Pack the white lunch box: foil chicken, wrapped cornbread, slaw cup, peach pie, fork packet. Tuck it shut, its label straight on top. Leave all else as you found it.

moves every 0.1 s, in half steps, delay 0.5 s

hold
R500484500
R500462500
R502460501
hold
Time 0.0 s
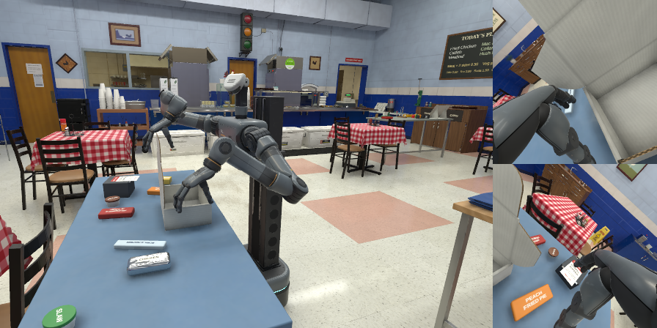C516 R398566565500600501410500457096t517487622i529606624m506607625r482607621e392537659 L456596465500600500590500543096t517513622i529394623m506393625r482393621e549595501

R500496500
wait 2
R500496500 L500496500
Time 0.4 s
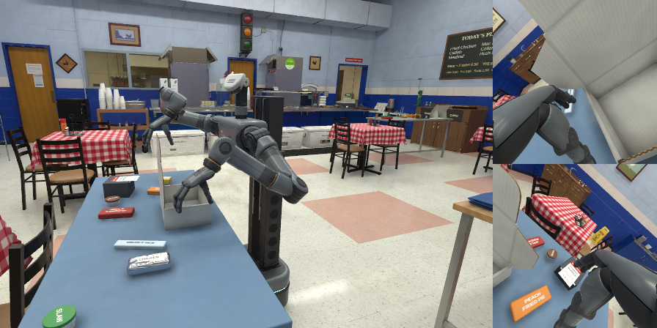C516 R398561565500600501410500457096t517487622i529606624m506607625r482607621e392536658 L456596465500600500590500543096t517513622i529394623m506393625r482393621e549595501

R500486500e500486500 L500486500e500486500
R500472500e500472500 L500472500e502470501
R502460501e500460500 L502458501e500460500
R502450501e500456500 L502450501e498458496
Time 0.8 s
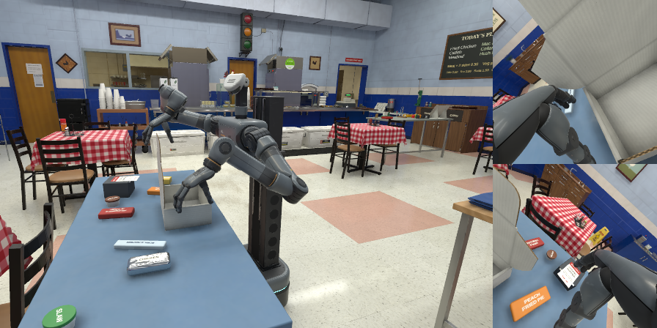C516 R398560565500600501410500457096t517487622i529606623m506607625r482607621e393535658 L456596465500600500590500543096t517513622i529394623m506393625r482393621e549595501

R500450500e501456498 L500450500e498456496
R500456500e500458500 L500458500e498458499
R500460500e500460500 L500460500e500460500
R500460500e500460500 L499460502e500460500
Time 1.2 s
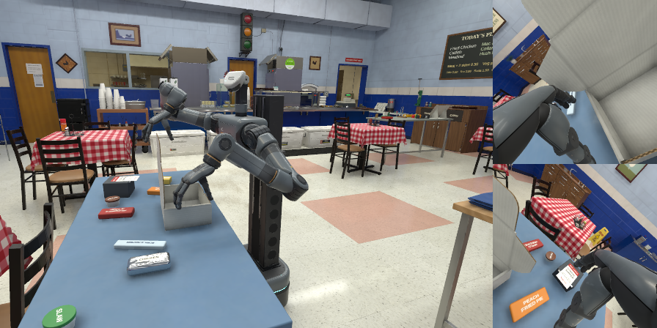C516 R398556565500600501410500457096t517487622i529606623m506607625r482607621e393532658 L456591465500600500590500543096t517513622i529394623m506393625r482393621e549592500

R500460500e500460500 L500458500e500458500
R500460500e499458502 L500458500e502458501
R500458500e500458500 L500458500e502458501
R499458502e500458500 L502460501e502458501
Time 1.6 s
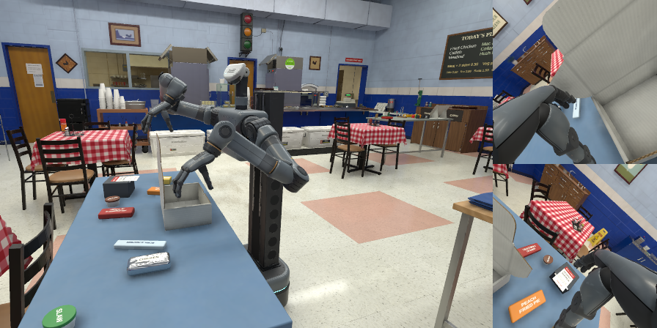C516 R398546565500600501410500457096t517487622i529606623m506607625r482607621e393522657 L456581465500600500590500543096t517513622i529394623m506393625r482393621e549583500

R500458500e500458500 L502458501e500458500
R500458500e500458500 L500458500e500460500
R500462500e500460500 L500462500e499460502
R500472500e498466503 L500474500e503464507
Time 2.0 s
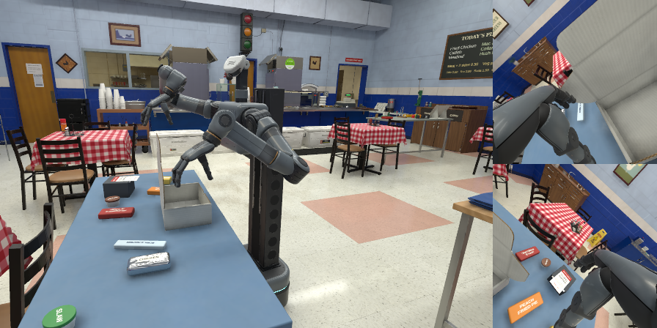C516 R398537565500600501410500457096t517487622i529606623m506607625r482607621e393513657 L456572465500600500590500543096t517513622i529394623m506393625r482393621e549574500

R502486501e499480502 L500486500e504478505
L500496500
hold
hold
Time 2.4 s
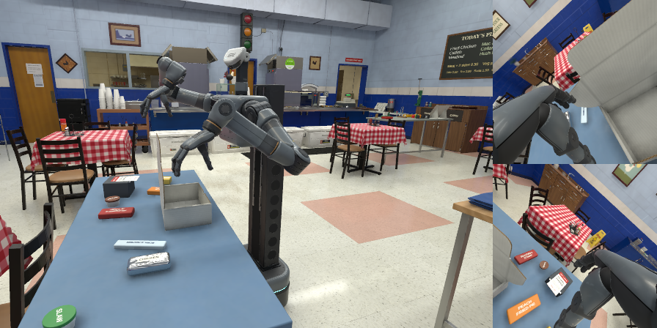C516 R398528565500600501410500457096t517487622i529606623m506607625r482607621e393504657 L456563465500600500590500543096t517513622i529394623m506393625r482393621e549565500

hold
hold
B500500502
R500500500 B500500508
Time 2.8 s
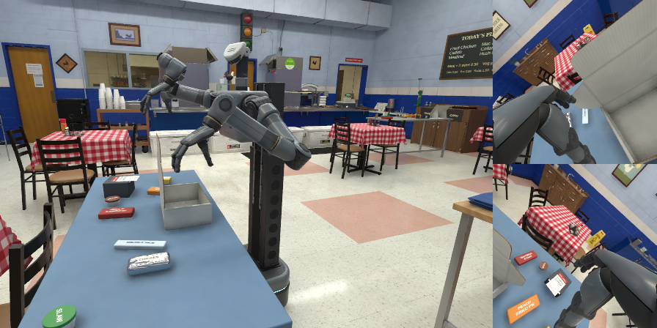C516 R399525565500600501410500457096t517487622i529606623m506607625r482607621e393500658 L456561465500600500590500543096t517513622i529394623m506393625r482393621e549560501

B500500516
B500500525
B500500532
L503500500 B500500539
R501498498 B500500546
B500500552
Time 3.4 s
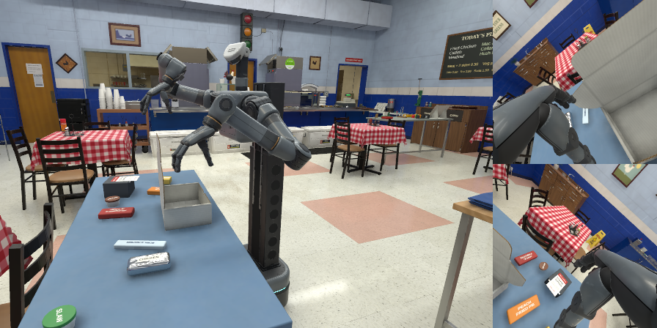C516 R399525565500600501410500456096t517487622i529606623m506607625r482607621e392500657 L457561464500600500590500544096t517513622i529394623m506393625r482393621e550560501

R501500498 B500500557
L503500500 B500500562
B500500568
B500500573
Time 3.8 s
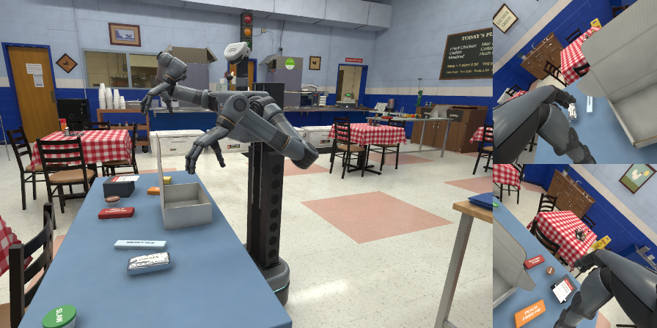C516 R403525555500600501414500448096t517487622i529606623m506607625r482607621e388500647 L470561460500600500585500552096t517513622i529394623m506393625r482393621e560560505

B500500576
B500500579
L502498501 B500500582
B500500584
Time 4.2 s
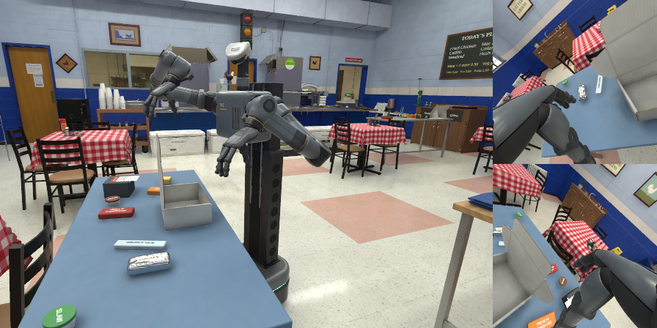C516 R413525538500600501424500435096t517487622i529606623m506607625r482607621e384500626 L495561456500600500576500565096t517513622i529394623m506393625r482393621e576560516

B500500585
L500500500 B500500586
B501500586
B501500585
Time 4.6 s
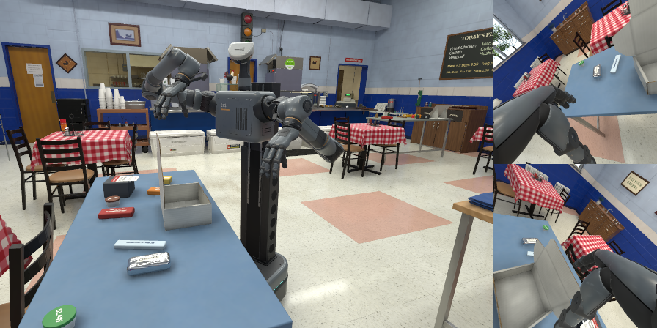C516 R431525519500600501441500420096t517487622i529606623m506607625r482607621e383500598 L529561458500600500559500580096t517513622i529394623m506393625r482393621e595560533

B500500584
B500500581
B500500579
B500500576
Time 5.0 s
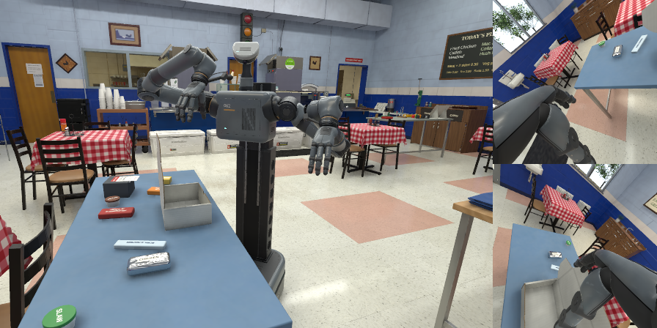C516 R455525503499600501462500407096t517487622i529606623m506607625r482607621e389500568 L566561468500600500538500593096t517513622i529394623m506393625r482393621e610560558

B500500571
B500500565
B500500559
B500500554
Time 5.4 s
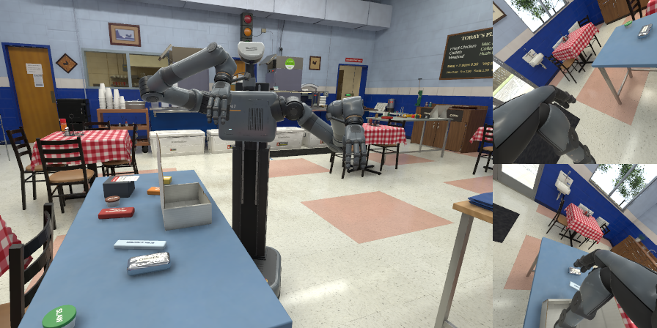C516 R483525494499600500486500401096t517487622i529606623m506607625r482607621e402500540 L599561486500600500514500599096t517513622i529394623m506393625r482393621e620560584

B500500547
L498500499 B500500541
B500500534
B500500527
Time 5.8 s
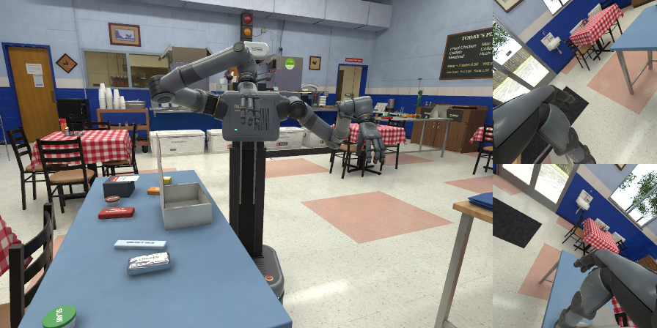C516 R508525491499600500508500400096t517487622i529606623m506607625r482607621e419500519 L622561509500600500492500600096t517513622i529394623m506393625r482393621e622560609

L498498499 B500500520
R496500499 B500500512
L497500498
B505500500
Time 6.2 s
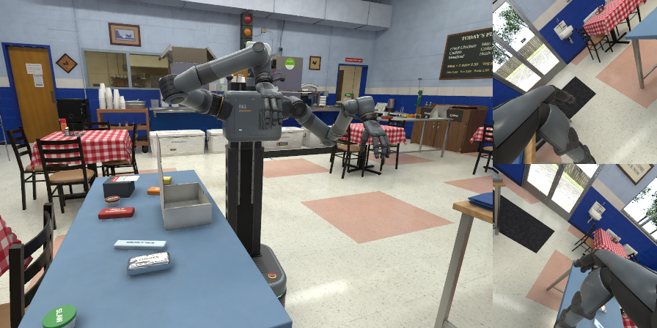C516 R525525493499600500522500402096t517487622i529606623m506607625r482607621e433500507 L635561527500600500478500597096t517513622i529394623m506393625r482393621e621560626

L498498499 B515500499
B526500499
B536500498
B545500498
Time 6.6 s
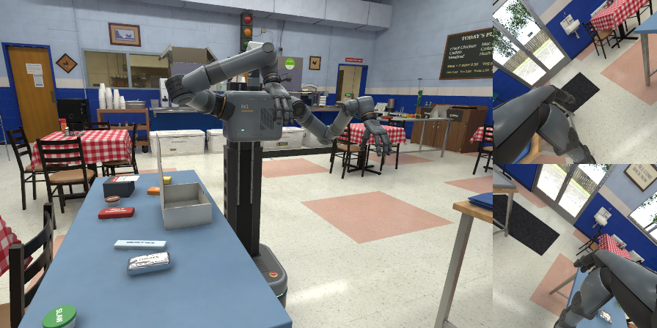C516 R532525494499600500528500404096t517487622i529606623m506607625r482607621e440500503 L640561535500600500471500596096t517513622i529394623m506393625r482393621e619560633

B553500498
B559500498
B563500497
B567500497
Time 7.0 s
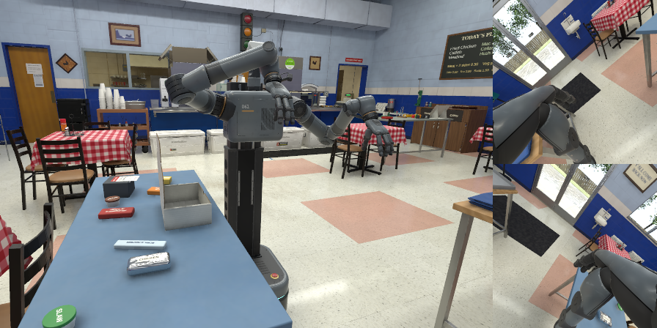C516 R533525490499600499528500404096t517487622i529606623m506607625r482607621e441500497 L641560530500600500471500596096t517513622i529394623m506393625r482393621e621560627

B569500497
B568500497
B566500497
B562500497
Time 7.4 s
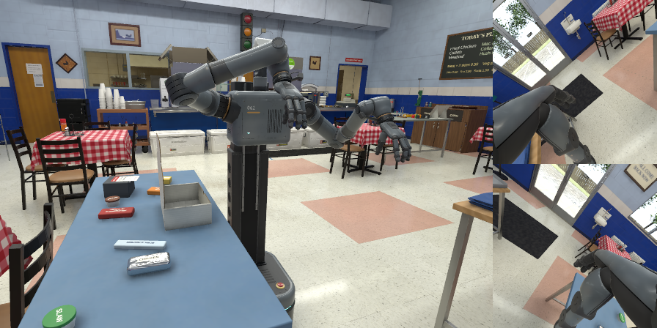C516 R539525468499600500528500404096t517487622i529606623m506607625r482607621e447500477 L647560508500600500472500596096t517513622i529394623m506393625r482393621e627560606

B555500498
B549500498
B539500499
B530500499
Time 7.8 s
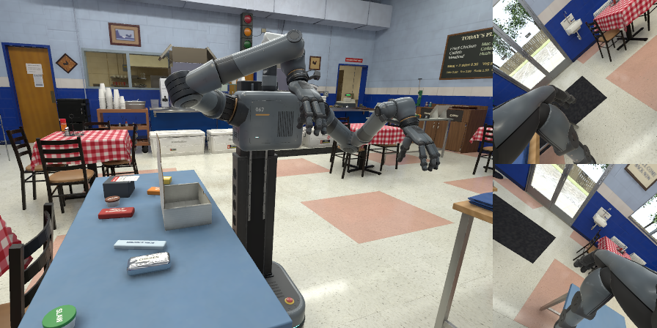C516 R546525439499600500527500404096t517487622i529606623m506607625r482607621e454500450 L655561479500600500473500596096t517513622i529394623m506393625r482393621e635560577

B520500499
B510500500
B502500498
B499500493
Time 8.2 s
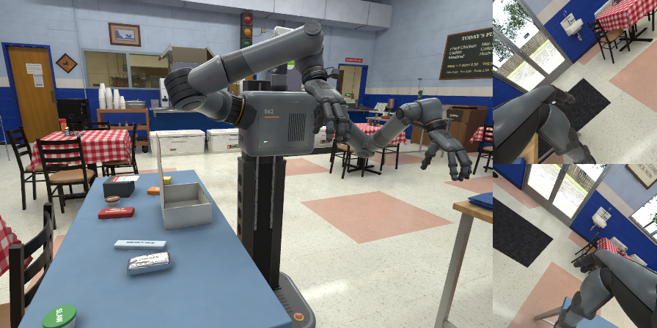C516 R552525415499600500527501404096t517487622i529606623m506607625r482607621e459500426 L661561454500600501473500596096t517513622i529394623m506393625r482393621e642560553

B499500486
B499500478
L499502494 B499500472
R497500498 L498500496 B500500466
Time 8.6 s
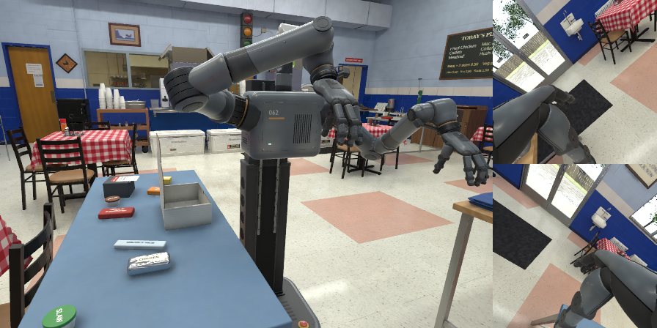C516 R554526406499600500526501404096t517487622i529606623m506607625r482607621e462500417 L663561444500600501474499596096t517513622i529394623m506393625r482393621e645560543

B500500460
B499500454
B498500448
B499500444
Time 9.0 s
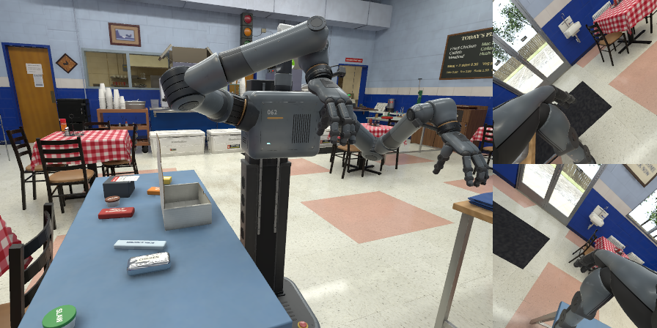C516 R549525406499600500523500403096t517487622i529606623m506607625r482607621e458500420 L660560441500600500477500597096t517513622i529394623m506393625r482393621e645560539

L498500499 B499500438
R498500499 B499500434
L498500499 B498500429
B498500427
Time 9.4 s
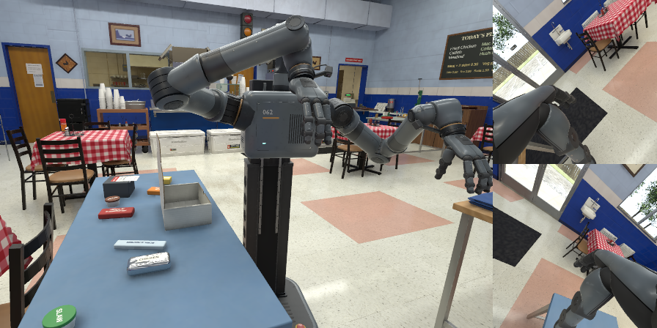C516 R536525405499600500511500401096t517487622i529606623m506607625r482607621e446500430 L650561426500600500489500599096t517513622i529394623m506393625r482393621e647560526

B498500423
B499500419
R499500502 B499500416
B498500415
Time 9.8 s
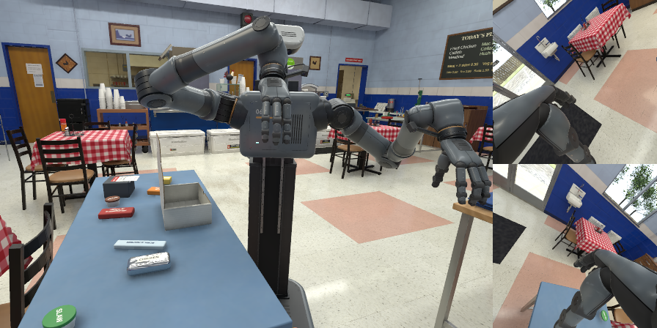C516 R515525406499600500493500400096t517487622i529606623m506607625r482607621e431500447 L631561407500600500507500600096t517513622i529394623m506393625r482393621e646560506

B498500415
B498500413
B498500412
B498500413
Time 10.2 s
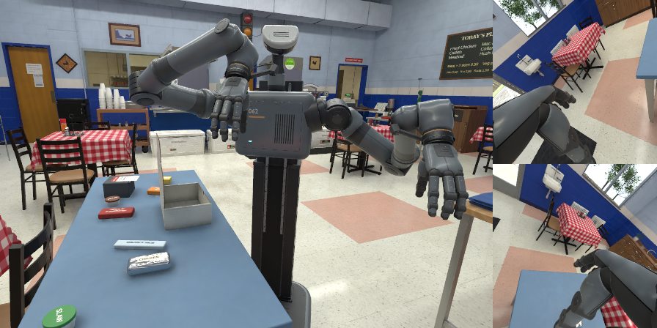C516 R489525414499600500471500404096t517487622i529606623m506607625r482607621e417500472 L602561388500600500529500596096t517513622i529394623m506393625r482393621e639560481

B498500413
B498500414
B498500416
B499500418
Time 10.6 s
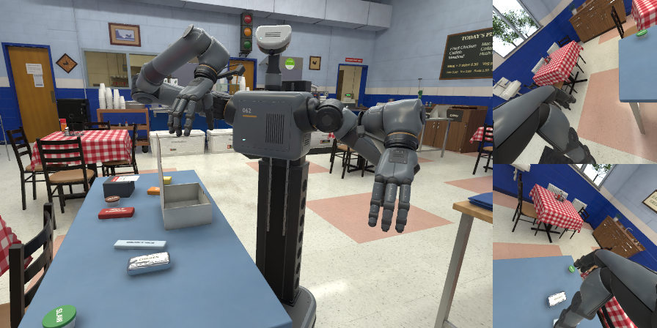C516 R463525429499600501448500415096t517487622i529606623m506607625r482607621e408500504 L566561375500600500552500585096t517513622i529394623m506393625r482393621e626560456

B499500422
L500500500 B498500424
B498500429
B499500432
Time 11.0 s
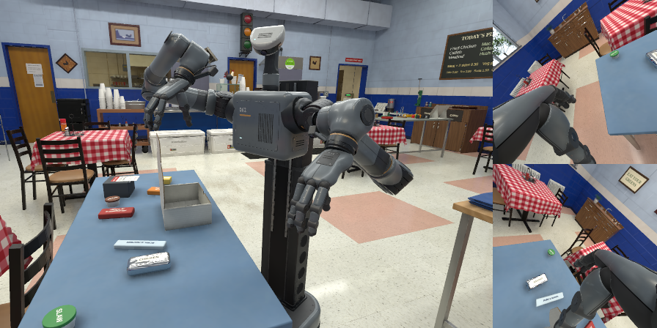C516 R442525450500600501428500431096t517487622i529606623m506607625r482607621e408500536 L528561372500600500572500570096t517513622i529394623m506393625r482393621e606560435

B499500437
B498500442
L501500498 B498500448
B499500453
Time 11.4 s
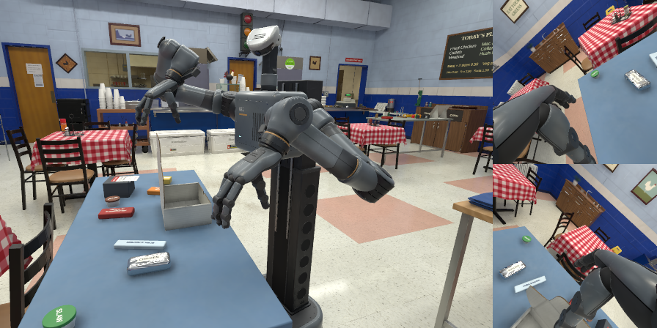C516 R428525473500600501414500449096t517487622i529606623m506607625r482607621e415500565 L494561377500600500586500551096t517513622i529394623m506393625r482393621e584560421

R501500498 B500500459
R500500497 B499500465
B499500472
L503500500 B500500478
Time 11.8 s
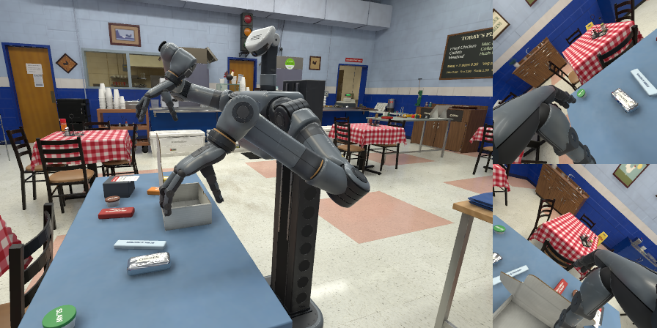C516 R421525494500600501406500466096t517487622i529606623m506607625r482607621e425500587 L467561388500600500594500534096t517513622i529394623m506393625r482393621e564560413

B500500484
R501500498 L501500498 B500500490
L501500498
hold
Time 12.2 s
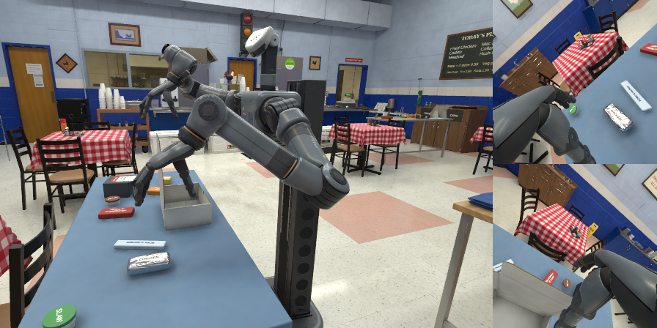C516 R418525509500600501402500479096t517487622i529606623m506607625r482607621e434500600 L451561397500600500598500521096t517513622i529394623m506393625r482393621e550560410

hold
hold
hold
hold
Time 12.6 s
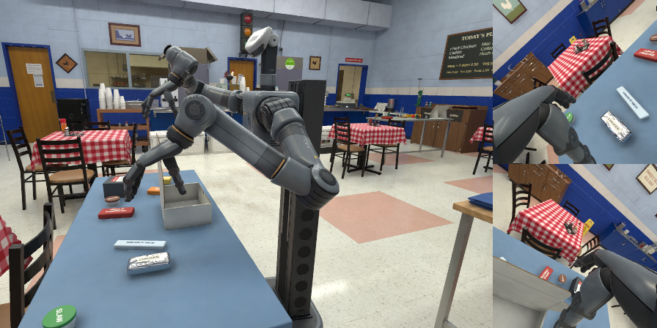C516 R418525515500600501401500484096t517487622i529606623m506607625r482607621e438500605 L445561402500600500599500516096t517513622i529394623m506393625r482393621e544560410

L497514505500516500500t500499500i500501500m500501500r500501500
L491530509500532500500t500498501i500502501m500502500r500502500
L490538510500538500500t500495502i500503501
L489538512500538500500t500499501i500501501m500502500r500502500
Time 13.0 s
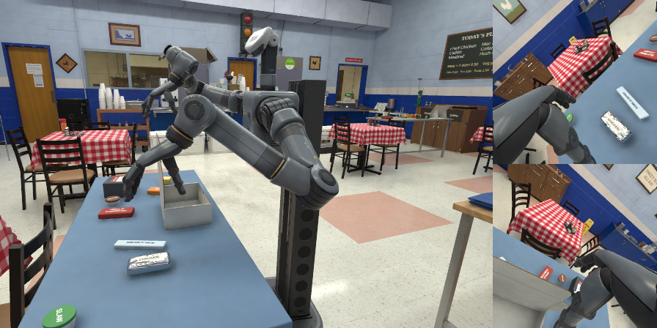C516 R418525514500600501401500484096t517487622i529606623m506607625r482607621e438500605 L445561402500600500599500516096t517513622i529394623m506393625r482393621e544560410

L489536512500538500500
L489534509500538500500t500499500i500501500m500502500r500502500
L490536510500538500500m500502500
L490536510500538500500i500500499m500502500r500502500
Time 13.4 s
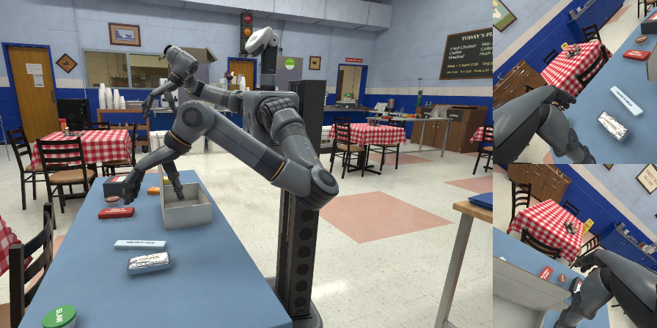C516 R418525514500600501401500484096t517487622i529606623m506607625r482607621e438500605 L443565403500600500600500501096t517511622i529395624m506394625r482395621e544560410

L490536510502538501500
L490534510502538501500t500498501i500498499m500502500r500502500
L489536512500538500500i500496498
L487534511500538500500t500498500i500497498m500503500r500502500
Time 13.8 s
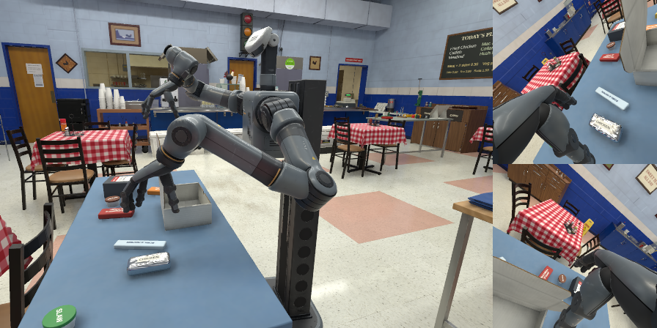C516 R418525514500600501401500484096t517487622i529606623m506607625r482607621e438500605 L441573405500600500596499473095t517509623i528400625m506396625r482397621e543561410

L490534510500536500500t500496501i500496499m500501500
L490536510500538500500t500491502i500499500m500502501r500502500
L490536510500538500500t500499500i500499499m500502500
L490536510500538500500t500496501i500499500r500502500
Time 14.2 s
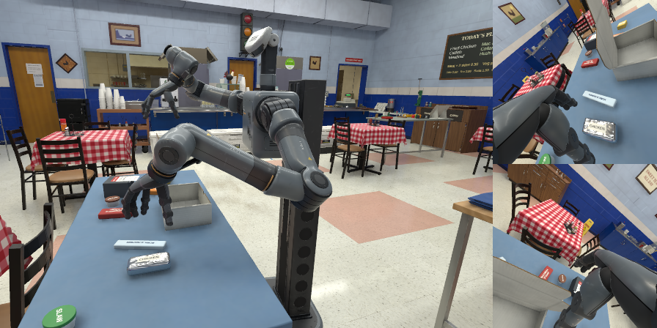C516 R418525514500600501401500484096t517487622i529606623m506607625r482607621e438500605 L439581407500600500585500447091t517508623i528403626m506399624r483399621e540561410

L490536510500538500500t500504499i500497499r500502500
L490536510500538500500t500501499i500498498m500502500r500502500
L489534512499538502500i500499499r500502500
L490532510499534502500i500499498
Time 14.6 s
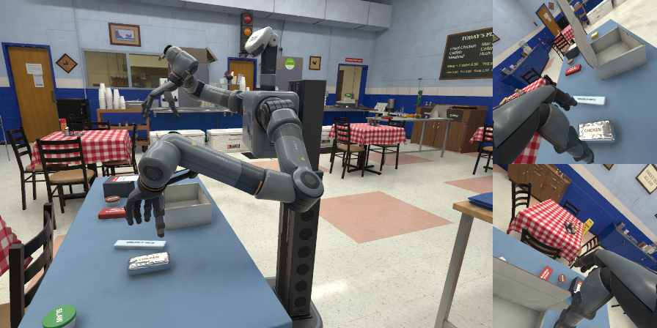C516 R418525514500600501401500484096t517487622i529606623m506607625r482607621e438500605 L437588410500600500566500425084t517502625i528402626m506401625r483401621e534561408

L494520505500520500500
L499508502500508500500i500498498
L500500500t500497500i500498500m500501500
Lt500491501i500503501m500503500
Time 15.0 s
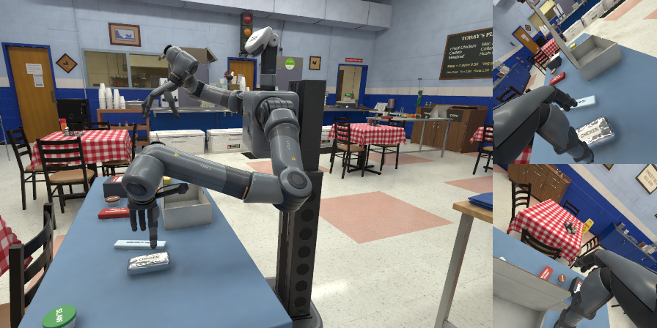C516 R418525514500600501401500484096t517487622i529606623m506607625r482607621e438500605 L434596412500600500543500410083t517503624i528404627m506403625r483403621e527561407

L500506500t500499500i500504500r500503500
L498540496t500500499
L496572492500498500500t500500499i500502499m500503500r500504500
L495580494t500501500i500499500m500501500
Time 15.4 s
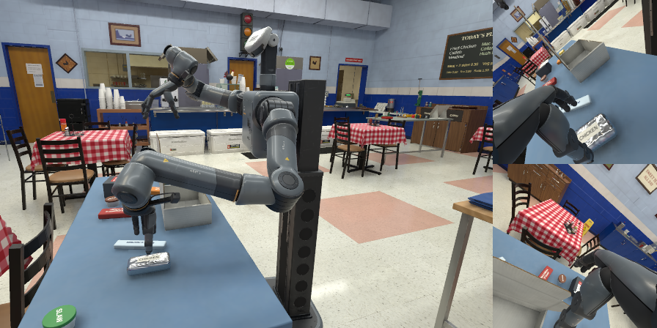C516 R417525514500600501401500484096t517487622i529606623m506607625r482607621e438500605 L433600413500600500530500405083t517503624i528403625m506404625r483404621e522561407

L497566498t500493501i500504501m500503500
L500538500500500500500t500499500i500503500m500501500
hold
L500500500
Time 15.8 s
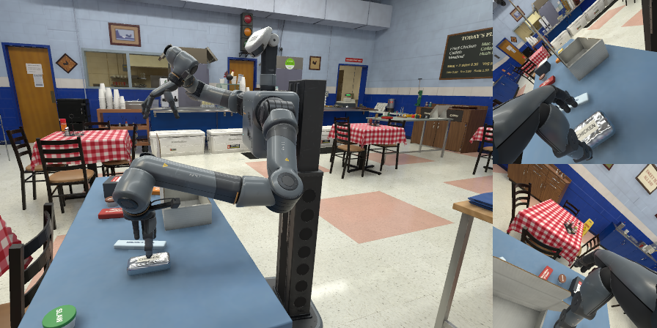C516 R418525515500600501401500484096t517487622i529606623m506607625r482607621e438500605 L433606412500600500530500405076t517499624i528406625m506407625r483407621e522562408

hold
Lt500498500i500502500m500503500r500503500
Lt500492500i499508500m500508500r501509500
Lt500488500i499512500m500512500r501512500
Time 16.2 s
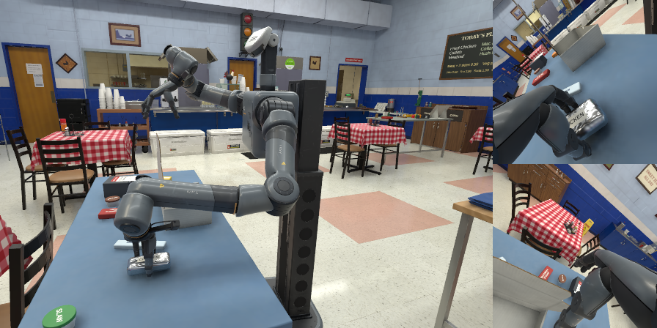C516 R417525514500600501401500484096t517487622i529606623m506607625r482607621e438500605 L433617411500600500531500405070t517496624i528410625m506409625r483408621e521565411

Lt500488500i499511500m500511500r501511500
Lt500501500i500499500m500498500r500503500
Lt500496500i500498500m500496500
Lt500494500i500499500m500497500
Lt500492500i500504500m500503500r500501500
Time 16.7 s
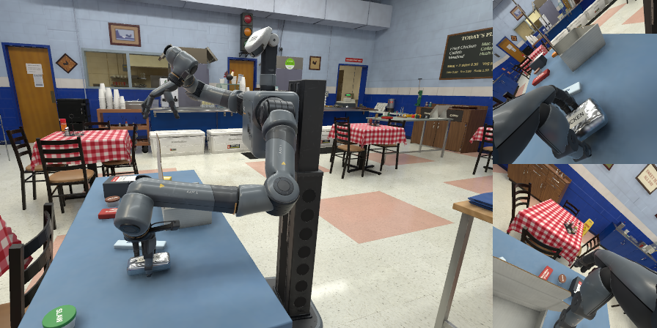C516 R418525514500600501401500484096t517487622i529606623m506607625r482607621e438500605 L433617411500600500531500405066t517495624i527413625m506412625r484412621e521565411

L502494501t500493499i500505499m500504499
L504460505500502500500t500493499m500504499
L511426513501504498500t500492499i500505499
L529422538500512493500i500505500
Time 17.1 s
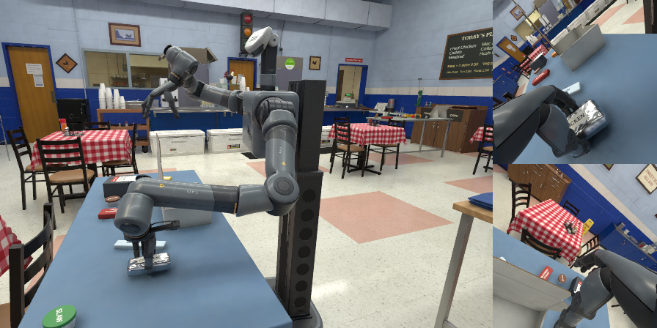C516 R418525514500600501401500484096t517487622i529606623m506607625r482607621e438500605 L433617411500600500531500405057t517490624i527417625m506416625r484419621e521565411

L549436562500522490500
L559448572501526488500
L560450575502526487500
L559452576503526485500e515468479
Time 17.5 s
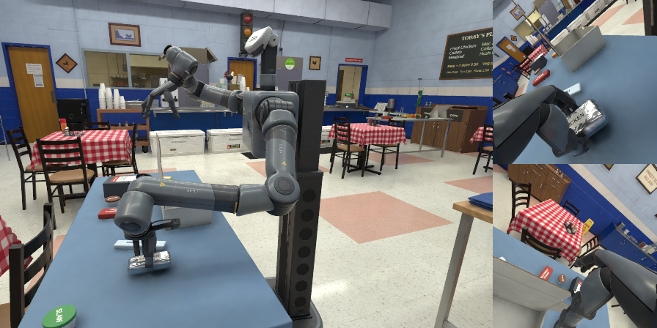C516 R417525514500600501401500484096t517487622i529606623m506607625r482607621e438500605 L433614412500600500530500405054t517488624i527419624m506418624r484419621e521564410

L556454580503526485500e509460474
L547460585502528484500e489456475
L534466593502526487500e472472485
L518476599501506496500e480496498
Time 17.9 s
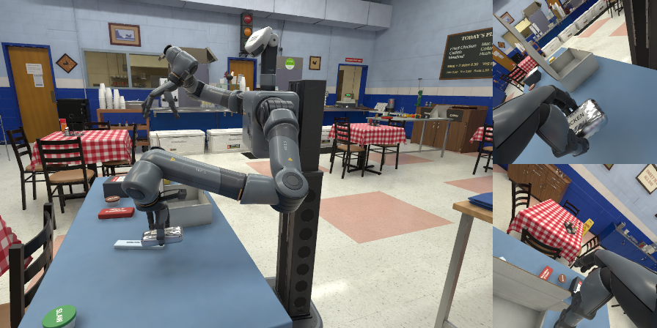C516 R418525514500600501401500484096t517487622i529606623m506607625r482607621e438500605 L442600423506600500517499402053t517488623i527419625m506418624r484419621e526561408

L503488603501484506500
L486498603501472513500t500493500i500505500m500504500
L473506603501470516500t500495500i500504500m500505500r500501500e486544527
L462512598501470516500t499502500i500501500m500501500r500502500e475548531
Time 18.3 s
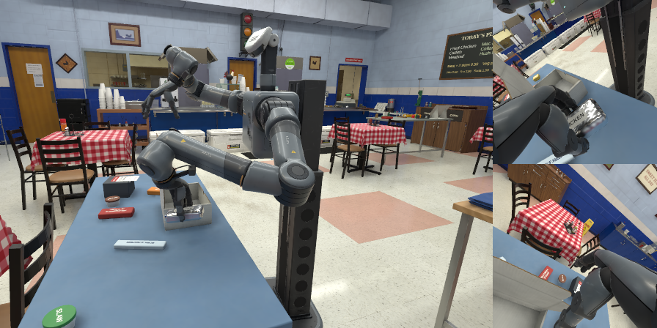C516 R418525514500600501401500484096t517487622i529606623m506607625r482607621e438500605 L453590440516599498497499400053t517488623i527419625m506418624r484419621e527554403

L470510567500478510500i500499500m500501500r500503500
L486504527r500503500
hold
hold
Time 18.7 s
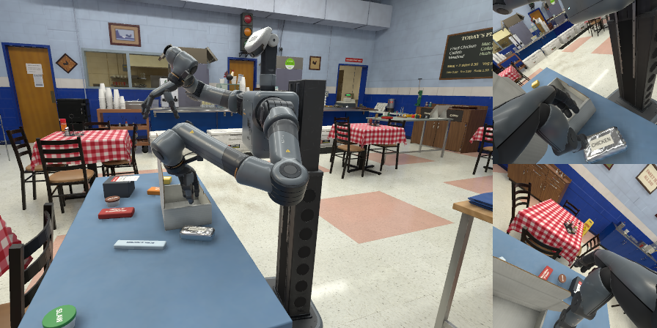C516 R418525515500600501401500484096t517487622i529606623m506607625r482607621e438500605 L454587462514599498503498400042t517481623i526424624m506421624r484420621e524555404

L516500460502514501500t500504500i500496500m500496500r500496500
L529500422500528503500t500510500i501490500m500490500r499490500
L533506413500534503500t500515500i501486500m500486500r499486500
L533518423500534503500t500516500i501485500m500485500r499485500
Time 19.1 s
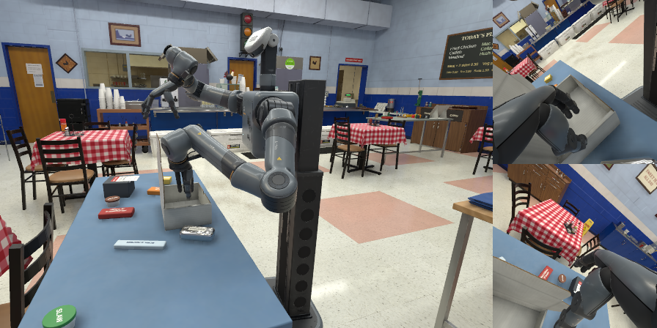C516 R417525515500600501401500484096t517487622i529606623m506607625r482607621e438500605 L449589475508600499517498402042t517482623i526424624m506423624r485423621e520561408

L535546441503528507500i501490500
L532568462503518510500
L520550482500510507500
L506518495
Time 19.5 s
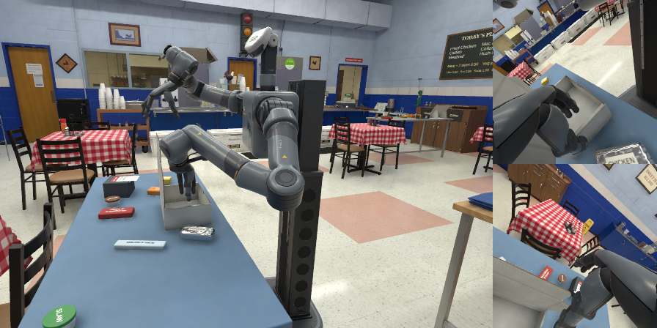C516 R417525515500600501401500484096t517487622i529606623m506607625r482607621e438500605 L452589467506600499508499400051t516486623i527420625m506419624r484419621e525559406

hold
L500500500
L500500500500502500500t501499500
L500508500500514500500
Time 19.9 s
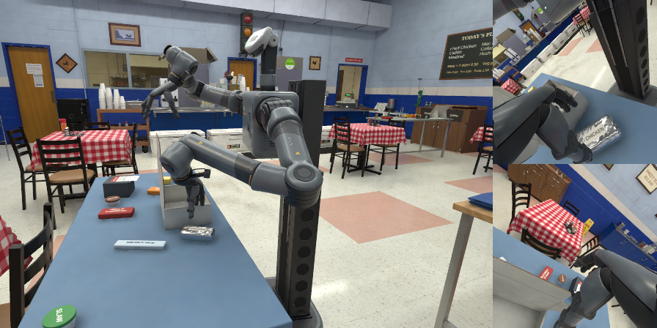C516 R417525514500600501401500484096t517487622i529606623m506607625r482607621e438500605 L459598455501600500488501401081t516502623i528405625m506405624r483405621e535556405

L500518497500528500500t500498500i500501500m500501500r500501500
L496522495500534500500
L495522497500534500500i500502500m500502500r500502500
L497522498500534500500
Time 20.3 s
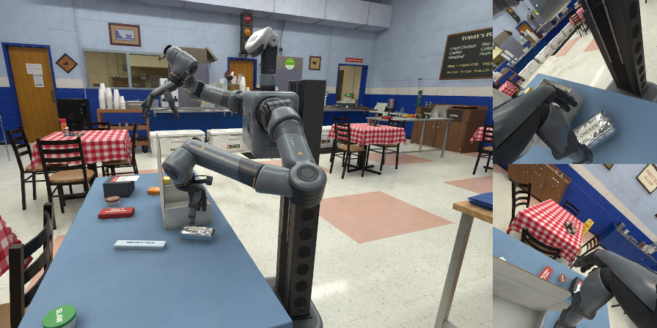C516 R417525514500600501401500484096t517487622i529606623m506607625r482607621e438500605 L459600454500600500486500401082t516503623i528405625m506405624r483404621e536556406

L500526497500530500500t500498500i500502500m500502500r500502500
L501534498500518500500r500502500
L500540500t500498500i500502500m500502500r500502500
L499544502r500502500
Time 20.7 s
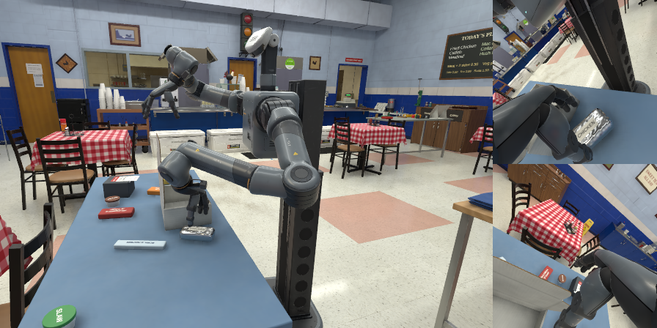C516 R418525514500600501401500484096t517487622i529606623m506607625r482607621e438500605 L459603453500600500470500405079t517501623i528405625m506405624r483405621e532557405

L500542500
L500528500
hold
hold
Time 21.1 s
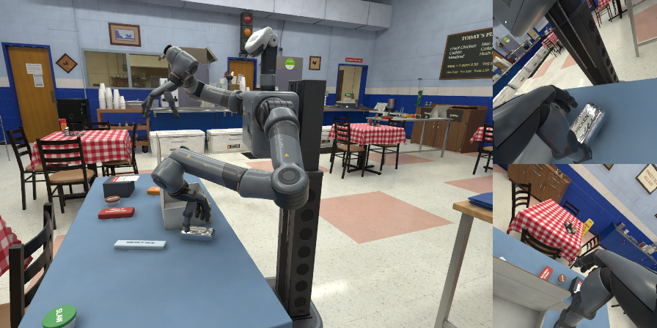C516 R418525514500600501401500484096t517487622i529606623m506607625r482607621e438500605 L459609453500600500451500413076t517499623i528407625m506407624r483407621e526558406

Li500501500
Lt500495500i500504500m500503500r500502500
Lt500489500i499509500m500509500r501508500
Lt500486500i500501500m500512500r501512500
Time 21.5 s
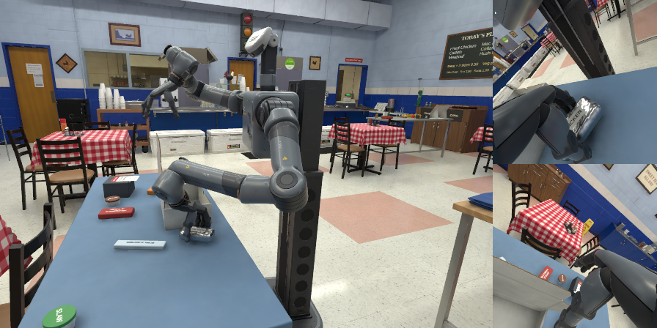C516 R418525514500600501401500484096t517487622i529606623m506607625r482607621e438500605 L459617453500600500451500413074t517498623i528408625m506408624r483409621e526561407

Lt500494500i500498500m500512500r501512500
Lt501498500i500504500m500497500r500502500
Lt501495500i499507500m500496500
Lt500493500m500497500
Lt500491500i499507500m500501500r500501500
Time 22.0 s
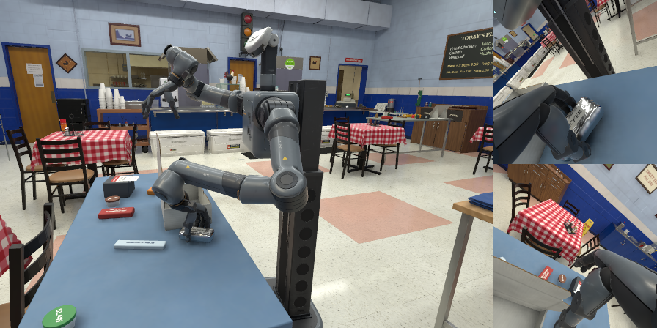C516 R418525514500600501401500484096t517487622i529606623m506607625r482607621e438500605 L459617453500600500451500413065t517494623i527412625m506412624r484412621e526561407

L500492500m500502500
L499458502500498500500t501492500m500502500r500502500
L499420504500496500500t501493500i499507500m500502500r500502500
L493398513499484502500t501493500m500502500e500484490
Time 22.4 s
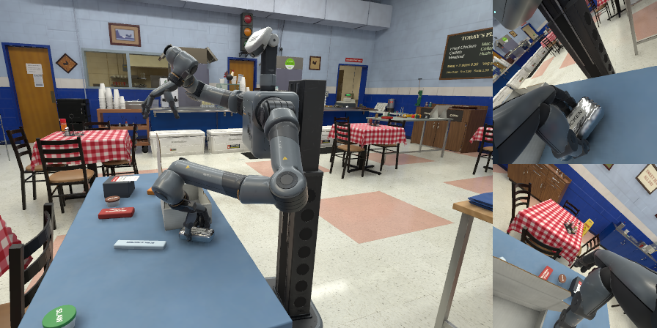C516 R418525514500600501401500484096t517487622i529606623m506607625r482607621e438500605 L459617453500600500451500413059t517490623i527413624m506416624r484419621e526561407

L485398524499472502500t501492499e497490493
L478418541502466501500
L473440555502464501500
L473466559500462500500
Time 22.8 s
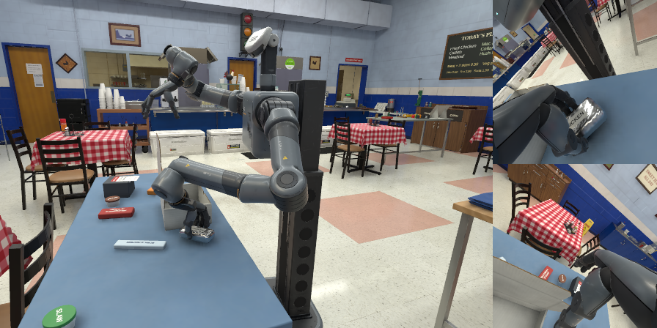C516 R417525514500600501401500484096t517487622i529606623m506607625r482607621e438500605 L459614453500600500452500413055t516487624i527415625m506416624r484420621e526560406

L475484556500462500500
L477496557503462500500
L476502561503462500500
L475506566500462500500
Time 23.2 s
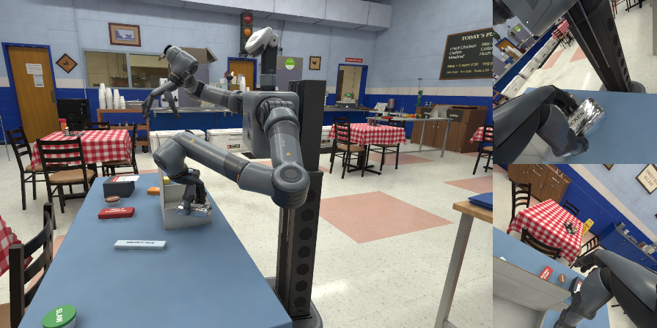C516 R418525514500600501401500484096t517487622i529606623m506607625r482607621e438500605 L456594458498600500467499405054t517487624i527416625m506417625r485421621e525557405

L474508567500462500500
L472506571502462501500
L473506565502464501500
L484504540502478501500
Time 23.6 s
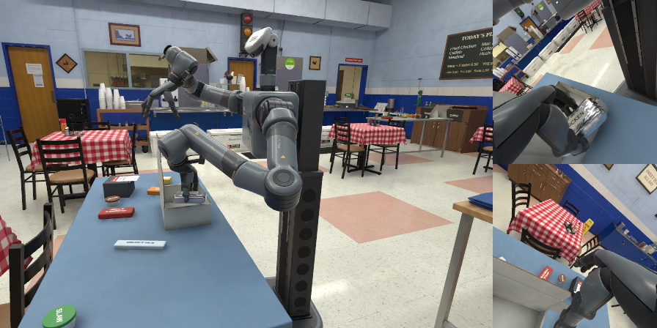C516 R417525514500600501401500484096t517487622i529606623m506607625r482607621e438500605 L450589470499600499495499400054t517487623i527416625m506417625r485421621e522560407

L495502514
hold
hold
hold
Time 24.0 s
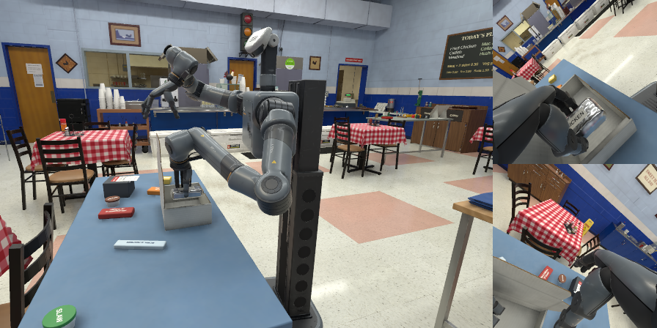C516 R417525514500600501401500484096t517487622i529606623m506607625r482607621e438500605 L444591485500600499523499403054t517487623i527416625m506417625r485421621e516565411

L498540499e517512510
L498580496
L501596496
L500590493
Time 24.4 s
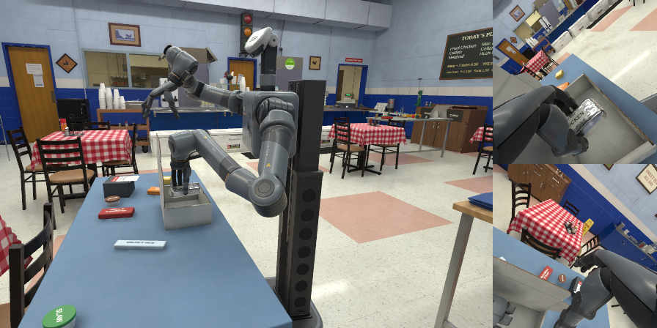C516 R418525514500600501401500484096t517487622i529606623m506607625r482607621e438500605 L442591490500600500532500405054t517487623i527416625m506417625r485421621e514567413

L501570496
L500550500t501494500i500504500
L500524503t500498500i500501500m500501500r500501500
L500506500t500501500i500499500m500499500r500499500
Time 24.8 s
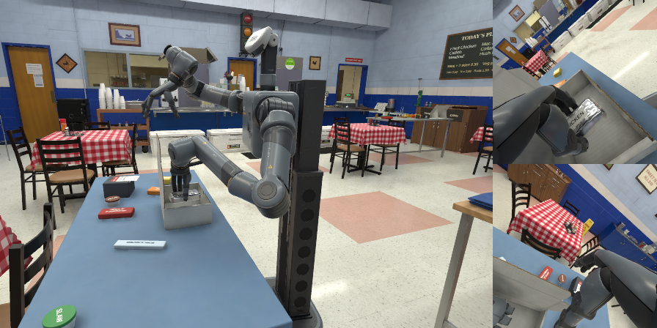C516 R417525515500600501401500484096t517487622i529606623m506607625r482607621e438500605 L442600489500600500532500405054t517487623i527416625m506417625r485421621e517569415

Lt500501500m500498500r500498500
Lt500501500i500498500m500497500r500497500
Lt500502500i500497500m500497500r500497500
Lt500507500i501494500m500494500r499493500
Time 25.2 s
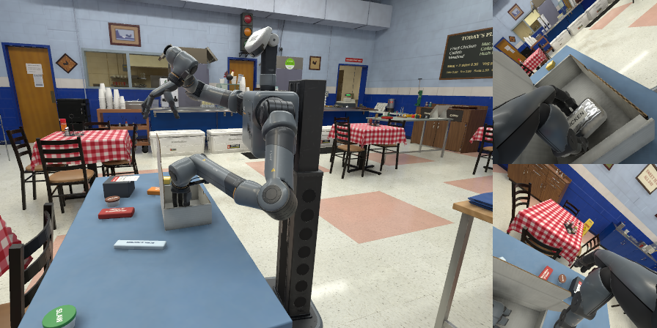C516 R417525514500600501401500484096t517487622i529606623m506607625r482607621e438500605 L442615489500600500532500405054t517487623i527416625m506417625r485421621e521572417

Lt500507500i500496500m500496500r499492500
Li500499500
L500500500i500502500
hold
Li500501500
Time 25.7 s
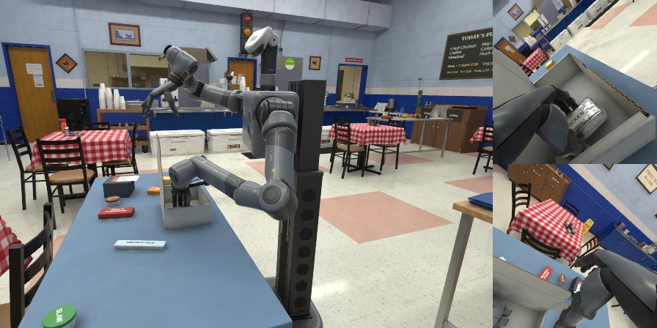C516 R418525514500600501401500484096t517487622i529606623m506607625r482607621e438500605 L442616489500600500532500405059t517489624i527413625m506415625r484418621e521572417

hold
hold
hold
R504502498500500497500
R509506494495500494500
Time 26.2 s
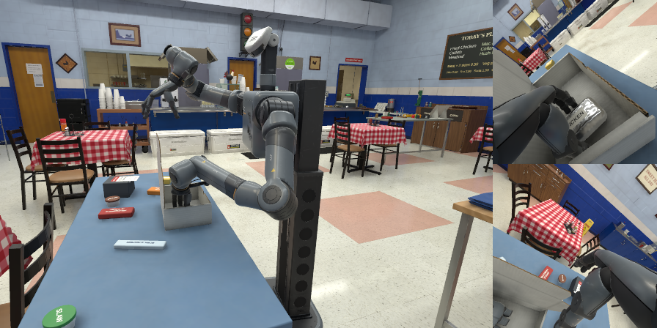C516 R418525514500600501401500484096t517487622i529606623m506607625r482607621e438500605 L442616489500600500532500405069t516496624i527411625m506411625r484410621e521572417

R516512492491500489500
R523516489488500482500e501510508
R530518485485500477500e503508510
R537516482481500472500e503514512
R547516479477502467500e502522511
R552514478474504461500e504526515
R557508475471506455500e506524516
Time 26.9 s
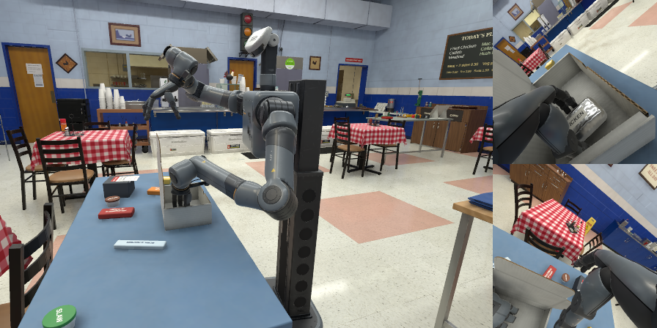C516 R420526513505600498401504484096t517487622i529606623m506607625r482607621e438501605 L442616489500600500532500405069t516496624i527411625m506411625r484410621e521572417

R560500474470510446500e506528516
R563490474467514440500e507534517
R563478474466518434500e509538521
R557464475466522427500e511538523
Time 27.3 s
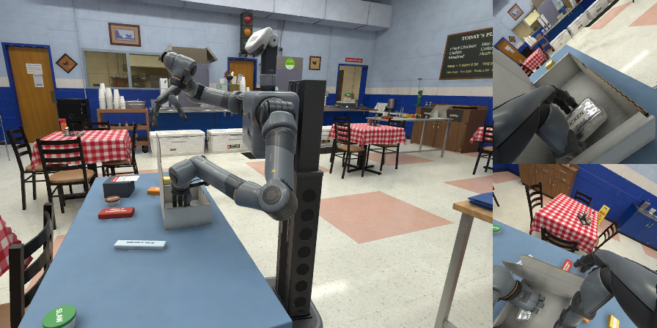C516 R428530509525596484404522483096t517487622i529606623m506607625r482607621e438504607 L442616489500600500532500405069t516496624i527411625m506411625r484410621e521572417

R547448475467524420500e512534521
R532436479468528414500e515536523
R513426485470534407500e519538526
R490422490473536400500e522540528
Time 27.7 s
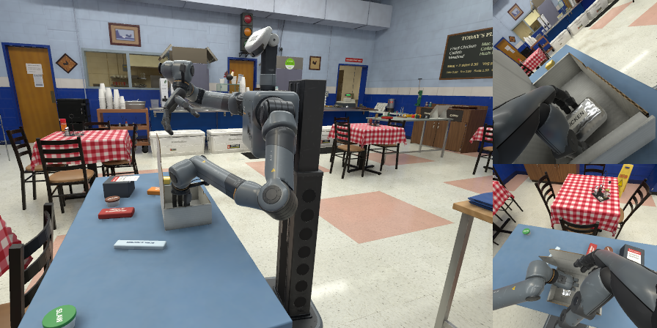C516 R442530503555574462417552481096t517487622i529606623m506607625r482607621e440510611 L442616489500600500532500405069t516496624i527411625m506411625r484410621e521572417

R463418496475538391500e525544527
R433422504477540388500e526538526
R403434512477542380500e531542529
R373454523478546376500e535544530
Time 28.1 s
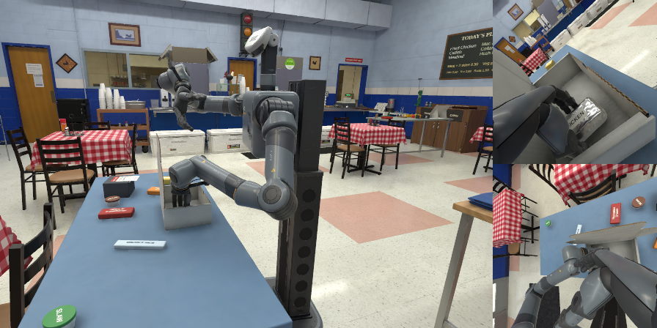C516 R454517496574523437454586476096t517487622i529606623m506607625r482607621e442518615 L442616489500600500532500405069t516496624i527411625m506411625r484410621e521572417

R341482536479550372500e538542530
R317516553480556370500e541542529
R312554567484560378500e538542522
R325586579487562390500e539540521
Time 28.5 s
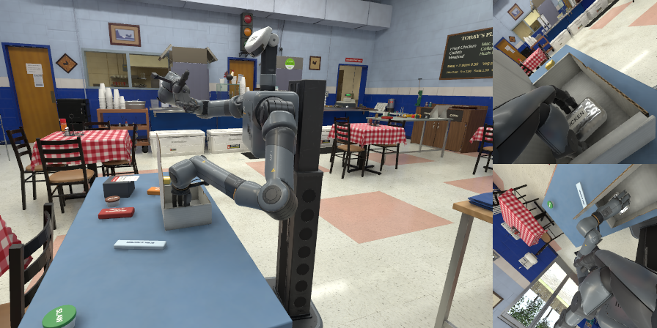C516 R446498495545460420518592464096t517487622i529606623m506607625r482607621e447525621 L442616489500600500532500405069t516496624i527411625m506411625r484410621e521572417

R347612590492564401500e539534521
R375630600498564410500
R406644605503560416500
R435652608508556420500e535528513
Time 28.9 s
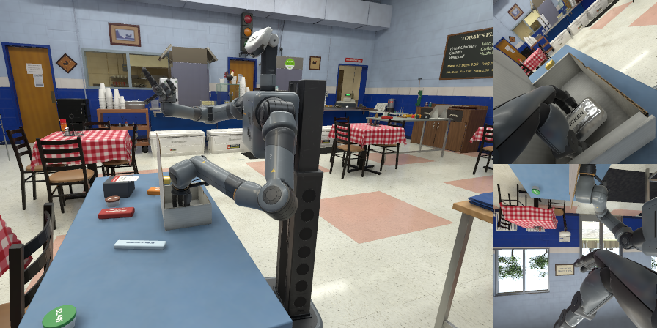C516 R411493502465443426566541437096t517487622i529606623m506607625r482607621e454534627 L442616489500600500532500405069t516496624i527411625m506411625r484410621e521572417

R461658613513554420500e535526513
R491660612514550422500e535524510
R517658610516546423500e535522510
R539648607516542426500e533520509
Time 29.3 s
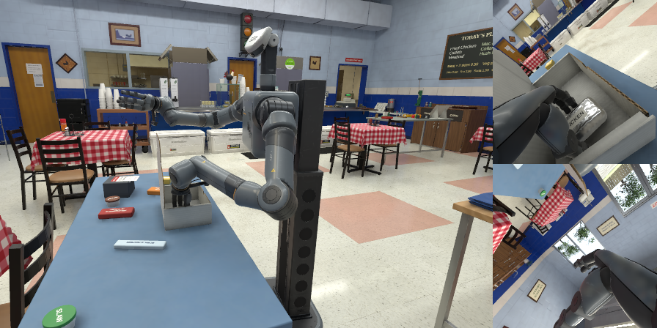C516 R375517521410489459542494410096t517487622i529606623m506607625r482607621e462540631 L442616489500600500532500405069t516496624i527411625m506411625r484410621e521572417

R555636606518538427500e530520507
R563616601519532432500e527518504
R565596595518524437500e522518501
R563578591516516440500e515520496
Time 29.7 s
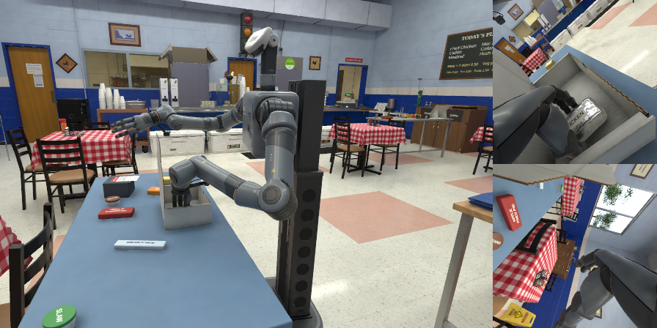C516 R366552546411545496499489401096t517487622i529606623m506607625r482607621e470546634 L442616489500600500532500405069t516496624i527411625m506411625r484410621e521572417

R553560587511506444500e509524491
R541544581502496450500e502526487
R527528569493486458500e497528480
R514516552485482470500e492526477
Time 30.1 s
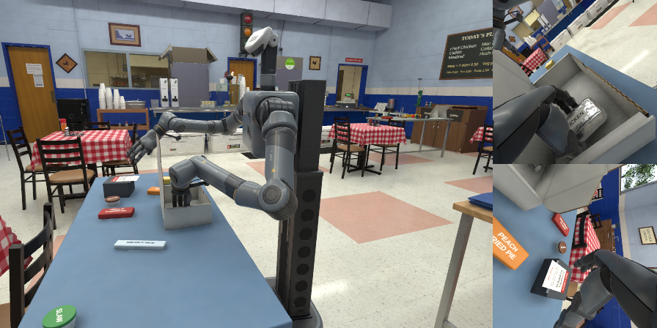C516 R378582569448582524471510405096t517487622i529606623m506607625r482607621e477550636 L442616489500600500532500405069t516496624i527411625m506411625r484410621e521572417

R507508535480480480500e488522479
R504506525478480487500e490520480
R503504517477482491500e490518483
R502504511479484495500e492514484
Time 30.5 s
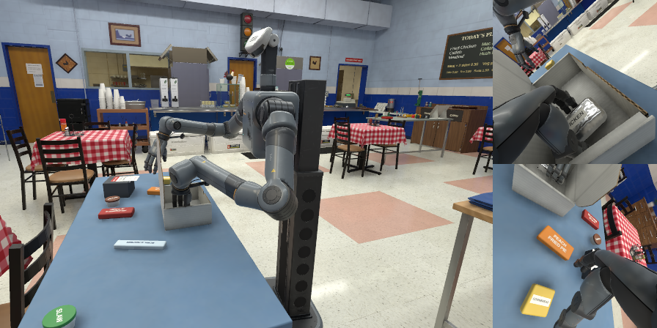C516 R391596588485593532474528408096t517487622i529606623m506607625r482607621e480555634 L442616489500600500532500405069t516496624i527411625m506411625r484410621e521572417

R501504508482486497500e492510487
R502502504484490498500
R500500503488494499500
R502500501493496500500
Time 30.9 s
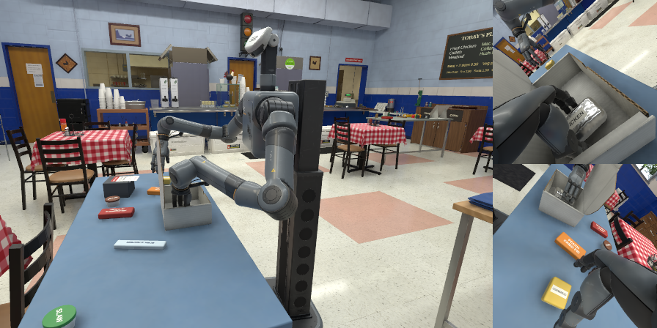C516 R394599596498598518492518402096t517487622i529606623m506607625r482607621e478560630 L442616489500600500532500405069t516496624i527411625m506411625r484410621e521572417

R500500500
hold
hold
R500506500 L500494500
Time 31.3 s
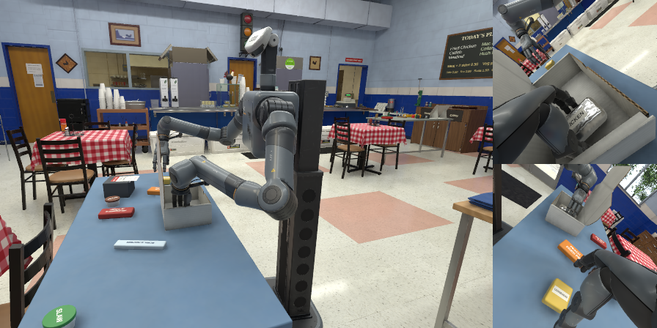C516 R394600597500600503503503400096t517487622i529606623m506607625r482607621e477562627 L442616489500600500532500405069t516496624i527411625m506411625r484410621e521572417

R498540499500502500500t500506502i499494501m500494500r501494500 L501458498
R494576498500504500500t500511502i499489501m500488500r501488500 L501418498
R496586499t500512501i499488501m500488500r501488500 L500398500
R498570499t500505500i500495500m500495500r500495500 L500402500e473486490
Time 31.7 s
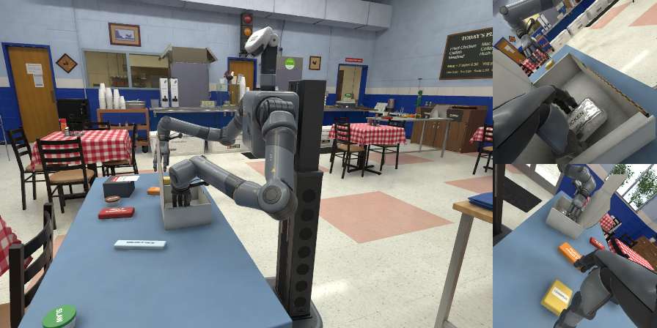C516 R394600597500600500505500400096t517487622i529606623m506607625r482607621e476562627 L442616489500600500532500405069t516496624i527411625m506411625r484410621e521572417

R500540500500500500500t500503500i500496500m500495500r500495500 L501438498
R501512498t500502500i500499500m500499500
Rt500513501i500493501m500496500
Rt500502500i500499500m500498500 L500502500
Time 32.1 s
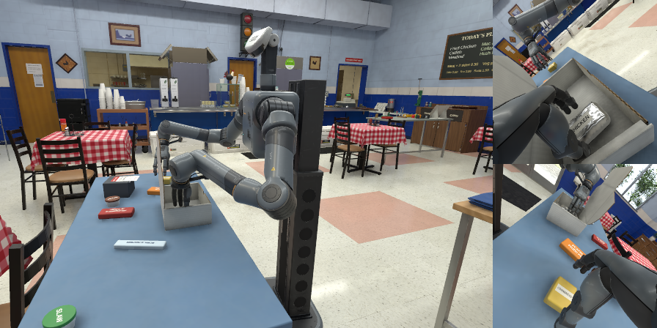C516 R394608597500600500503500400091t517493624i528599625m506601625r483600621e477564625 L442607488499600500532500405069t516496624i527411625m506411625r484410621e520570415

Rt500503500i500497500m500498500r500495500 L502500494501498498500t500501500i500499500m500499500r500499500
Rm500496500 L516492457501488491500
Rt500507500i499493500m500491500r501491500 L532484417503476482500t500502500i500498500m500498500r500498500
Rt500509500i499490500m500488500r501489500 L543482398502472477500r500499500
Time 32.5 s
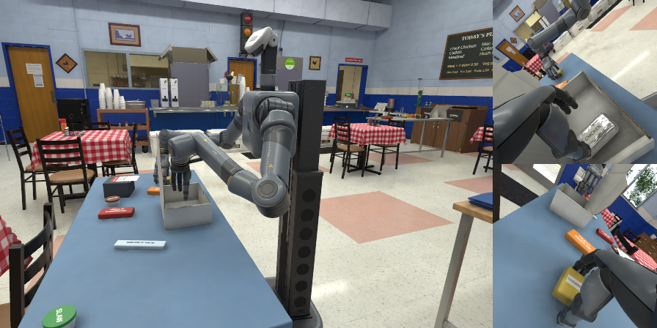C516 R394618597500600500503500400076t517500624i528592625m506593625r483592621e476566623 L442594489499600500532500405069t516496624i527411625m506411625r484410621e516568414

Rt500509500i499490500m500490500r500495500 L543480395503472475500t500502500i500498500m500498500r500498500e576470480
Rt500497500i500501500m500499500r500496500 L540480396503472475500m500498500e574474489
Rt500502500i500501500 L540482396503470475500t500502500i500498500m500498500r500498500e568474494
Rt500507499i500499499m500500499 L536484395503470475500e557476496
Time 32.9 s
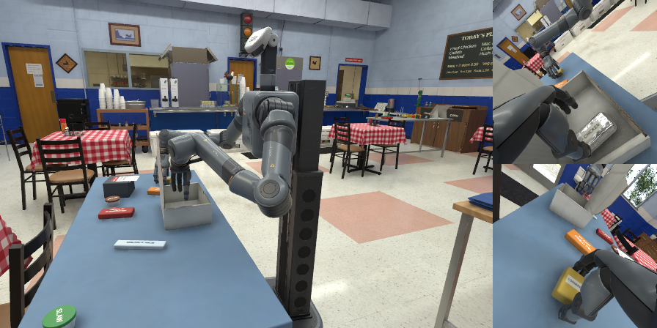C516 R393618597500600500503500400068t517505624i527589625m506590625r484588621e477566623 L443593485502600501536500407070t516497624i527410625m506410625r484409621e519567412

Ri500497499m500498499 L528488395502470477500t501502500i500498500m500498500r500498500e541480497
R500500500t500507499i500495499m500496499r500498500 L514492392501470478500e523482495
R500494500t500507500i500494500m500495500 L497496397498470482500e507484493
R503460492 L483500404490468493500
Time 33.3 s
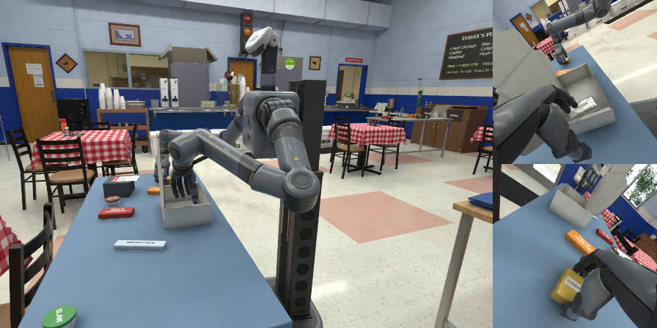C516 R394618597500600500503500400055t517509624i527581625m506581625r485579621e477566623 L453589463518598505554495416074t516499624i528408625m506408625r483408621e535560408

R511428481500498500500t500508500 L471504410483468503500
R531434453500494500500i500496500 L459510417480468508500
R548456426500490500500 L446512417479468512500
R554470411501488498500 L435516419479468512500
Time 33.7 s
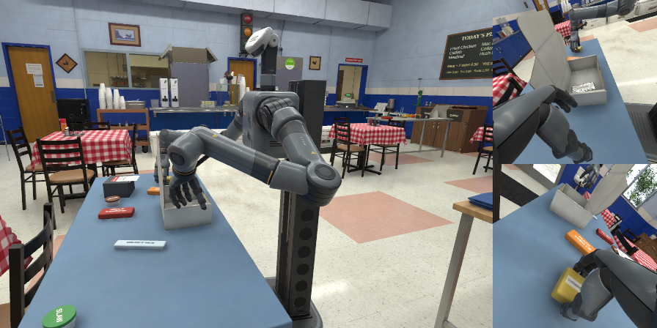C516 R394618597500600500503500400055t517511624i527582624m506582624r485578621e477567623 L459586441532594513570486430078t517501624i528406625m506406625r483406621e545556407

R553474408500486497500e515520489 L429518420479468512500
R555474406500488497500 L428520419477468511500
R555472409498488499500 L429518420477468511500
R555472409498488499500 L431518421479468512500
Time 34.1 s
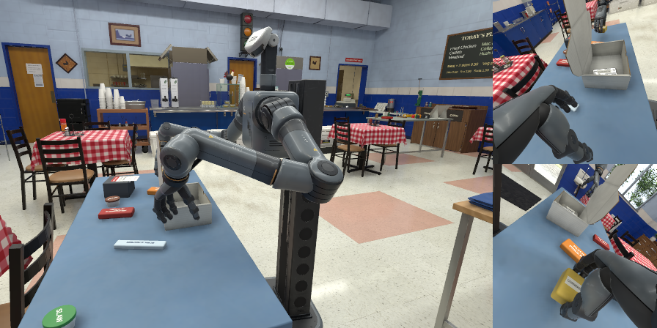C516 R397607592500600500505500400054t517510624i527580625m506581625r485577621e479565626 L453587422529595512584480449079t517501624i528406625m506406625r483405621e545554406

R556474407498488499500 L430518423479468512500
R556474407500488500500 L428518422479468512500
R555474409500488500500 L428518422479468512500
R553476408500486497500 L428520422477468511500
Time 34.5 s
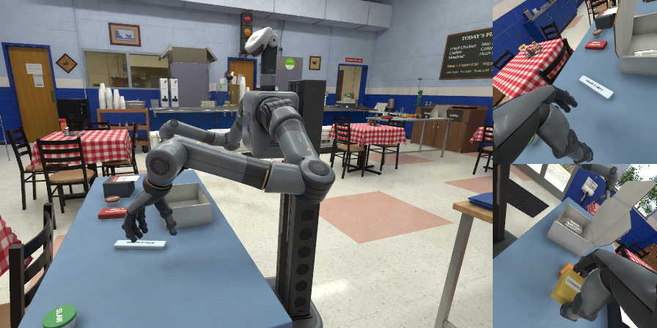C516 R408600572501600501514501401054t517510624i527580625m506581625r485578621e483569624 L439590404520598503595481474079t517501624i528406625m506406625r483405621e539553404

R553478408500486497500e475516463 L427520423477468511500
R553484405498490499500 L425518422476468513500
R554490404 L432518427479470512500
R553502405499498502500 L457510457487482508500
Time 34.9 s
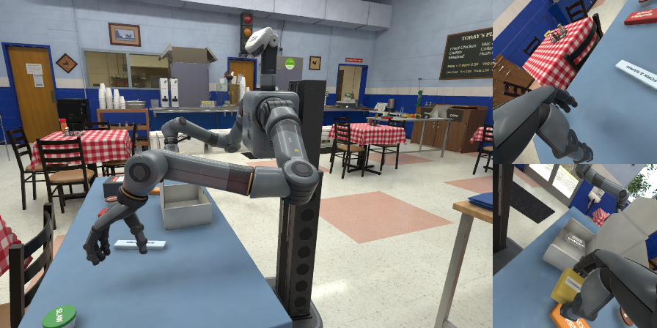C516 R421595553500600501523501403054t517510624i527580625m506581625r485578621e482571621 L424594386514599493599486500079t517501624i528406625m506406625r483405621e529554403

R548510409 L482504487
R531508443 L497500500
R511502481497500500500
Rt501509499r500498499
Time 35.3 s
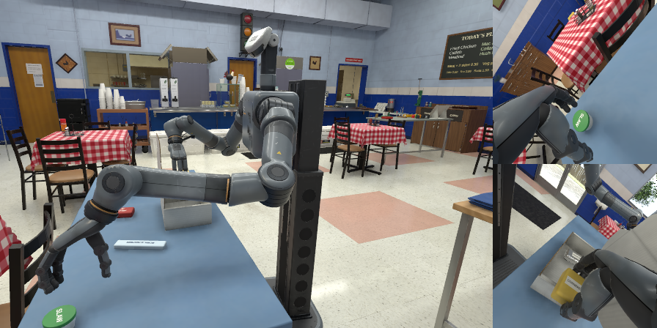C516 R432590533501600501532501405054t517510624i527580625m506581625r485578621e477574614 L409598368510598481597495525079t517501624i528406625m506406625r483405621e514556405

R498500503
hold
hold
R502540501
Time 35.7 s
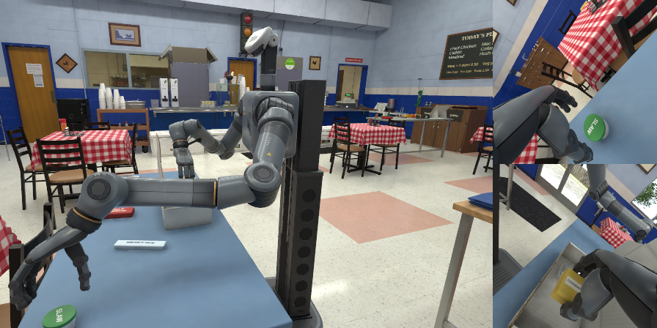C516 R442591515500600501532501405054t517510624i527580625m506581625r485578621e474577606 L404600362509597476594500533079t517501624i528406625m506406625r483405621e508557407

R502580504e536514508
R500596507e541516507
R501592506
R500572503
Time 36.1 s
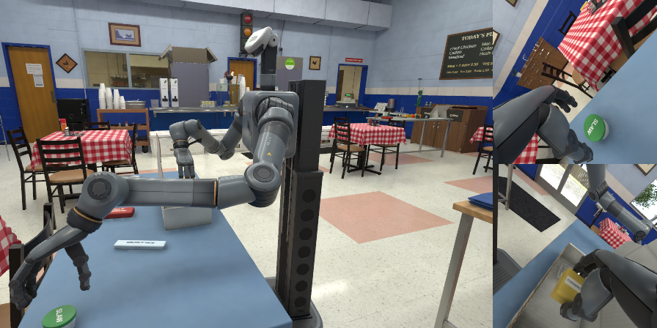C516 R442591515500600500533500405054t517510623i527581625m506581625r485577621e474577606 L404600363508597476594500533079t517501624i528406625m506406625r483405621e508557407

R500550500t501506500i500497500m500498500r500499500
R500524500t500502500i500499500m500499500r500499500
Rt500499500i500501500m500501500r500501500
Rt500499500i500501500r500502500
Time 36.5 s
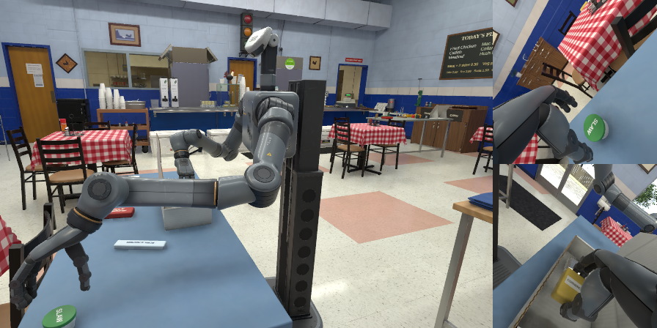C516 R442605516501600500533500405054t517510623i527581625m506581625r485577621e480579607 L404600363508597476595500533079t517501624i528406625m506406625r483405621e508557407

Rt500498500i500502500m500502500r500503500
Rt500498500i500503500m500503500r500503500
Rt500495500i501506500m500507500r499507500
Ri501506500r499510500
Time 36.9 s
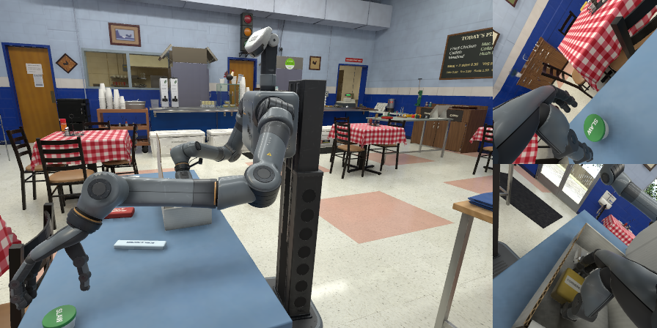C516 R442616516501600500533500405055t518510624i527581625m506581625r485577621e483581608 L404600362508597476595500533079t517501624i528406625m506406625r483405621e508557407

hold
Rt500499500
hold
hold
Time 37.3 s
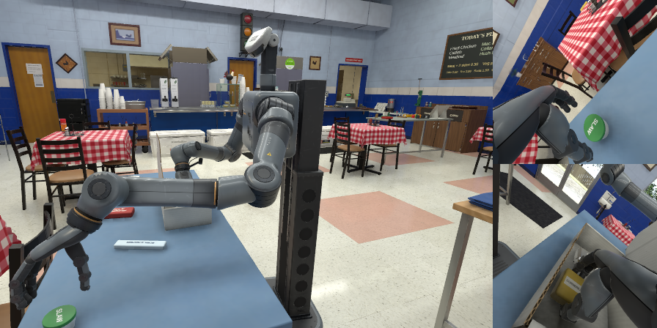C516 R442616516500600500533500405059t517507624i527583625m506583625r484580621e483580608 L404600362508597476595500533079t517501624i528406625m506406625r483405621e508557407

R500458500 L498540496t500498500i500502500m500502500r500502500
R500414500 L497576490t500496500m500501500r500505500
R500394500 L497588493t500498500m500502500r500501500
R500404500e468492490 L498568496t500498500i500501500m500501500r500503500
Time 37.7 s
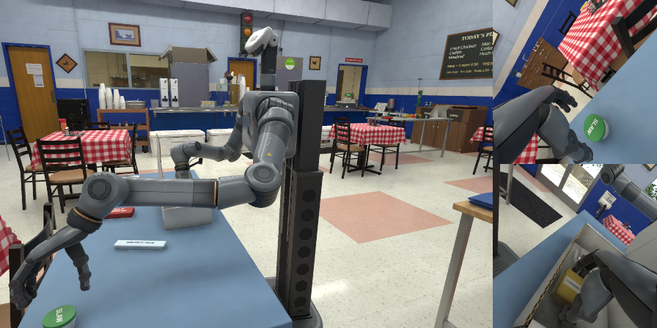C516 R442616516500600500533500405069t517503624i527589625m506589625r484589621e483580608 L404600362508597476595500533079t517501624i528406625m506406625r483405621e508557407

R502438501 L502540501t500494500i500503500m500503500
Rt500501500 L502512501t500499500i500501500m500501500
Lt500495500i500503500m500502500
Lt499501500i500501500
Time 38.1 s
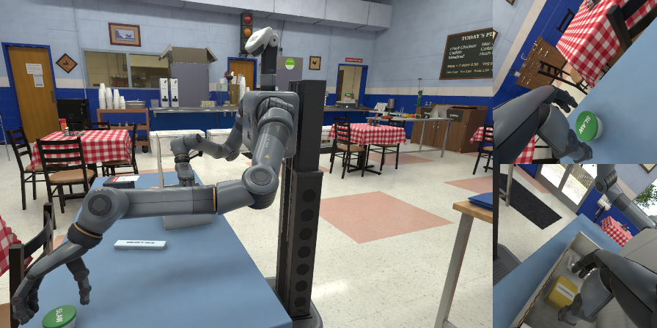C516 R442604516500600500533500405069t517503624i527589625m506589625r484589621e481579608 L404610361509597476594500533075t517498624i528408625m506407625r483408621e507559409

R497500505t499499500i500501500m500502500r500501500 Lt499498500i500502500m500503500r500502500
R482494539500506500500 Lt500493500i499507500m500508500r501508500
R467490574500512500500t500498500i500502500m500502500r500502500 Lt500489500i499512500m500512500r501511500
R460488594500514500500t500499500 Lt500489500i499512500m500512500r501511500
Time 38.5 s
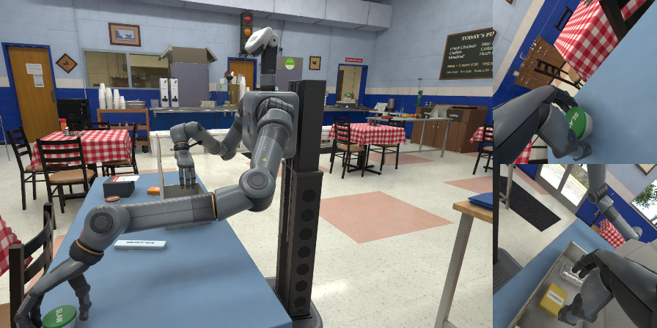C516 R442594516500600500532500405069t517504624i527589625m506589625r484589621e476578607 L404617361508597476595500533070t517495624i528409625m506409625r484410621e506562411

R460488597501514498500t500498500i500502500m500502500r500502500 Lt500501500i500501500m500501500r500505500
R459486596501516498500e529484538 Lt500497500i500501500m500498500r500503500
R458488593501514498500t500498500i500502500m500502500r500502500e527486531 Lt501493499i500502499m500499499
R457488595503514500500i500502500e521484530
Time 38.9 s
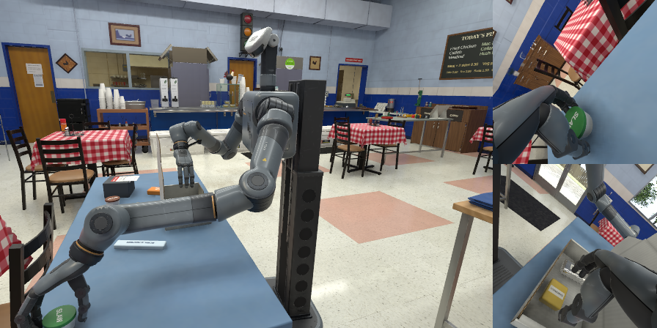C516 R439593521500600500530500405071t517503624i527590625m506591625r484590621e477578609 L404617361508597476595500533059t517490624i527415625m506415625r484415621e506562411

R456490592503516500500t500498500i500503500m500502500r500503500e516484526 Lt500493500i500506500m500503500r500503500
R448498586501518498500t500498500 Lt500494500i499507500m500504500
R437506575500520500500 L500492503
R426524538502520501500 L504462505500502500500
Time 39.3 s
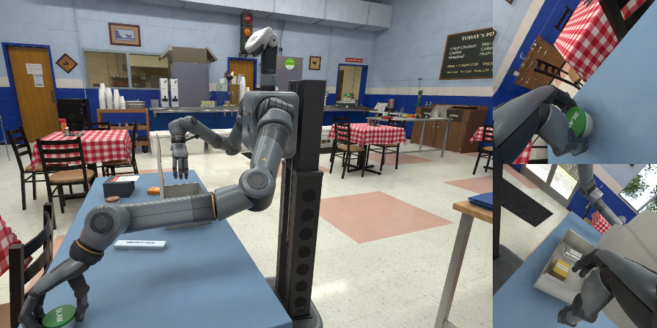C516 R430590542501600500519499402074t517501624i528592625m506592625r483592621e483574619 L404617361508597476595500533050t517486624i527420625m506419625r485423621e506562411

R420540502502520501500 L511432513501506498500t501493499
R422550471500518503500 L524440532506518495500
R433550457500516503500 L539466552511530491500
R460534467500510503500 L546480563514536490500
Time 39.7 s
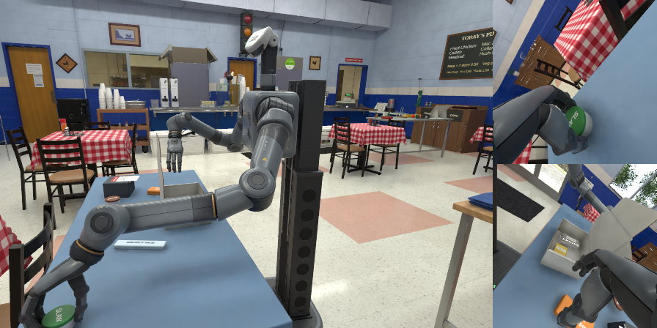C516 R420589561502600500507500400079t516499623i528595625m506594625r483595621e487571624 L404617361508597476595500533048t516484624i527420625m506421624r485426621e506562411

R486512485 L547486565514536490500
L547486568514536490500
L547484568514536490500
L546486567515536489500
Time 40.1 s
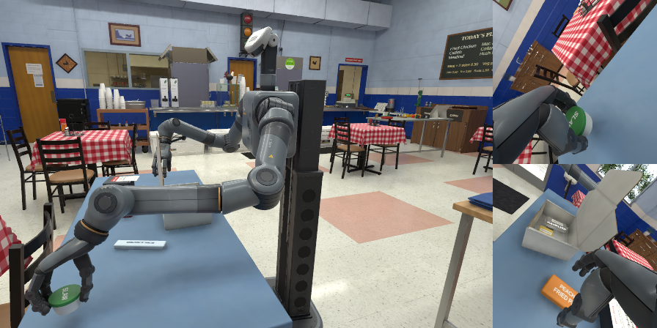C516 R403598561501600500493500400080t516498623i528595625m506594625r483595621e481571621 L407606366509597478597497524047t517484624i527421625m506421624r485426621e511559408

R501500498 L547488565514536488500
L547488565513536489500
L547486565514536490500
L546484567515536489500
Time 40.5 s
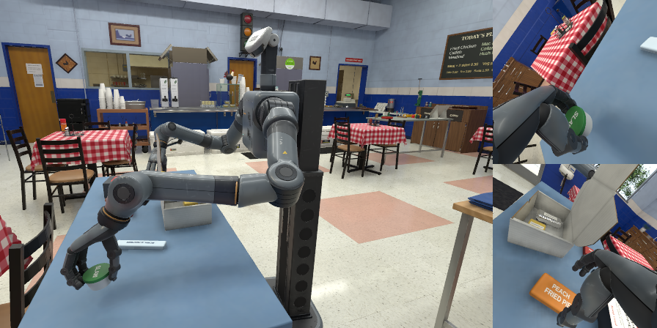C516 R400601558500600500490500401080t516498623i528595625m506595625r483595621e477572617 L417603380510598484599490497047t517484623i527421625m506421624r485426621e522556404

L546486567515536489500
L546488567515536489500
L546486567515536489500
L546486567514536490500
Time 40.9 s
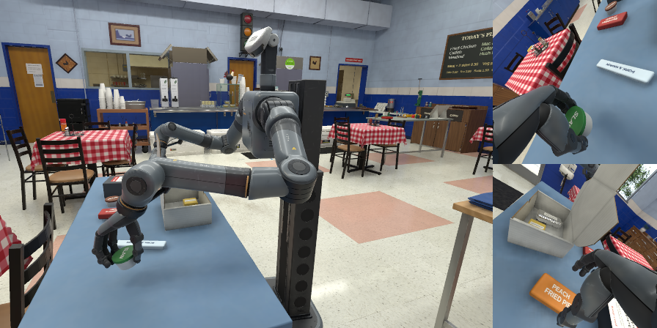C516 R400601557500600500490500401080t516498623i528595625m506595625r483595621e477572618 L427600395514599490594484470047t517484623i527420625m506421624r485426621e529552402

L546486567514536490500
L546486567514536490500
L544486566514534488500
L546488567514536488500
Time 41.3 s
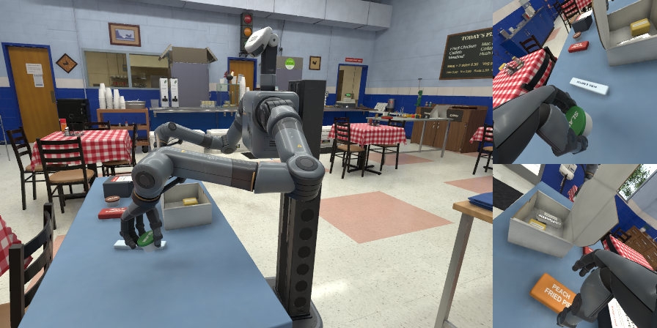C516 R400601557500600500490500401080t516498623i528595625m506595625r483595621e477572618 L436597409519598496581482445047t517484623i527420625m506421624r485426621e533550402

L544488569515536489500
L538488567514534490500
L531488567514536490500
L524490566514536490500
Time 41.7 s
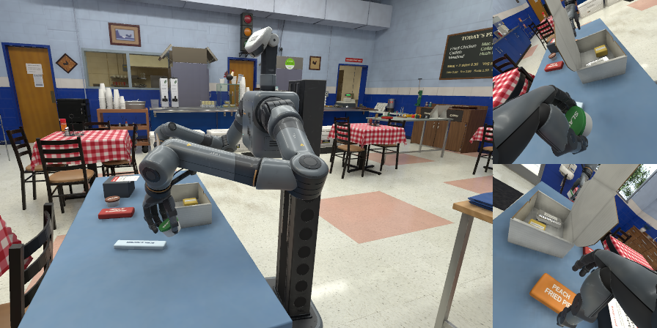C516 R400601557500600500490500401080t516498623i528595625m506595625r483595621e477572618 L446595423525597499563483424047t517484623i527421625m506421624r485426621e535549402

L514492569513532492500
L503492581508522503500
L495492597501510516500
L480494601497500525500
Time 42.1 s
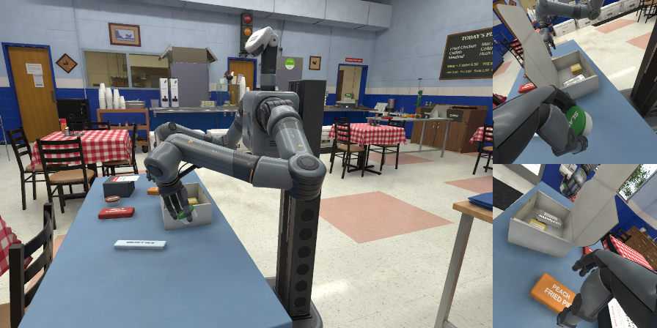C516 R400601557500600500490500401080t516498623i528595625m506595625r483595621e477572618 L455592438533595501540487409047t517484623i527421625m506421624r485426621e534550402

L465496600497496532500
L452498598497494532500
L445500598497492532500
L442502599497492532500
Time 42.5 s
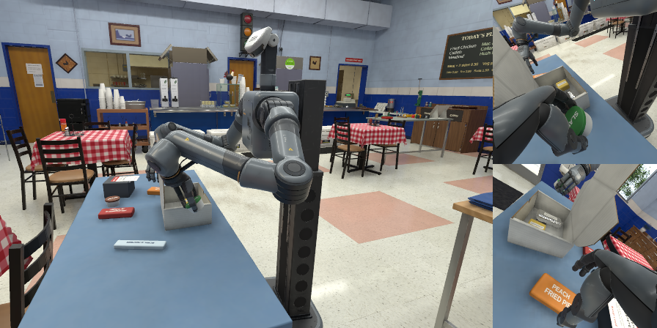C516 R400601557500600500490500401080t516498623i528595625m506595625r483595621e477572618 L457590454534594501520493402047t517484623i527421625m506421624r485426621e527553403

L443502597497494532500
L443500597497494532500
L443502597497494532500
L442502599497494532500e440540563
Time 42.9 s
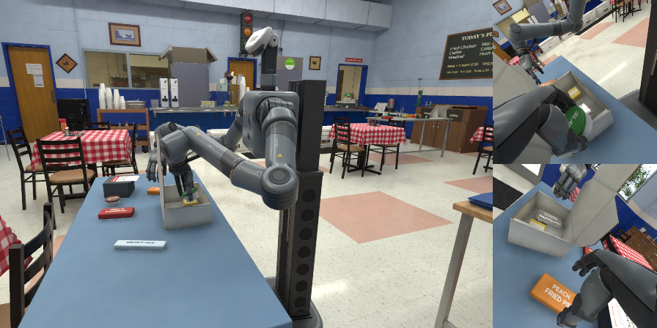C516 R400601557500600500490500401080t516498623i528595625m506595625r483595621e477572618 L448590475513599497524494403047t517484623i527421625m506421624r485426621e520558406

L448502590496494529500
L467500557499496519500
L486500520
hold
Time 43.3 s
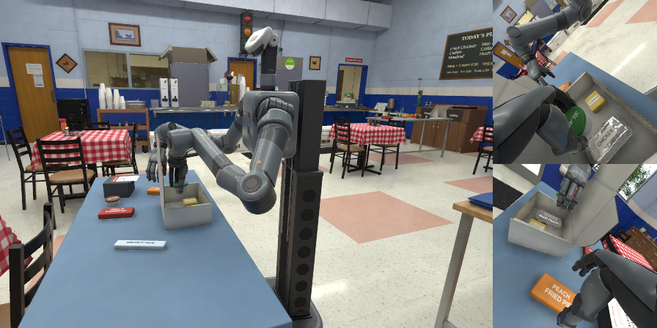C516 R400601557500600500490500401080t516498623i528595625m506595625r483595621e477572618 L436591496492599494529497404047t517484623i527421625m506421624r485426621e506565413

hold
hold
L500500500
L500522500
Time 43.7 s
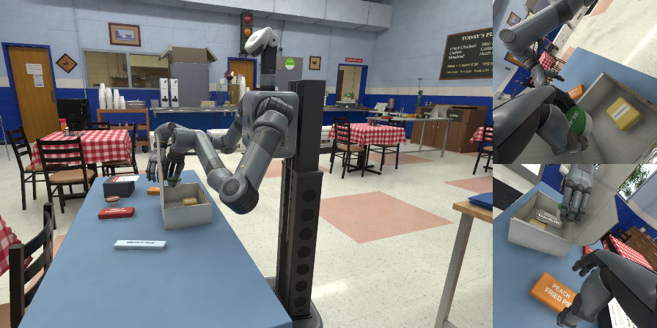C516 R400601558500600500490500401080t516498623i528595625m506595625r483595621e477572618 L426591511476597491532499405047t517484623i527421625m506421624r485426621e495571425

L500560497
L498588496500498500500
L497596498
L498584499
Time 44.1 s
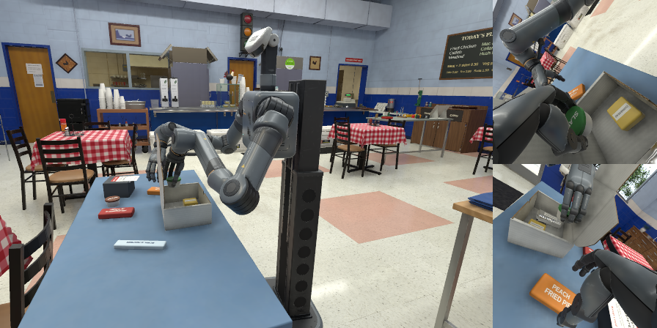C516 R400601557500600500490500401080t516498623i528595625m506595625r483595621e477572618 L426591511476597492532500405047t517484623i527421625m506421624r485426621e495571425

L500562500
L500536500t500497500i500503500m500501500
Lt499500500i500501500m500501500
L502502501t500501500i500499500m500499500r500499500
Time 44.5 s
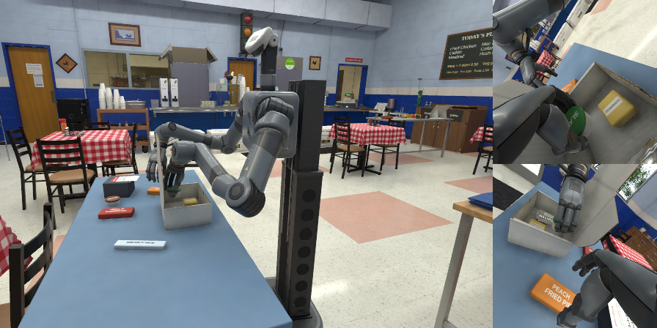C516 R400601557500600500490500401080t516498623i528595625m506595625r483595621e477572618 L426605510476597491533500406047t517484623i527421625m506421624r485426621e499574425

Lt500501500i500498500m500498500r500498500
Lt501502500i500497500m500497500r500497500
Lt500503500i500497500m500497500r500496500
Lt500508500i501493500m500493500r499488500
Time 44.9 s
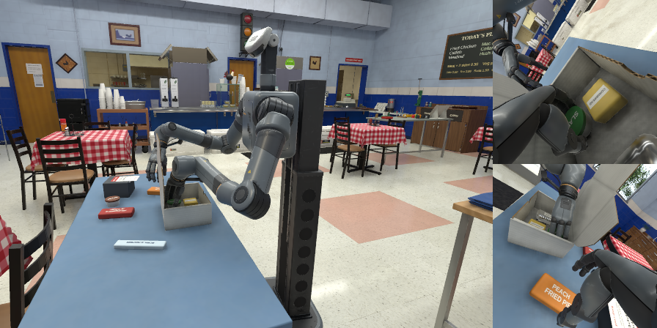C516 R400601557500600500490500401080t516498623i528595625m506595625r483595621e477572618 L426617510476597491533500406048t517485624i527420625m506421625r485426621e503576427

Lt500507500i500495500r499488500
hold
hold
hold
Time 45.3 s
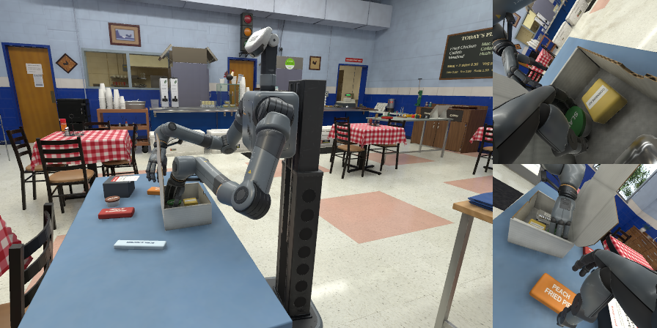C516 R400601557500600500490500401080t516498623i528595625m506595625r483595621e477572618 L426617510476597491533500406052t517487624i527418625m506419625r485424621e503576427

hold
R498540499t500501500i500501500r500497500 L500456500
R496580499t500506501i500499500m500499500r500495500 L501412498
R498586499t500503500m500498500r500497500 L501394498
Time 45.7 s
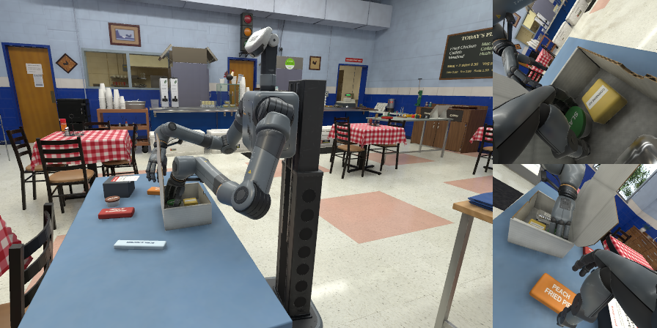C516 R400601557500600500490500401080t516498623i528595625m506595625r483595621e477572618 L426616511476597491533500406065t517494624i527413625m506412625r484412621e503576427

R498568499t500503500i500496500m500496500r500498500 L500402500
R500540500 L500436500
Rt500499500i500500499m500500499
Rt500504500i500499500m500499500
Rt500501500i500499500
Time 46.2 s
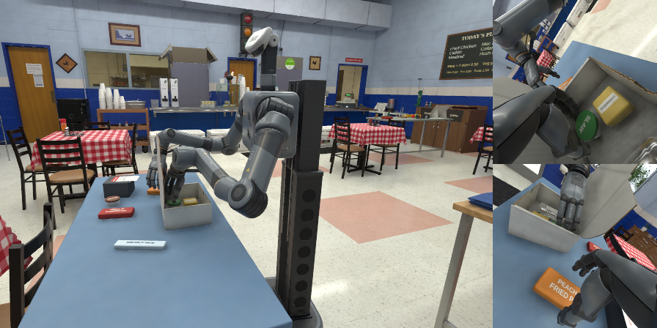C516 R400611557501600500490500401077t517501624i528595625m506594625r483592621e479573616 L426605510475597492533500406066t517494624i527413625m506412625r484411621e501574426

Rt500502500i500498500r500495500 L505500493r500501500
Rt500501500i500498500m500498500r500497500 L522498459501504498500e537492470
Rt500507500i499493500m500493500r501493500 L543496420502510497500t500499500e570474440
Rt500511500i499488500m500488500r501489500 L553496398503514495500e588458425
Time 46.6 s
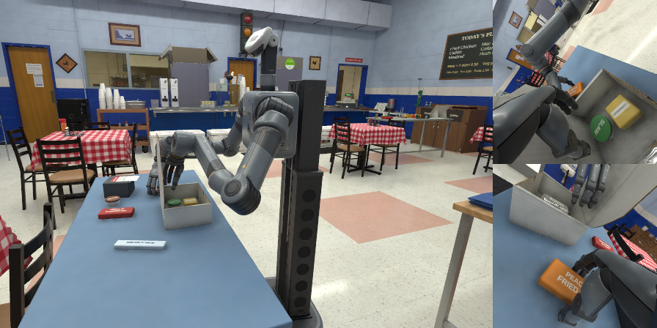C516 R399618557500600500490500401073t517502624i528592625m506591624r483591621e480575615 L426594510476597491533500406066t517494624i527413625m506412625r484411621e496571424

Rt500511500i499488500m500488500r501489500 L554498396505514493500r500501500
Rt500500499i500499500m500499500r500495500 L551498401503512492500i500501500m500501500
Rt500504500i500501500r500499500 L548494409502512494500t500499500e596488485
Rt500508500i500499500m500502500 L547494411501514496500t500497500e606570558
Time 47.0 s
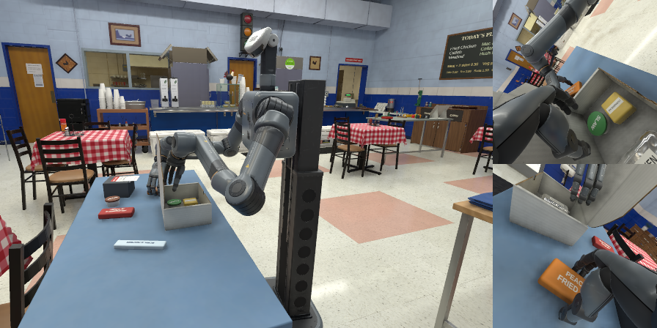C516 R399619558500600500490500401068t517505624i527590625m506589625r484588621e480575615 L429593505476597493531500405066t517495624i527412625m506412625r484412621e499571422

Rt500507500m500499500r500499500 L551498404502512494500t500499500m500501500e597580577
Rt500508499i500495499m500496499 L553500398503512492500e580530540
L553498398500512493500m500501500e564488507
R501472498500502500500t500508499i500495499 L553498395500514493500i500501500r500501500e557476496
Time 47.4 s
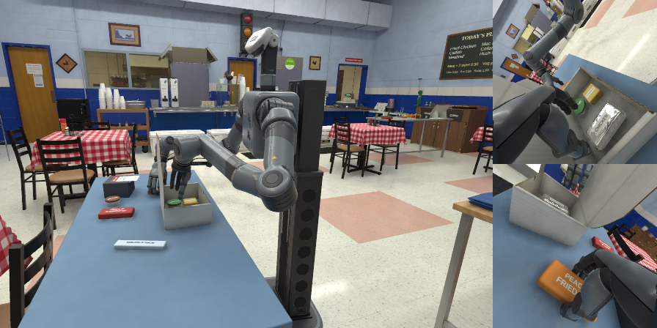C516 R400618557500600500490500401054t517510624i527581625m506581625r485579621e480575615 L440592483479598497522502402065t517494624i527413625m506413625r484413621e518560407

R507434500500504500500i500495500e500494507 L553498395501514491500t500499500m500501500e548476495
R516422502501512498500m500498500 L554496396503514492500t500498500r500502500
R525440503504526498500 L554496396502512494500t500499500r500500499
R530454502505536496500 L554498396502512494500t500498500r500501500e534456480
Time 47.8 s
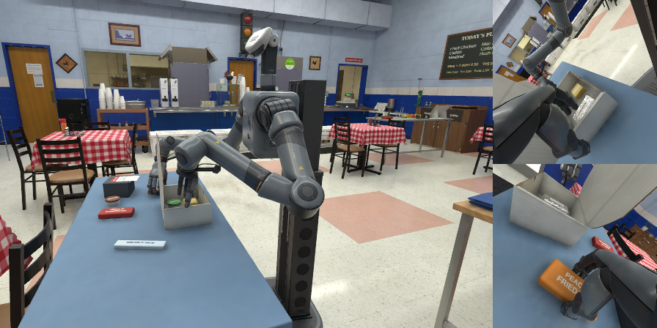C516 R400618557500600500490500401052t517513624i527581625m506581625r484580621e480575615 L451592463482598502512504401062t517492624i527413625m506414625r484413621e539570417

R535458503505538493500 L552498397503514492500t500499500m500501500r500501500e532430462
R536458501505536493500 L538500399503516492500t500498500i500501500e513424455
R536460501505536496500 L518504402502516494500t500501500i500500499e490422451
R533462499505538496500 L474510440500510503500t500501500i500502500e472448460
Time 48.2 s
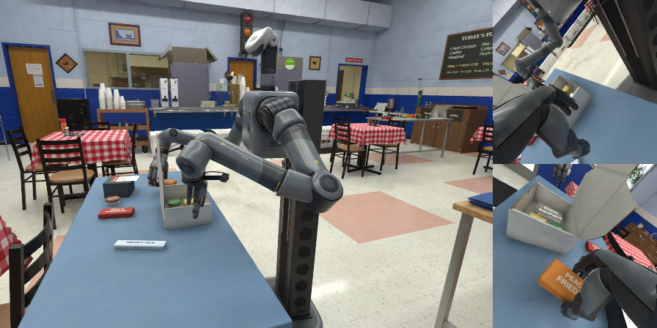C516 R402606557501600501483501401051t517513623i527580625m506581624r484580621e481574617 L463591442487599505502505400061t517491624i527414625m506414625r484414621e550565416

R533466494503538495500 L430518492497500515500m500501500r500501500e457490477
R533470489505536493500 L405520533494494518500
R532474483505536493500 L401518549494492518500
R534478466504534498500 L400516554497494518500
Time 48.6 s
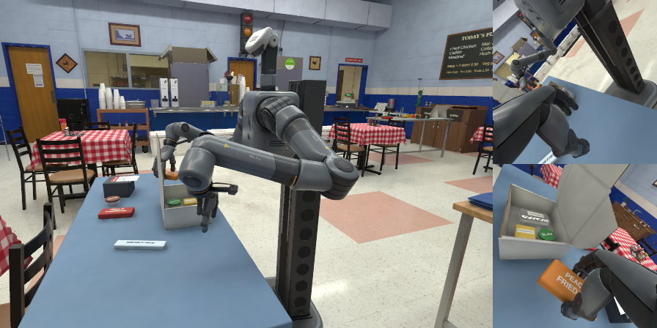C516 R409597558505600504457505410051t517513623i527580625m506581625r484580621e488575619 L473590420492599509492508401059t517490624i527415625m506415625r484415621e556553410

R541480443502534501500 L399518556497494518500
R541488421499530504500e499528457 L400518557497494518500
R540498406498524506500e497536436 L400518557497494518500
R537508396498520506500e489532436 L400518557497494518500
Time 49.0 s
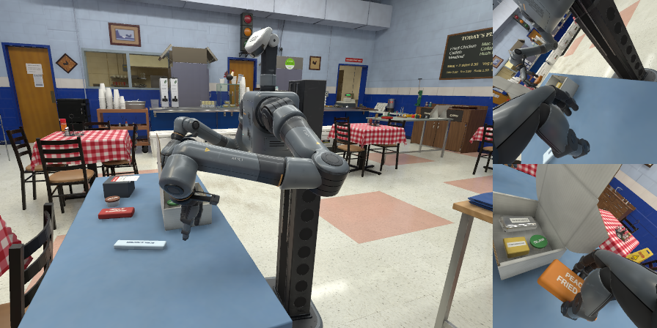C516 R417590557509599505434510426051t517513623i527580625m506581625r484580621e493576620 L458594419483598507491505401059t517491624i527416625m506416625r484416621e548548404

R533512396498520506500 L402516555498494516500
R529514398498520506500 L430510543499494512500
R530514396497518508500 L467504523500498507500
R533514396497518508500 L494500508
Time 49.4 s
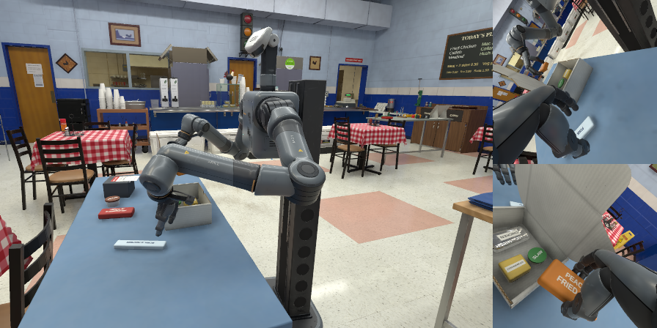C516 R425587543509600503418509443051t517513623i527580625m506581625r484580621e493580615 L436598430472596503494502400058t517491624i527416625m506416625r484416621e534554404

R533512396498518506500
R522508425499512504500
R508504469499504502500
hold
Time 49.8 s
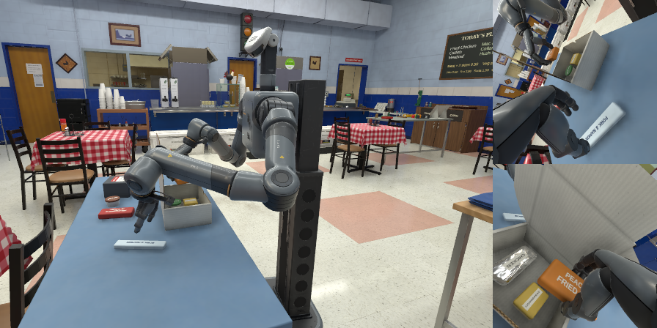C516 R432589521504600501410505456051t517513623i527580625m506581625r484580621e490586601 L419601439464593501498500400058t517491624i527416625m506416625r484416621e520560407

hold
hold
hold
R502530501500502500500
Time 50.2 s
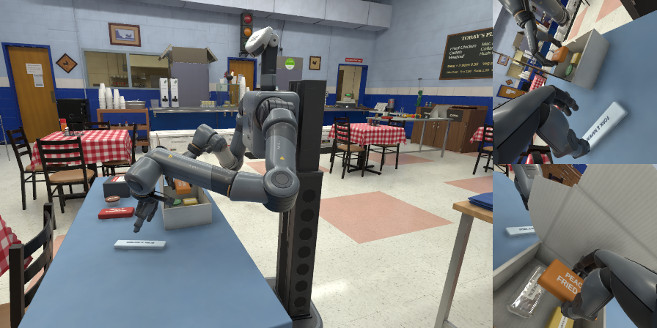C516 R437592502500600501406500466051t517513623i527580625m506581625r484580621e486588585 L419601439463593501498500400058t517491624i527416625m506416625r484416621e520560407

R503558502
R503566502500502500500
R503554500
R503544500
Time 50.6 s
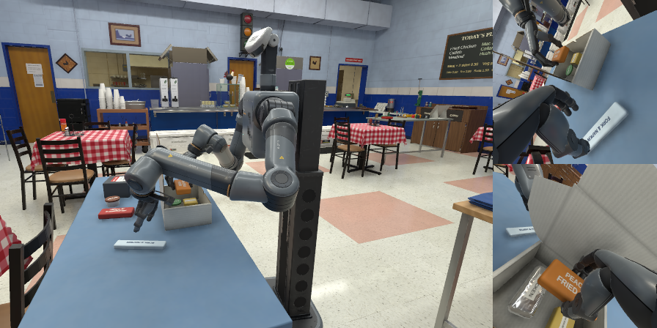C516 R437592503500600500406500466051t517513623i527580625m506581625r484580621e486588585 L419601439463593501498500400058t517491624i527416625m506416625r484416621e520560407

R500532500t501506500i500497500
R500518500t500502500i500499500m500499500r500499500
Rt500499500i500501500m500501500r500501500
Rt500499500i500501500m500502500r500502500
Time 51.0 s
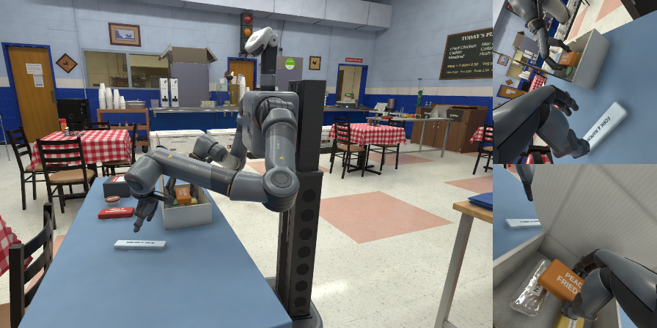C516 R438603503500600500405500467051t517513623i527580625m506581625r484580621e490589589 L419601439463593501498500400058t517491624i527416625m506416625r484416621e520560407

Rt500499500i500502500m500502500r500503500
Rt500498500i500503500m500503500r500503500
Rt500494500i501505500m500506500r499506500
Ri500505500r499506500
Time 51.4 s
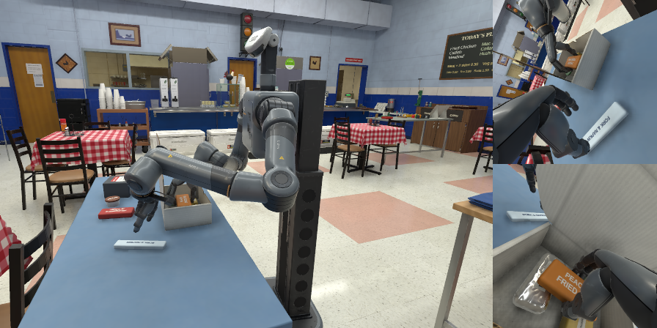C516 R438609503500600500405500467053t517512624i527581625m506581625r484580621e492589591 L419601439463593501498500400058t517491624i527416625m506416625r484416621e520560407

hold
Rt500499500
hold
hold
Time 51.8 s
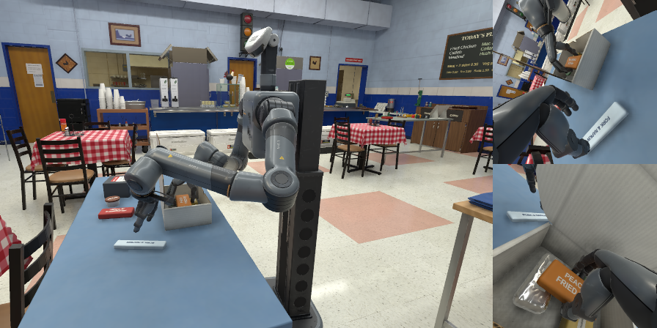C516 R438609503500600500405500467058t517510624i527584625m506584625r484583621e492589591 L419601439463593501498500400058t517491624i527416625m506416625r484416621e520560407

R500472500e486498495 L493538493500498500500t500499500r500503500
R500442500 L487574488t500495500i500503500m500502500r500505500
R500430500 L490584490t500498500i500502500r500502500
R500436500 L495568497i500501500m500501500r500502500
R502460501 L502538501t500495500i500503500m500502500
L502512501t500498500i500502500m500502500
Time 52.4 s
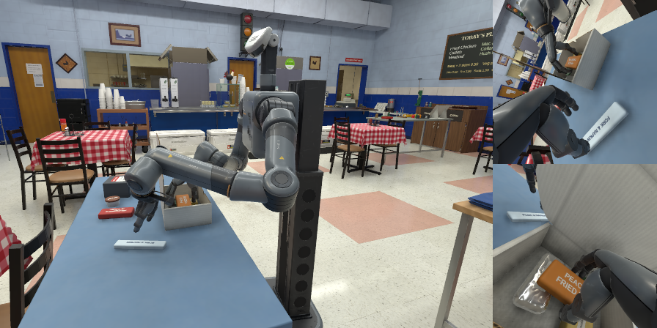C516 R438609503500600500405500467066t517505624i527588625m506588625r484588621e492589591 L419601439463593501498500400058t517491624i527416625m506416625r484416621e520560407

Lt500498500m500501500
Lt500494500i500504500m500503500
R497500508 Lt500499500i500501500m500501500r500503500
R490496545500504500500 Lt500499500i500502500m500502500r500502500
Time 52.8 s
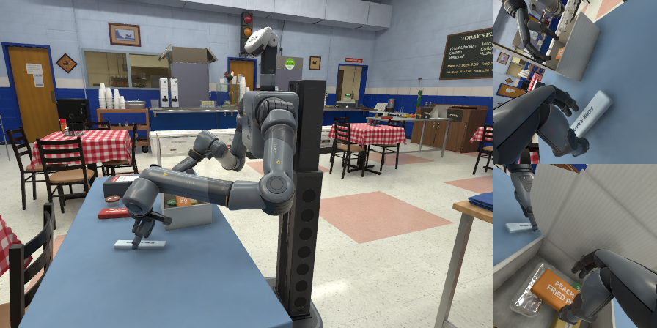C516 R438596503500600500405500467066t517505624i527588625m506588625r484588621e488589587 L417617437463593501498500400054t517488624i527418625m506418625r484419621e518565410

R483492586500508500500 Lt500496500i499506500m500507500r501507500
R479492608500510500500 Lt500489500i499512500m500512500r501512500
R479492613500510500500e535484579 Lt500489500i499512500m500512500r501512500
R478492607502510501500 Lt500498499i500502499m500501499r501506500
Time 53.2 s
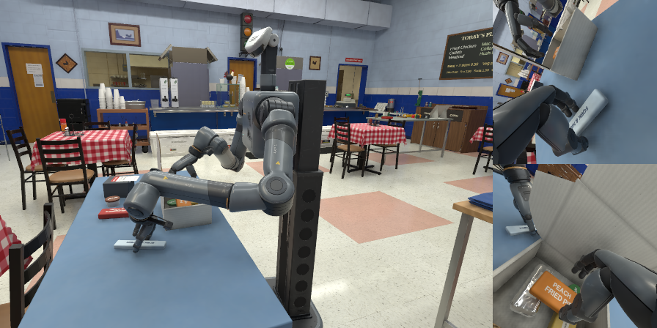C516 R438594503500600500405500467066t517505624i527588625m506588625r484588621e488589586 L417618437463593501499500400048t517485624i526421625m506419625r484420621e519565411

R473492603502510501500e544482556 Lt501495499i500502499m500499499
R465490600e566502508 Lt501492498i500502499
R455492601500498500500e569514473 Li500505499m500502499
R443496594501484498500e532506486 Lm500503500r500501500
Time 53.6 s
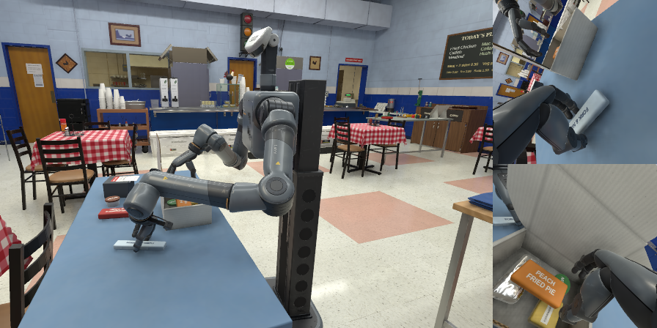C516 R435593518500600500404500472066t517505624i527588625m506588625r484588621e493588596 L417618437463593501499500400035t517479624i526428625m506427625r485428621e519565411

R431496583503472500500e486490520 L500492500
R418496577502464501500e457484533 L500458500
R418494567499466502500 L500420500
R448494539499478502500 L510402497
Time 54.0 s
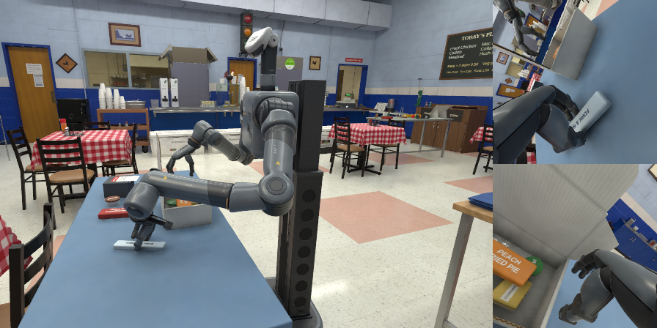C516 R429591540500600499403500478066t517505624i527588625m506588625r484588621e503585607 L417618437463593501499500400031t517476623i526430625m506428624r486434621e519565411

R483496513 L520408492500498500500
R500498500 L526438491498484496500
L523468492497470490500
L523484492495464489500
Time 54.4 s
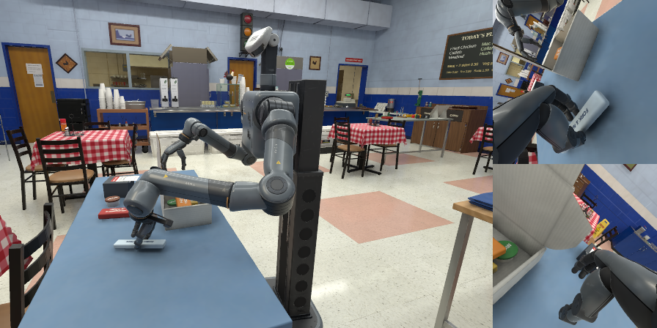C516 R414590559501600500408501460066t517505624i527588625m506588625r484588621e503585608 L417615437463593501499500400030t517476623i526430625m506429625r486435621e519564410

L526492491495464489500
L531496490495462489500
L535496488495462489500
L537498487495464489500
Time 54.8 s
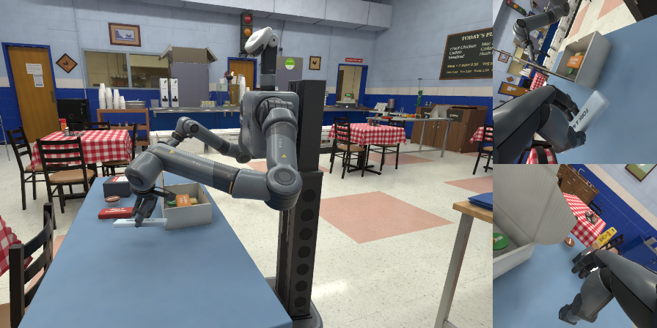C516 R408589564500600500413500451066t517505624i527588625m506588625r484588621e499583611 L421597436463593498503499400030t517476623i526430625m506429625r486435621e522558406

L534500487495464489500
R500500500 L534500487495462489500
L534500487495462489500
L537498487495464489500
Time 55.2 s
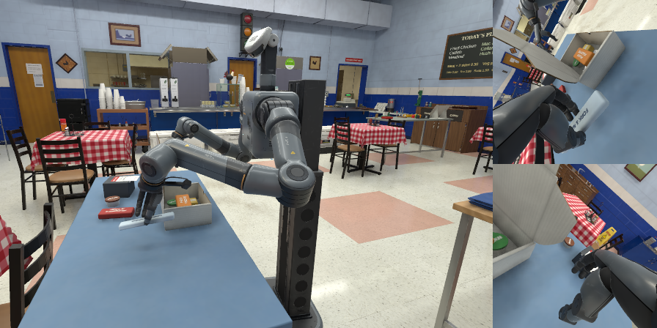C516 R407589564500600500412500452066t517505624i527588625m506588625r484588621e499583611 L426594434473595486530494405030t517476623i526430625m506429625r486435621e530556404

L537500487495464489500
L535500486494462488500
L534500487494462488500
L535498486495464489500
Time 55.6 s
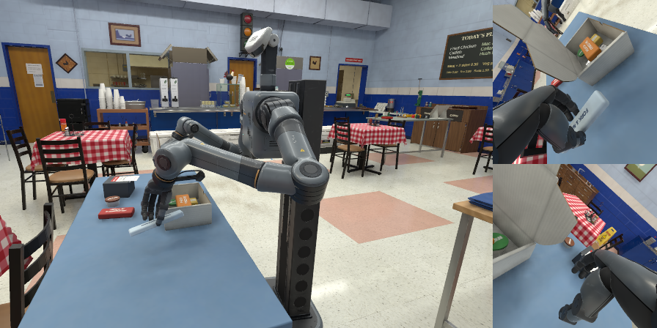C516 R407589564500600500412500452066t517505624i527588625m506588625r484588621e499583611 L434594431486596477554488417030t517476623i526430625m506429625r486435621e538554404

L535500486497464488500
L532500486495464489500
L531500488495462489500
L529498491495464489500
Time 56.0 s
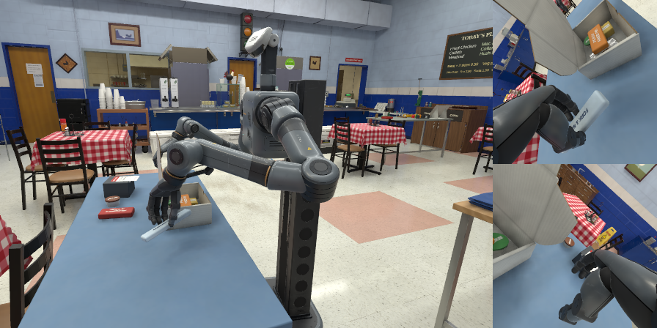C516 R408589564500600500412500452066t517505624i527588625m506588625r484588621e499583611 L443594428501596472573480435030t517476623i526430625m506429625r486435621e544553405

L527500493494464488500
L525500496494464488500
L522500496495462489500
L520500500495464489500
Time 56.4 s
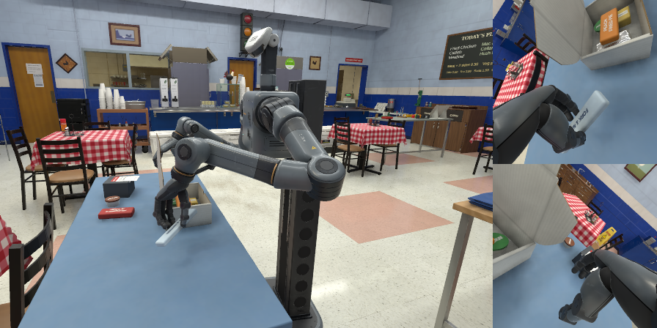C516 R408589564500600500412500452066t517505624i527588625m506588625r484588621e499583611 L451594425516594471586472458030t517476623i526430625m506429625r486435621e548552406

L518500503497464488500
L515500503495464489500
L513500507495466489500e476518503
L508500516496478495500e482540519
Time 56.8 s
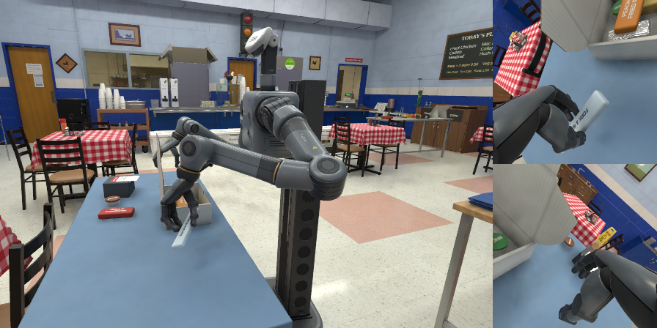C516 R408589564500600500412500452066t517505624i527588625m506588625r484588621e499583611 L457593423531591474592464484030t517476623i526430625m506429625r486435621e549552406

L502498521495492504500e491572547
L500498524494500508500e490614593
L502498528495500507500e480628628
L502498531497498505500e478600624
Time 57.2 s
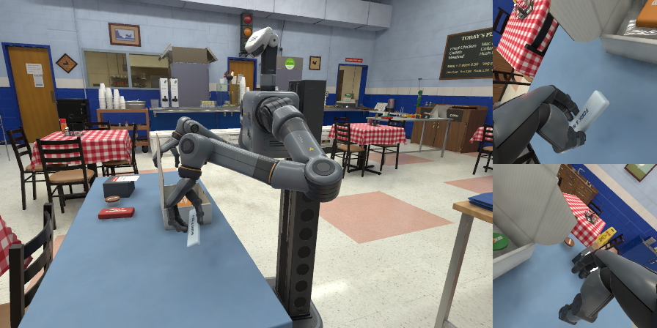C516 R408589564500600500412500452066t517505624i527588625m506588625r484588621e499583611 L462593424545588482589456510030t517476623i526430625m506429625r486435621e546553406

L502500528497498505500e482568605
L501502526497498505500e489546588
L496502544495498507500e485536583
L480498572492498511500e475532593
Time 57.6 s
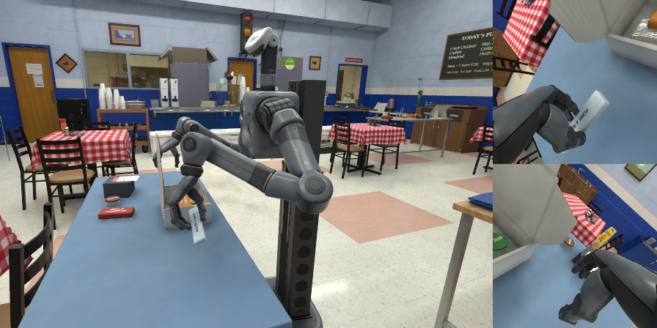C516 R408589564500600500412500452066t517505624i527588625m506588625r484588621e499583611 L463593427546587484588458521030t517476623i526430625m506429625r486435621e543569417

L469494596491498513500e469528591
L463494606491498513500m500503499e470516562
L463498606491498516500e472508532
L466500603491498516500e469506522
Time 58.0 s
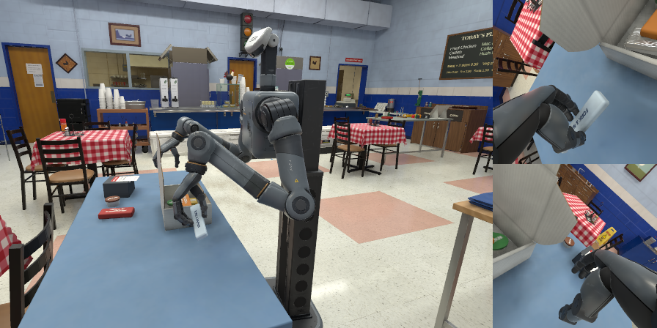C516 R407589564500600500412500452066t517505624i527588625m506588625r484588621e499583611 L463593434543589483589462523030t517476623i526430625m506429625r486435621e540585440

L466500603492498514500e461506526
L463500606492498514500e457504533
L464500609494498515500e454502536
L465500608493498517500
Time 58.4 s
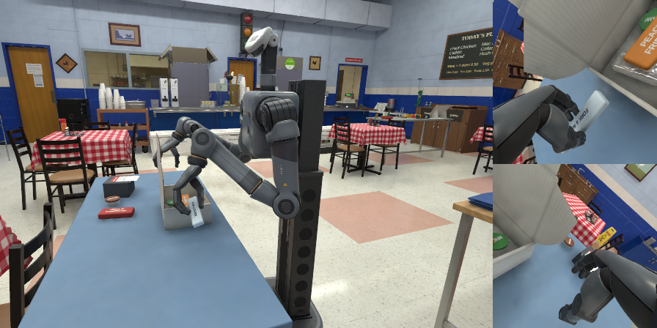C516 R407589564500600500412500452066t517505624i527588625m506588625r484588621e499583611 L457593452535591477592471527030t517476623i526430625m506429625r486435621e534591457

L464500605491498516500
L464498605492498514500e445492546
L470498587493498513500e452492537
L486500544e477496518
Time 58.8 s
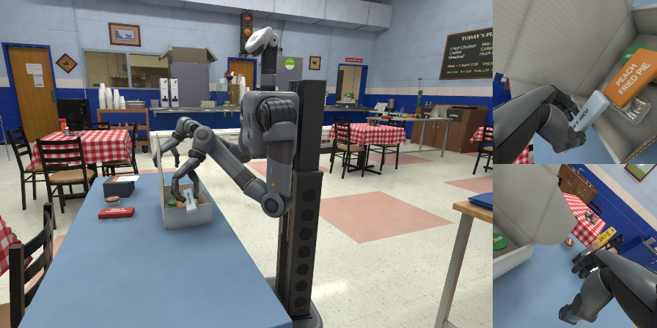C516 R408589564500600500412500452066t517505624i527588625m506588625r484588621e499583611 L449593475525593471594484529030t517476623i526430625m506430625r486435621e526592463

Le497498505
L501500498
L500500497
L498512499502500501500
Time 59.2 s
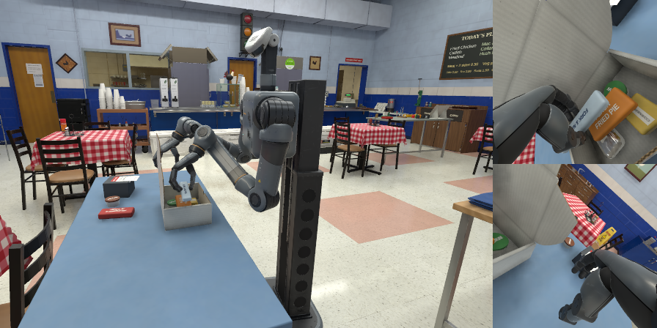C516 R408589564500600500412500452066t517505624i527588625m506588625r484588621e499583611 L440593498515593465595497532030t517476623i526430625m506430625r486435621e515591472

L495536497502498501500
L496550495
L498544496
L501530498t500497500i500503500m500501500
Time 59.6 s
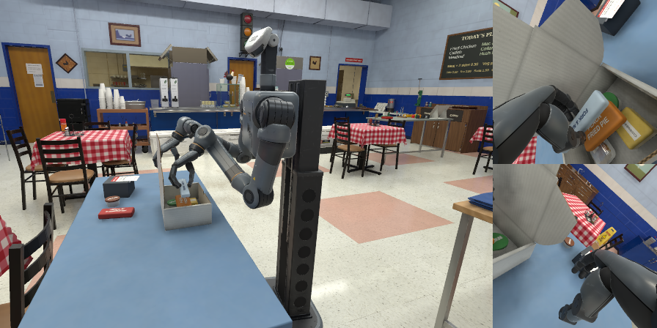C516 R408589564500600500412500452066t517505624i527588625m506588625r484588621e499583611 L438593503512593464595500532030t517476623i526430625m506430625r486435621e512590475

Lt500499500i500501500m500501500
Lt500501500i500499500m500499500r500499500
Lt500501500i500498500m500498500r500498500
Lt500502500i500497500m500497500r500497500
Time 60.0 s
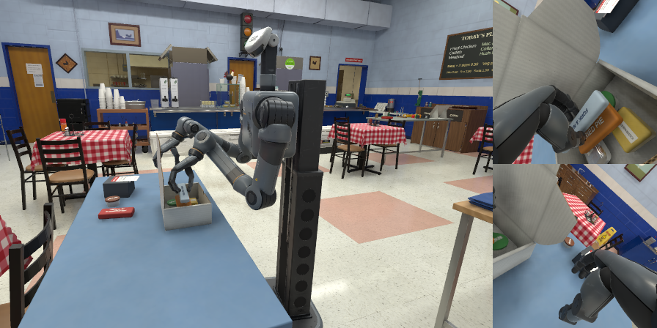C516 R407589564500600500412500452066t517505624i527588625m506588625r484588621e499583611 L438599503512593465594500533030t517476623i526430625m506430625r486435621e515591473

Lt500503500i500497500m500497500r500497500
Lt500505500i500495500m500495500r499491500
Lt500505500r499490500
hold
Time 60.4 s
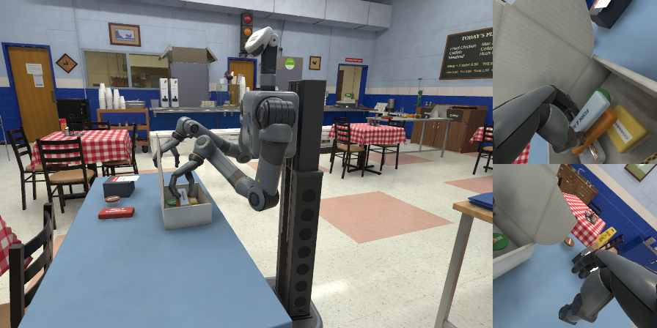C516 R407589564500600500412500452066t517505624i527588625m506588625r484588621e499583611 L438603502512593465594500533032t517477624i526429625m506429625r486435621e516591472

hold
hold
hold
hold
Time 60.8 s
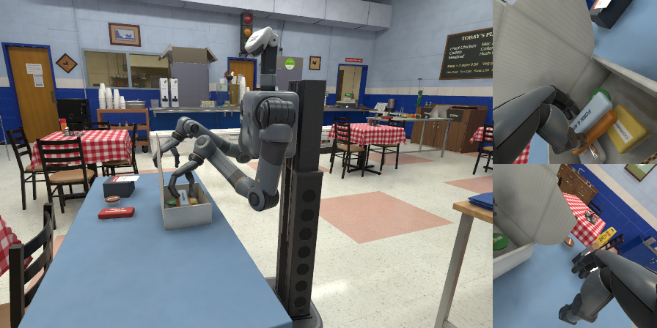C516 R408589564500600500412500452066t517505624i527588625m506588625r484588621e499583611 L438603502512593465594500533039t516480624i526425625m506425625r485430621e516591472

hold
R500496500 L500496500
R500484500e500484500 L500484500e496484499
R500466500e502466501 L500468500e497466498
R500454500e499456502 L500454500e497456500
R501448498e497456500 L500450500e496456502
R500450500e497458500 L500452500e496456502
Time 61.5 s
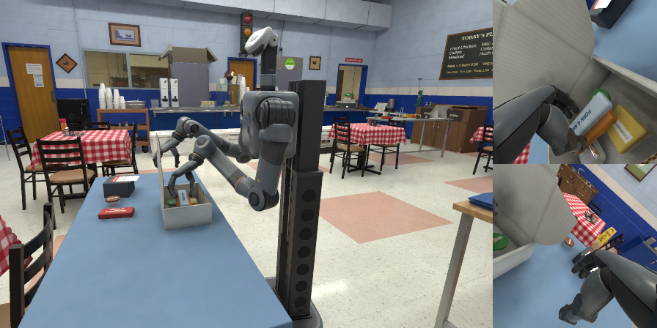C516 R407589564500600500412500452066t517505624i527588625m506588625r484588621e499583611 L438603503512593465594500533044t516484624i526423625m506423625r485422621e516591472

R500460500e502458501 L500460500e500458500
R500476500e507464500 L501476498e504464498
L501492498
hold
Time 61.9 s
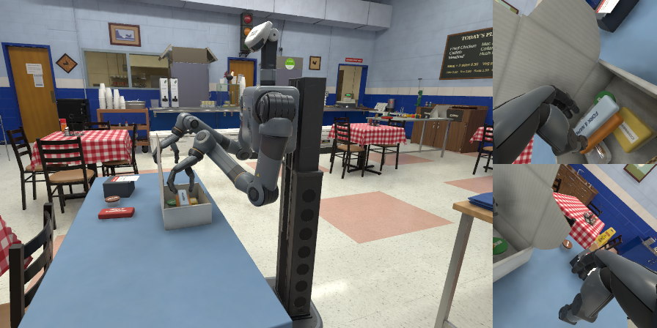C516 R407583564500600500412500452066t517505624i527588625m506588625r484588621e498577611 L438596503512593465594500533044t516484624i526423625m506423625r485422621e516585472

hold
hold
hold
B497500502
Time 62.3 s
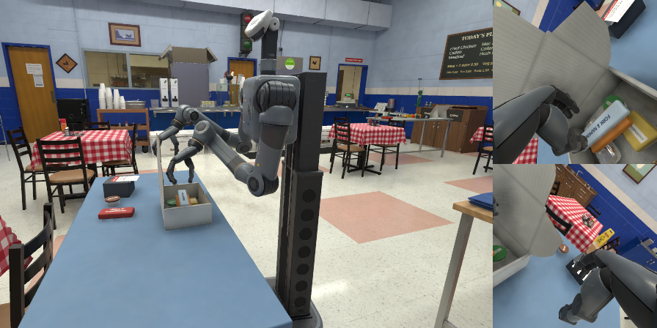C516 R407574564500600500412500452066t517505624i527588625m506588625r484588621e498568611 L438588503512593465594500533044t516484624i526423625m506423625r485422621e516577472

B485500508
B469500516
B456499524
R513492499 B451499528
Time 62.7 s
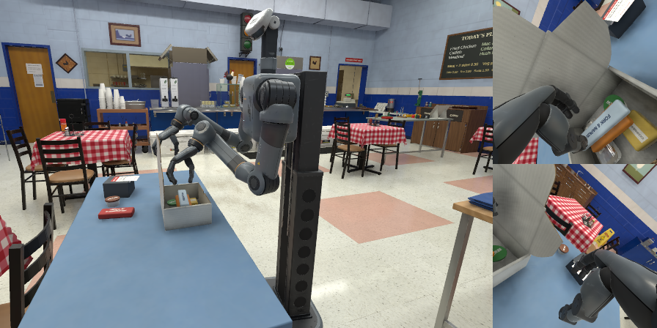C516 R407574564500600500412500452066t517505624i527588625m506588625r484588621e499568611 L438588502512593465594500533044t516484624i526423625m506423625r485422621e516576472

L507496500500500500500 B452499527
B461499521
B477499513
hold
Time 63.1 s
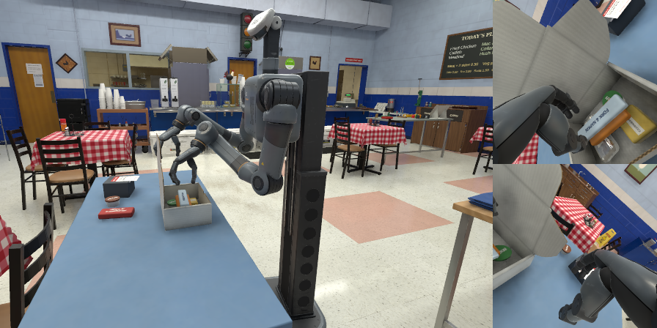C516 R411575562501600500413501450066t517505624i527588625m506588625r484588621e503568611 L443588501513593465594500535044t516484624i526423625m506423625r485422621e523576472

R491506499
hold
hold
R506496502
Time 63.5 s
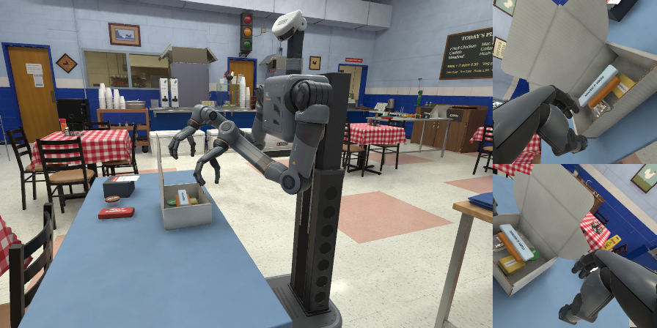C516 R431574557500600500417500444066t517505624i527588625m506588625r484588621e516568612 L467587499515593466591500542044t516484624i526423625m506423625r485422621e546576476

hold
hold
hold
R479490495487504493500t500505500i500495500m500495500r500495500 L487484459515502506500t500494500i499506500m500505500r500506500 B500500500
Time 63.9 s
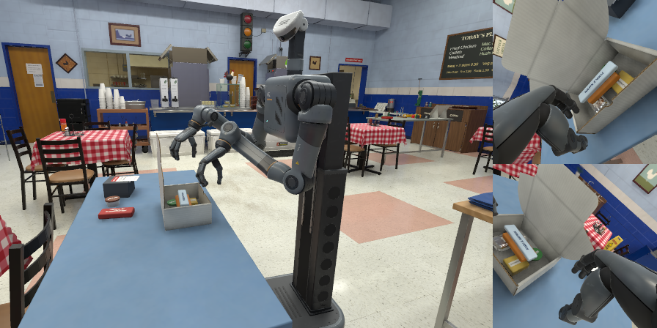C516 R430575556501600500418501443066t517505624i527588625m506588625r484588621e517568612 L467588498516593466591500543044t516484624i526423625m506423625r485422621e548576476

R461476489475510487500t500511500i499490500m500489500r501489500 L479468419531502512500
R453470483467512484500t500512500i499488500m500488500r501488500 L476462399537502514500t500494500i499506500m500505500r500506500e531502456
R452472485467512484500t500511500i499488500m500488500r501488500 L474464398536504516500t500496500i500504500m500505500r500505500e519498435
R452472488469512485500t500510500i499490500m500493500r501490500 L473462404536504516500t501498500m500501500e509494418
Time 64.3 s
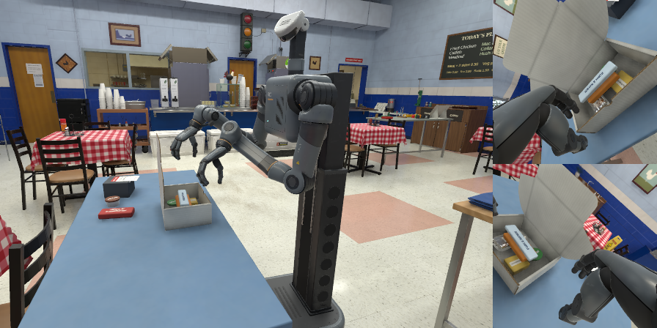C516 R431574556500600500418500443066t517505624i527588625m506588625r484588621e517568612 L468587499516593466591500542044t516484624i526423625m506423625r485422621e548576476

R452472488469512485500t500508500i499495500m500495500r500495500 L471460410536502516500t501494499i500505499m500502499e507492439
R453472486469512485500t500503500i500497500m500496500r500497500 L470462417537502514500t501500500i500501500m500501500e504494473
R453474486469512485500t500499500m500499500 L470464425536504516500t500497499i500502499m500502499e497498490
R455474487469512485500t500503499i500496499m500498499 L468466435536504516500t499501500i500498500m500501500e490494476
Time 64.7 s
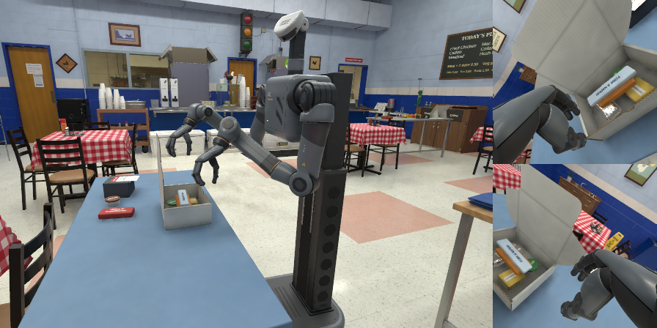C516 R425570554508599485415499448048t517514624i526579625m506579625r485579621e511569608 L464583486509598483591499541034t516478624i526429625m506428625r485428621e553577470

R455474487469512485500t500502500i500499500m500499500 L463464442536502516500e482492470
R453476486469512485500t500503500i500498500m500499500 L459464451536502516500e473494486
R457478489470510486500t500506499i500497500m500498500 L459466461536502516500e469496495
R473486493481508492500t500499500i500501500m500499500 L457468467537504514500e474490479
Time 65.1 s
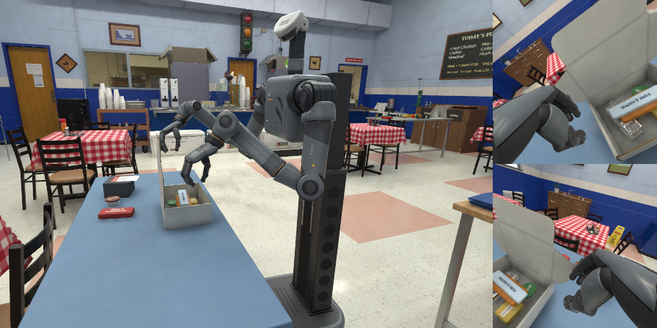C516 R415564550517591461410498456030t517524624i526570625m506570625r485570621e502568601 L457575467498599510592498539026t517474623i525433625m506431624r486432621e554575458

Rt500498500m500501500 L458468470537504514500e473488473
Rm500501500 L458466470536502516500
R503500500500500500500 L461468472534502514500
L474480484520502510500
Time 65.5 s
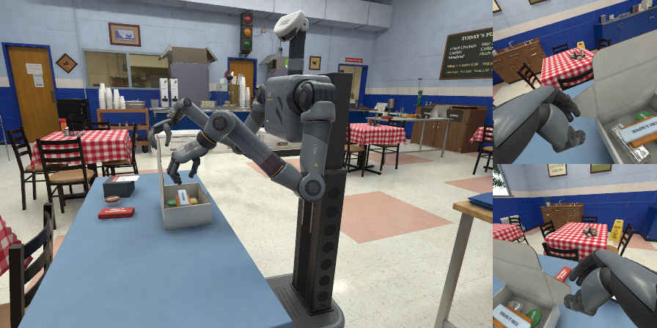C516 R405558547523577440407499464026t517525624i525568625m506569625r485569621e494567595 L449567455487592536593498536027t517474623i525432624m506431624r486432621e550574454

R499500502 L489492495508500503500
hold
hold
hold
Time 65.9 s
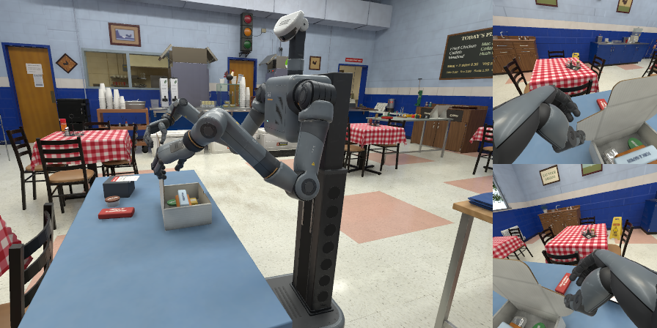C516 R402556545523571433405500467027t517525623i525568625m506569624r485569621e492566593 L439559449479577560594499534027t517475623i525431624m506431624r486432621e544572450

hold
R506520482500502500500t500503500i500499500r500499500 L494522515500496500500t500499500r500501500e515504506
R511540464500506500500t500507499i500496499m500498499r500495500 L488544531500492500500t501495500i500503500m500501500r500504500e532506503
R515550454t500504500i500496500m500496500 L487552540t500496500i500504500m500504500e529508508
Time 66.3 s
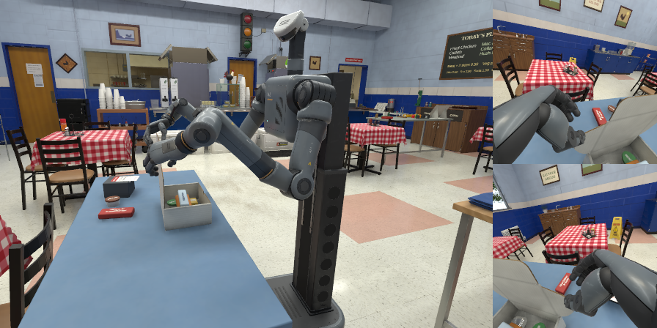C516 R401556546523571433406500467027t517525623i525568625m506569624r485569621e492566593 L436556447477570567594500533027t517475623i525431624m506431624r486432621e540572450

R515546454t500502500i500499500m500499500r500495500 L485548541t500499500i500501500m500501500r500504500
R512542459t500499501i500500501m500500501r500498500 L485542538t500496499i500503499m500502500r500504500
R510536468500502500500t500503500i500496500m500496500r500495500e521510498 L487534532500498500500t500497500i500504500m500504500r500505500e513504507
R510520483500512500500r500495500e528510505 L498518520500488500500r501506500e525502493
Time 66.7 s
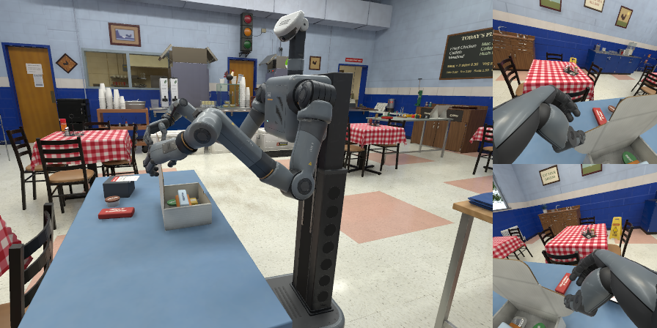C516 R402558544523571433405500468026t517525623i525568625m506569624r485569621e493566592 L435558448476570567594500534027t517475623i525431624m506431624r486432621e541572451

R513506495500522500500t500504500i499494500m500495500r500495500e536512511 L507508510500478500500t500499501i500503500m500504500r501506500e534502497
R514500500500528500500t500504500i500495500m500495500r500495500e538510515 L513500507500472500500t500498500i500504500m500504500r501506499e531506515
R513500502500528500500i500495500m500495500r500495500e539512508 L511498505500470500500t500497500i500504500m500504500r500501499e527506517
R510500503500528500500t500504500i499494500m500495500r501494500e537510507 L509498509500470500500t500496500i500504500m500505500e526506511
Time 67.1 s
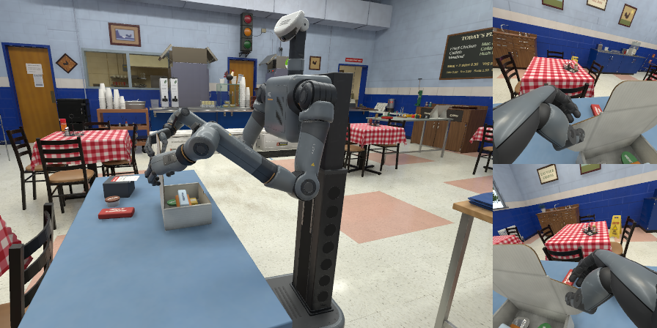C516 R405568535522571433405500470020t517529623i525566625m506567624r486563621e499570588 L432568456475570566593500536020t517471623i525434624m506434624r486437621e546574454

R510502500500530500500t500499500i499495500m500495500r500500499e534508507 L509502509500472500500i500504500m500505500e526504509
R511502498500530500500i500495500m500495500r500500499e536508498 L510502507500472500500t500502500i500504500m500505500e522502511
R514502498500530500500t500502500i500498500m500499500r500497499e536508494 L509502509500470500500i500504500m500505500r500501500e518502513
R515502496500532500500t501507498i500497498m500500499r500498499e533508494 L509502511500468500500t500499500i500503500m500502500r500501500e513504517
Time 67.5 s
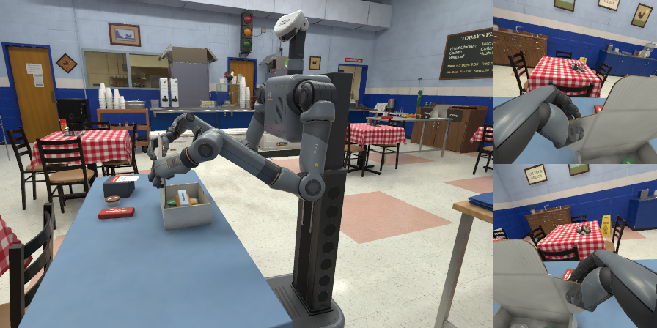C516 R407570532512571430401500483010t517533623i525559625m506561625r486558621e506572590 L433571459466571562587499548012t517468623i525439624m506439624r487444621e551574454

R516502494500536500500t502512497i500496498m500499499r500496499e533508494 L510500514500464500500t501493499i500501499m500500499e510504520
R517502493500536500500t502514496i500495498m500498499e531506490 L510500517503462500500t501488497i500503498m500501498r500503499e505504521
R519504491501536498500r500495498e528504485 L510502517503462500500t502487496i500504498m500503498r500505498e500502520
R523504489500538500500i500495498m500496498r500494498e526504484 L510504520500462500500t502490497i500503499e494502518
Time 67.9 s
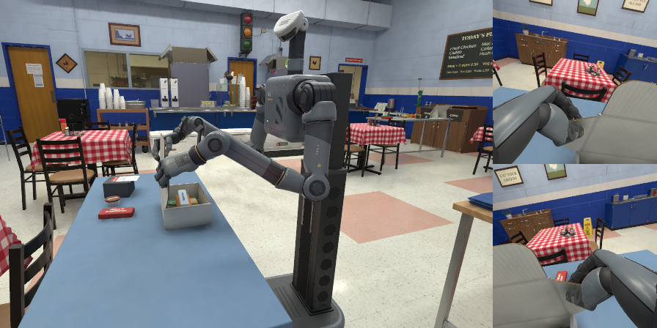C516 R409570533497571429400500505004t516533624i524553625m506554625r486558622e513574591 L434571460454571553575500566005t517466624i524444625m506445625r486441621e557575457

R525506486498538499500e526504484 L511504525500462500500m500505498e491502516
R534510480497538500500e529504484 L514508535502462501500e490502515
R542512476498536503500t502509497i499492497e531502488 L517512544500466503500i500504499e491502513
R548518470498524506500i499493497e531500505 L520516551500476507500i500506498m500505498r500501500e497502500
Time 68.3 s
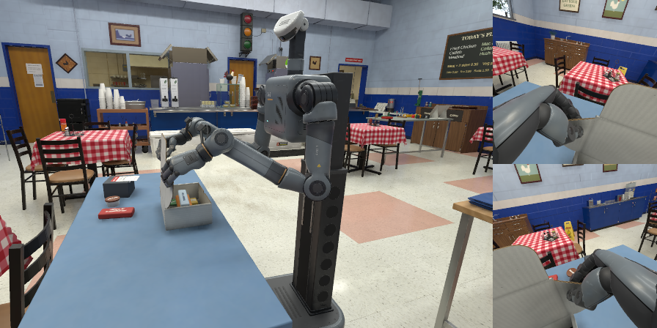C516 R411570532479571433404500529000t516536623i524550624m506555624r486559622e520576590 L436571462441571539556500583002t516465623i524448623m506445625r486439622e559576460

R545522468497512508500e529498518 L517520552497486510500e504500488
R530518475497504505500t499507498i499489496m500499500e518498516 L508518537t501494498i499508497m500502499e503500490
Rm500500501 L498512523t499494498i499511496r500501500e498500496
Rt499508497m500497498 Lt499493497i499512496
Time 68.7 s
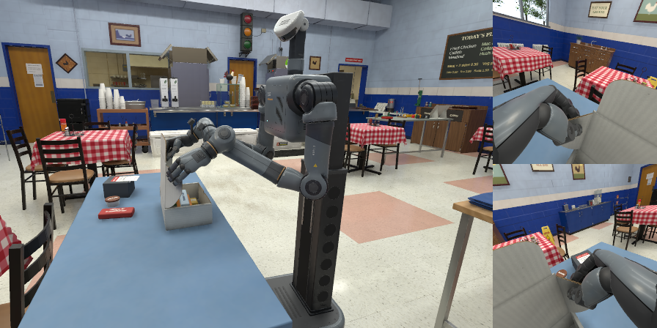C516 R416571531460570441416499555000t516538623i524553625m506554624r487556621e526576587 L438571466432570521530501595000t516461622i524447624m506445624r486443621e558576463

R499512484 L490510510t499493498m500504498
R502514487 L495512511
R517528493500494500500e511496530 L510526517501504498500
R533542499499492502500e529490545 L525540520500504503500
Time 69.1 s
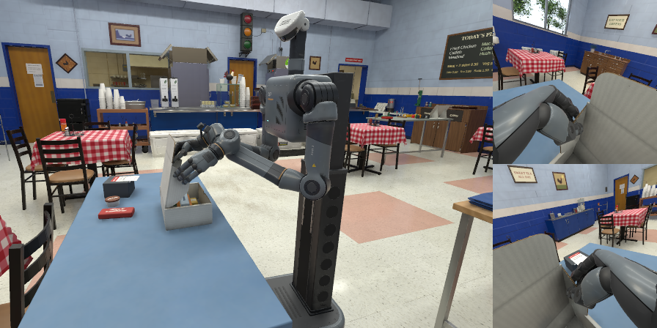C516 R424572528448566446426496567002t519539623i525561627m506554624r487554620e532576589 L443573474425566509516504599003t519461622i525439626m506445624r487444621e559576462

R542552503497492505500e549486545 L533550523498504506500
R539558503497492508500 L532556520497506508500
R534562504497490508500 L528560515497508508500
R527562507498488506500t500509497m500498500 L525562510498512506500
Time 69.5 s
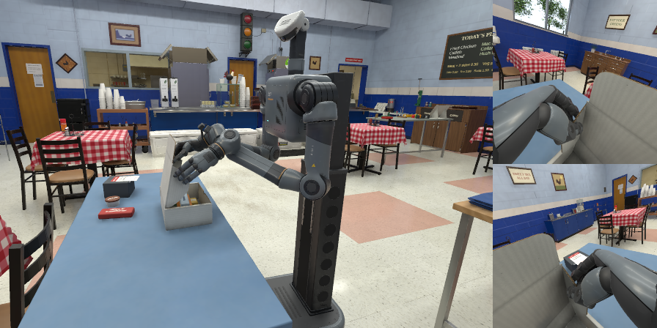C516 R424573528447566446426496567002t519540622i525562627m506555624r487554620e533576589 L443573474425566509516504599003t519460622i525437626m506444625r487445621e559576462

R523564509500486507500 L521562508497514505500
R517560510500488507500e522482531 L518558506497512505500t500494498i499510498m500501500
R509542504 L509538504t500498499i500503499
R503520500501494498500 L500518503t501500500i500499500m500499500r500499500
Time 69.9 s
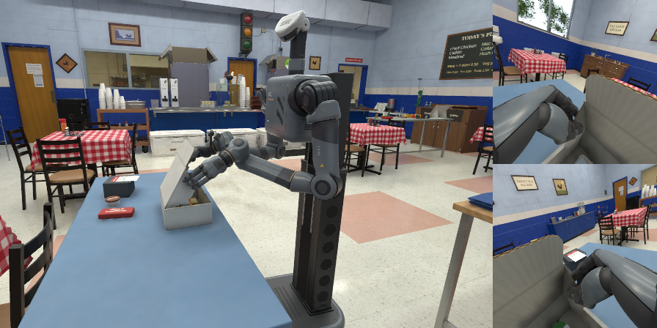C516 R433580531444561444425493566002t519539622i525562627m506554624r487554620e543573598 L451580477421561508515507599003t518460623i525437626m506445624r487445620e569575460

Ri499485495 L494508501500504497500t500501500i500498500m500499500r500498500
Lt500502500i500498500m500498500r500497500
Lt500503500i500498500m500497500r500497500
Lt500503500i500498499m500496499r500497500
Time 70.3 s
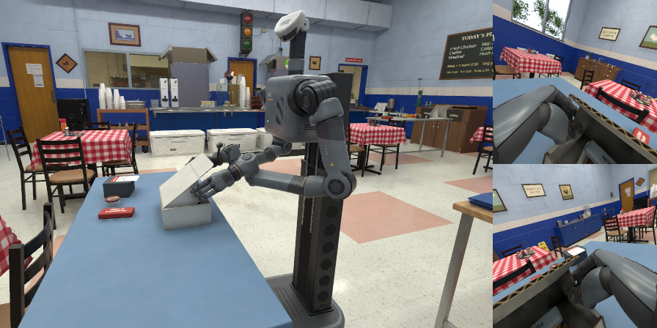C516 R438591533444557439422488561002t518539623i525561627m506554624r487554620e551569605 L457591478418557511521511597003t518461623i525438626m506446624r487445620e578572455

R498506496 Li500498499
Lm500498500
Lm500499500
L500500500t500504500i500499499m500495500r500495500
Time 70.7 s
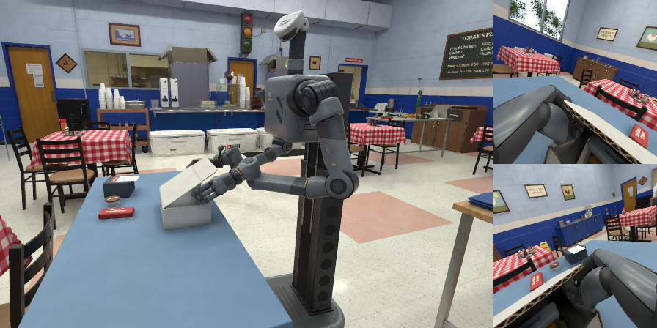C516 R438593534445557439421488560002t518538623i525561627m506554624r487554620e551569606 L458593479419557512522511597007t518462623i525435626m506444625r487443620e578572454

L512496504t499506500i500500499m500493500r499494500
L528492505t499506501i500503499e520492492
L539488501t499508501i500500499m500494501r499493500e529486487
Rt502510497i499487496 L543486491i500501499m500497500r500495500e536482484
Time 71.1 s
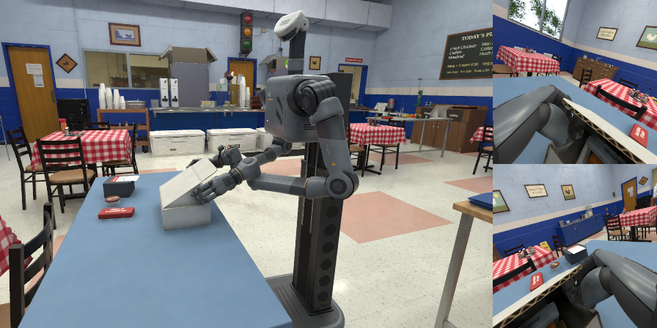C516 R438593534445557439421488560002t518538623i525560627m506554624r487554620e551569606 L458593479419557513523511597013t518465623i525431626m506440624r486440620e578572454

L543482477t500509500i501494500m500493500r499492500e543474477
L540482467e543470471
L525488476t500505500
Rt501511496 L510496490
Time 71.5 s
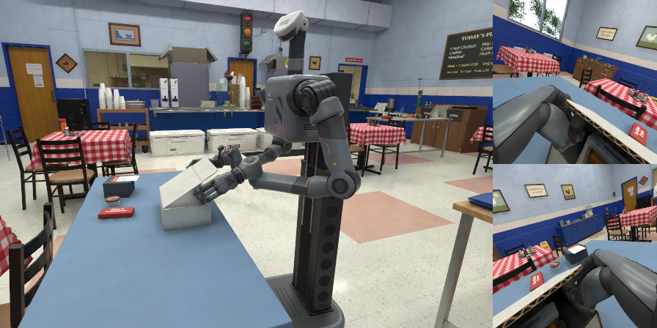C516 R438593533445557439421488560002t518538623i525560627m506554624r487554620e551569606 L461592480419557513523511597022t517470623i526430625m506433624r486435620e581571453

hold
hold
hold
hold
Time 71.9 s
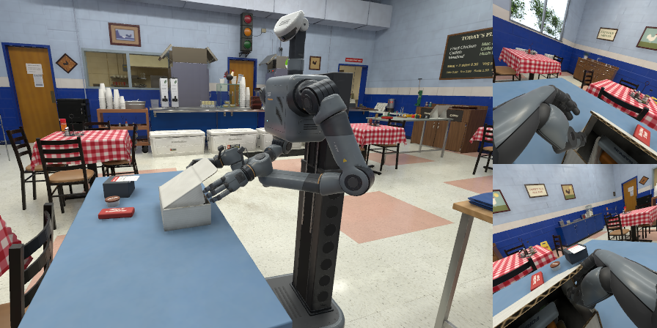C516 R439593533445557438421488560002t519538623i525560627m506553624r487554620e551569606 L470588476419557513523511597037t517479624i526426624m506426624r485426621e589566448

L498502499
hold
hold
hold
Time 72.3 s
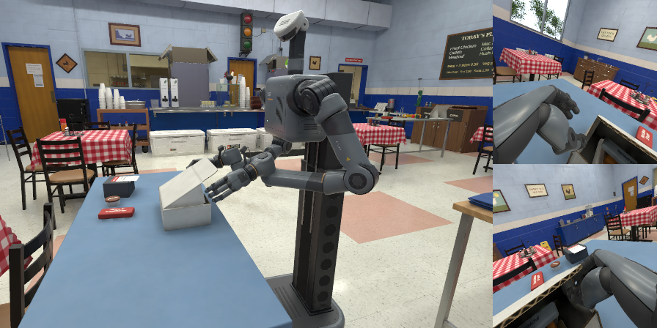C516 R439593533445557438421488560002t519538623i525560627m506553624r487554620e551569606 L471588475419557513523511597040t517481624i526425624m506425624r485425621e591565448

Rt501514495i499486496m500498499r500499500 L477480464493506490500t500505500i500495500m500495500r500495500
Rt501515494i499485495 L454458430488514479500t500511500i501490500m500489500r499489500e469496458
L444448420486518475500t500515500i501485500m500485500r499485500e452494443
Rt501514495r500499500 L445450426484518474500t500517500i502483500m500483500r498483500e441492441
L447452443483516473500t500518499i502483500m500483500r499486500e430494447
L453456466483518473500t500516498i501485499m500484500r499484500e423494457
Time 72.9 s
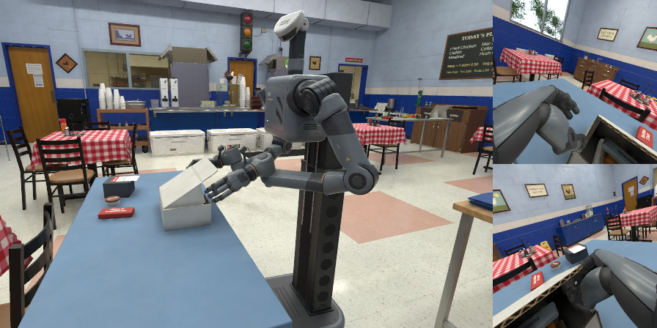C516 R439593533445557438421488560002t519538623i525560627m506553624r487554620e551569606 L471588475419557513523511597040t517481624i526425624m506425624r485425621e591565448

L460462494481520474500e424494465
L467470518481522479500i500496499e427496475
L474478540480524483500r500498500e429498486
Rt501511496i499489497r500499500 L477482557480526483500e429500493
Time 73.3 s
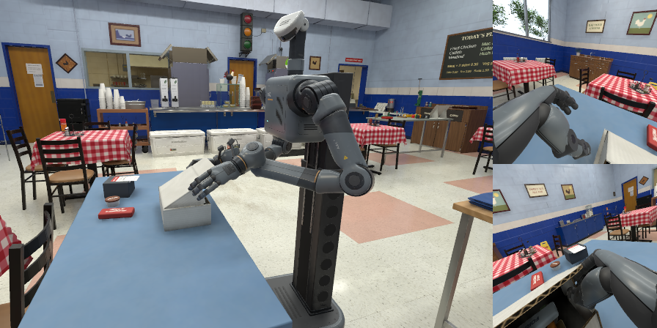C516 R438593533445557439421488560002t519538623i525560627m506553624r487553620e551569606 L460579459431571515536516592071t517496624i528409625m506409624r483409621e582563437

Rt500504499i500496499m500499500 L480486572479526485500e420502505
Rt500499500i500501500m500501500r500501500 L483488586479526485500e415506516
Rt500499500m500502500r500502500 L484488594479526485500e413506526
R502502501t500498500i500501500m500503500r500503500 L485488597482526484500e410502534
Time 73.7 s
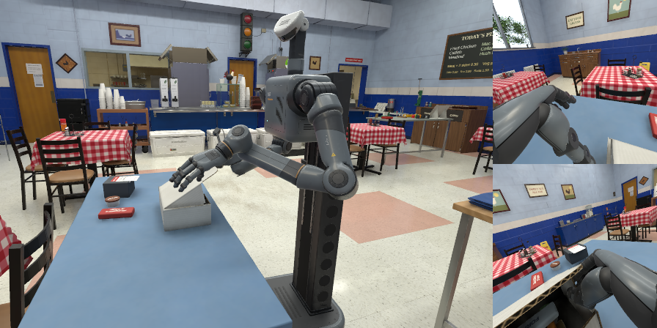C516 R438593533445557439421488560002t519538623i525559627m506553624r487552620e551569606 L452571457447584513552519583096t516512622i529394624m506394625r482394621e566562429

R519494511t500498500i500502500m500503500r500504500 L486490598480526483500e410498539
R537486524t499494500i501506499m500507500r499508500 L487490597480526483500e413494546
R535476544t499488500i501512498m500512500r499514500 L487488597480528486500e415490550
R516470560500498500500t498482500i501513498m500516500r498517501 L490490593480526486500e424488551
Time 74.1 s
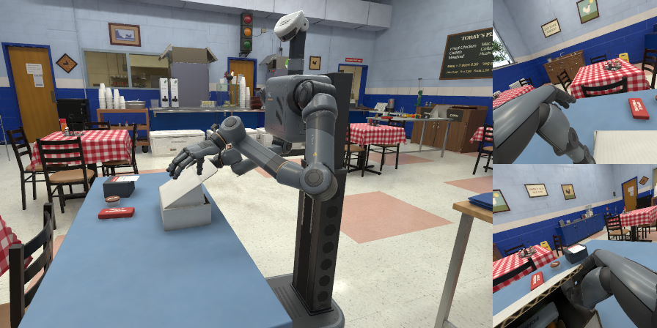C516 R439593533445557438421488560003t519537623i525561627m506553624r487552620e551569606 L448568471460591508569524568096t516512622i529394623m506393625r482393621e549563430

R492472553505488496500t499481501i501513499m500518501r498519501 L497504576485520490500t501501500e447492543
R471476533511478491500t499481501i501513500m500517501 L505520555491514491500t501502499e475498529
R460476518515470489500t500482500i501515500m500518500r498517500 L506520529496508495500e492502514
R456476513517468487500t500482500i502516500m500518500r498517500 L503510510
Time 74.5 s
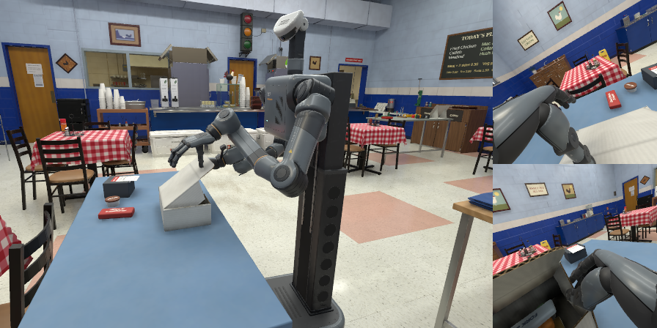C516 R442592535446557438420488559010t519534623i525564627m506558624r487557620e555566609 L445566492472596501584524550096t516512622i529394623m506393624r482393621e529562438

R453476513518468486500t500486500i501513500m500515500r499516499 L506514502
R452478512518468486500t500494500r499510499 L512524504
R451478510517468487500 L515530503
R450478508517468487500t500501500r500502500 L515532503499500502500
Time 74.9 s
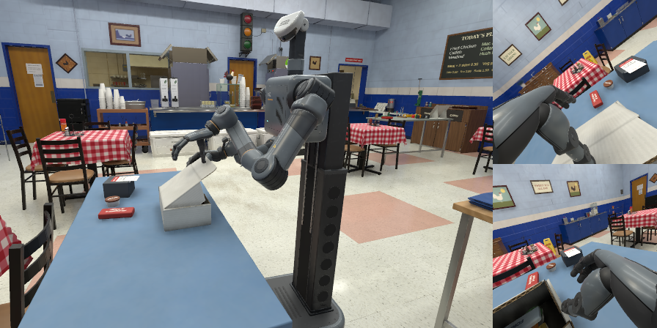C516 R442586546453561436415489552051t517512624i527580625m506579625r485578621e553560622 L445567508480598493592521533096t517512622i529394623m506393624r482393621e518561447

R453480503518468486500 L515532503
R457486499518468486500 L514530505
R460490494517468487500 L514530505
R461492489517468487500 L514532505500500503500
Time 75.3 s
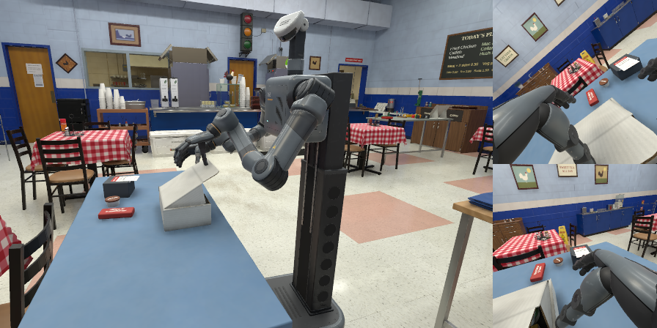C516 R433582548475573436404493529088t517493624i528598625m506598625r483597621e529547639 L446570510481598493592520532096t517513621i529394623m506393624r482393621e519562447

R466496486516468492500 L515532503t500501499
R471498482514468500500 L513532502499500502500t500502498e512502494
R480502480511466508500 L510532503499500502500t499504498e509500494
R483504478508466513500 L509532504499500504500t499504498e511502495
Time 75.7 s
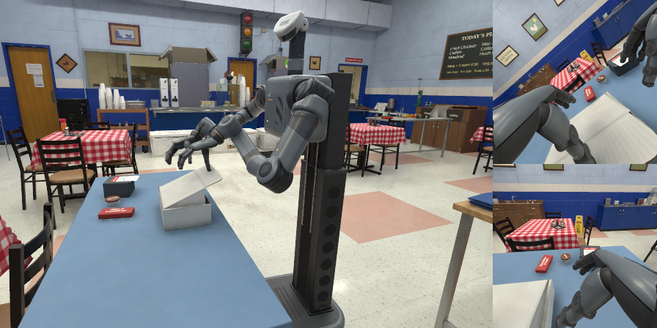C516 R424579549498582443400500504088t517495624i528598625m506599625r483599621e506526645 L449577511480598493592521532096t517513621i529394623m506393624r482393621e523564447

R485506477508466516500 L509534504e512504497
R486506475508466516500 L508534503499500504500
R488508472508464516500 L506532502498500506500
R488510469507464517500 L506534502
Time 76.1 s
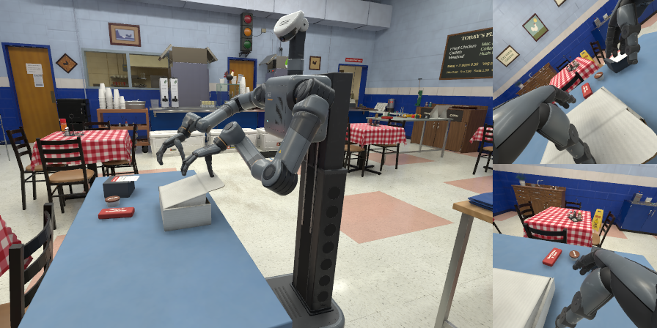C516 R417578547514588454402506480088t517494624i528598625m506599625r483599621e492516642 L452583511479597493592522532096t517513621i529394623m506393624r482393621e526565446

R488512469507466517500 L506530502497500505500
R490514469508466516500 L504526501497500508500
R492514467508466516500 L503522500499500509500
R492514463508466516500e468504470 L503522500499500509500t501500500
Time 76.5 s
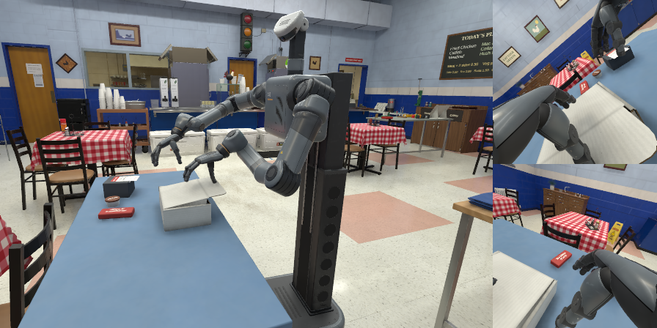C516 R414580543516592464410498456088t517494624i528598625m506599625r483599621e486517638 L454590512476597492591525532096t516516619i529394623m506393624r482393621e528565445

R491516461508466516500 L498522499497500508500
R491516461508466516500 L494524498497500508500
R492518463508464516500 L492524497496500509500
R492518463508464516500 L492522497496500509500e497496498
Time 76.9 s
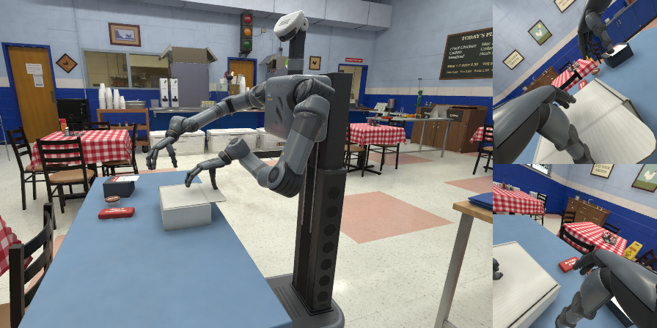C516 R411583536513595473425491434088t517494624i528598625m506599625r483599621e480519632 L455596513472596490590530531096t516517619i529394623m506393624r482393621e530566445

R491518464508466516500 L495516497e495496497
R491518464508466516500 L497508498
R492518463508466516500
R492516463508466516500 L502502501
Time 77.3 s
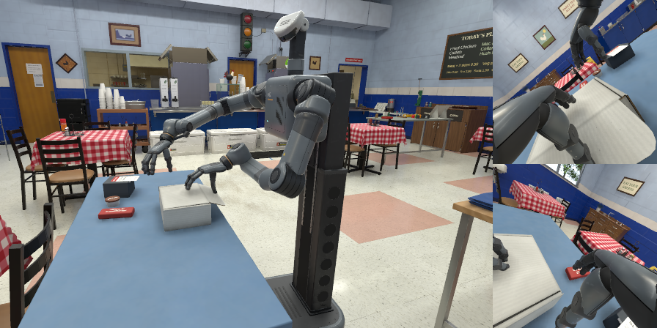C516 R409586528507598481446488417088t517494624i528598625m506599625r483599621e473520625 L454600512467594489588535531096t516517619i529394623m506393624r482393621e531567444

R492516463508466516500 L517492504501500498500
R492518463508464516500 L532480510503500492500
R492518463507464517500 L540474513503500490500
R494518464507466517500 L541472515504500488500
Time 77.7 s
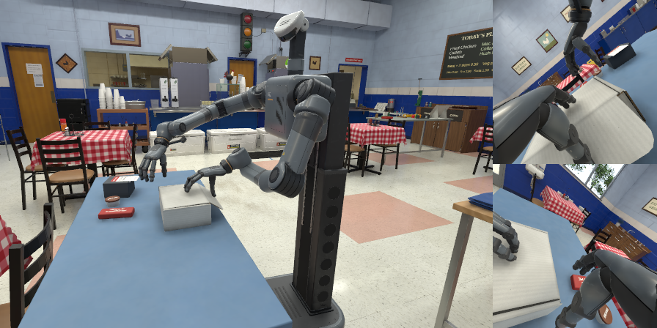C516 R407590521500599488471489405088t517494624i528598625m506599625r483599621e467523617 L454603512464592487587538530096t517518619i529394623m506393624r482393621e531566444

R494520467507468515500 L535474513506500482500t500499501e506504509
R498528472506472512500 L526480509509500477500t500497503e501502508
R502544484504482508500 L514488505504500483500t500497502
R507556497502494504500
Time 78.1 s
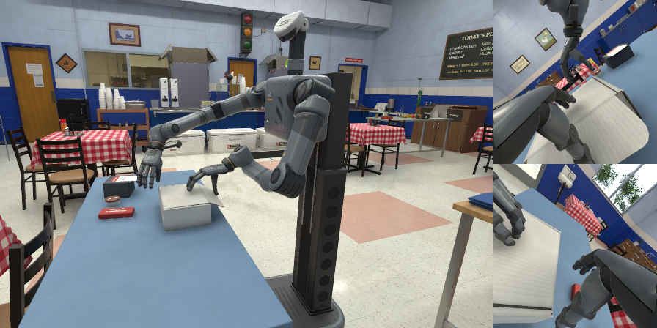C516 R405594513491599493498493400088t517494624i528598625m506599625r483599621e463526607 L457601513467594489588535531096t517517619i529394623m506393624r482393621e532567444

R512540504 Lt500499501
R515512506
R517500507
R518500506
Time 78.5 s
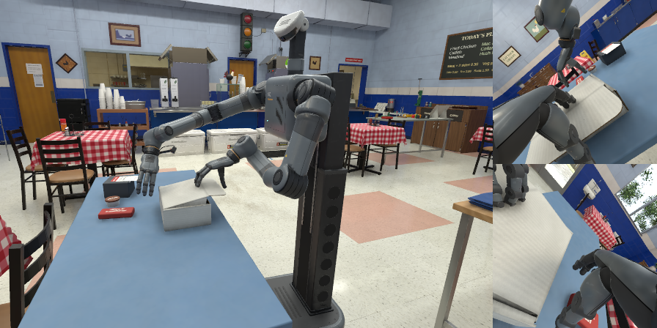C516 R404599506482598494522499402088t517494624i528598625m506599625r483599621e460529597 L465596516479598493592522532096t517515620i529394623m506393624r482393621e534568446

hold
hold
hold
hold
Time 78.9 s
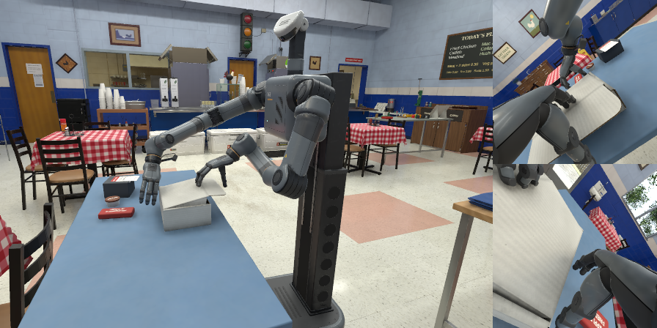C516 R406606506480598495525500403088t517494624i528598625m506599625r483599621e461532596 L465595516482598493593520532096t517513622i529394623m506393624r482393621e534568446

hold
hold
hold
hold
hold
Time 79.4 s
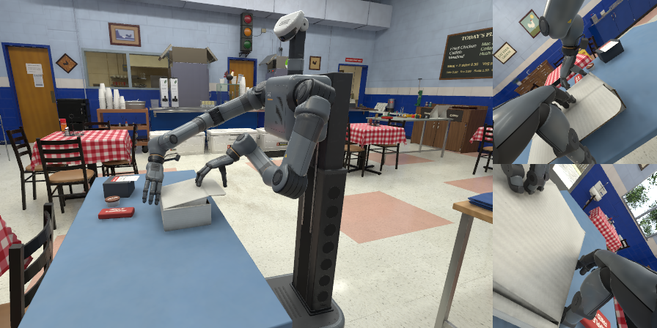C516 R408606507480598495525500403088t517494624i528598625m506599625r483599621e462532598 L465595516481598493593520532096t517513622i529394623m506393624r482393621e534568446

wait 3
L484506491499500504500
L470510483499498509500
L466508483500498503500
L468502487502500494500
L476486493503502492500
L480472493503500492500t500497501
Ri500501499 L481466492500500497500t500494502
L477470491498500503500t500492503
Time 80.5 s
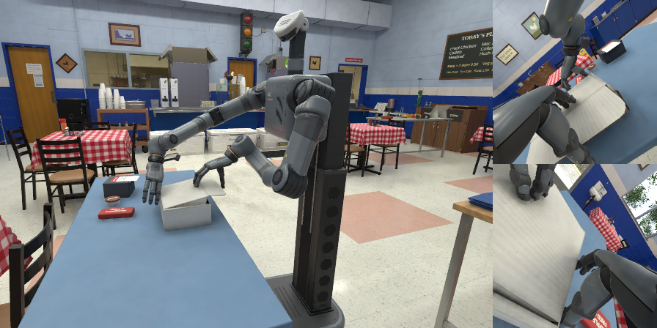C516 R408606507480598495525500403088t517494624i528598625m506599625r483599621e462532598 L462596515479597492592523533096t517513622i529394623m506393624r482393621e533568445

Rt502500500 L471482489496498512500t500490503e483488490
L465496487494498518500t501486505i500502501m500502500r500502500
L462504485492500521500t501483506
L462508485493500520500t501482506i499506502m500506501r500505500
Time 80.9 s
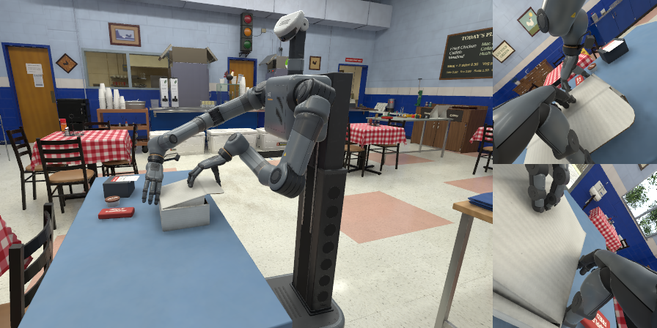C516 R408606507480598495524500403088t516494624i528598625m506599625r483599621e462532597 L457594513483598495593518533096t517519620i529394623m506393624r482393621e531567445

Ri500502500 L462510485494500515500t501484505i499507502r501508500
Ri500503500 L463510486495500511500t500489503i499508502m500507501r500502501
Rt503498500 L477508491r500502501
Rt503498499 Lr500502500
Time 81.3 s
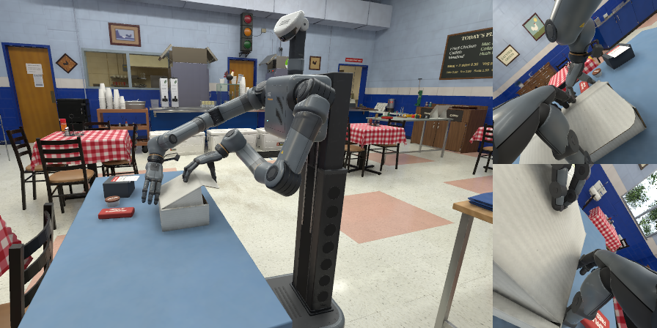C516 R408606507480598495524500403086t516495624i528598625m506599625r483599621e462532597 L452590511477597492591525532096t516519619i529394623m506393624r482394621e528565444

Ri500501499 Lr500499500
Lt500493502i500504501r500500499
Ri500501499 L500502497502498497500t500495501i500503501r500501500
L498492499506498485500t500498500i500501500m500501500
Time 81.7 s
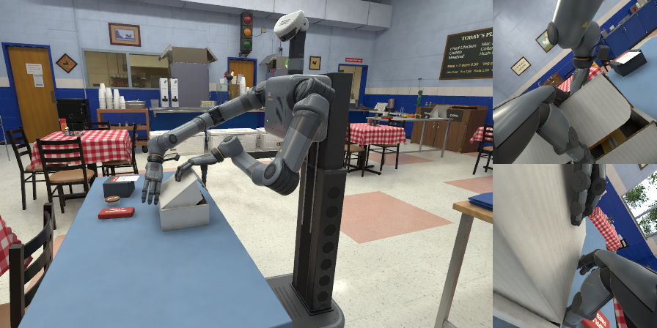C516 R408606506480598495524500403087t516495624i528599625m506599625r483599621e462532597 L444590508464593487587538530096t516510623i529398625m506397625r483399621e526563443

L501482498509500474500t500501500i500499500m500499500r500500501
L517472504t500501500i500499500m500499500r500499500e490498503
Rt501499501i500501500 L532466510t501500500i500499500m500499500r500499500
L540464513500500497500t501499500i500499500m500499500r500498500
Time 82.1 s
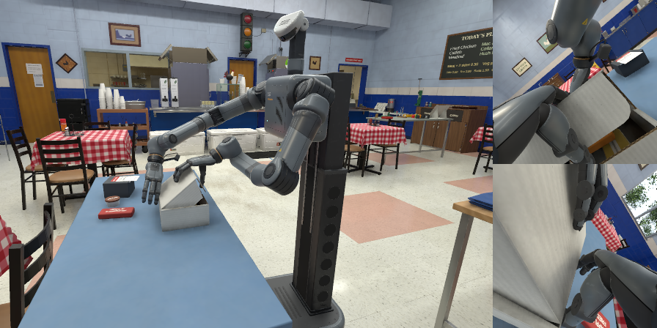C516 R408606506480598495524500403088t517495623i528599625m506599625r483599621e462532597 L443590508464592487587538530094t516509623i529399625m506398625r483398621e526563443

L540470513t501502499i500498499m500497500r500496500
Rt500502501 L541494515498500506500t501502499
Rt500502500i500499501 L541520515496500517500t500501500
Rt499500500i500498501 L538538512492500521500t500499501
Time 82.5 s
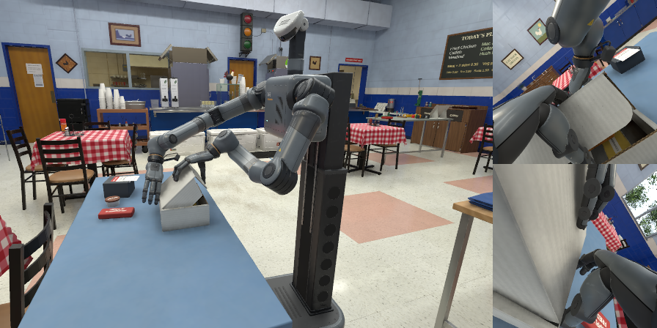C516 R408606506480598495525500403089t518494623i528599624m506599625r483599621e462532598 L445587508474596491591527532096t515514621i529396624m506396624r482398621e525563443

Rt499505501i500495501m500499500 L532542510493500520500i500497499e516504494
Rt499511502i499492501m500497500 L520528507496500512500i500496499
Rt500515502i499491501m500496500 L508512503
Rt500496499i500504500m500501500
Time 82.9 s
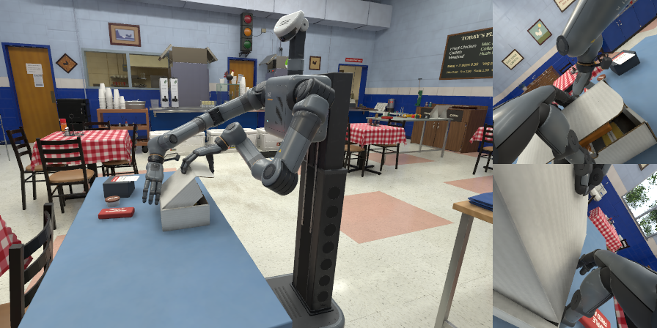C516 R408606507480598495525500403090t518493624i528600624m506599625r483599621e462532598 L453582511473596491591528532096t517514621i529396624m506393624r482394621e526565444

Rt500491498i501508499 Lt500499500
Ri501508498 L498500499501500496500i500501500m500502500
Ri500504499 L495496497505502486500m500502501
Ri500503499 L490492493509504474500i500501501
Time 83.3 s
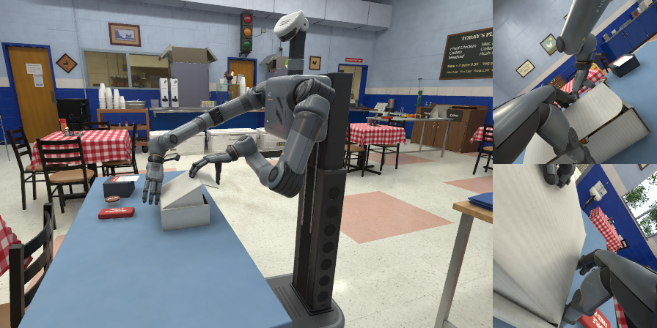C516 R408606506480598495525500403081t517499625i528595625m506598625r483599621e462532598 L459588513461591486586542530096t517514622i529393623m506392624r482393621e530566443

Ri500501499 L480494490508504471500
L471500489507502476500t500498501i500503501m500505500r500502500
Ri500499500 L468506490502500494500t500500501i500501500m500503500r500500501
L470510491497500510500t500498501i500501501m500504501r500501500e490490490
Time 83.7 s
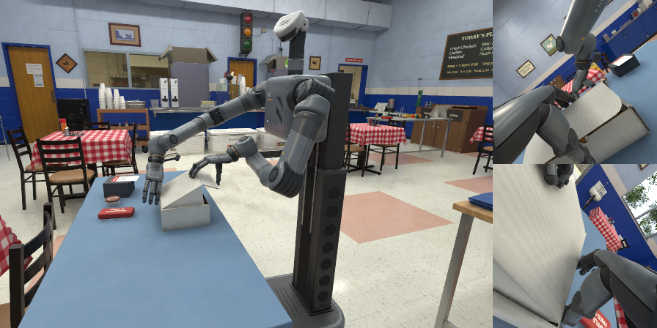C516 R408606507480598495525500403087t517496624i528599625m506598625r483599621e462532598 L459589513462591486586541530096t517513622i529393623m506392624r482393621e530566443

Ri500499501 L468510490494500518500m500503501r500501500
Ri500498501 L467508488494498518500t500495502i499506501m500502500
L467508488497498515500t500489503i499508502m500502500r501506500
Ri500498500 L467506488496500512500r501508500
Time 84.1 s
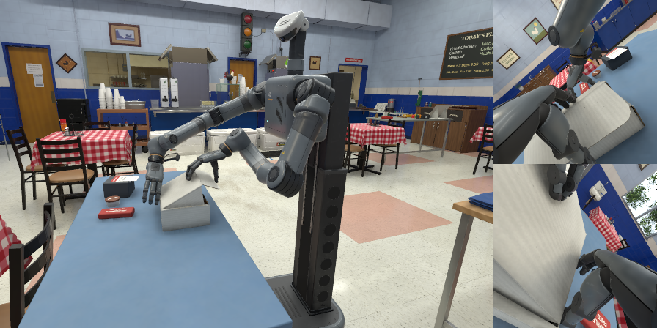C516 R408606507480598495525500403089t517495624i529601624m506599625r483599621e462532598 L455588511478597493593523530096t517513622i529394623m506394625r482394621e529565444

Ri500498500 L477502491t501489503
Ri500498500 Li500504501
R502500501 Lt500490503i500507501m500504500r500504500
Lt500489503i500508501m500505500r500501500
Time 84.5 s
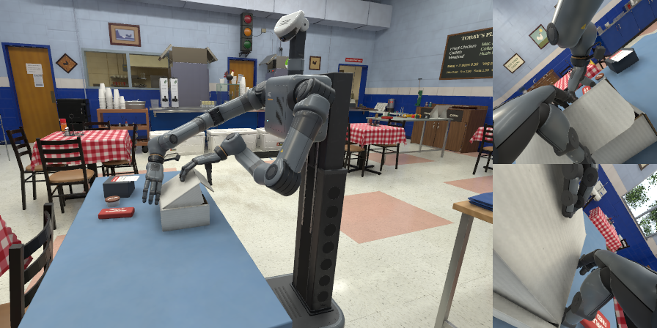C516 R408606506480598495524500403089t517495624i529601624m506599625r483599621e462532598 L449590509469595490590532530096t517516621i529396624m506396625r482395621e527564442

Lt500488503i500508501r500501500
Lr500502500
Lt499491502i500508501m500502500
Lt499493501i500508501r500503500
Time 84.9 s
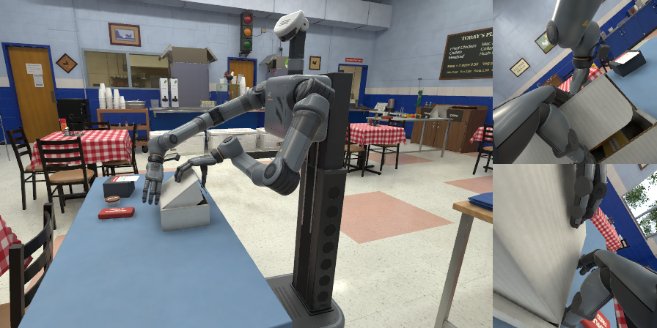C516 R408606506480598495524500403088t517495624i528599624m506599625r483599621e462532598 L444590508464593488588537529095t517510623i528401625m506397625r483402621e526563442

Lt500495501i500507501
Ri500500501 Lt500496501i500505501r500503501
L500502500501500498500i500506501
L494506498503500492500t500493501i500507501
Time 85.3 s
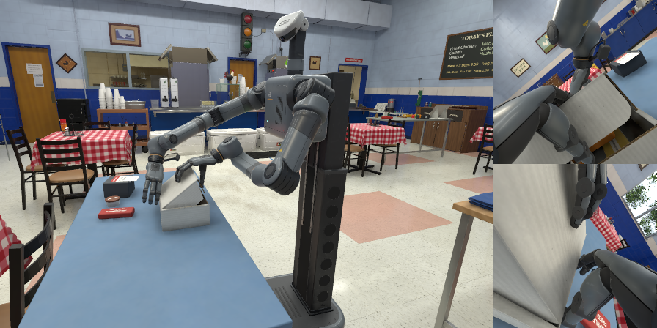C516 R408606506480598495524500403087t517495624i528598624m506599625r483599621e462532598 L444590508464592488588538529088t517506624i528402625m506401625r483403621e526563441

L486510495506498485500i500507501r500502500
Ri500498500 L485518494506498477500t500492502i500507501
L488524496507500476500i500507501m500502501
L494520498m500502500r500501500e493498503
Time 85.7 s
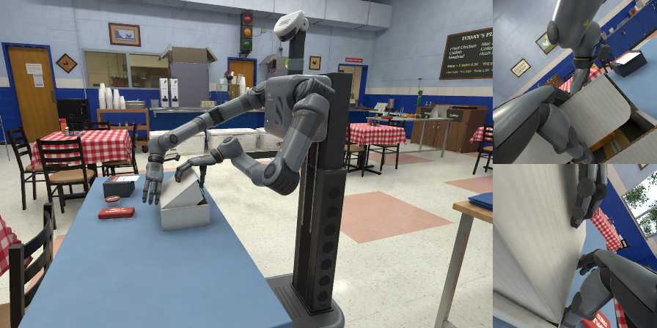C516 R408606506480598495524500403088t517494624i528599625m506599625r483599621e462532598 L444590508464592488588538529087t516506624i528403625m506401625r483404621e526563441

L498508499502500494500t500495501i500503500m500501500
Li500503500
Li500503500
L498506499i500503501
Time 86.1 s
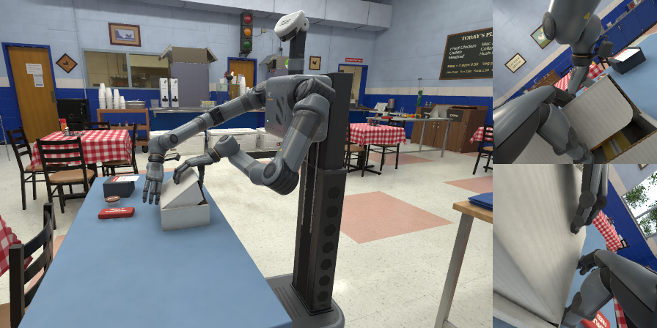C516 R408606507480598495524500403088t517494624i528599625m506599625r483599621e462532598 L443592507472595490590530531086t516505624i528404625m506402625r483405621e525563443

Ri500501500 L502512501501500496500i501503501
L506518502502500494500t500497500i500502500
L510518503505500486500t500499500i500501500
Ri500500499 L514516505506500477500t500501500i500499500m500499500r500499500
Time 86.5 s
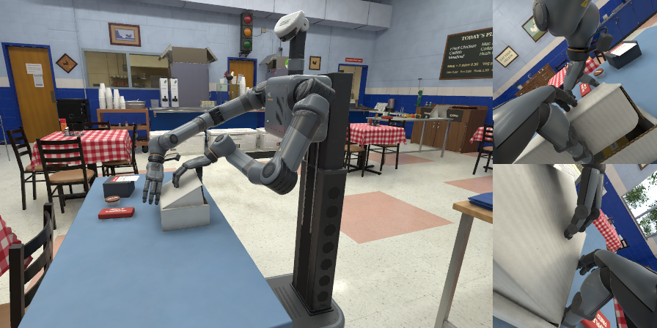C516 R408606507480598495524500403087t517495624i528598625m506599625r483599621e462532598 L442594507477597493592524531084t516505624i528405625m506403625r483406621e525563443

L517512507508500471500t500501500i500499500m500499500r500498500
L520510507508502471500i500499500m500499500r500497500
L517514504507502476500t500502499i500499500m500500501r500497500
L510518503507500480500t501504499i501494500m500497501r499492500
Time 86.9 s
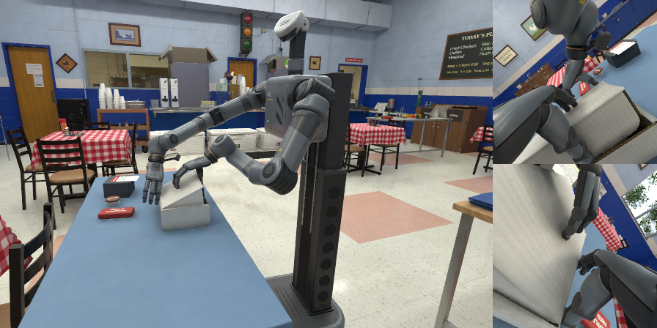C516 R408606507480598495524500403088t517495624i528599625m506599625r483599621e462532598 L443595507479597493592522531085t516505624i528405625m506403625r483406621e525563443

L504514501t501505499i501494500m500497501r499490500
L502508501502500494500t501504499i501494499m500498501e496496499
Ri500501501
hold
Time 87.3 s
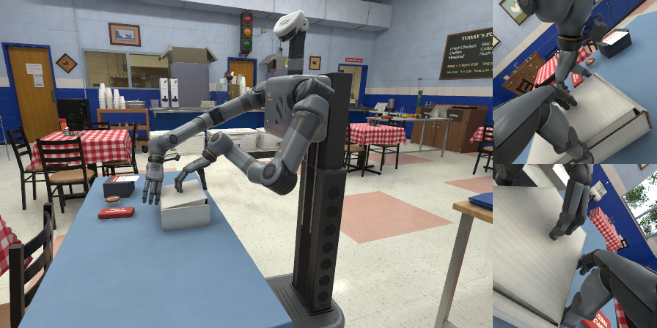C516 R408606507480598495525500403087t517494624i528598624m506599625r483599621e462532598 L447597509496600498595504532090t516507624i528403624m506397624r483405621e525564445

Lt500501500r500499500
Ri500499500 L498512499
L498514499
Ri500499500
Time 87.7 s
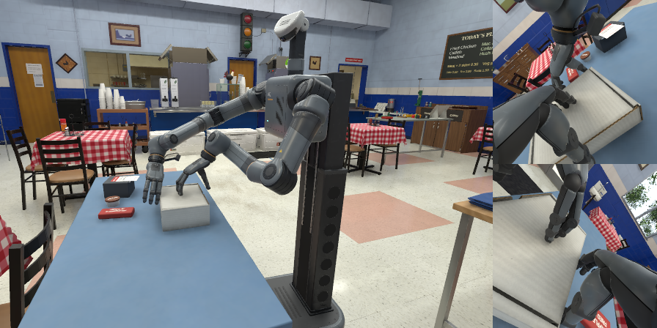C516 R409606507480598495525500403087t517494624i528598624m506599625r483599621e462532598 L448599509504600501595496532096t516511622i529396624m506393624r482394621e525564446

Ri500499500
L498514499
hold
R496494499 L500508497t500498501i500502501m500502500r500502500
R488458496e489474505 L499480492502504494500
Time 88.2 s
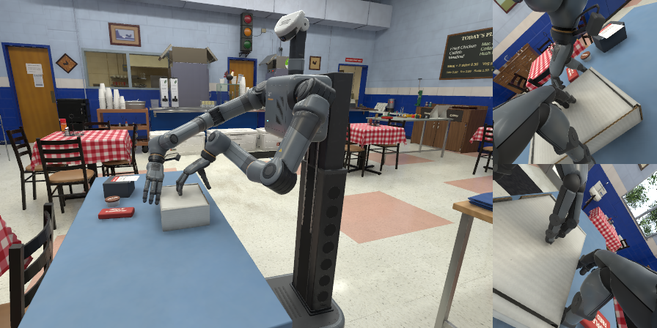C516 R409606506480598495524500403088t517494624i528599625m506599625r483599621e462532598 L448599509503600501595497532096t516513622i529394624m506393625r482393621e525564446

R481422496500500500500t500502500i500498500m500499500r500498500 L494448484502512497500t500496501m500503500r500502500
R483420500498510499500t500504501 L488446472503524500500t500496501i499506501m500505500r500504500
R491442506497520498500t500502500m500498500r500498500 L488466462500532500500t500494501i499509501m500508500r501507500
R495468511496528499500t500501500m500500499r500496500 L487480456500536500500t500493501i499512500m500512500r501511500
R493480510494534498500t500505501i500497501m500499500r500495500 L484484454502538501500t500491500i499510499m500512500r501511500
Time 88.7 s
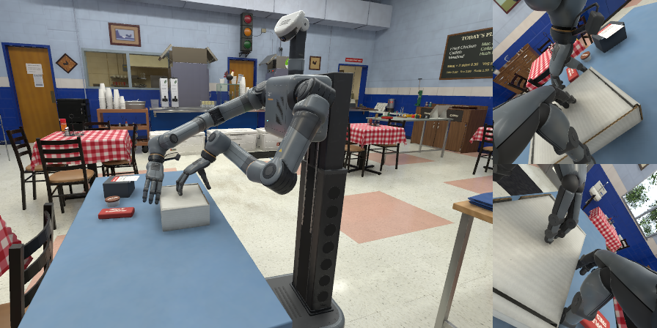C516 R408605507480598495524500403088t517494624i528599625m506599625r483599621e462532598 L448599509504600501595496531096t517512622i529395624m506393624r482394621e525564445

R493488510495536497500t500503500i500495500m500496500r500495500 L485486452502538501500t500489500i499510499m500512500r501511500e517462438
R493488510495536497500m500495500r501494500 L485484452500538503500t500490500i499509500m500512500r501511500
R493488510494538498500t500502499m500495500 L485484452500538503500t500489500i499511500m500512500r501511500
R493486510494538498500t500504499i500496500m500495500r500495500 L485484455502538501500t500489500i499507500m500512500r501511500
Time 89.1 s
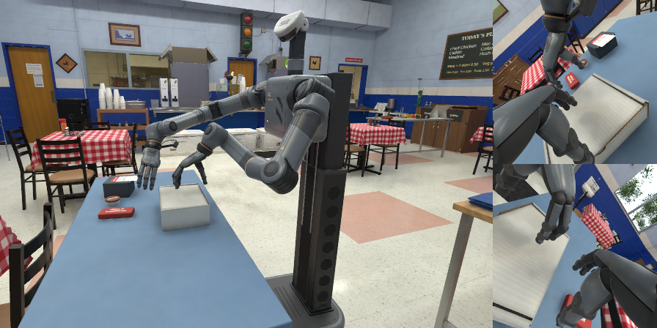C516 R405590507480598495515498401083t517497624i528597625m506597625r483597621e460525601 L446589502504600501599496513087t517506624i528404625m506401624r483400621e524561439

R492486511494536498500t500503500i500496500m500495500r500496500 L485484455502538501500t500490500i499509500m500512500r501512500
R491486513494536498500t500504500i500496500m500495500r500495500 L485484452500538503500t500490500i499512500m500511500r501512500
R492488511494536498500t500505500i500496500m500495500r500495500 L485486452500538503500t500490500i499512500m500512500r501513499
R492488511494538498500t500507500i500496500m500495500r500495500 L485486452499538502500t500497500i500505500m500505500r501506499
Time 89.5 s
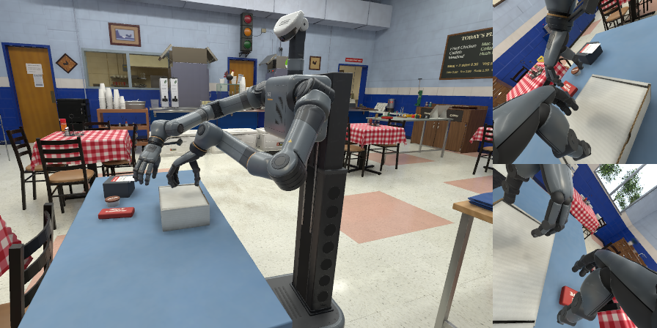C516 R403587509481598497488495401075t517501624i528592625m506593624r484590621e462524607 L442586492503600500599497484060t517493624i527417625m506417625r484415621e528553426

R492490514492538497500t500504500i500496500m500495500r500495500 L485486452500538500500t500496500i500505500m500505500r501506500
R491490516492538497500t500506500i499493500m500495500r500495500 L486486458502536501500t500495500i500505500m500505500r500505500
R492490519495536497500t499504500i500495500m500495500r500495500e509514504 L491490474502522501500t500494500m500505500
R492492519495536497500t499506500i500495500m500495500r500495500e508512503 L499496492500508500500t500494500i500505500m500505500r500505500
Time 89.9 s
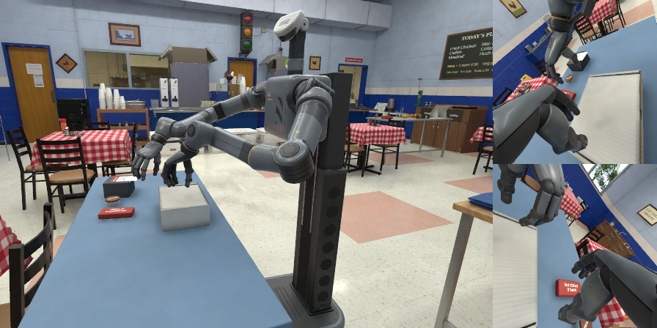C516 R402584512482598498462491408065t517505624i527587625m506587624r484584621e465526611 L439583482501600500590499457034t517481624i526430625m506431625r485430621e530544417

R492492521494536498500i500495500m500495500r500495500 Lt500494500i500505500m500505500r500505500
R494494523494536498500t500506500i500495500m500495500r500495500 L500500500t500494500i500505500m500505500r500505500
R491496526496536499500i499494500m500495500r500496500 Lt500494500i499506500m500506500r500505500
R490498532493534503500t500504500i499495500m500495500 Lt500494500i499506500r500505500
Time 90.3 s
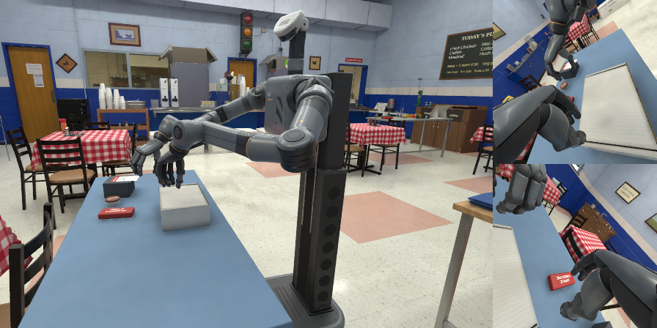C516 R400582515483599498437488423052t517512624i527581625m506581625r485578621e468532612 L436580473500600500576500435020t517475624i525437625m506439625r486438621e530535411

R487500550491528513500t500504500 Lt500494500
R483502569489524522500i500498500m500499500 Lt500494500
R482506583487522528500t501508499i500495499m500498500 Lt500496499i500503499m500501499
R484512592489520529500t500502500i500499500m500499500 Lt501489496i499507497m500503498
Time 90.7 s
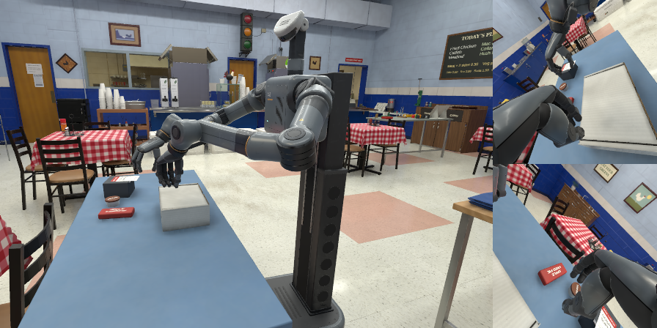C516 R398580519485599498419486443040t517518624i526575625m506575625r485572621e470535613 L436580472500600500575500434007t517468624i524443625m506445625r487444621e530535411

R484518594489520529500i500501500e567524543 Lt502483493i499510496m500505498
R480522596486520530500e569528534 Lt501487495i499507497m500503499
R479522598486520530500 Lt501497499i500503499m500501500
R483522593489520526500t500499500 Lt501499499i500502499m500500499
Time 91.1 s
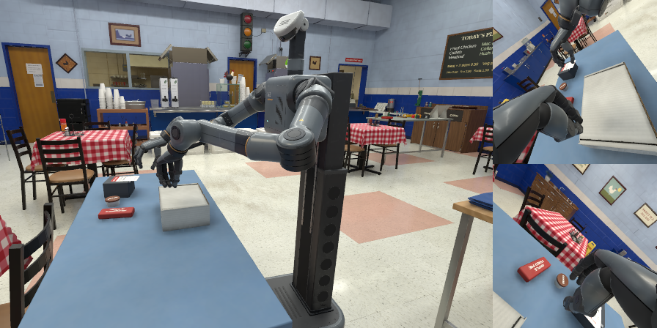C516 R394580531473596495411473463032t517522624i526570625m506571625r485570621e477539618 L436580472500600500575500434000t517461624i524448625m506448625r487448621e530535411

R491516560494512515500 Lm500500499
R497508522498504506500 Li500502499m500501500
Lm500500501
hold
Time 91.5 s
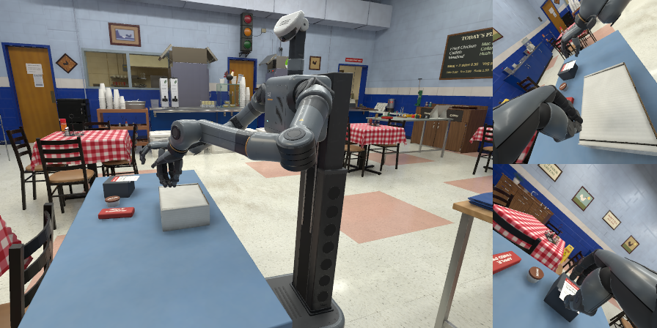C516 R390583551452588491415452480029t517524624i526570625m506570625r485570621e491545627 L436580472500600500575500434000t516458623i524449625m506450624r487448621e530535411

R500500500
hold
L500498503
L500498503
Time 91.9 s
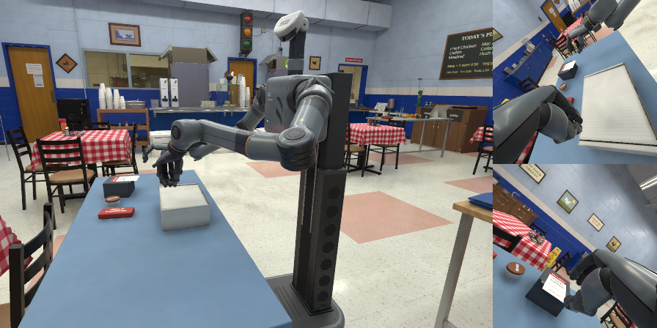C516 R388585561443582491419443488030t517523624i526570625m506570625r485570621e501550628 L436580473500600500575500434000t517460623i524449624m506450624r487448621e530535411

hold
hold
R494518498498502516500
R488538499496502529500e539564449
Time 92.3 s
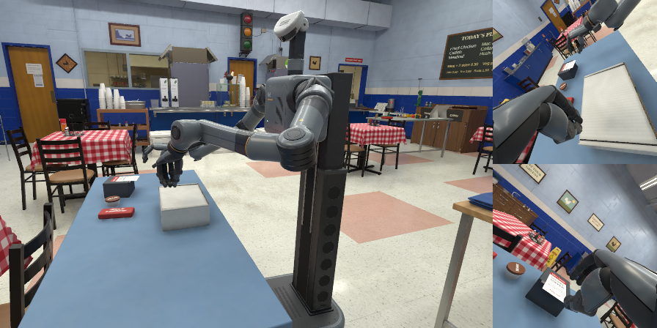C516 R387585561443582491419443488030t517523624i526570625m506570625r485570621e501551628 L436580472500600500575500434000t517460623i524449624m506450624r487448621e530535411

R490554500495500531500e536558447
R491556499496500529500e508530464
R490558497495500531500e481506479
R485554497494500535500
R480544493495498531500t500502500i500499500r500498500 L500500500
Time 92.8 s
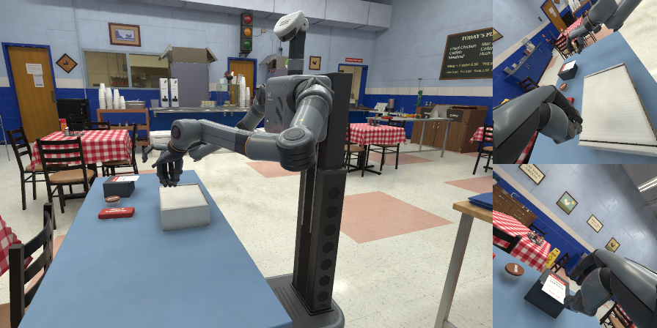C516 R386586561440579491422439489030t517523624i526570625m506570625r485570621e502553626 L436579473500600500575500434000t517460623i524449624m506450624r487448621e530535411

R470528491497496518500t500506499i500497500m500499500
R460512491500498507500t500505500i500496500m500496500r500496500
R456504493t500503500i500498500m500499500r500496500
R465500494500500500500t500499500i500498500m500499500r500499500
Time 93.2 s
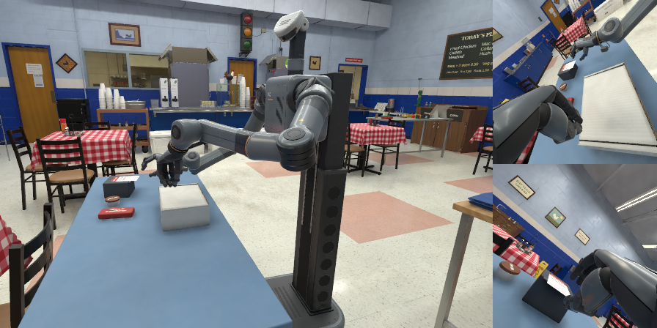C516 R384597561423563490437422492030t517523624i526570625m506570625r485570621e504561618 L436579473500600500575500434000t517460623i524449624m506450625r487448621e530535411

R480498498t500501500m500499500r500499500
Rt500505499i500497499m500498499
Rt500499500i500499500m500499500
Rt500503500i500497500m500499500r500495500
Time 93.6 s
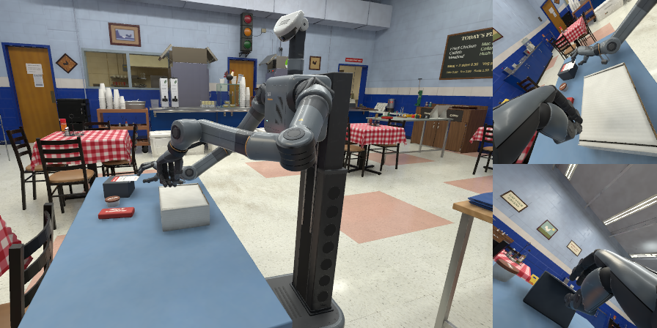C516 R377603559414550488450413493024t517528623i525568625m506568625r486568621e494560611 L436579473500600500575500434000t517460623i524449624m506450625r487448621e530534411

Rt500500501i500500501r500499500
Rt500504500i500495500m500496500r500495500
Rt500504500i500495500m500496500r500495500
Rt500505500i499494500m500495500
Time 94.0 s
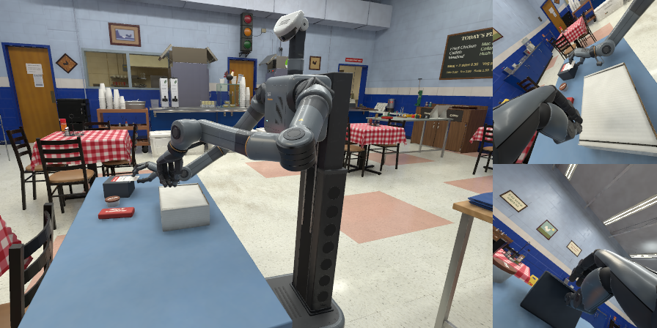C516 R372603558414550488451413492020t517529623i525565624m506567624r486566621e490559608 L436579473500600500575500434000t517460623i524449624m506450625r487448621e530534411

Rt500504500i499494500m500495500r500495500
Rt500504500i499494500m500495500r500495500
Rt500505500i499494500m500495500r500495500
Ri500498499m500495500r500496500
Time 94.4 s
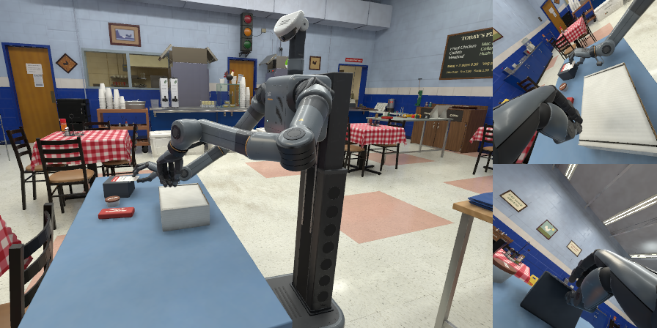C516 R372603559414550488450413492017t517531624i525563625m506565624r486563621e490559608 L436579473500600500575500434000t517460623i524449624m506450625r487448621e530534411

Rt500499500i500499499m500495500r500497500 Lt501496500
Rt500503499i500496499m500500499r500497500
Rt501507498i499494499m500500499r500495500
Rt501512496i499492498m500500499r500499499
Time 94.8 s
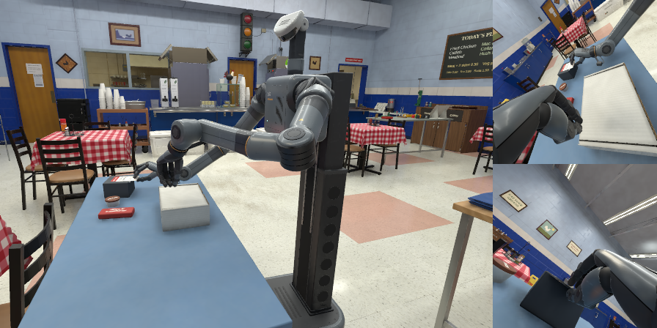C516 R372603559414550488450413492004t517536624i524556625m506559624r487556621e490559608 L436579473500600500575500434000t517460623i524449624m506450625r487448621e530534411

Rt502514495i499492497m500498499r500498499 Lt500497498m500501499
Rr500497499
Rt501512497r500498499 Lt500498499
Rr500497499
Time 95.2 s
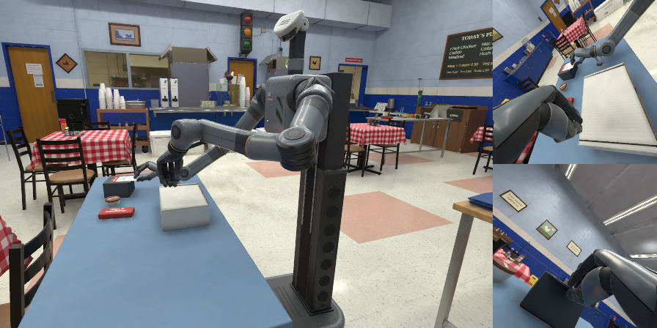C516 R372603559414550488451413492002t517536624i524554625m506554625r487552621e490559608 L436579473500600500575500434000t517460623i524448624m506450625r487448621e530534411

hold
Lt501496499
hold
Lt501497499
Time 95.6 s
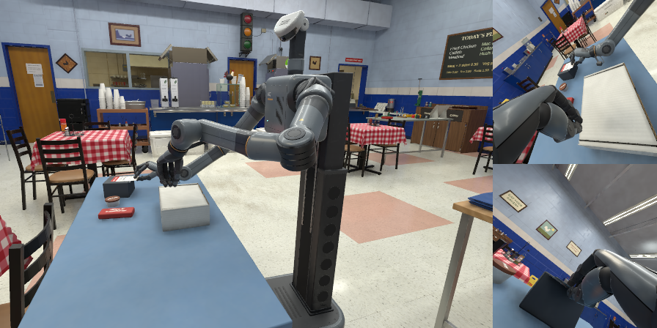C516 R372603559414550488451413493000t517539623i524553625m506554624r487552622e490559608 L436579473500600500575500434000t516459623i524448625m506450624r487448621e530534411

R504498501
R518486503
R534472504i499491497r500496498
R551456507
R553442508
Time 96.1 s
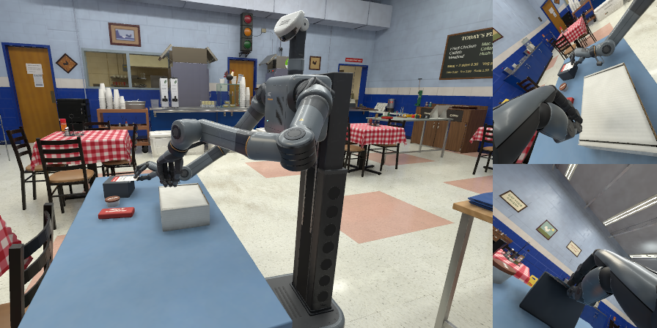C516 R372603559414550488451413492000t516539624i524554625m506554624r487552622e490559608 L436579473500600500575500434000t516459623i524448624m506450624r487448621e530534411

R550436506
R545430505e558500536
R543420506
R535426506
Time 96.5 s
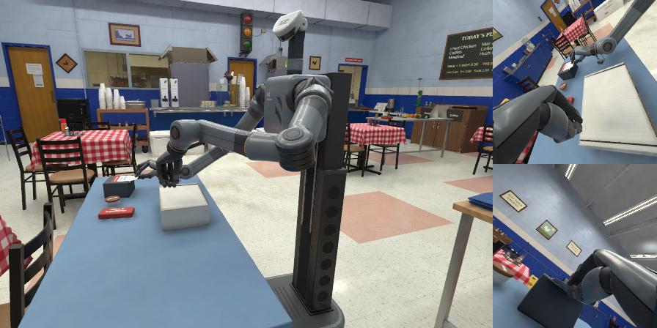C516 R375600559414550488450414492000t516540624i524553625m506555624r487550621e493559612 L436580473501600500575500434000t517460623i524448624m506450624r487448621e530534411

R520458502
hold
hold
hold
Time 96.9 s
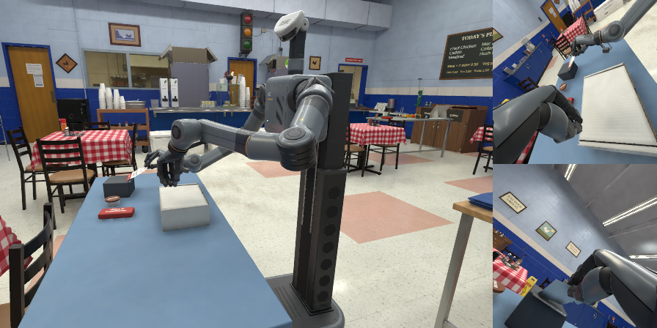C516 R386587561415551488450414493000t516540624i524552625m506555624r487548620e505559621 L436579473500600500575500434000t517460623i524448624m506450624r487448621e530534411

Rt503509497i500494498m500496499r500501500
R505498496
R524500470500498500500
R549500439500494500500
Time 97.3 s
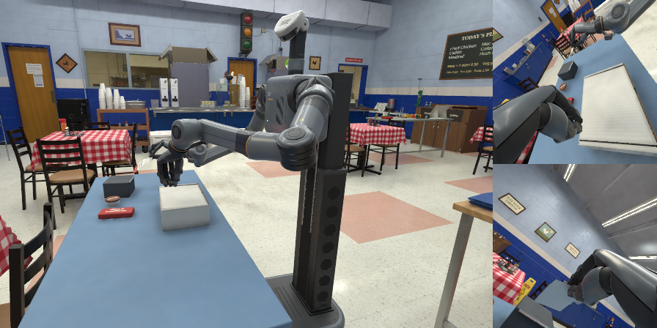C516 R391577561414550488450414493000t516540624i524552625m506555624r487548620e511559624 L436579473500600500575500434000t517460623i524448624m506450624r487448621e530534411

R563500422500492500500
R565498419500494500500
R564500421500494500500
R564500421500492500500
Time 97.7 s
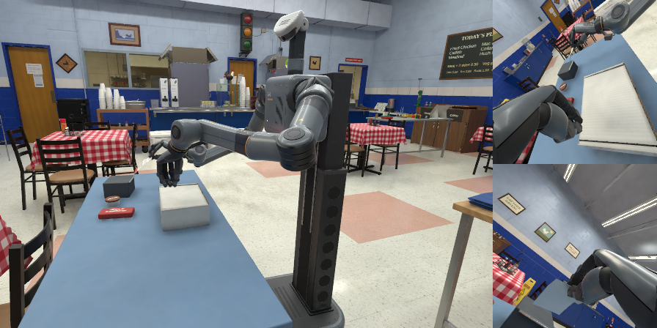C516 R391577561414550488450413493000t517540624i524552625m506555624r487549620e511559624 L436579473500600500575500434000t517460623i524448624m506450624r487448621e530534411

R563498422500492500500
R565500419500492500500
R565500419500494500500
R564498421500494500500
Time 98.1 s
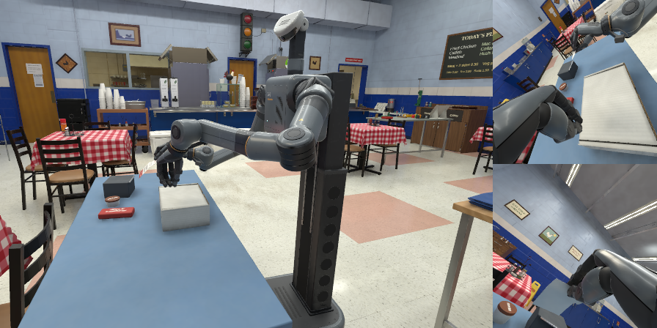C516 R403577546415550484451413491000t517540624i524552625m506554624r487549620e517563620 L436579473500600500575500434000t517460623i524448624m506450624r487448621e530534411

R564500421500492500500
R563500422500492500500
R563498422500492500500
R561498425500492500500
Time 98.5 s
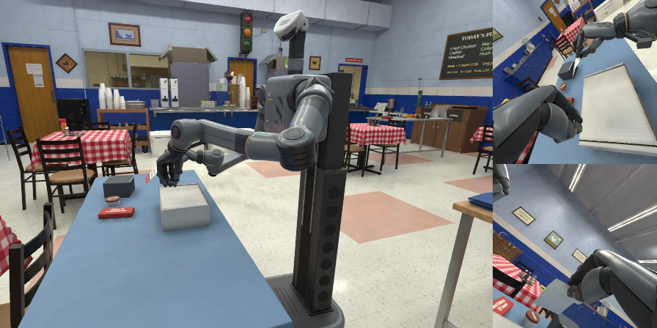C516 R417577529416550479451414488000t517540624i524552625m506554624r487549620e522568613 L436579473500600500575500434000t517460623i524448624m506450624r487448621e530534411

R539500452
R516500482
hold
hold
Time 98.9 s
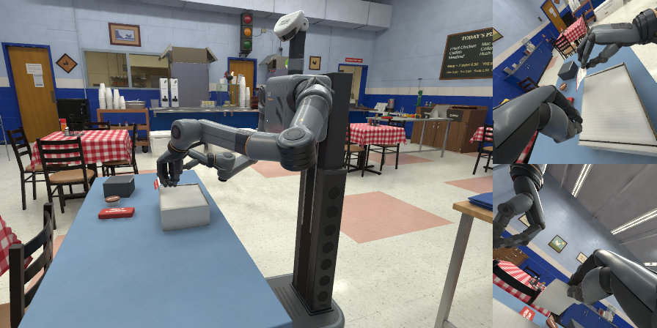C516 R431576512417550476452413485000t517540624i524552625m506554624r487549620e526572605 L436579473500600500575500434000t517460623i524448624m506450624r487448621e530534411

hold
R509514504492506497500
R517530507486512495500 L499502504
R521540508486510495500 L491510533
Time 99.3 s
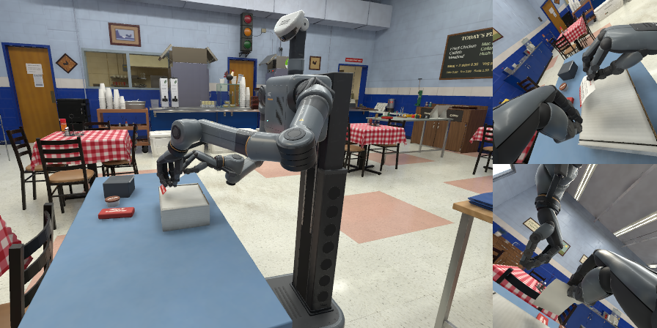C516 R439576501418550473453413484000t517540624i524552625m506554624r487549620e528574599 L436579473500600500575500434000t517460623i524448624m506450624r487448621e530534411

R521544508490508497500 L479520564
R522544511 L473524582
R522544511 L472524583
R523550509 L475526580
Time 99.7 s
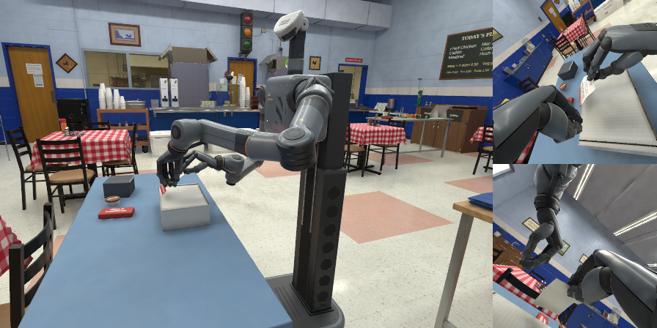C516 R440577502418550473452414486000t517540624i524552625m506554624r487549620e529574599 L436579473500600500575500434000t517460623i524448624m506450624r487448621e530534411

R523550506 L478522573499502502500
R515532503 L486514547
L496504517
hold
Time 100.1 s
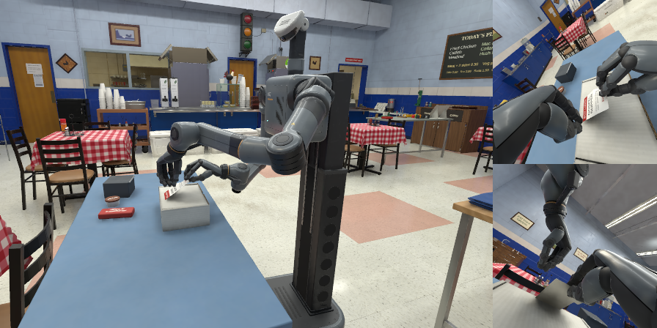C516 R445586503417550474449414496000t517540624i524552625m506554624r487549620e531574599 L432583484501600500575500434000t517460623i524448624m506450624r487448621e523539417

Ri500495498m500496498
hold
hold
L497530500
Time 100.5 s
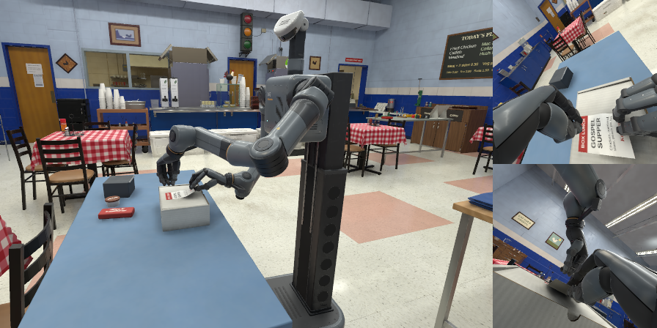C516 R449595505417550474449414496000t517540624i524552625m506554624r487549620e531574600 L428588499501600499574499433000t517460623i524448624m506450624r487448621e514543426

L497556500
L498554499
L498534499
L500522500
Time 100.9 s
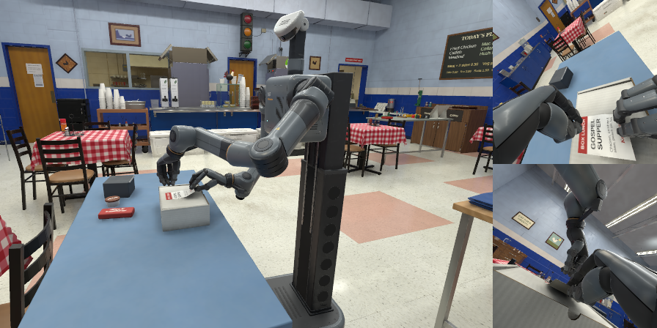C516 R449595505417550474449414496000t517540624i524552625m506554624r487550620e531574600 L428588499500600500574500433000t517460623i524448624m506450624r487448621e515544426

L500520500
L501514498t501493498i500505499
Lt502483494i499510496m500504498
L501512498t504475489i499515494m500507497
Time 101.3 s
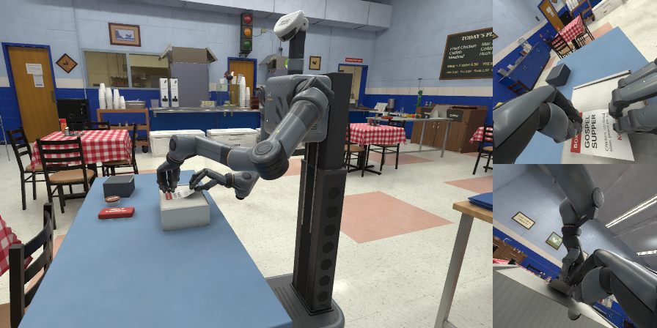C516 R449595505417550474449414496000t517540624i524552625m506554624r487550620e531574600 L427596499501600500574499433000t517460623i524448624m506450624r487448621e516546428

Lm500506497
Rt501507497i500496498m500497498
R500498500t500502499i500499499m500499499 L502514497
Rt500499500i500501500m500501500r500501500 L502516497
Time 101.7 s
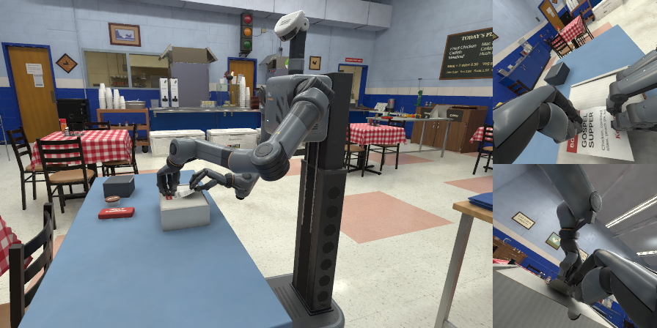C516 R449595505417550474449414496000t517540624i524552625m506554624r487549620e531574600 L427599499500600500574500433000t516460623i524449624m506450624r487448621e516547429

Rt500499500i500501500m500502500r500502500 L506516499
Rt500498500i500502500m500502500r500503500 L510516500
R500498500t500498500i500503500m500503500r500503500 L514516500
Rt500494500i501507500m500506500r499507500 L519516504
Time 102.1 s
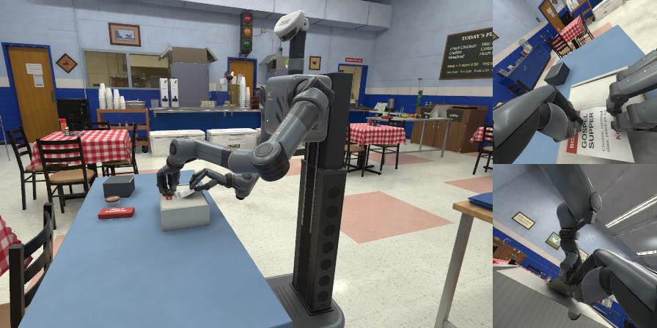C516 R449595505417550474449414496000t517540624i524552625m506554624r487549620e531574600 L427599499500600500574500433000t516457622i524451624m506451624r487448621e516547429

Rt501491500i501509500m500508501r499509501 L521516505500500497500
Rt501492499m500505501r499509501 L520516502
Rt501494499 L518516503
L516516502i499513493
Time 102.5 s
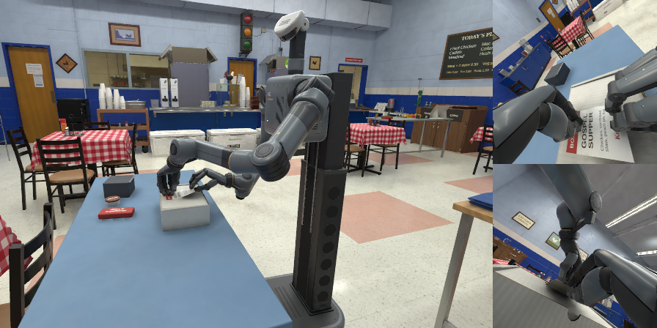C516 R449595505417550474449414496000t517538624i524553625m506556624r487551620e531574600 L427599499499600500574501433000t515457622i524451624m506451624r487448621e516547429

R502502501
R506500502
R510500503t500501501
R513498502t500502501
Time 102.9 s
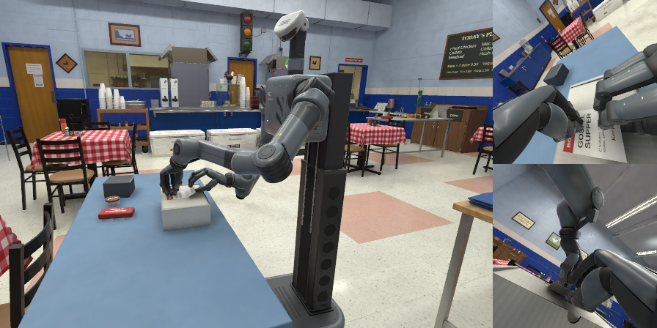C516 R449595505417550474449414496016t517530624i525562625m506563624r486560621e532574600 L430599500499600501575501433000t515457622i524450625m506451624r487448621e518548428

R515498503t500503500
R517498504t500504500 L504516498
R524498507t499504499
R533496512t499503499i500501500m500501500r500502500
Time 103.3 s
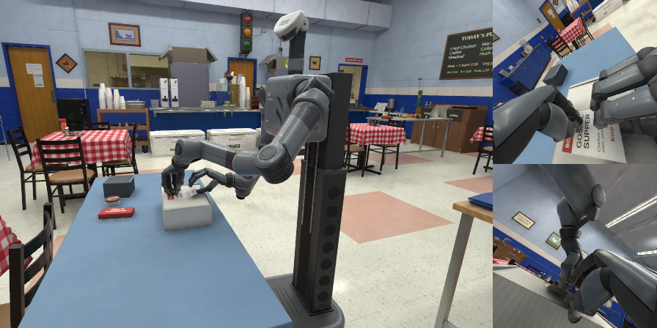C516 R449595505417550474449414496020t517526623i525563625m506563625r486563621e532574601 L431599500499600501575501433000t515457622i524450624m506450624r487448621e519549428

R547492527501500498500 L503516495t504478490
R548486547503498495500t500498500i500502500m500502500r500502500 L508516499
R516482568506496492500t500493500i501506500m500506500r499506500 L519516501
R480476586508496489500t500497500i500502500m500502500r500502500e517456579 L533516506
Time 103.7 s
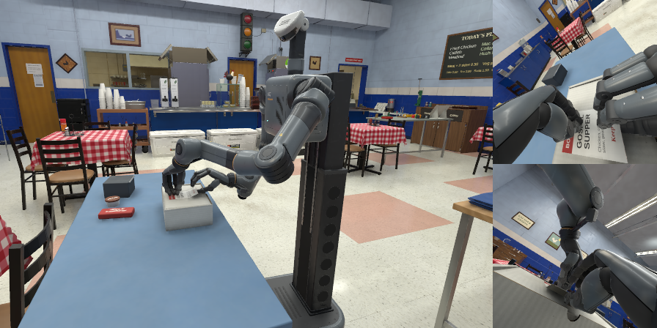C516 R452595506417550474449414496019t517528624i525563625m506563625r486563621e533573601 L432599501500600501574501433000t515457622i524450624m506451624r487448621e519549428

R463474596510496485500t500493500i501506500m500506500r499506500 L542516510
R461474595510496485500t500498500i500502500m500502500r500502500 L545516513
R460472597509496487500t500493500i501507500m500507500r499507500 L546516511
R460474597511496488500t500498500i500502500m500501500r500501500 L546516511
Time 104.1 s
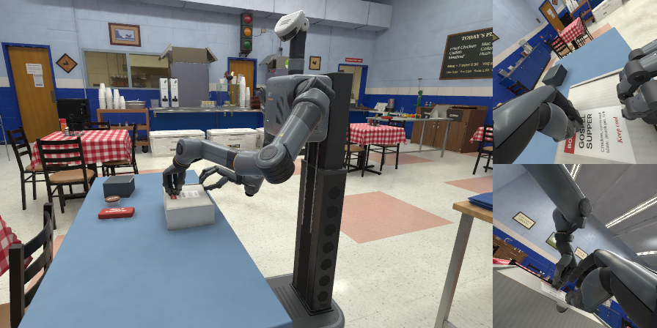C516 R460593512418551474448415495018t517530623i525564625m506564625r486565621e539570609 L432599501499600500574501433000t515456622i524450624m506450624r487448621e519549428

R461474595511496488500t500494500i501506500m500506500r499506500 L542516510
R464476588509496487500t500490500i501510500m500510500r499510500 L537516510
R477484553t500488500i501511500m500512500r499512500 L525514506
hold
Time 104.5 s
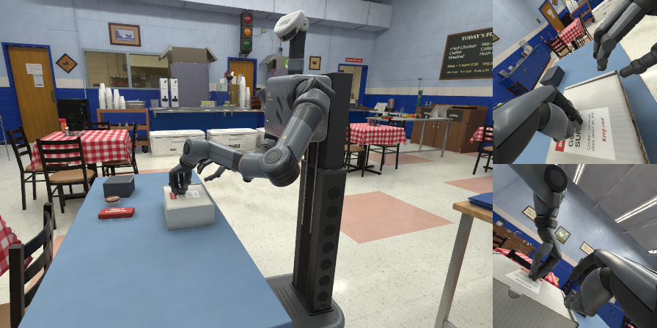C516 R455588531425561476440421487030t517523624i526570625m506570625r485570621e541559626 L439599503499600500575501433000t515456622i524450624m506450624r487448621e523551426

R497500500502500501500r500503500
hold
hold
L508480481i499513494
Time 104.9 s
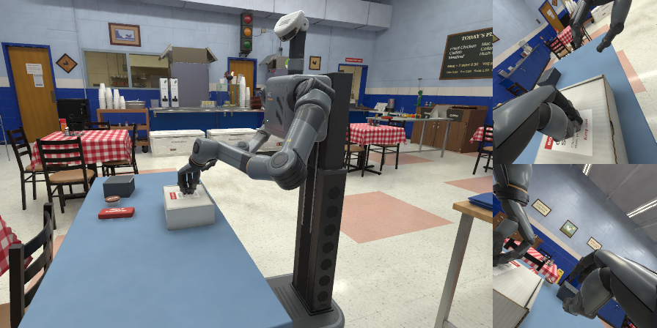C516 R447583552432570478433429479044t517517624i526577625m506577625r485577621e539542641 L447599505499600500574501433000t515456622i524450624m506450624r487448621e528553425

L512448462t504485494i499509496m500503498r500499500e506464460
L509434435t502501499i500497499m500495500r499493500e520450445
L514452414t502505501i500496500r500496500
L519460405t501511502i501491501m500491501r499492500
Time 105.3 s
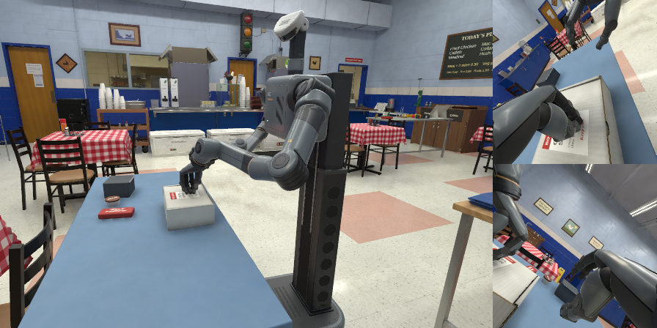C516 R446583554433571478433429478060t516509624i527584625m506585625r484585621e539540643 L448599506499600500574501433000t515456622i524450624m506450624r487448621e528553425

L518462402t501507502i500496501m500496501r500498500
L515462403t500509500i501492500m500492500r499493500
L514466412t500512500i501489500m500489500r499491500
L510478445t500516500i501484500m500486500r499485500
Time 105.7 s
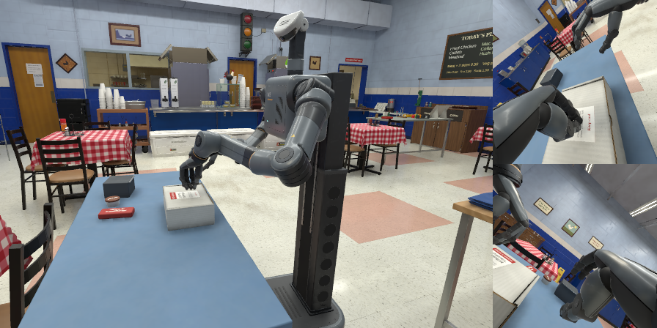C516 R446583554433571478433429478060t516508624i527584625m506585625r484585621e539540643 L449591498500600500574500433000t516456622i524448624m506448624r487447621e530547419

Lt500518500i502483500m500485500r498483500
Lt500518500i502483500m500484500r499487501
Lt500516500i501485500m500483500r499486500
Li501490500r499489500
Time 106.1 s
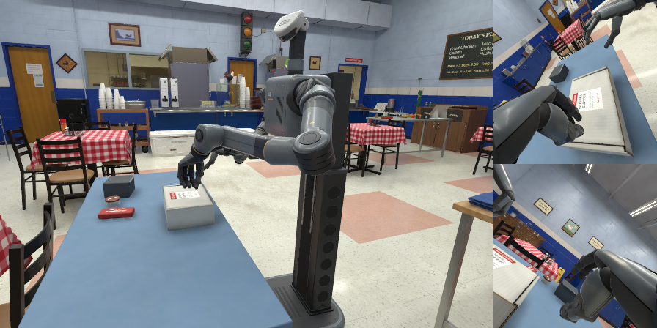C516 R446583554433571478433429478060t516508624i527584625m506585625r484585621e539540643 L453583478500600500574500433009t517466624i525441625m506441625r486440621e542534407

L501500498
Lt500502500
hold
Lr500499500
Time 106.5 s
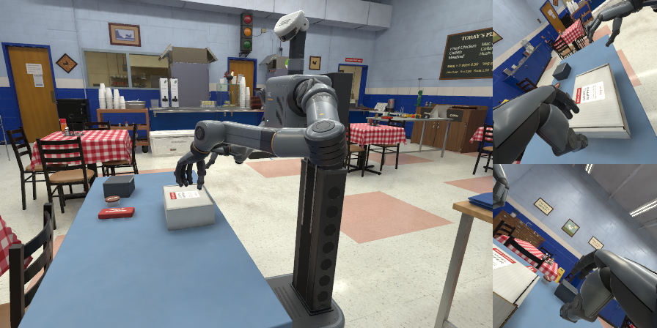C516 R446583554433571478433429478060t516508624i527584625m506585625r484585621e539540643 L454580471500600500574500433049t517486624i527420625m506422625r485421621e546529404

hold
hold
hold
hold
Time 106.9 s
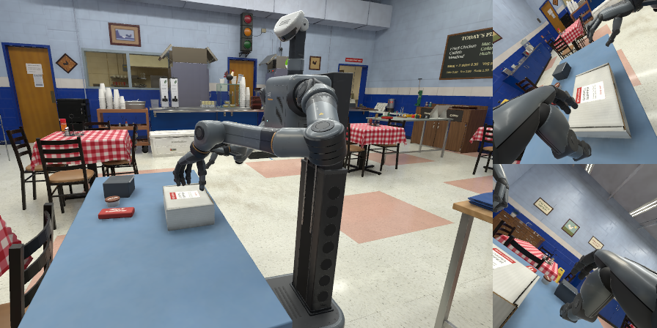C516 R446583554433571478433429478060t516508624i527584625m506585625r484585621e539540643 L454580471500600500574500433069t517496624i527410625m506410625r484411621e546529404

hold
hold
hold
hold
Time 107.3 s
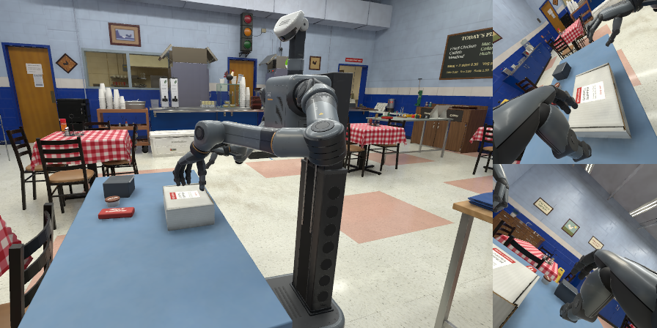C516 R446583554433571478433429478060t516508624i527584625m506585625r484585621e539540643 L454580471500600500574500433070t517497624i527410625m506410625r484410621e546529404

hold
hold
hold
hold
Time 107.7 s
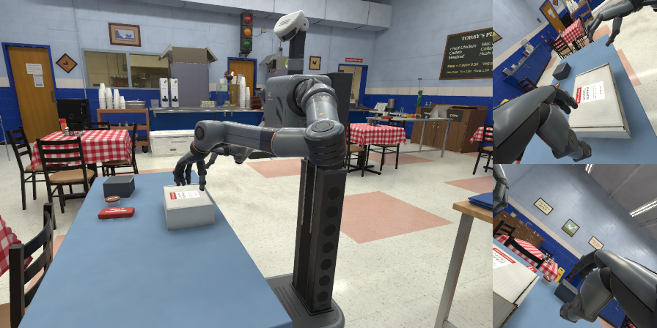C516 R446583554433571478433429478060t516508624i527584625m506585625r484585621e539540643 L454580471500600500574500433070t517497624i527410625m506410625r484410621e546529404

done
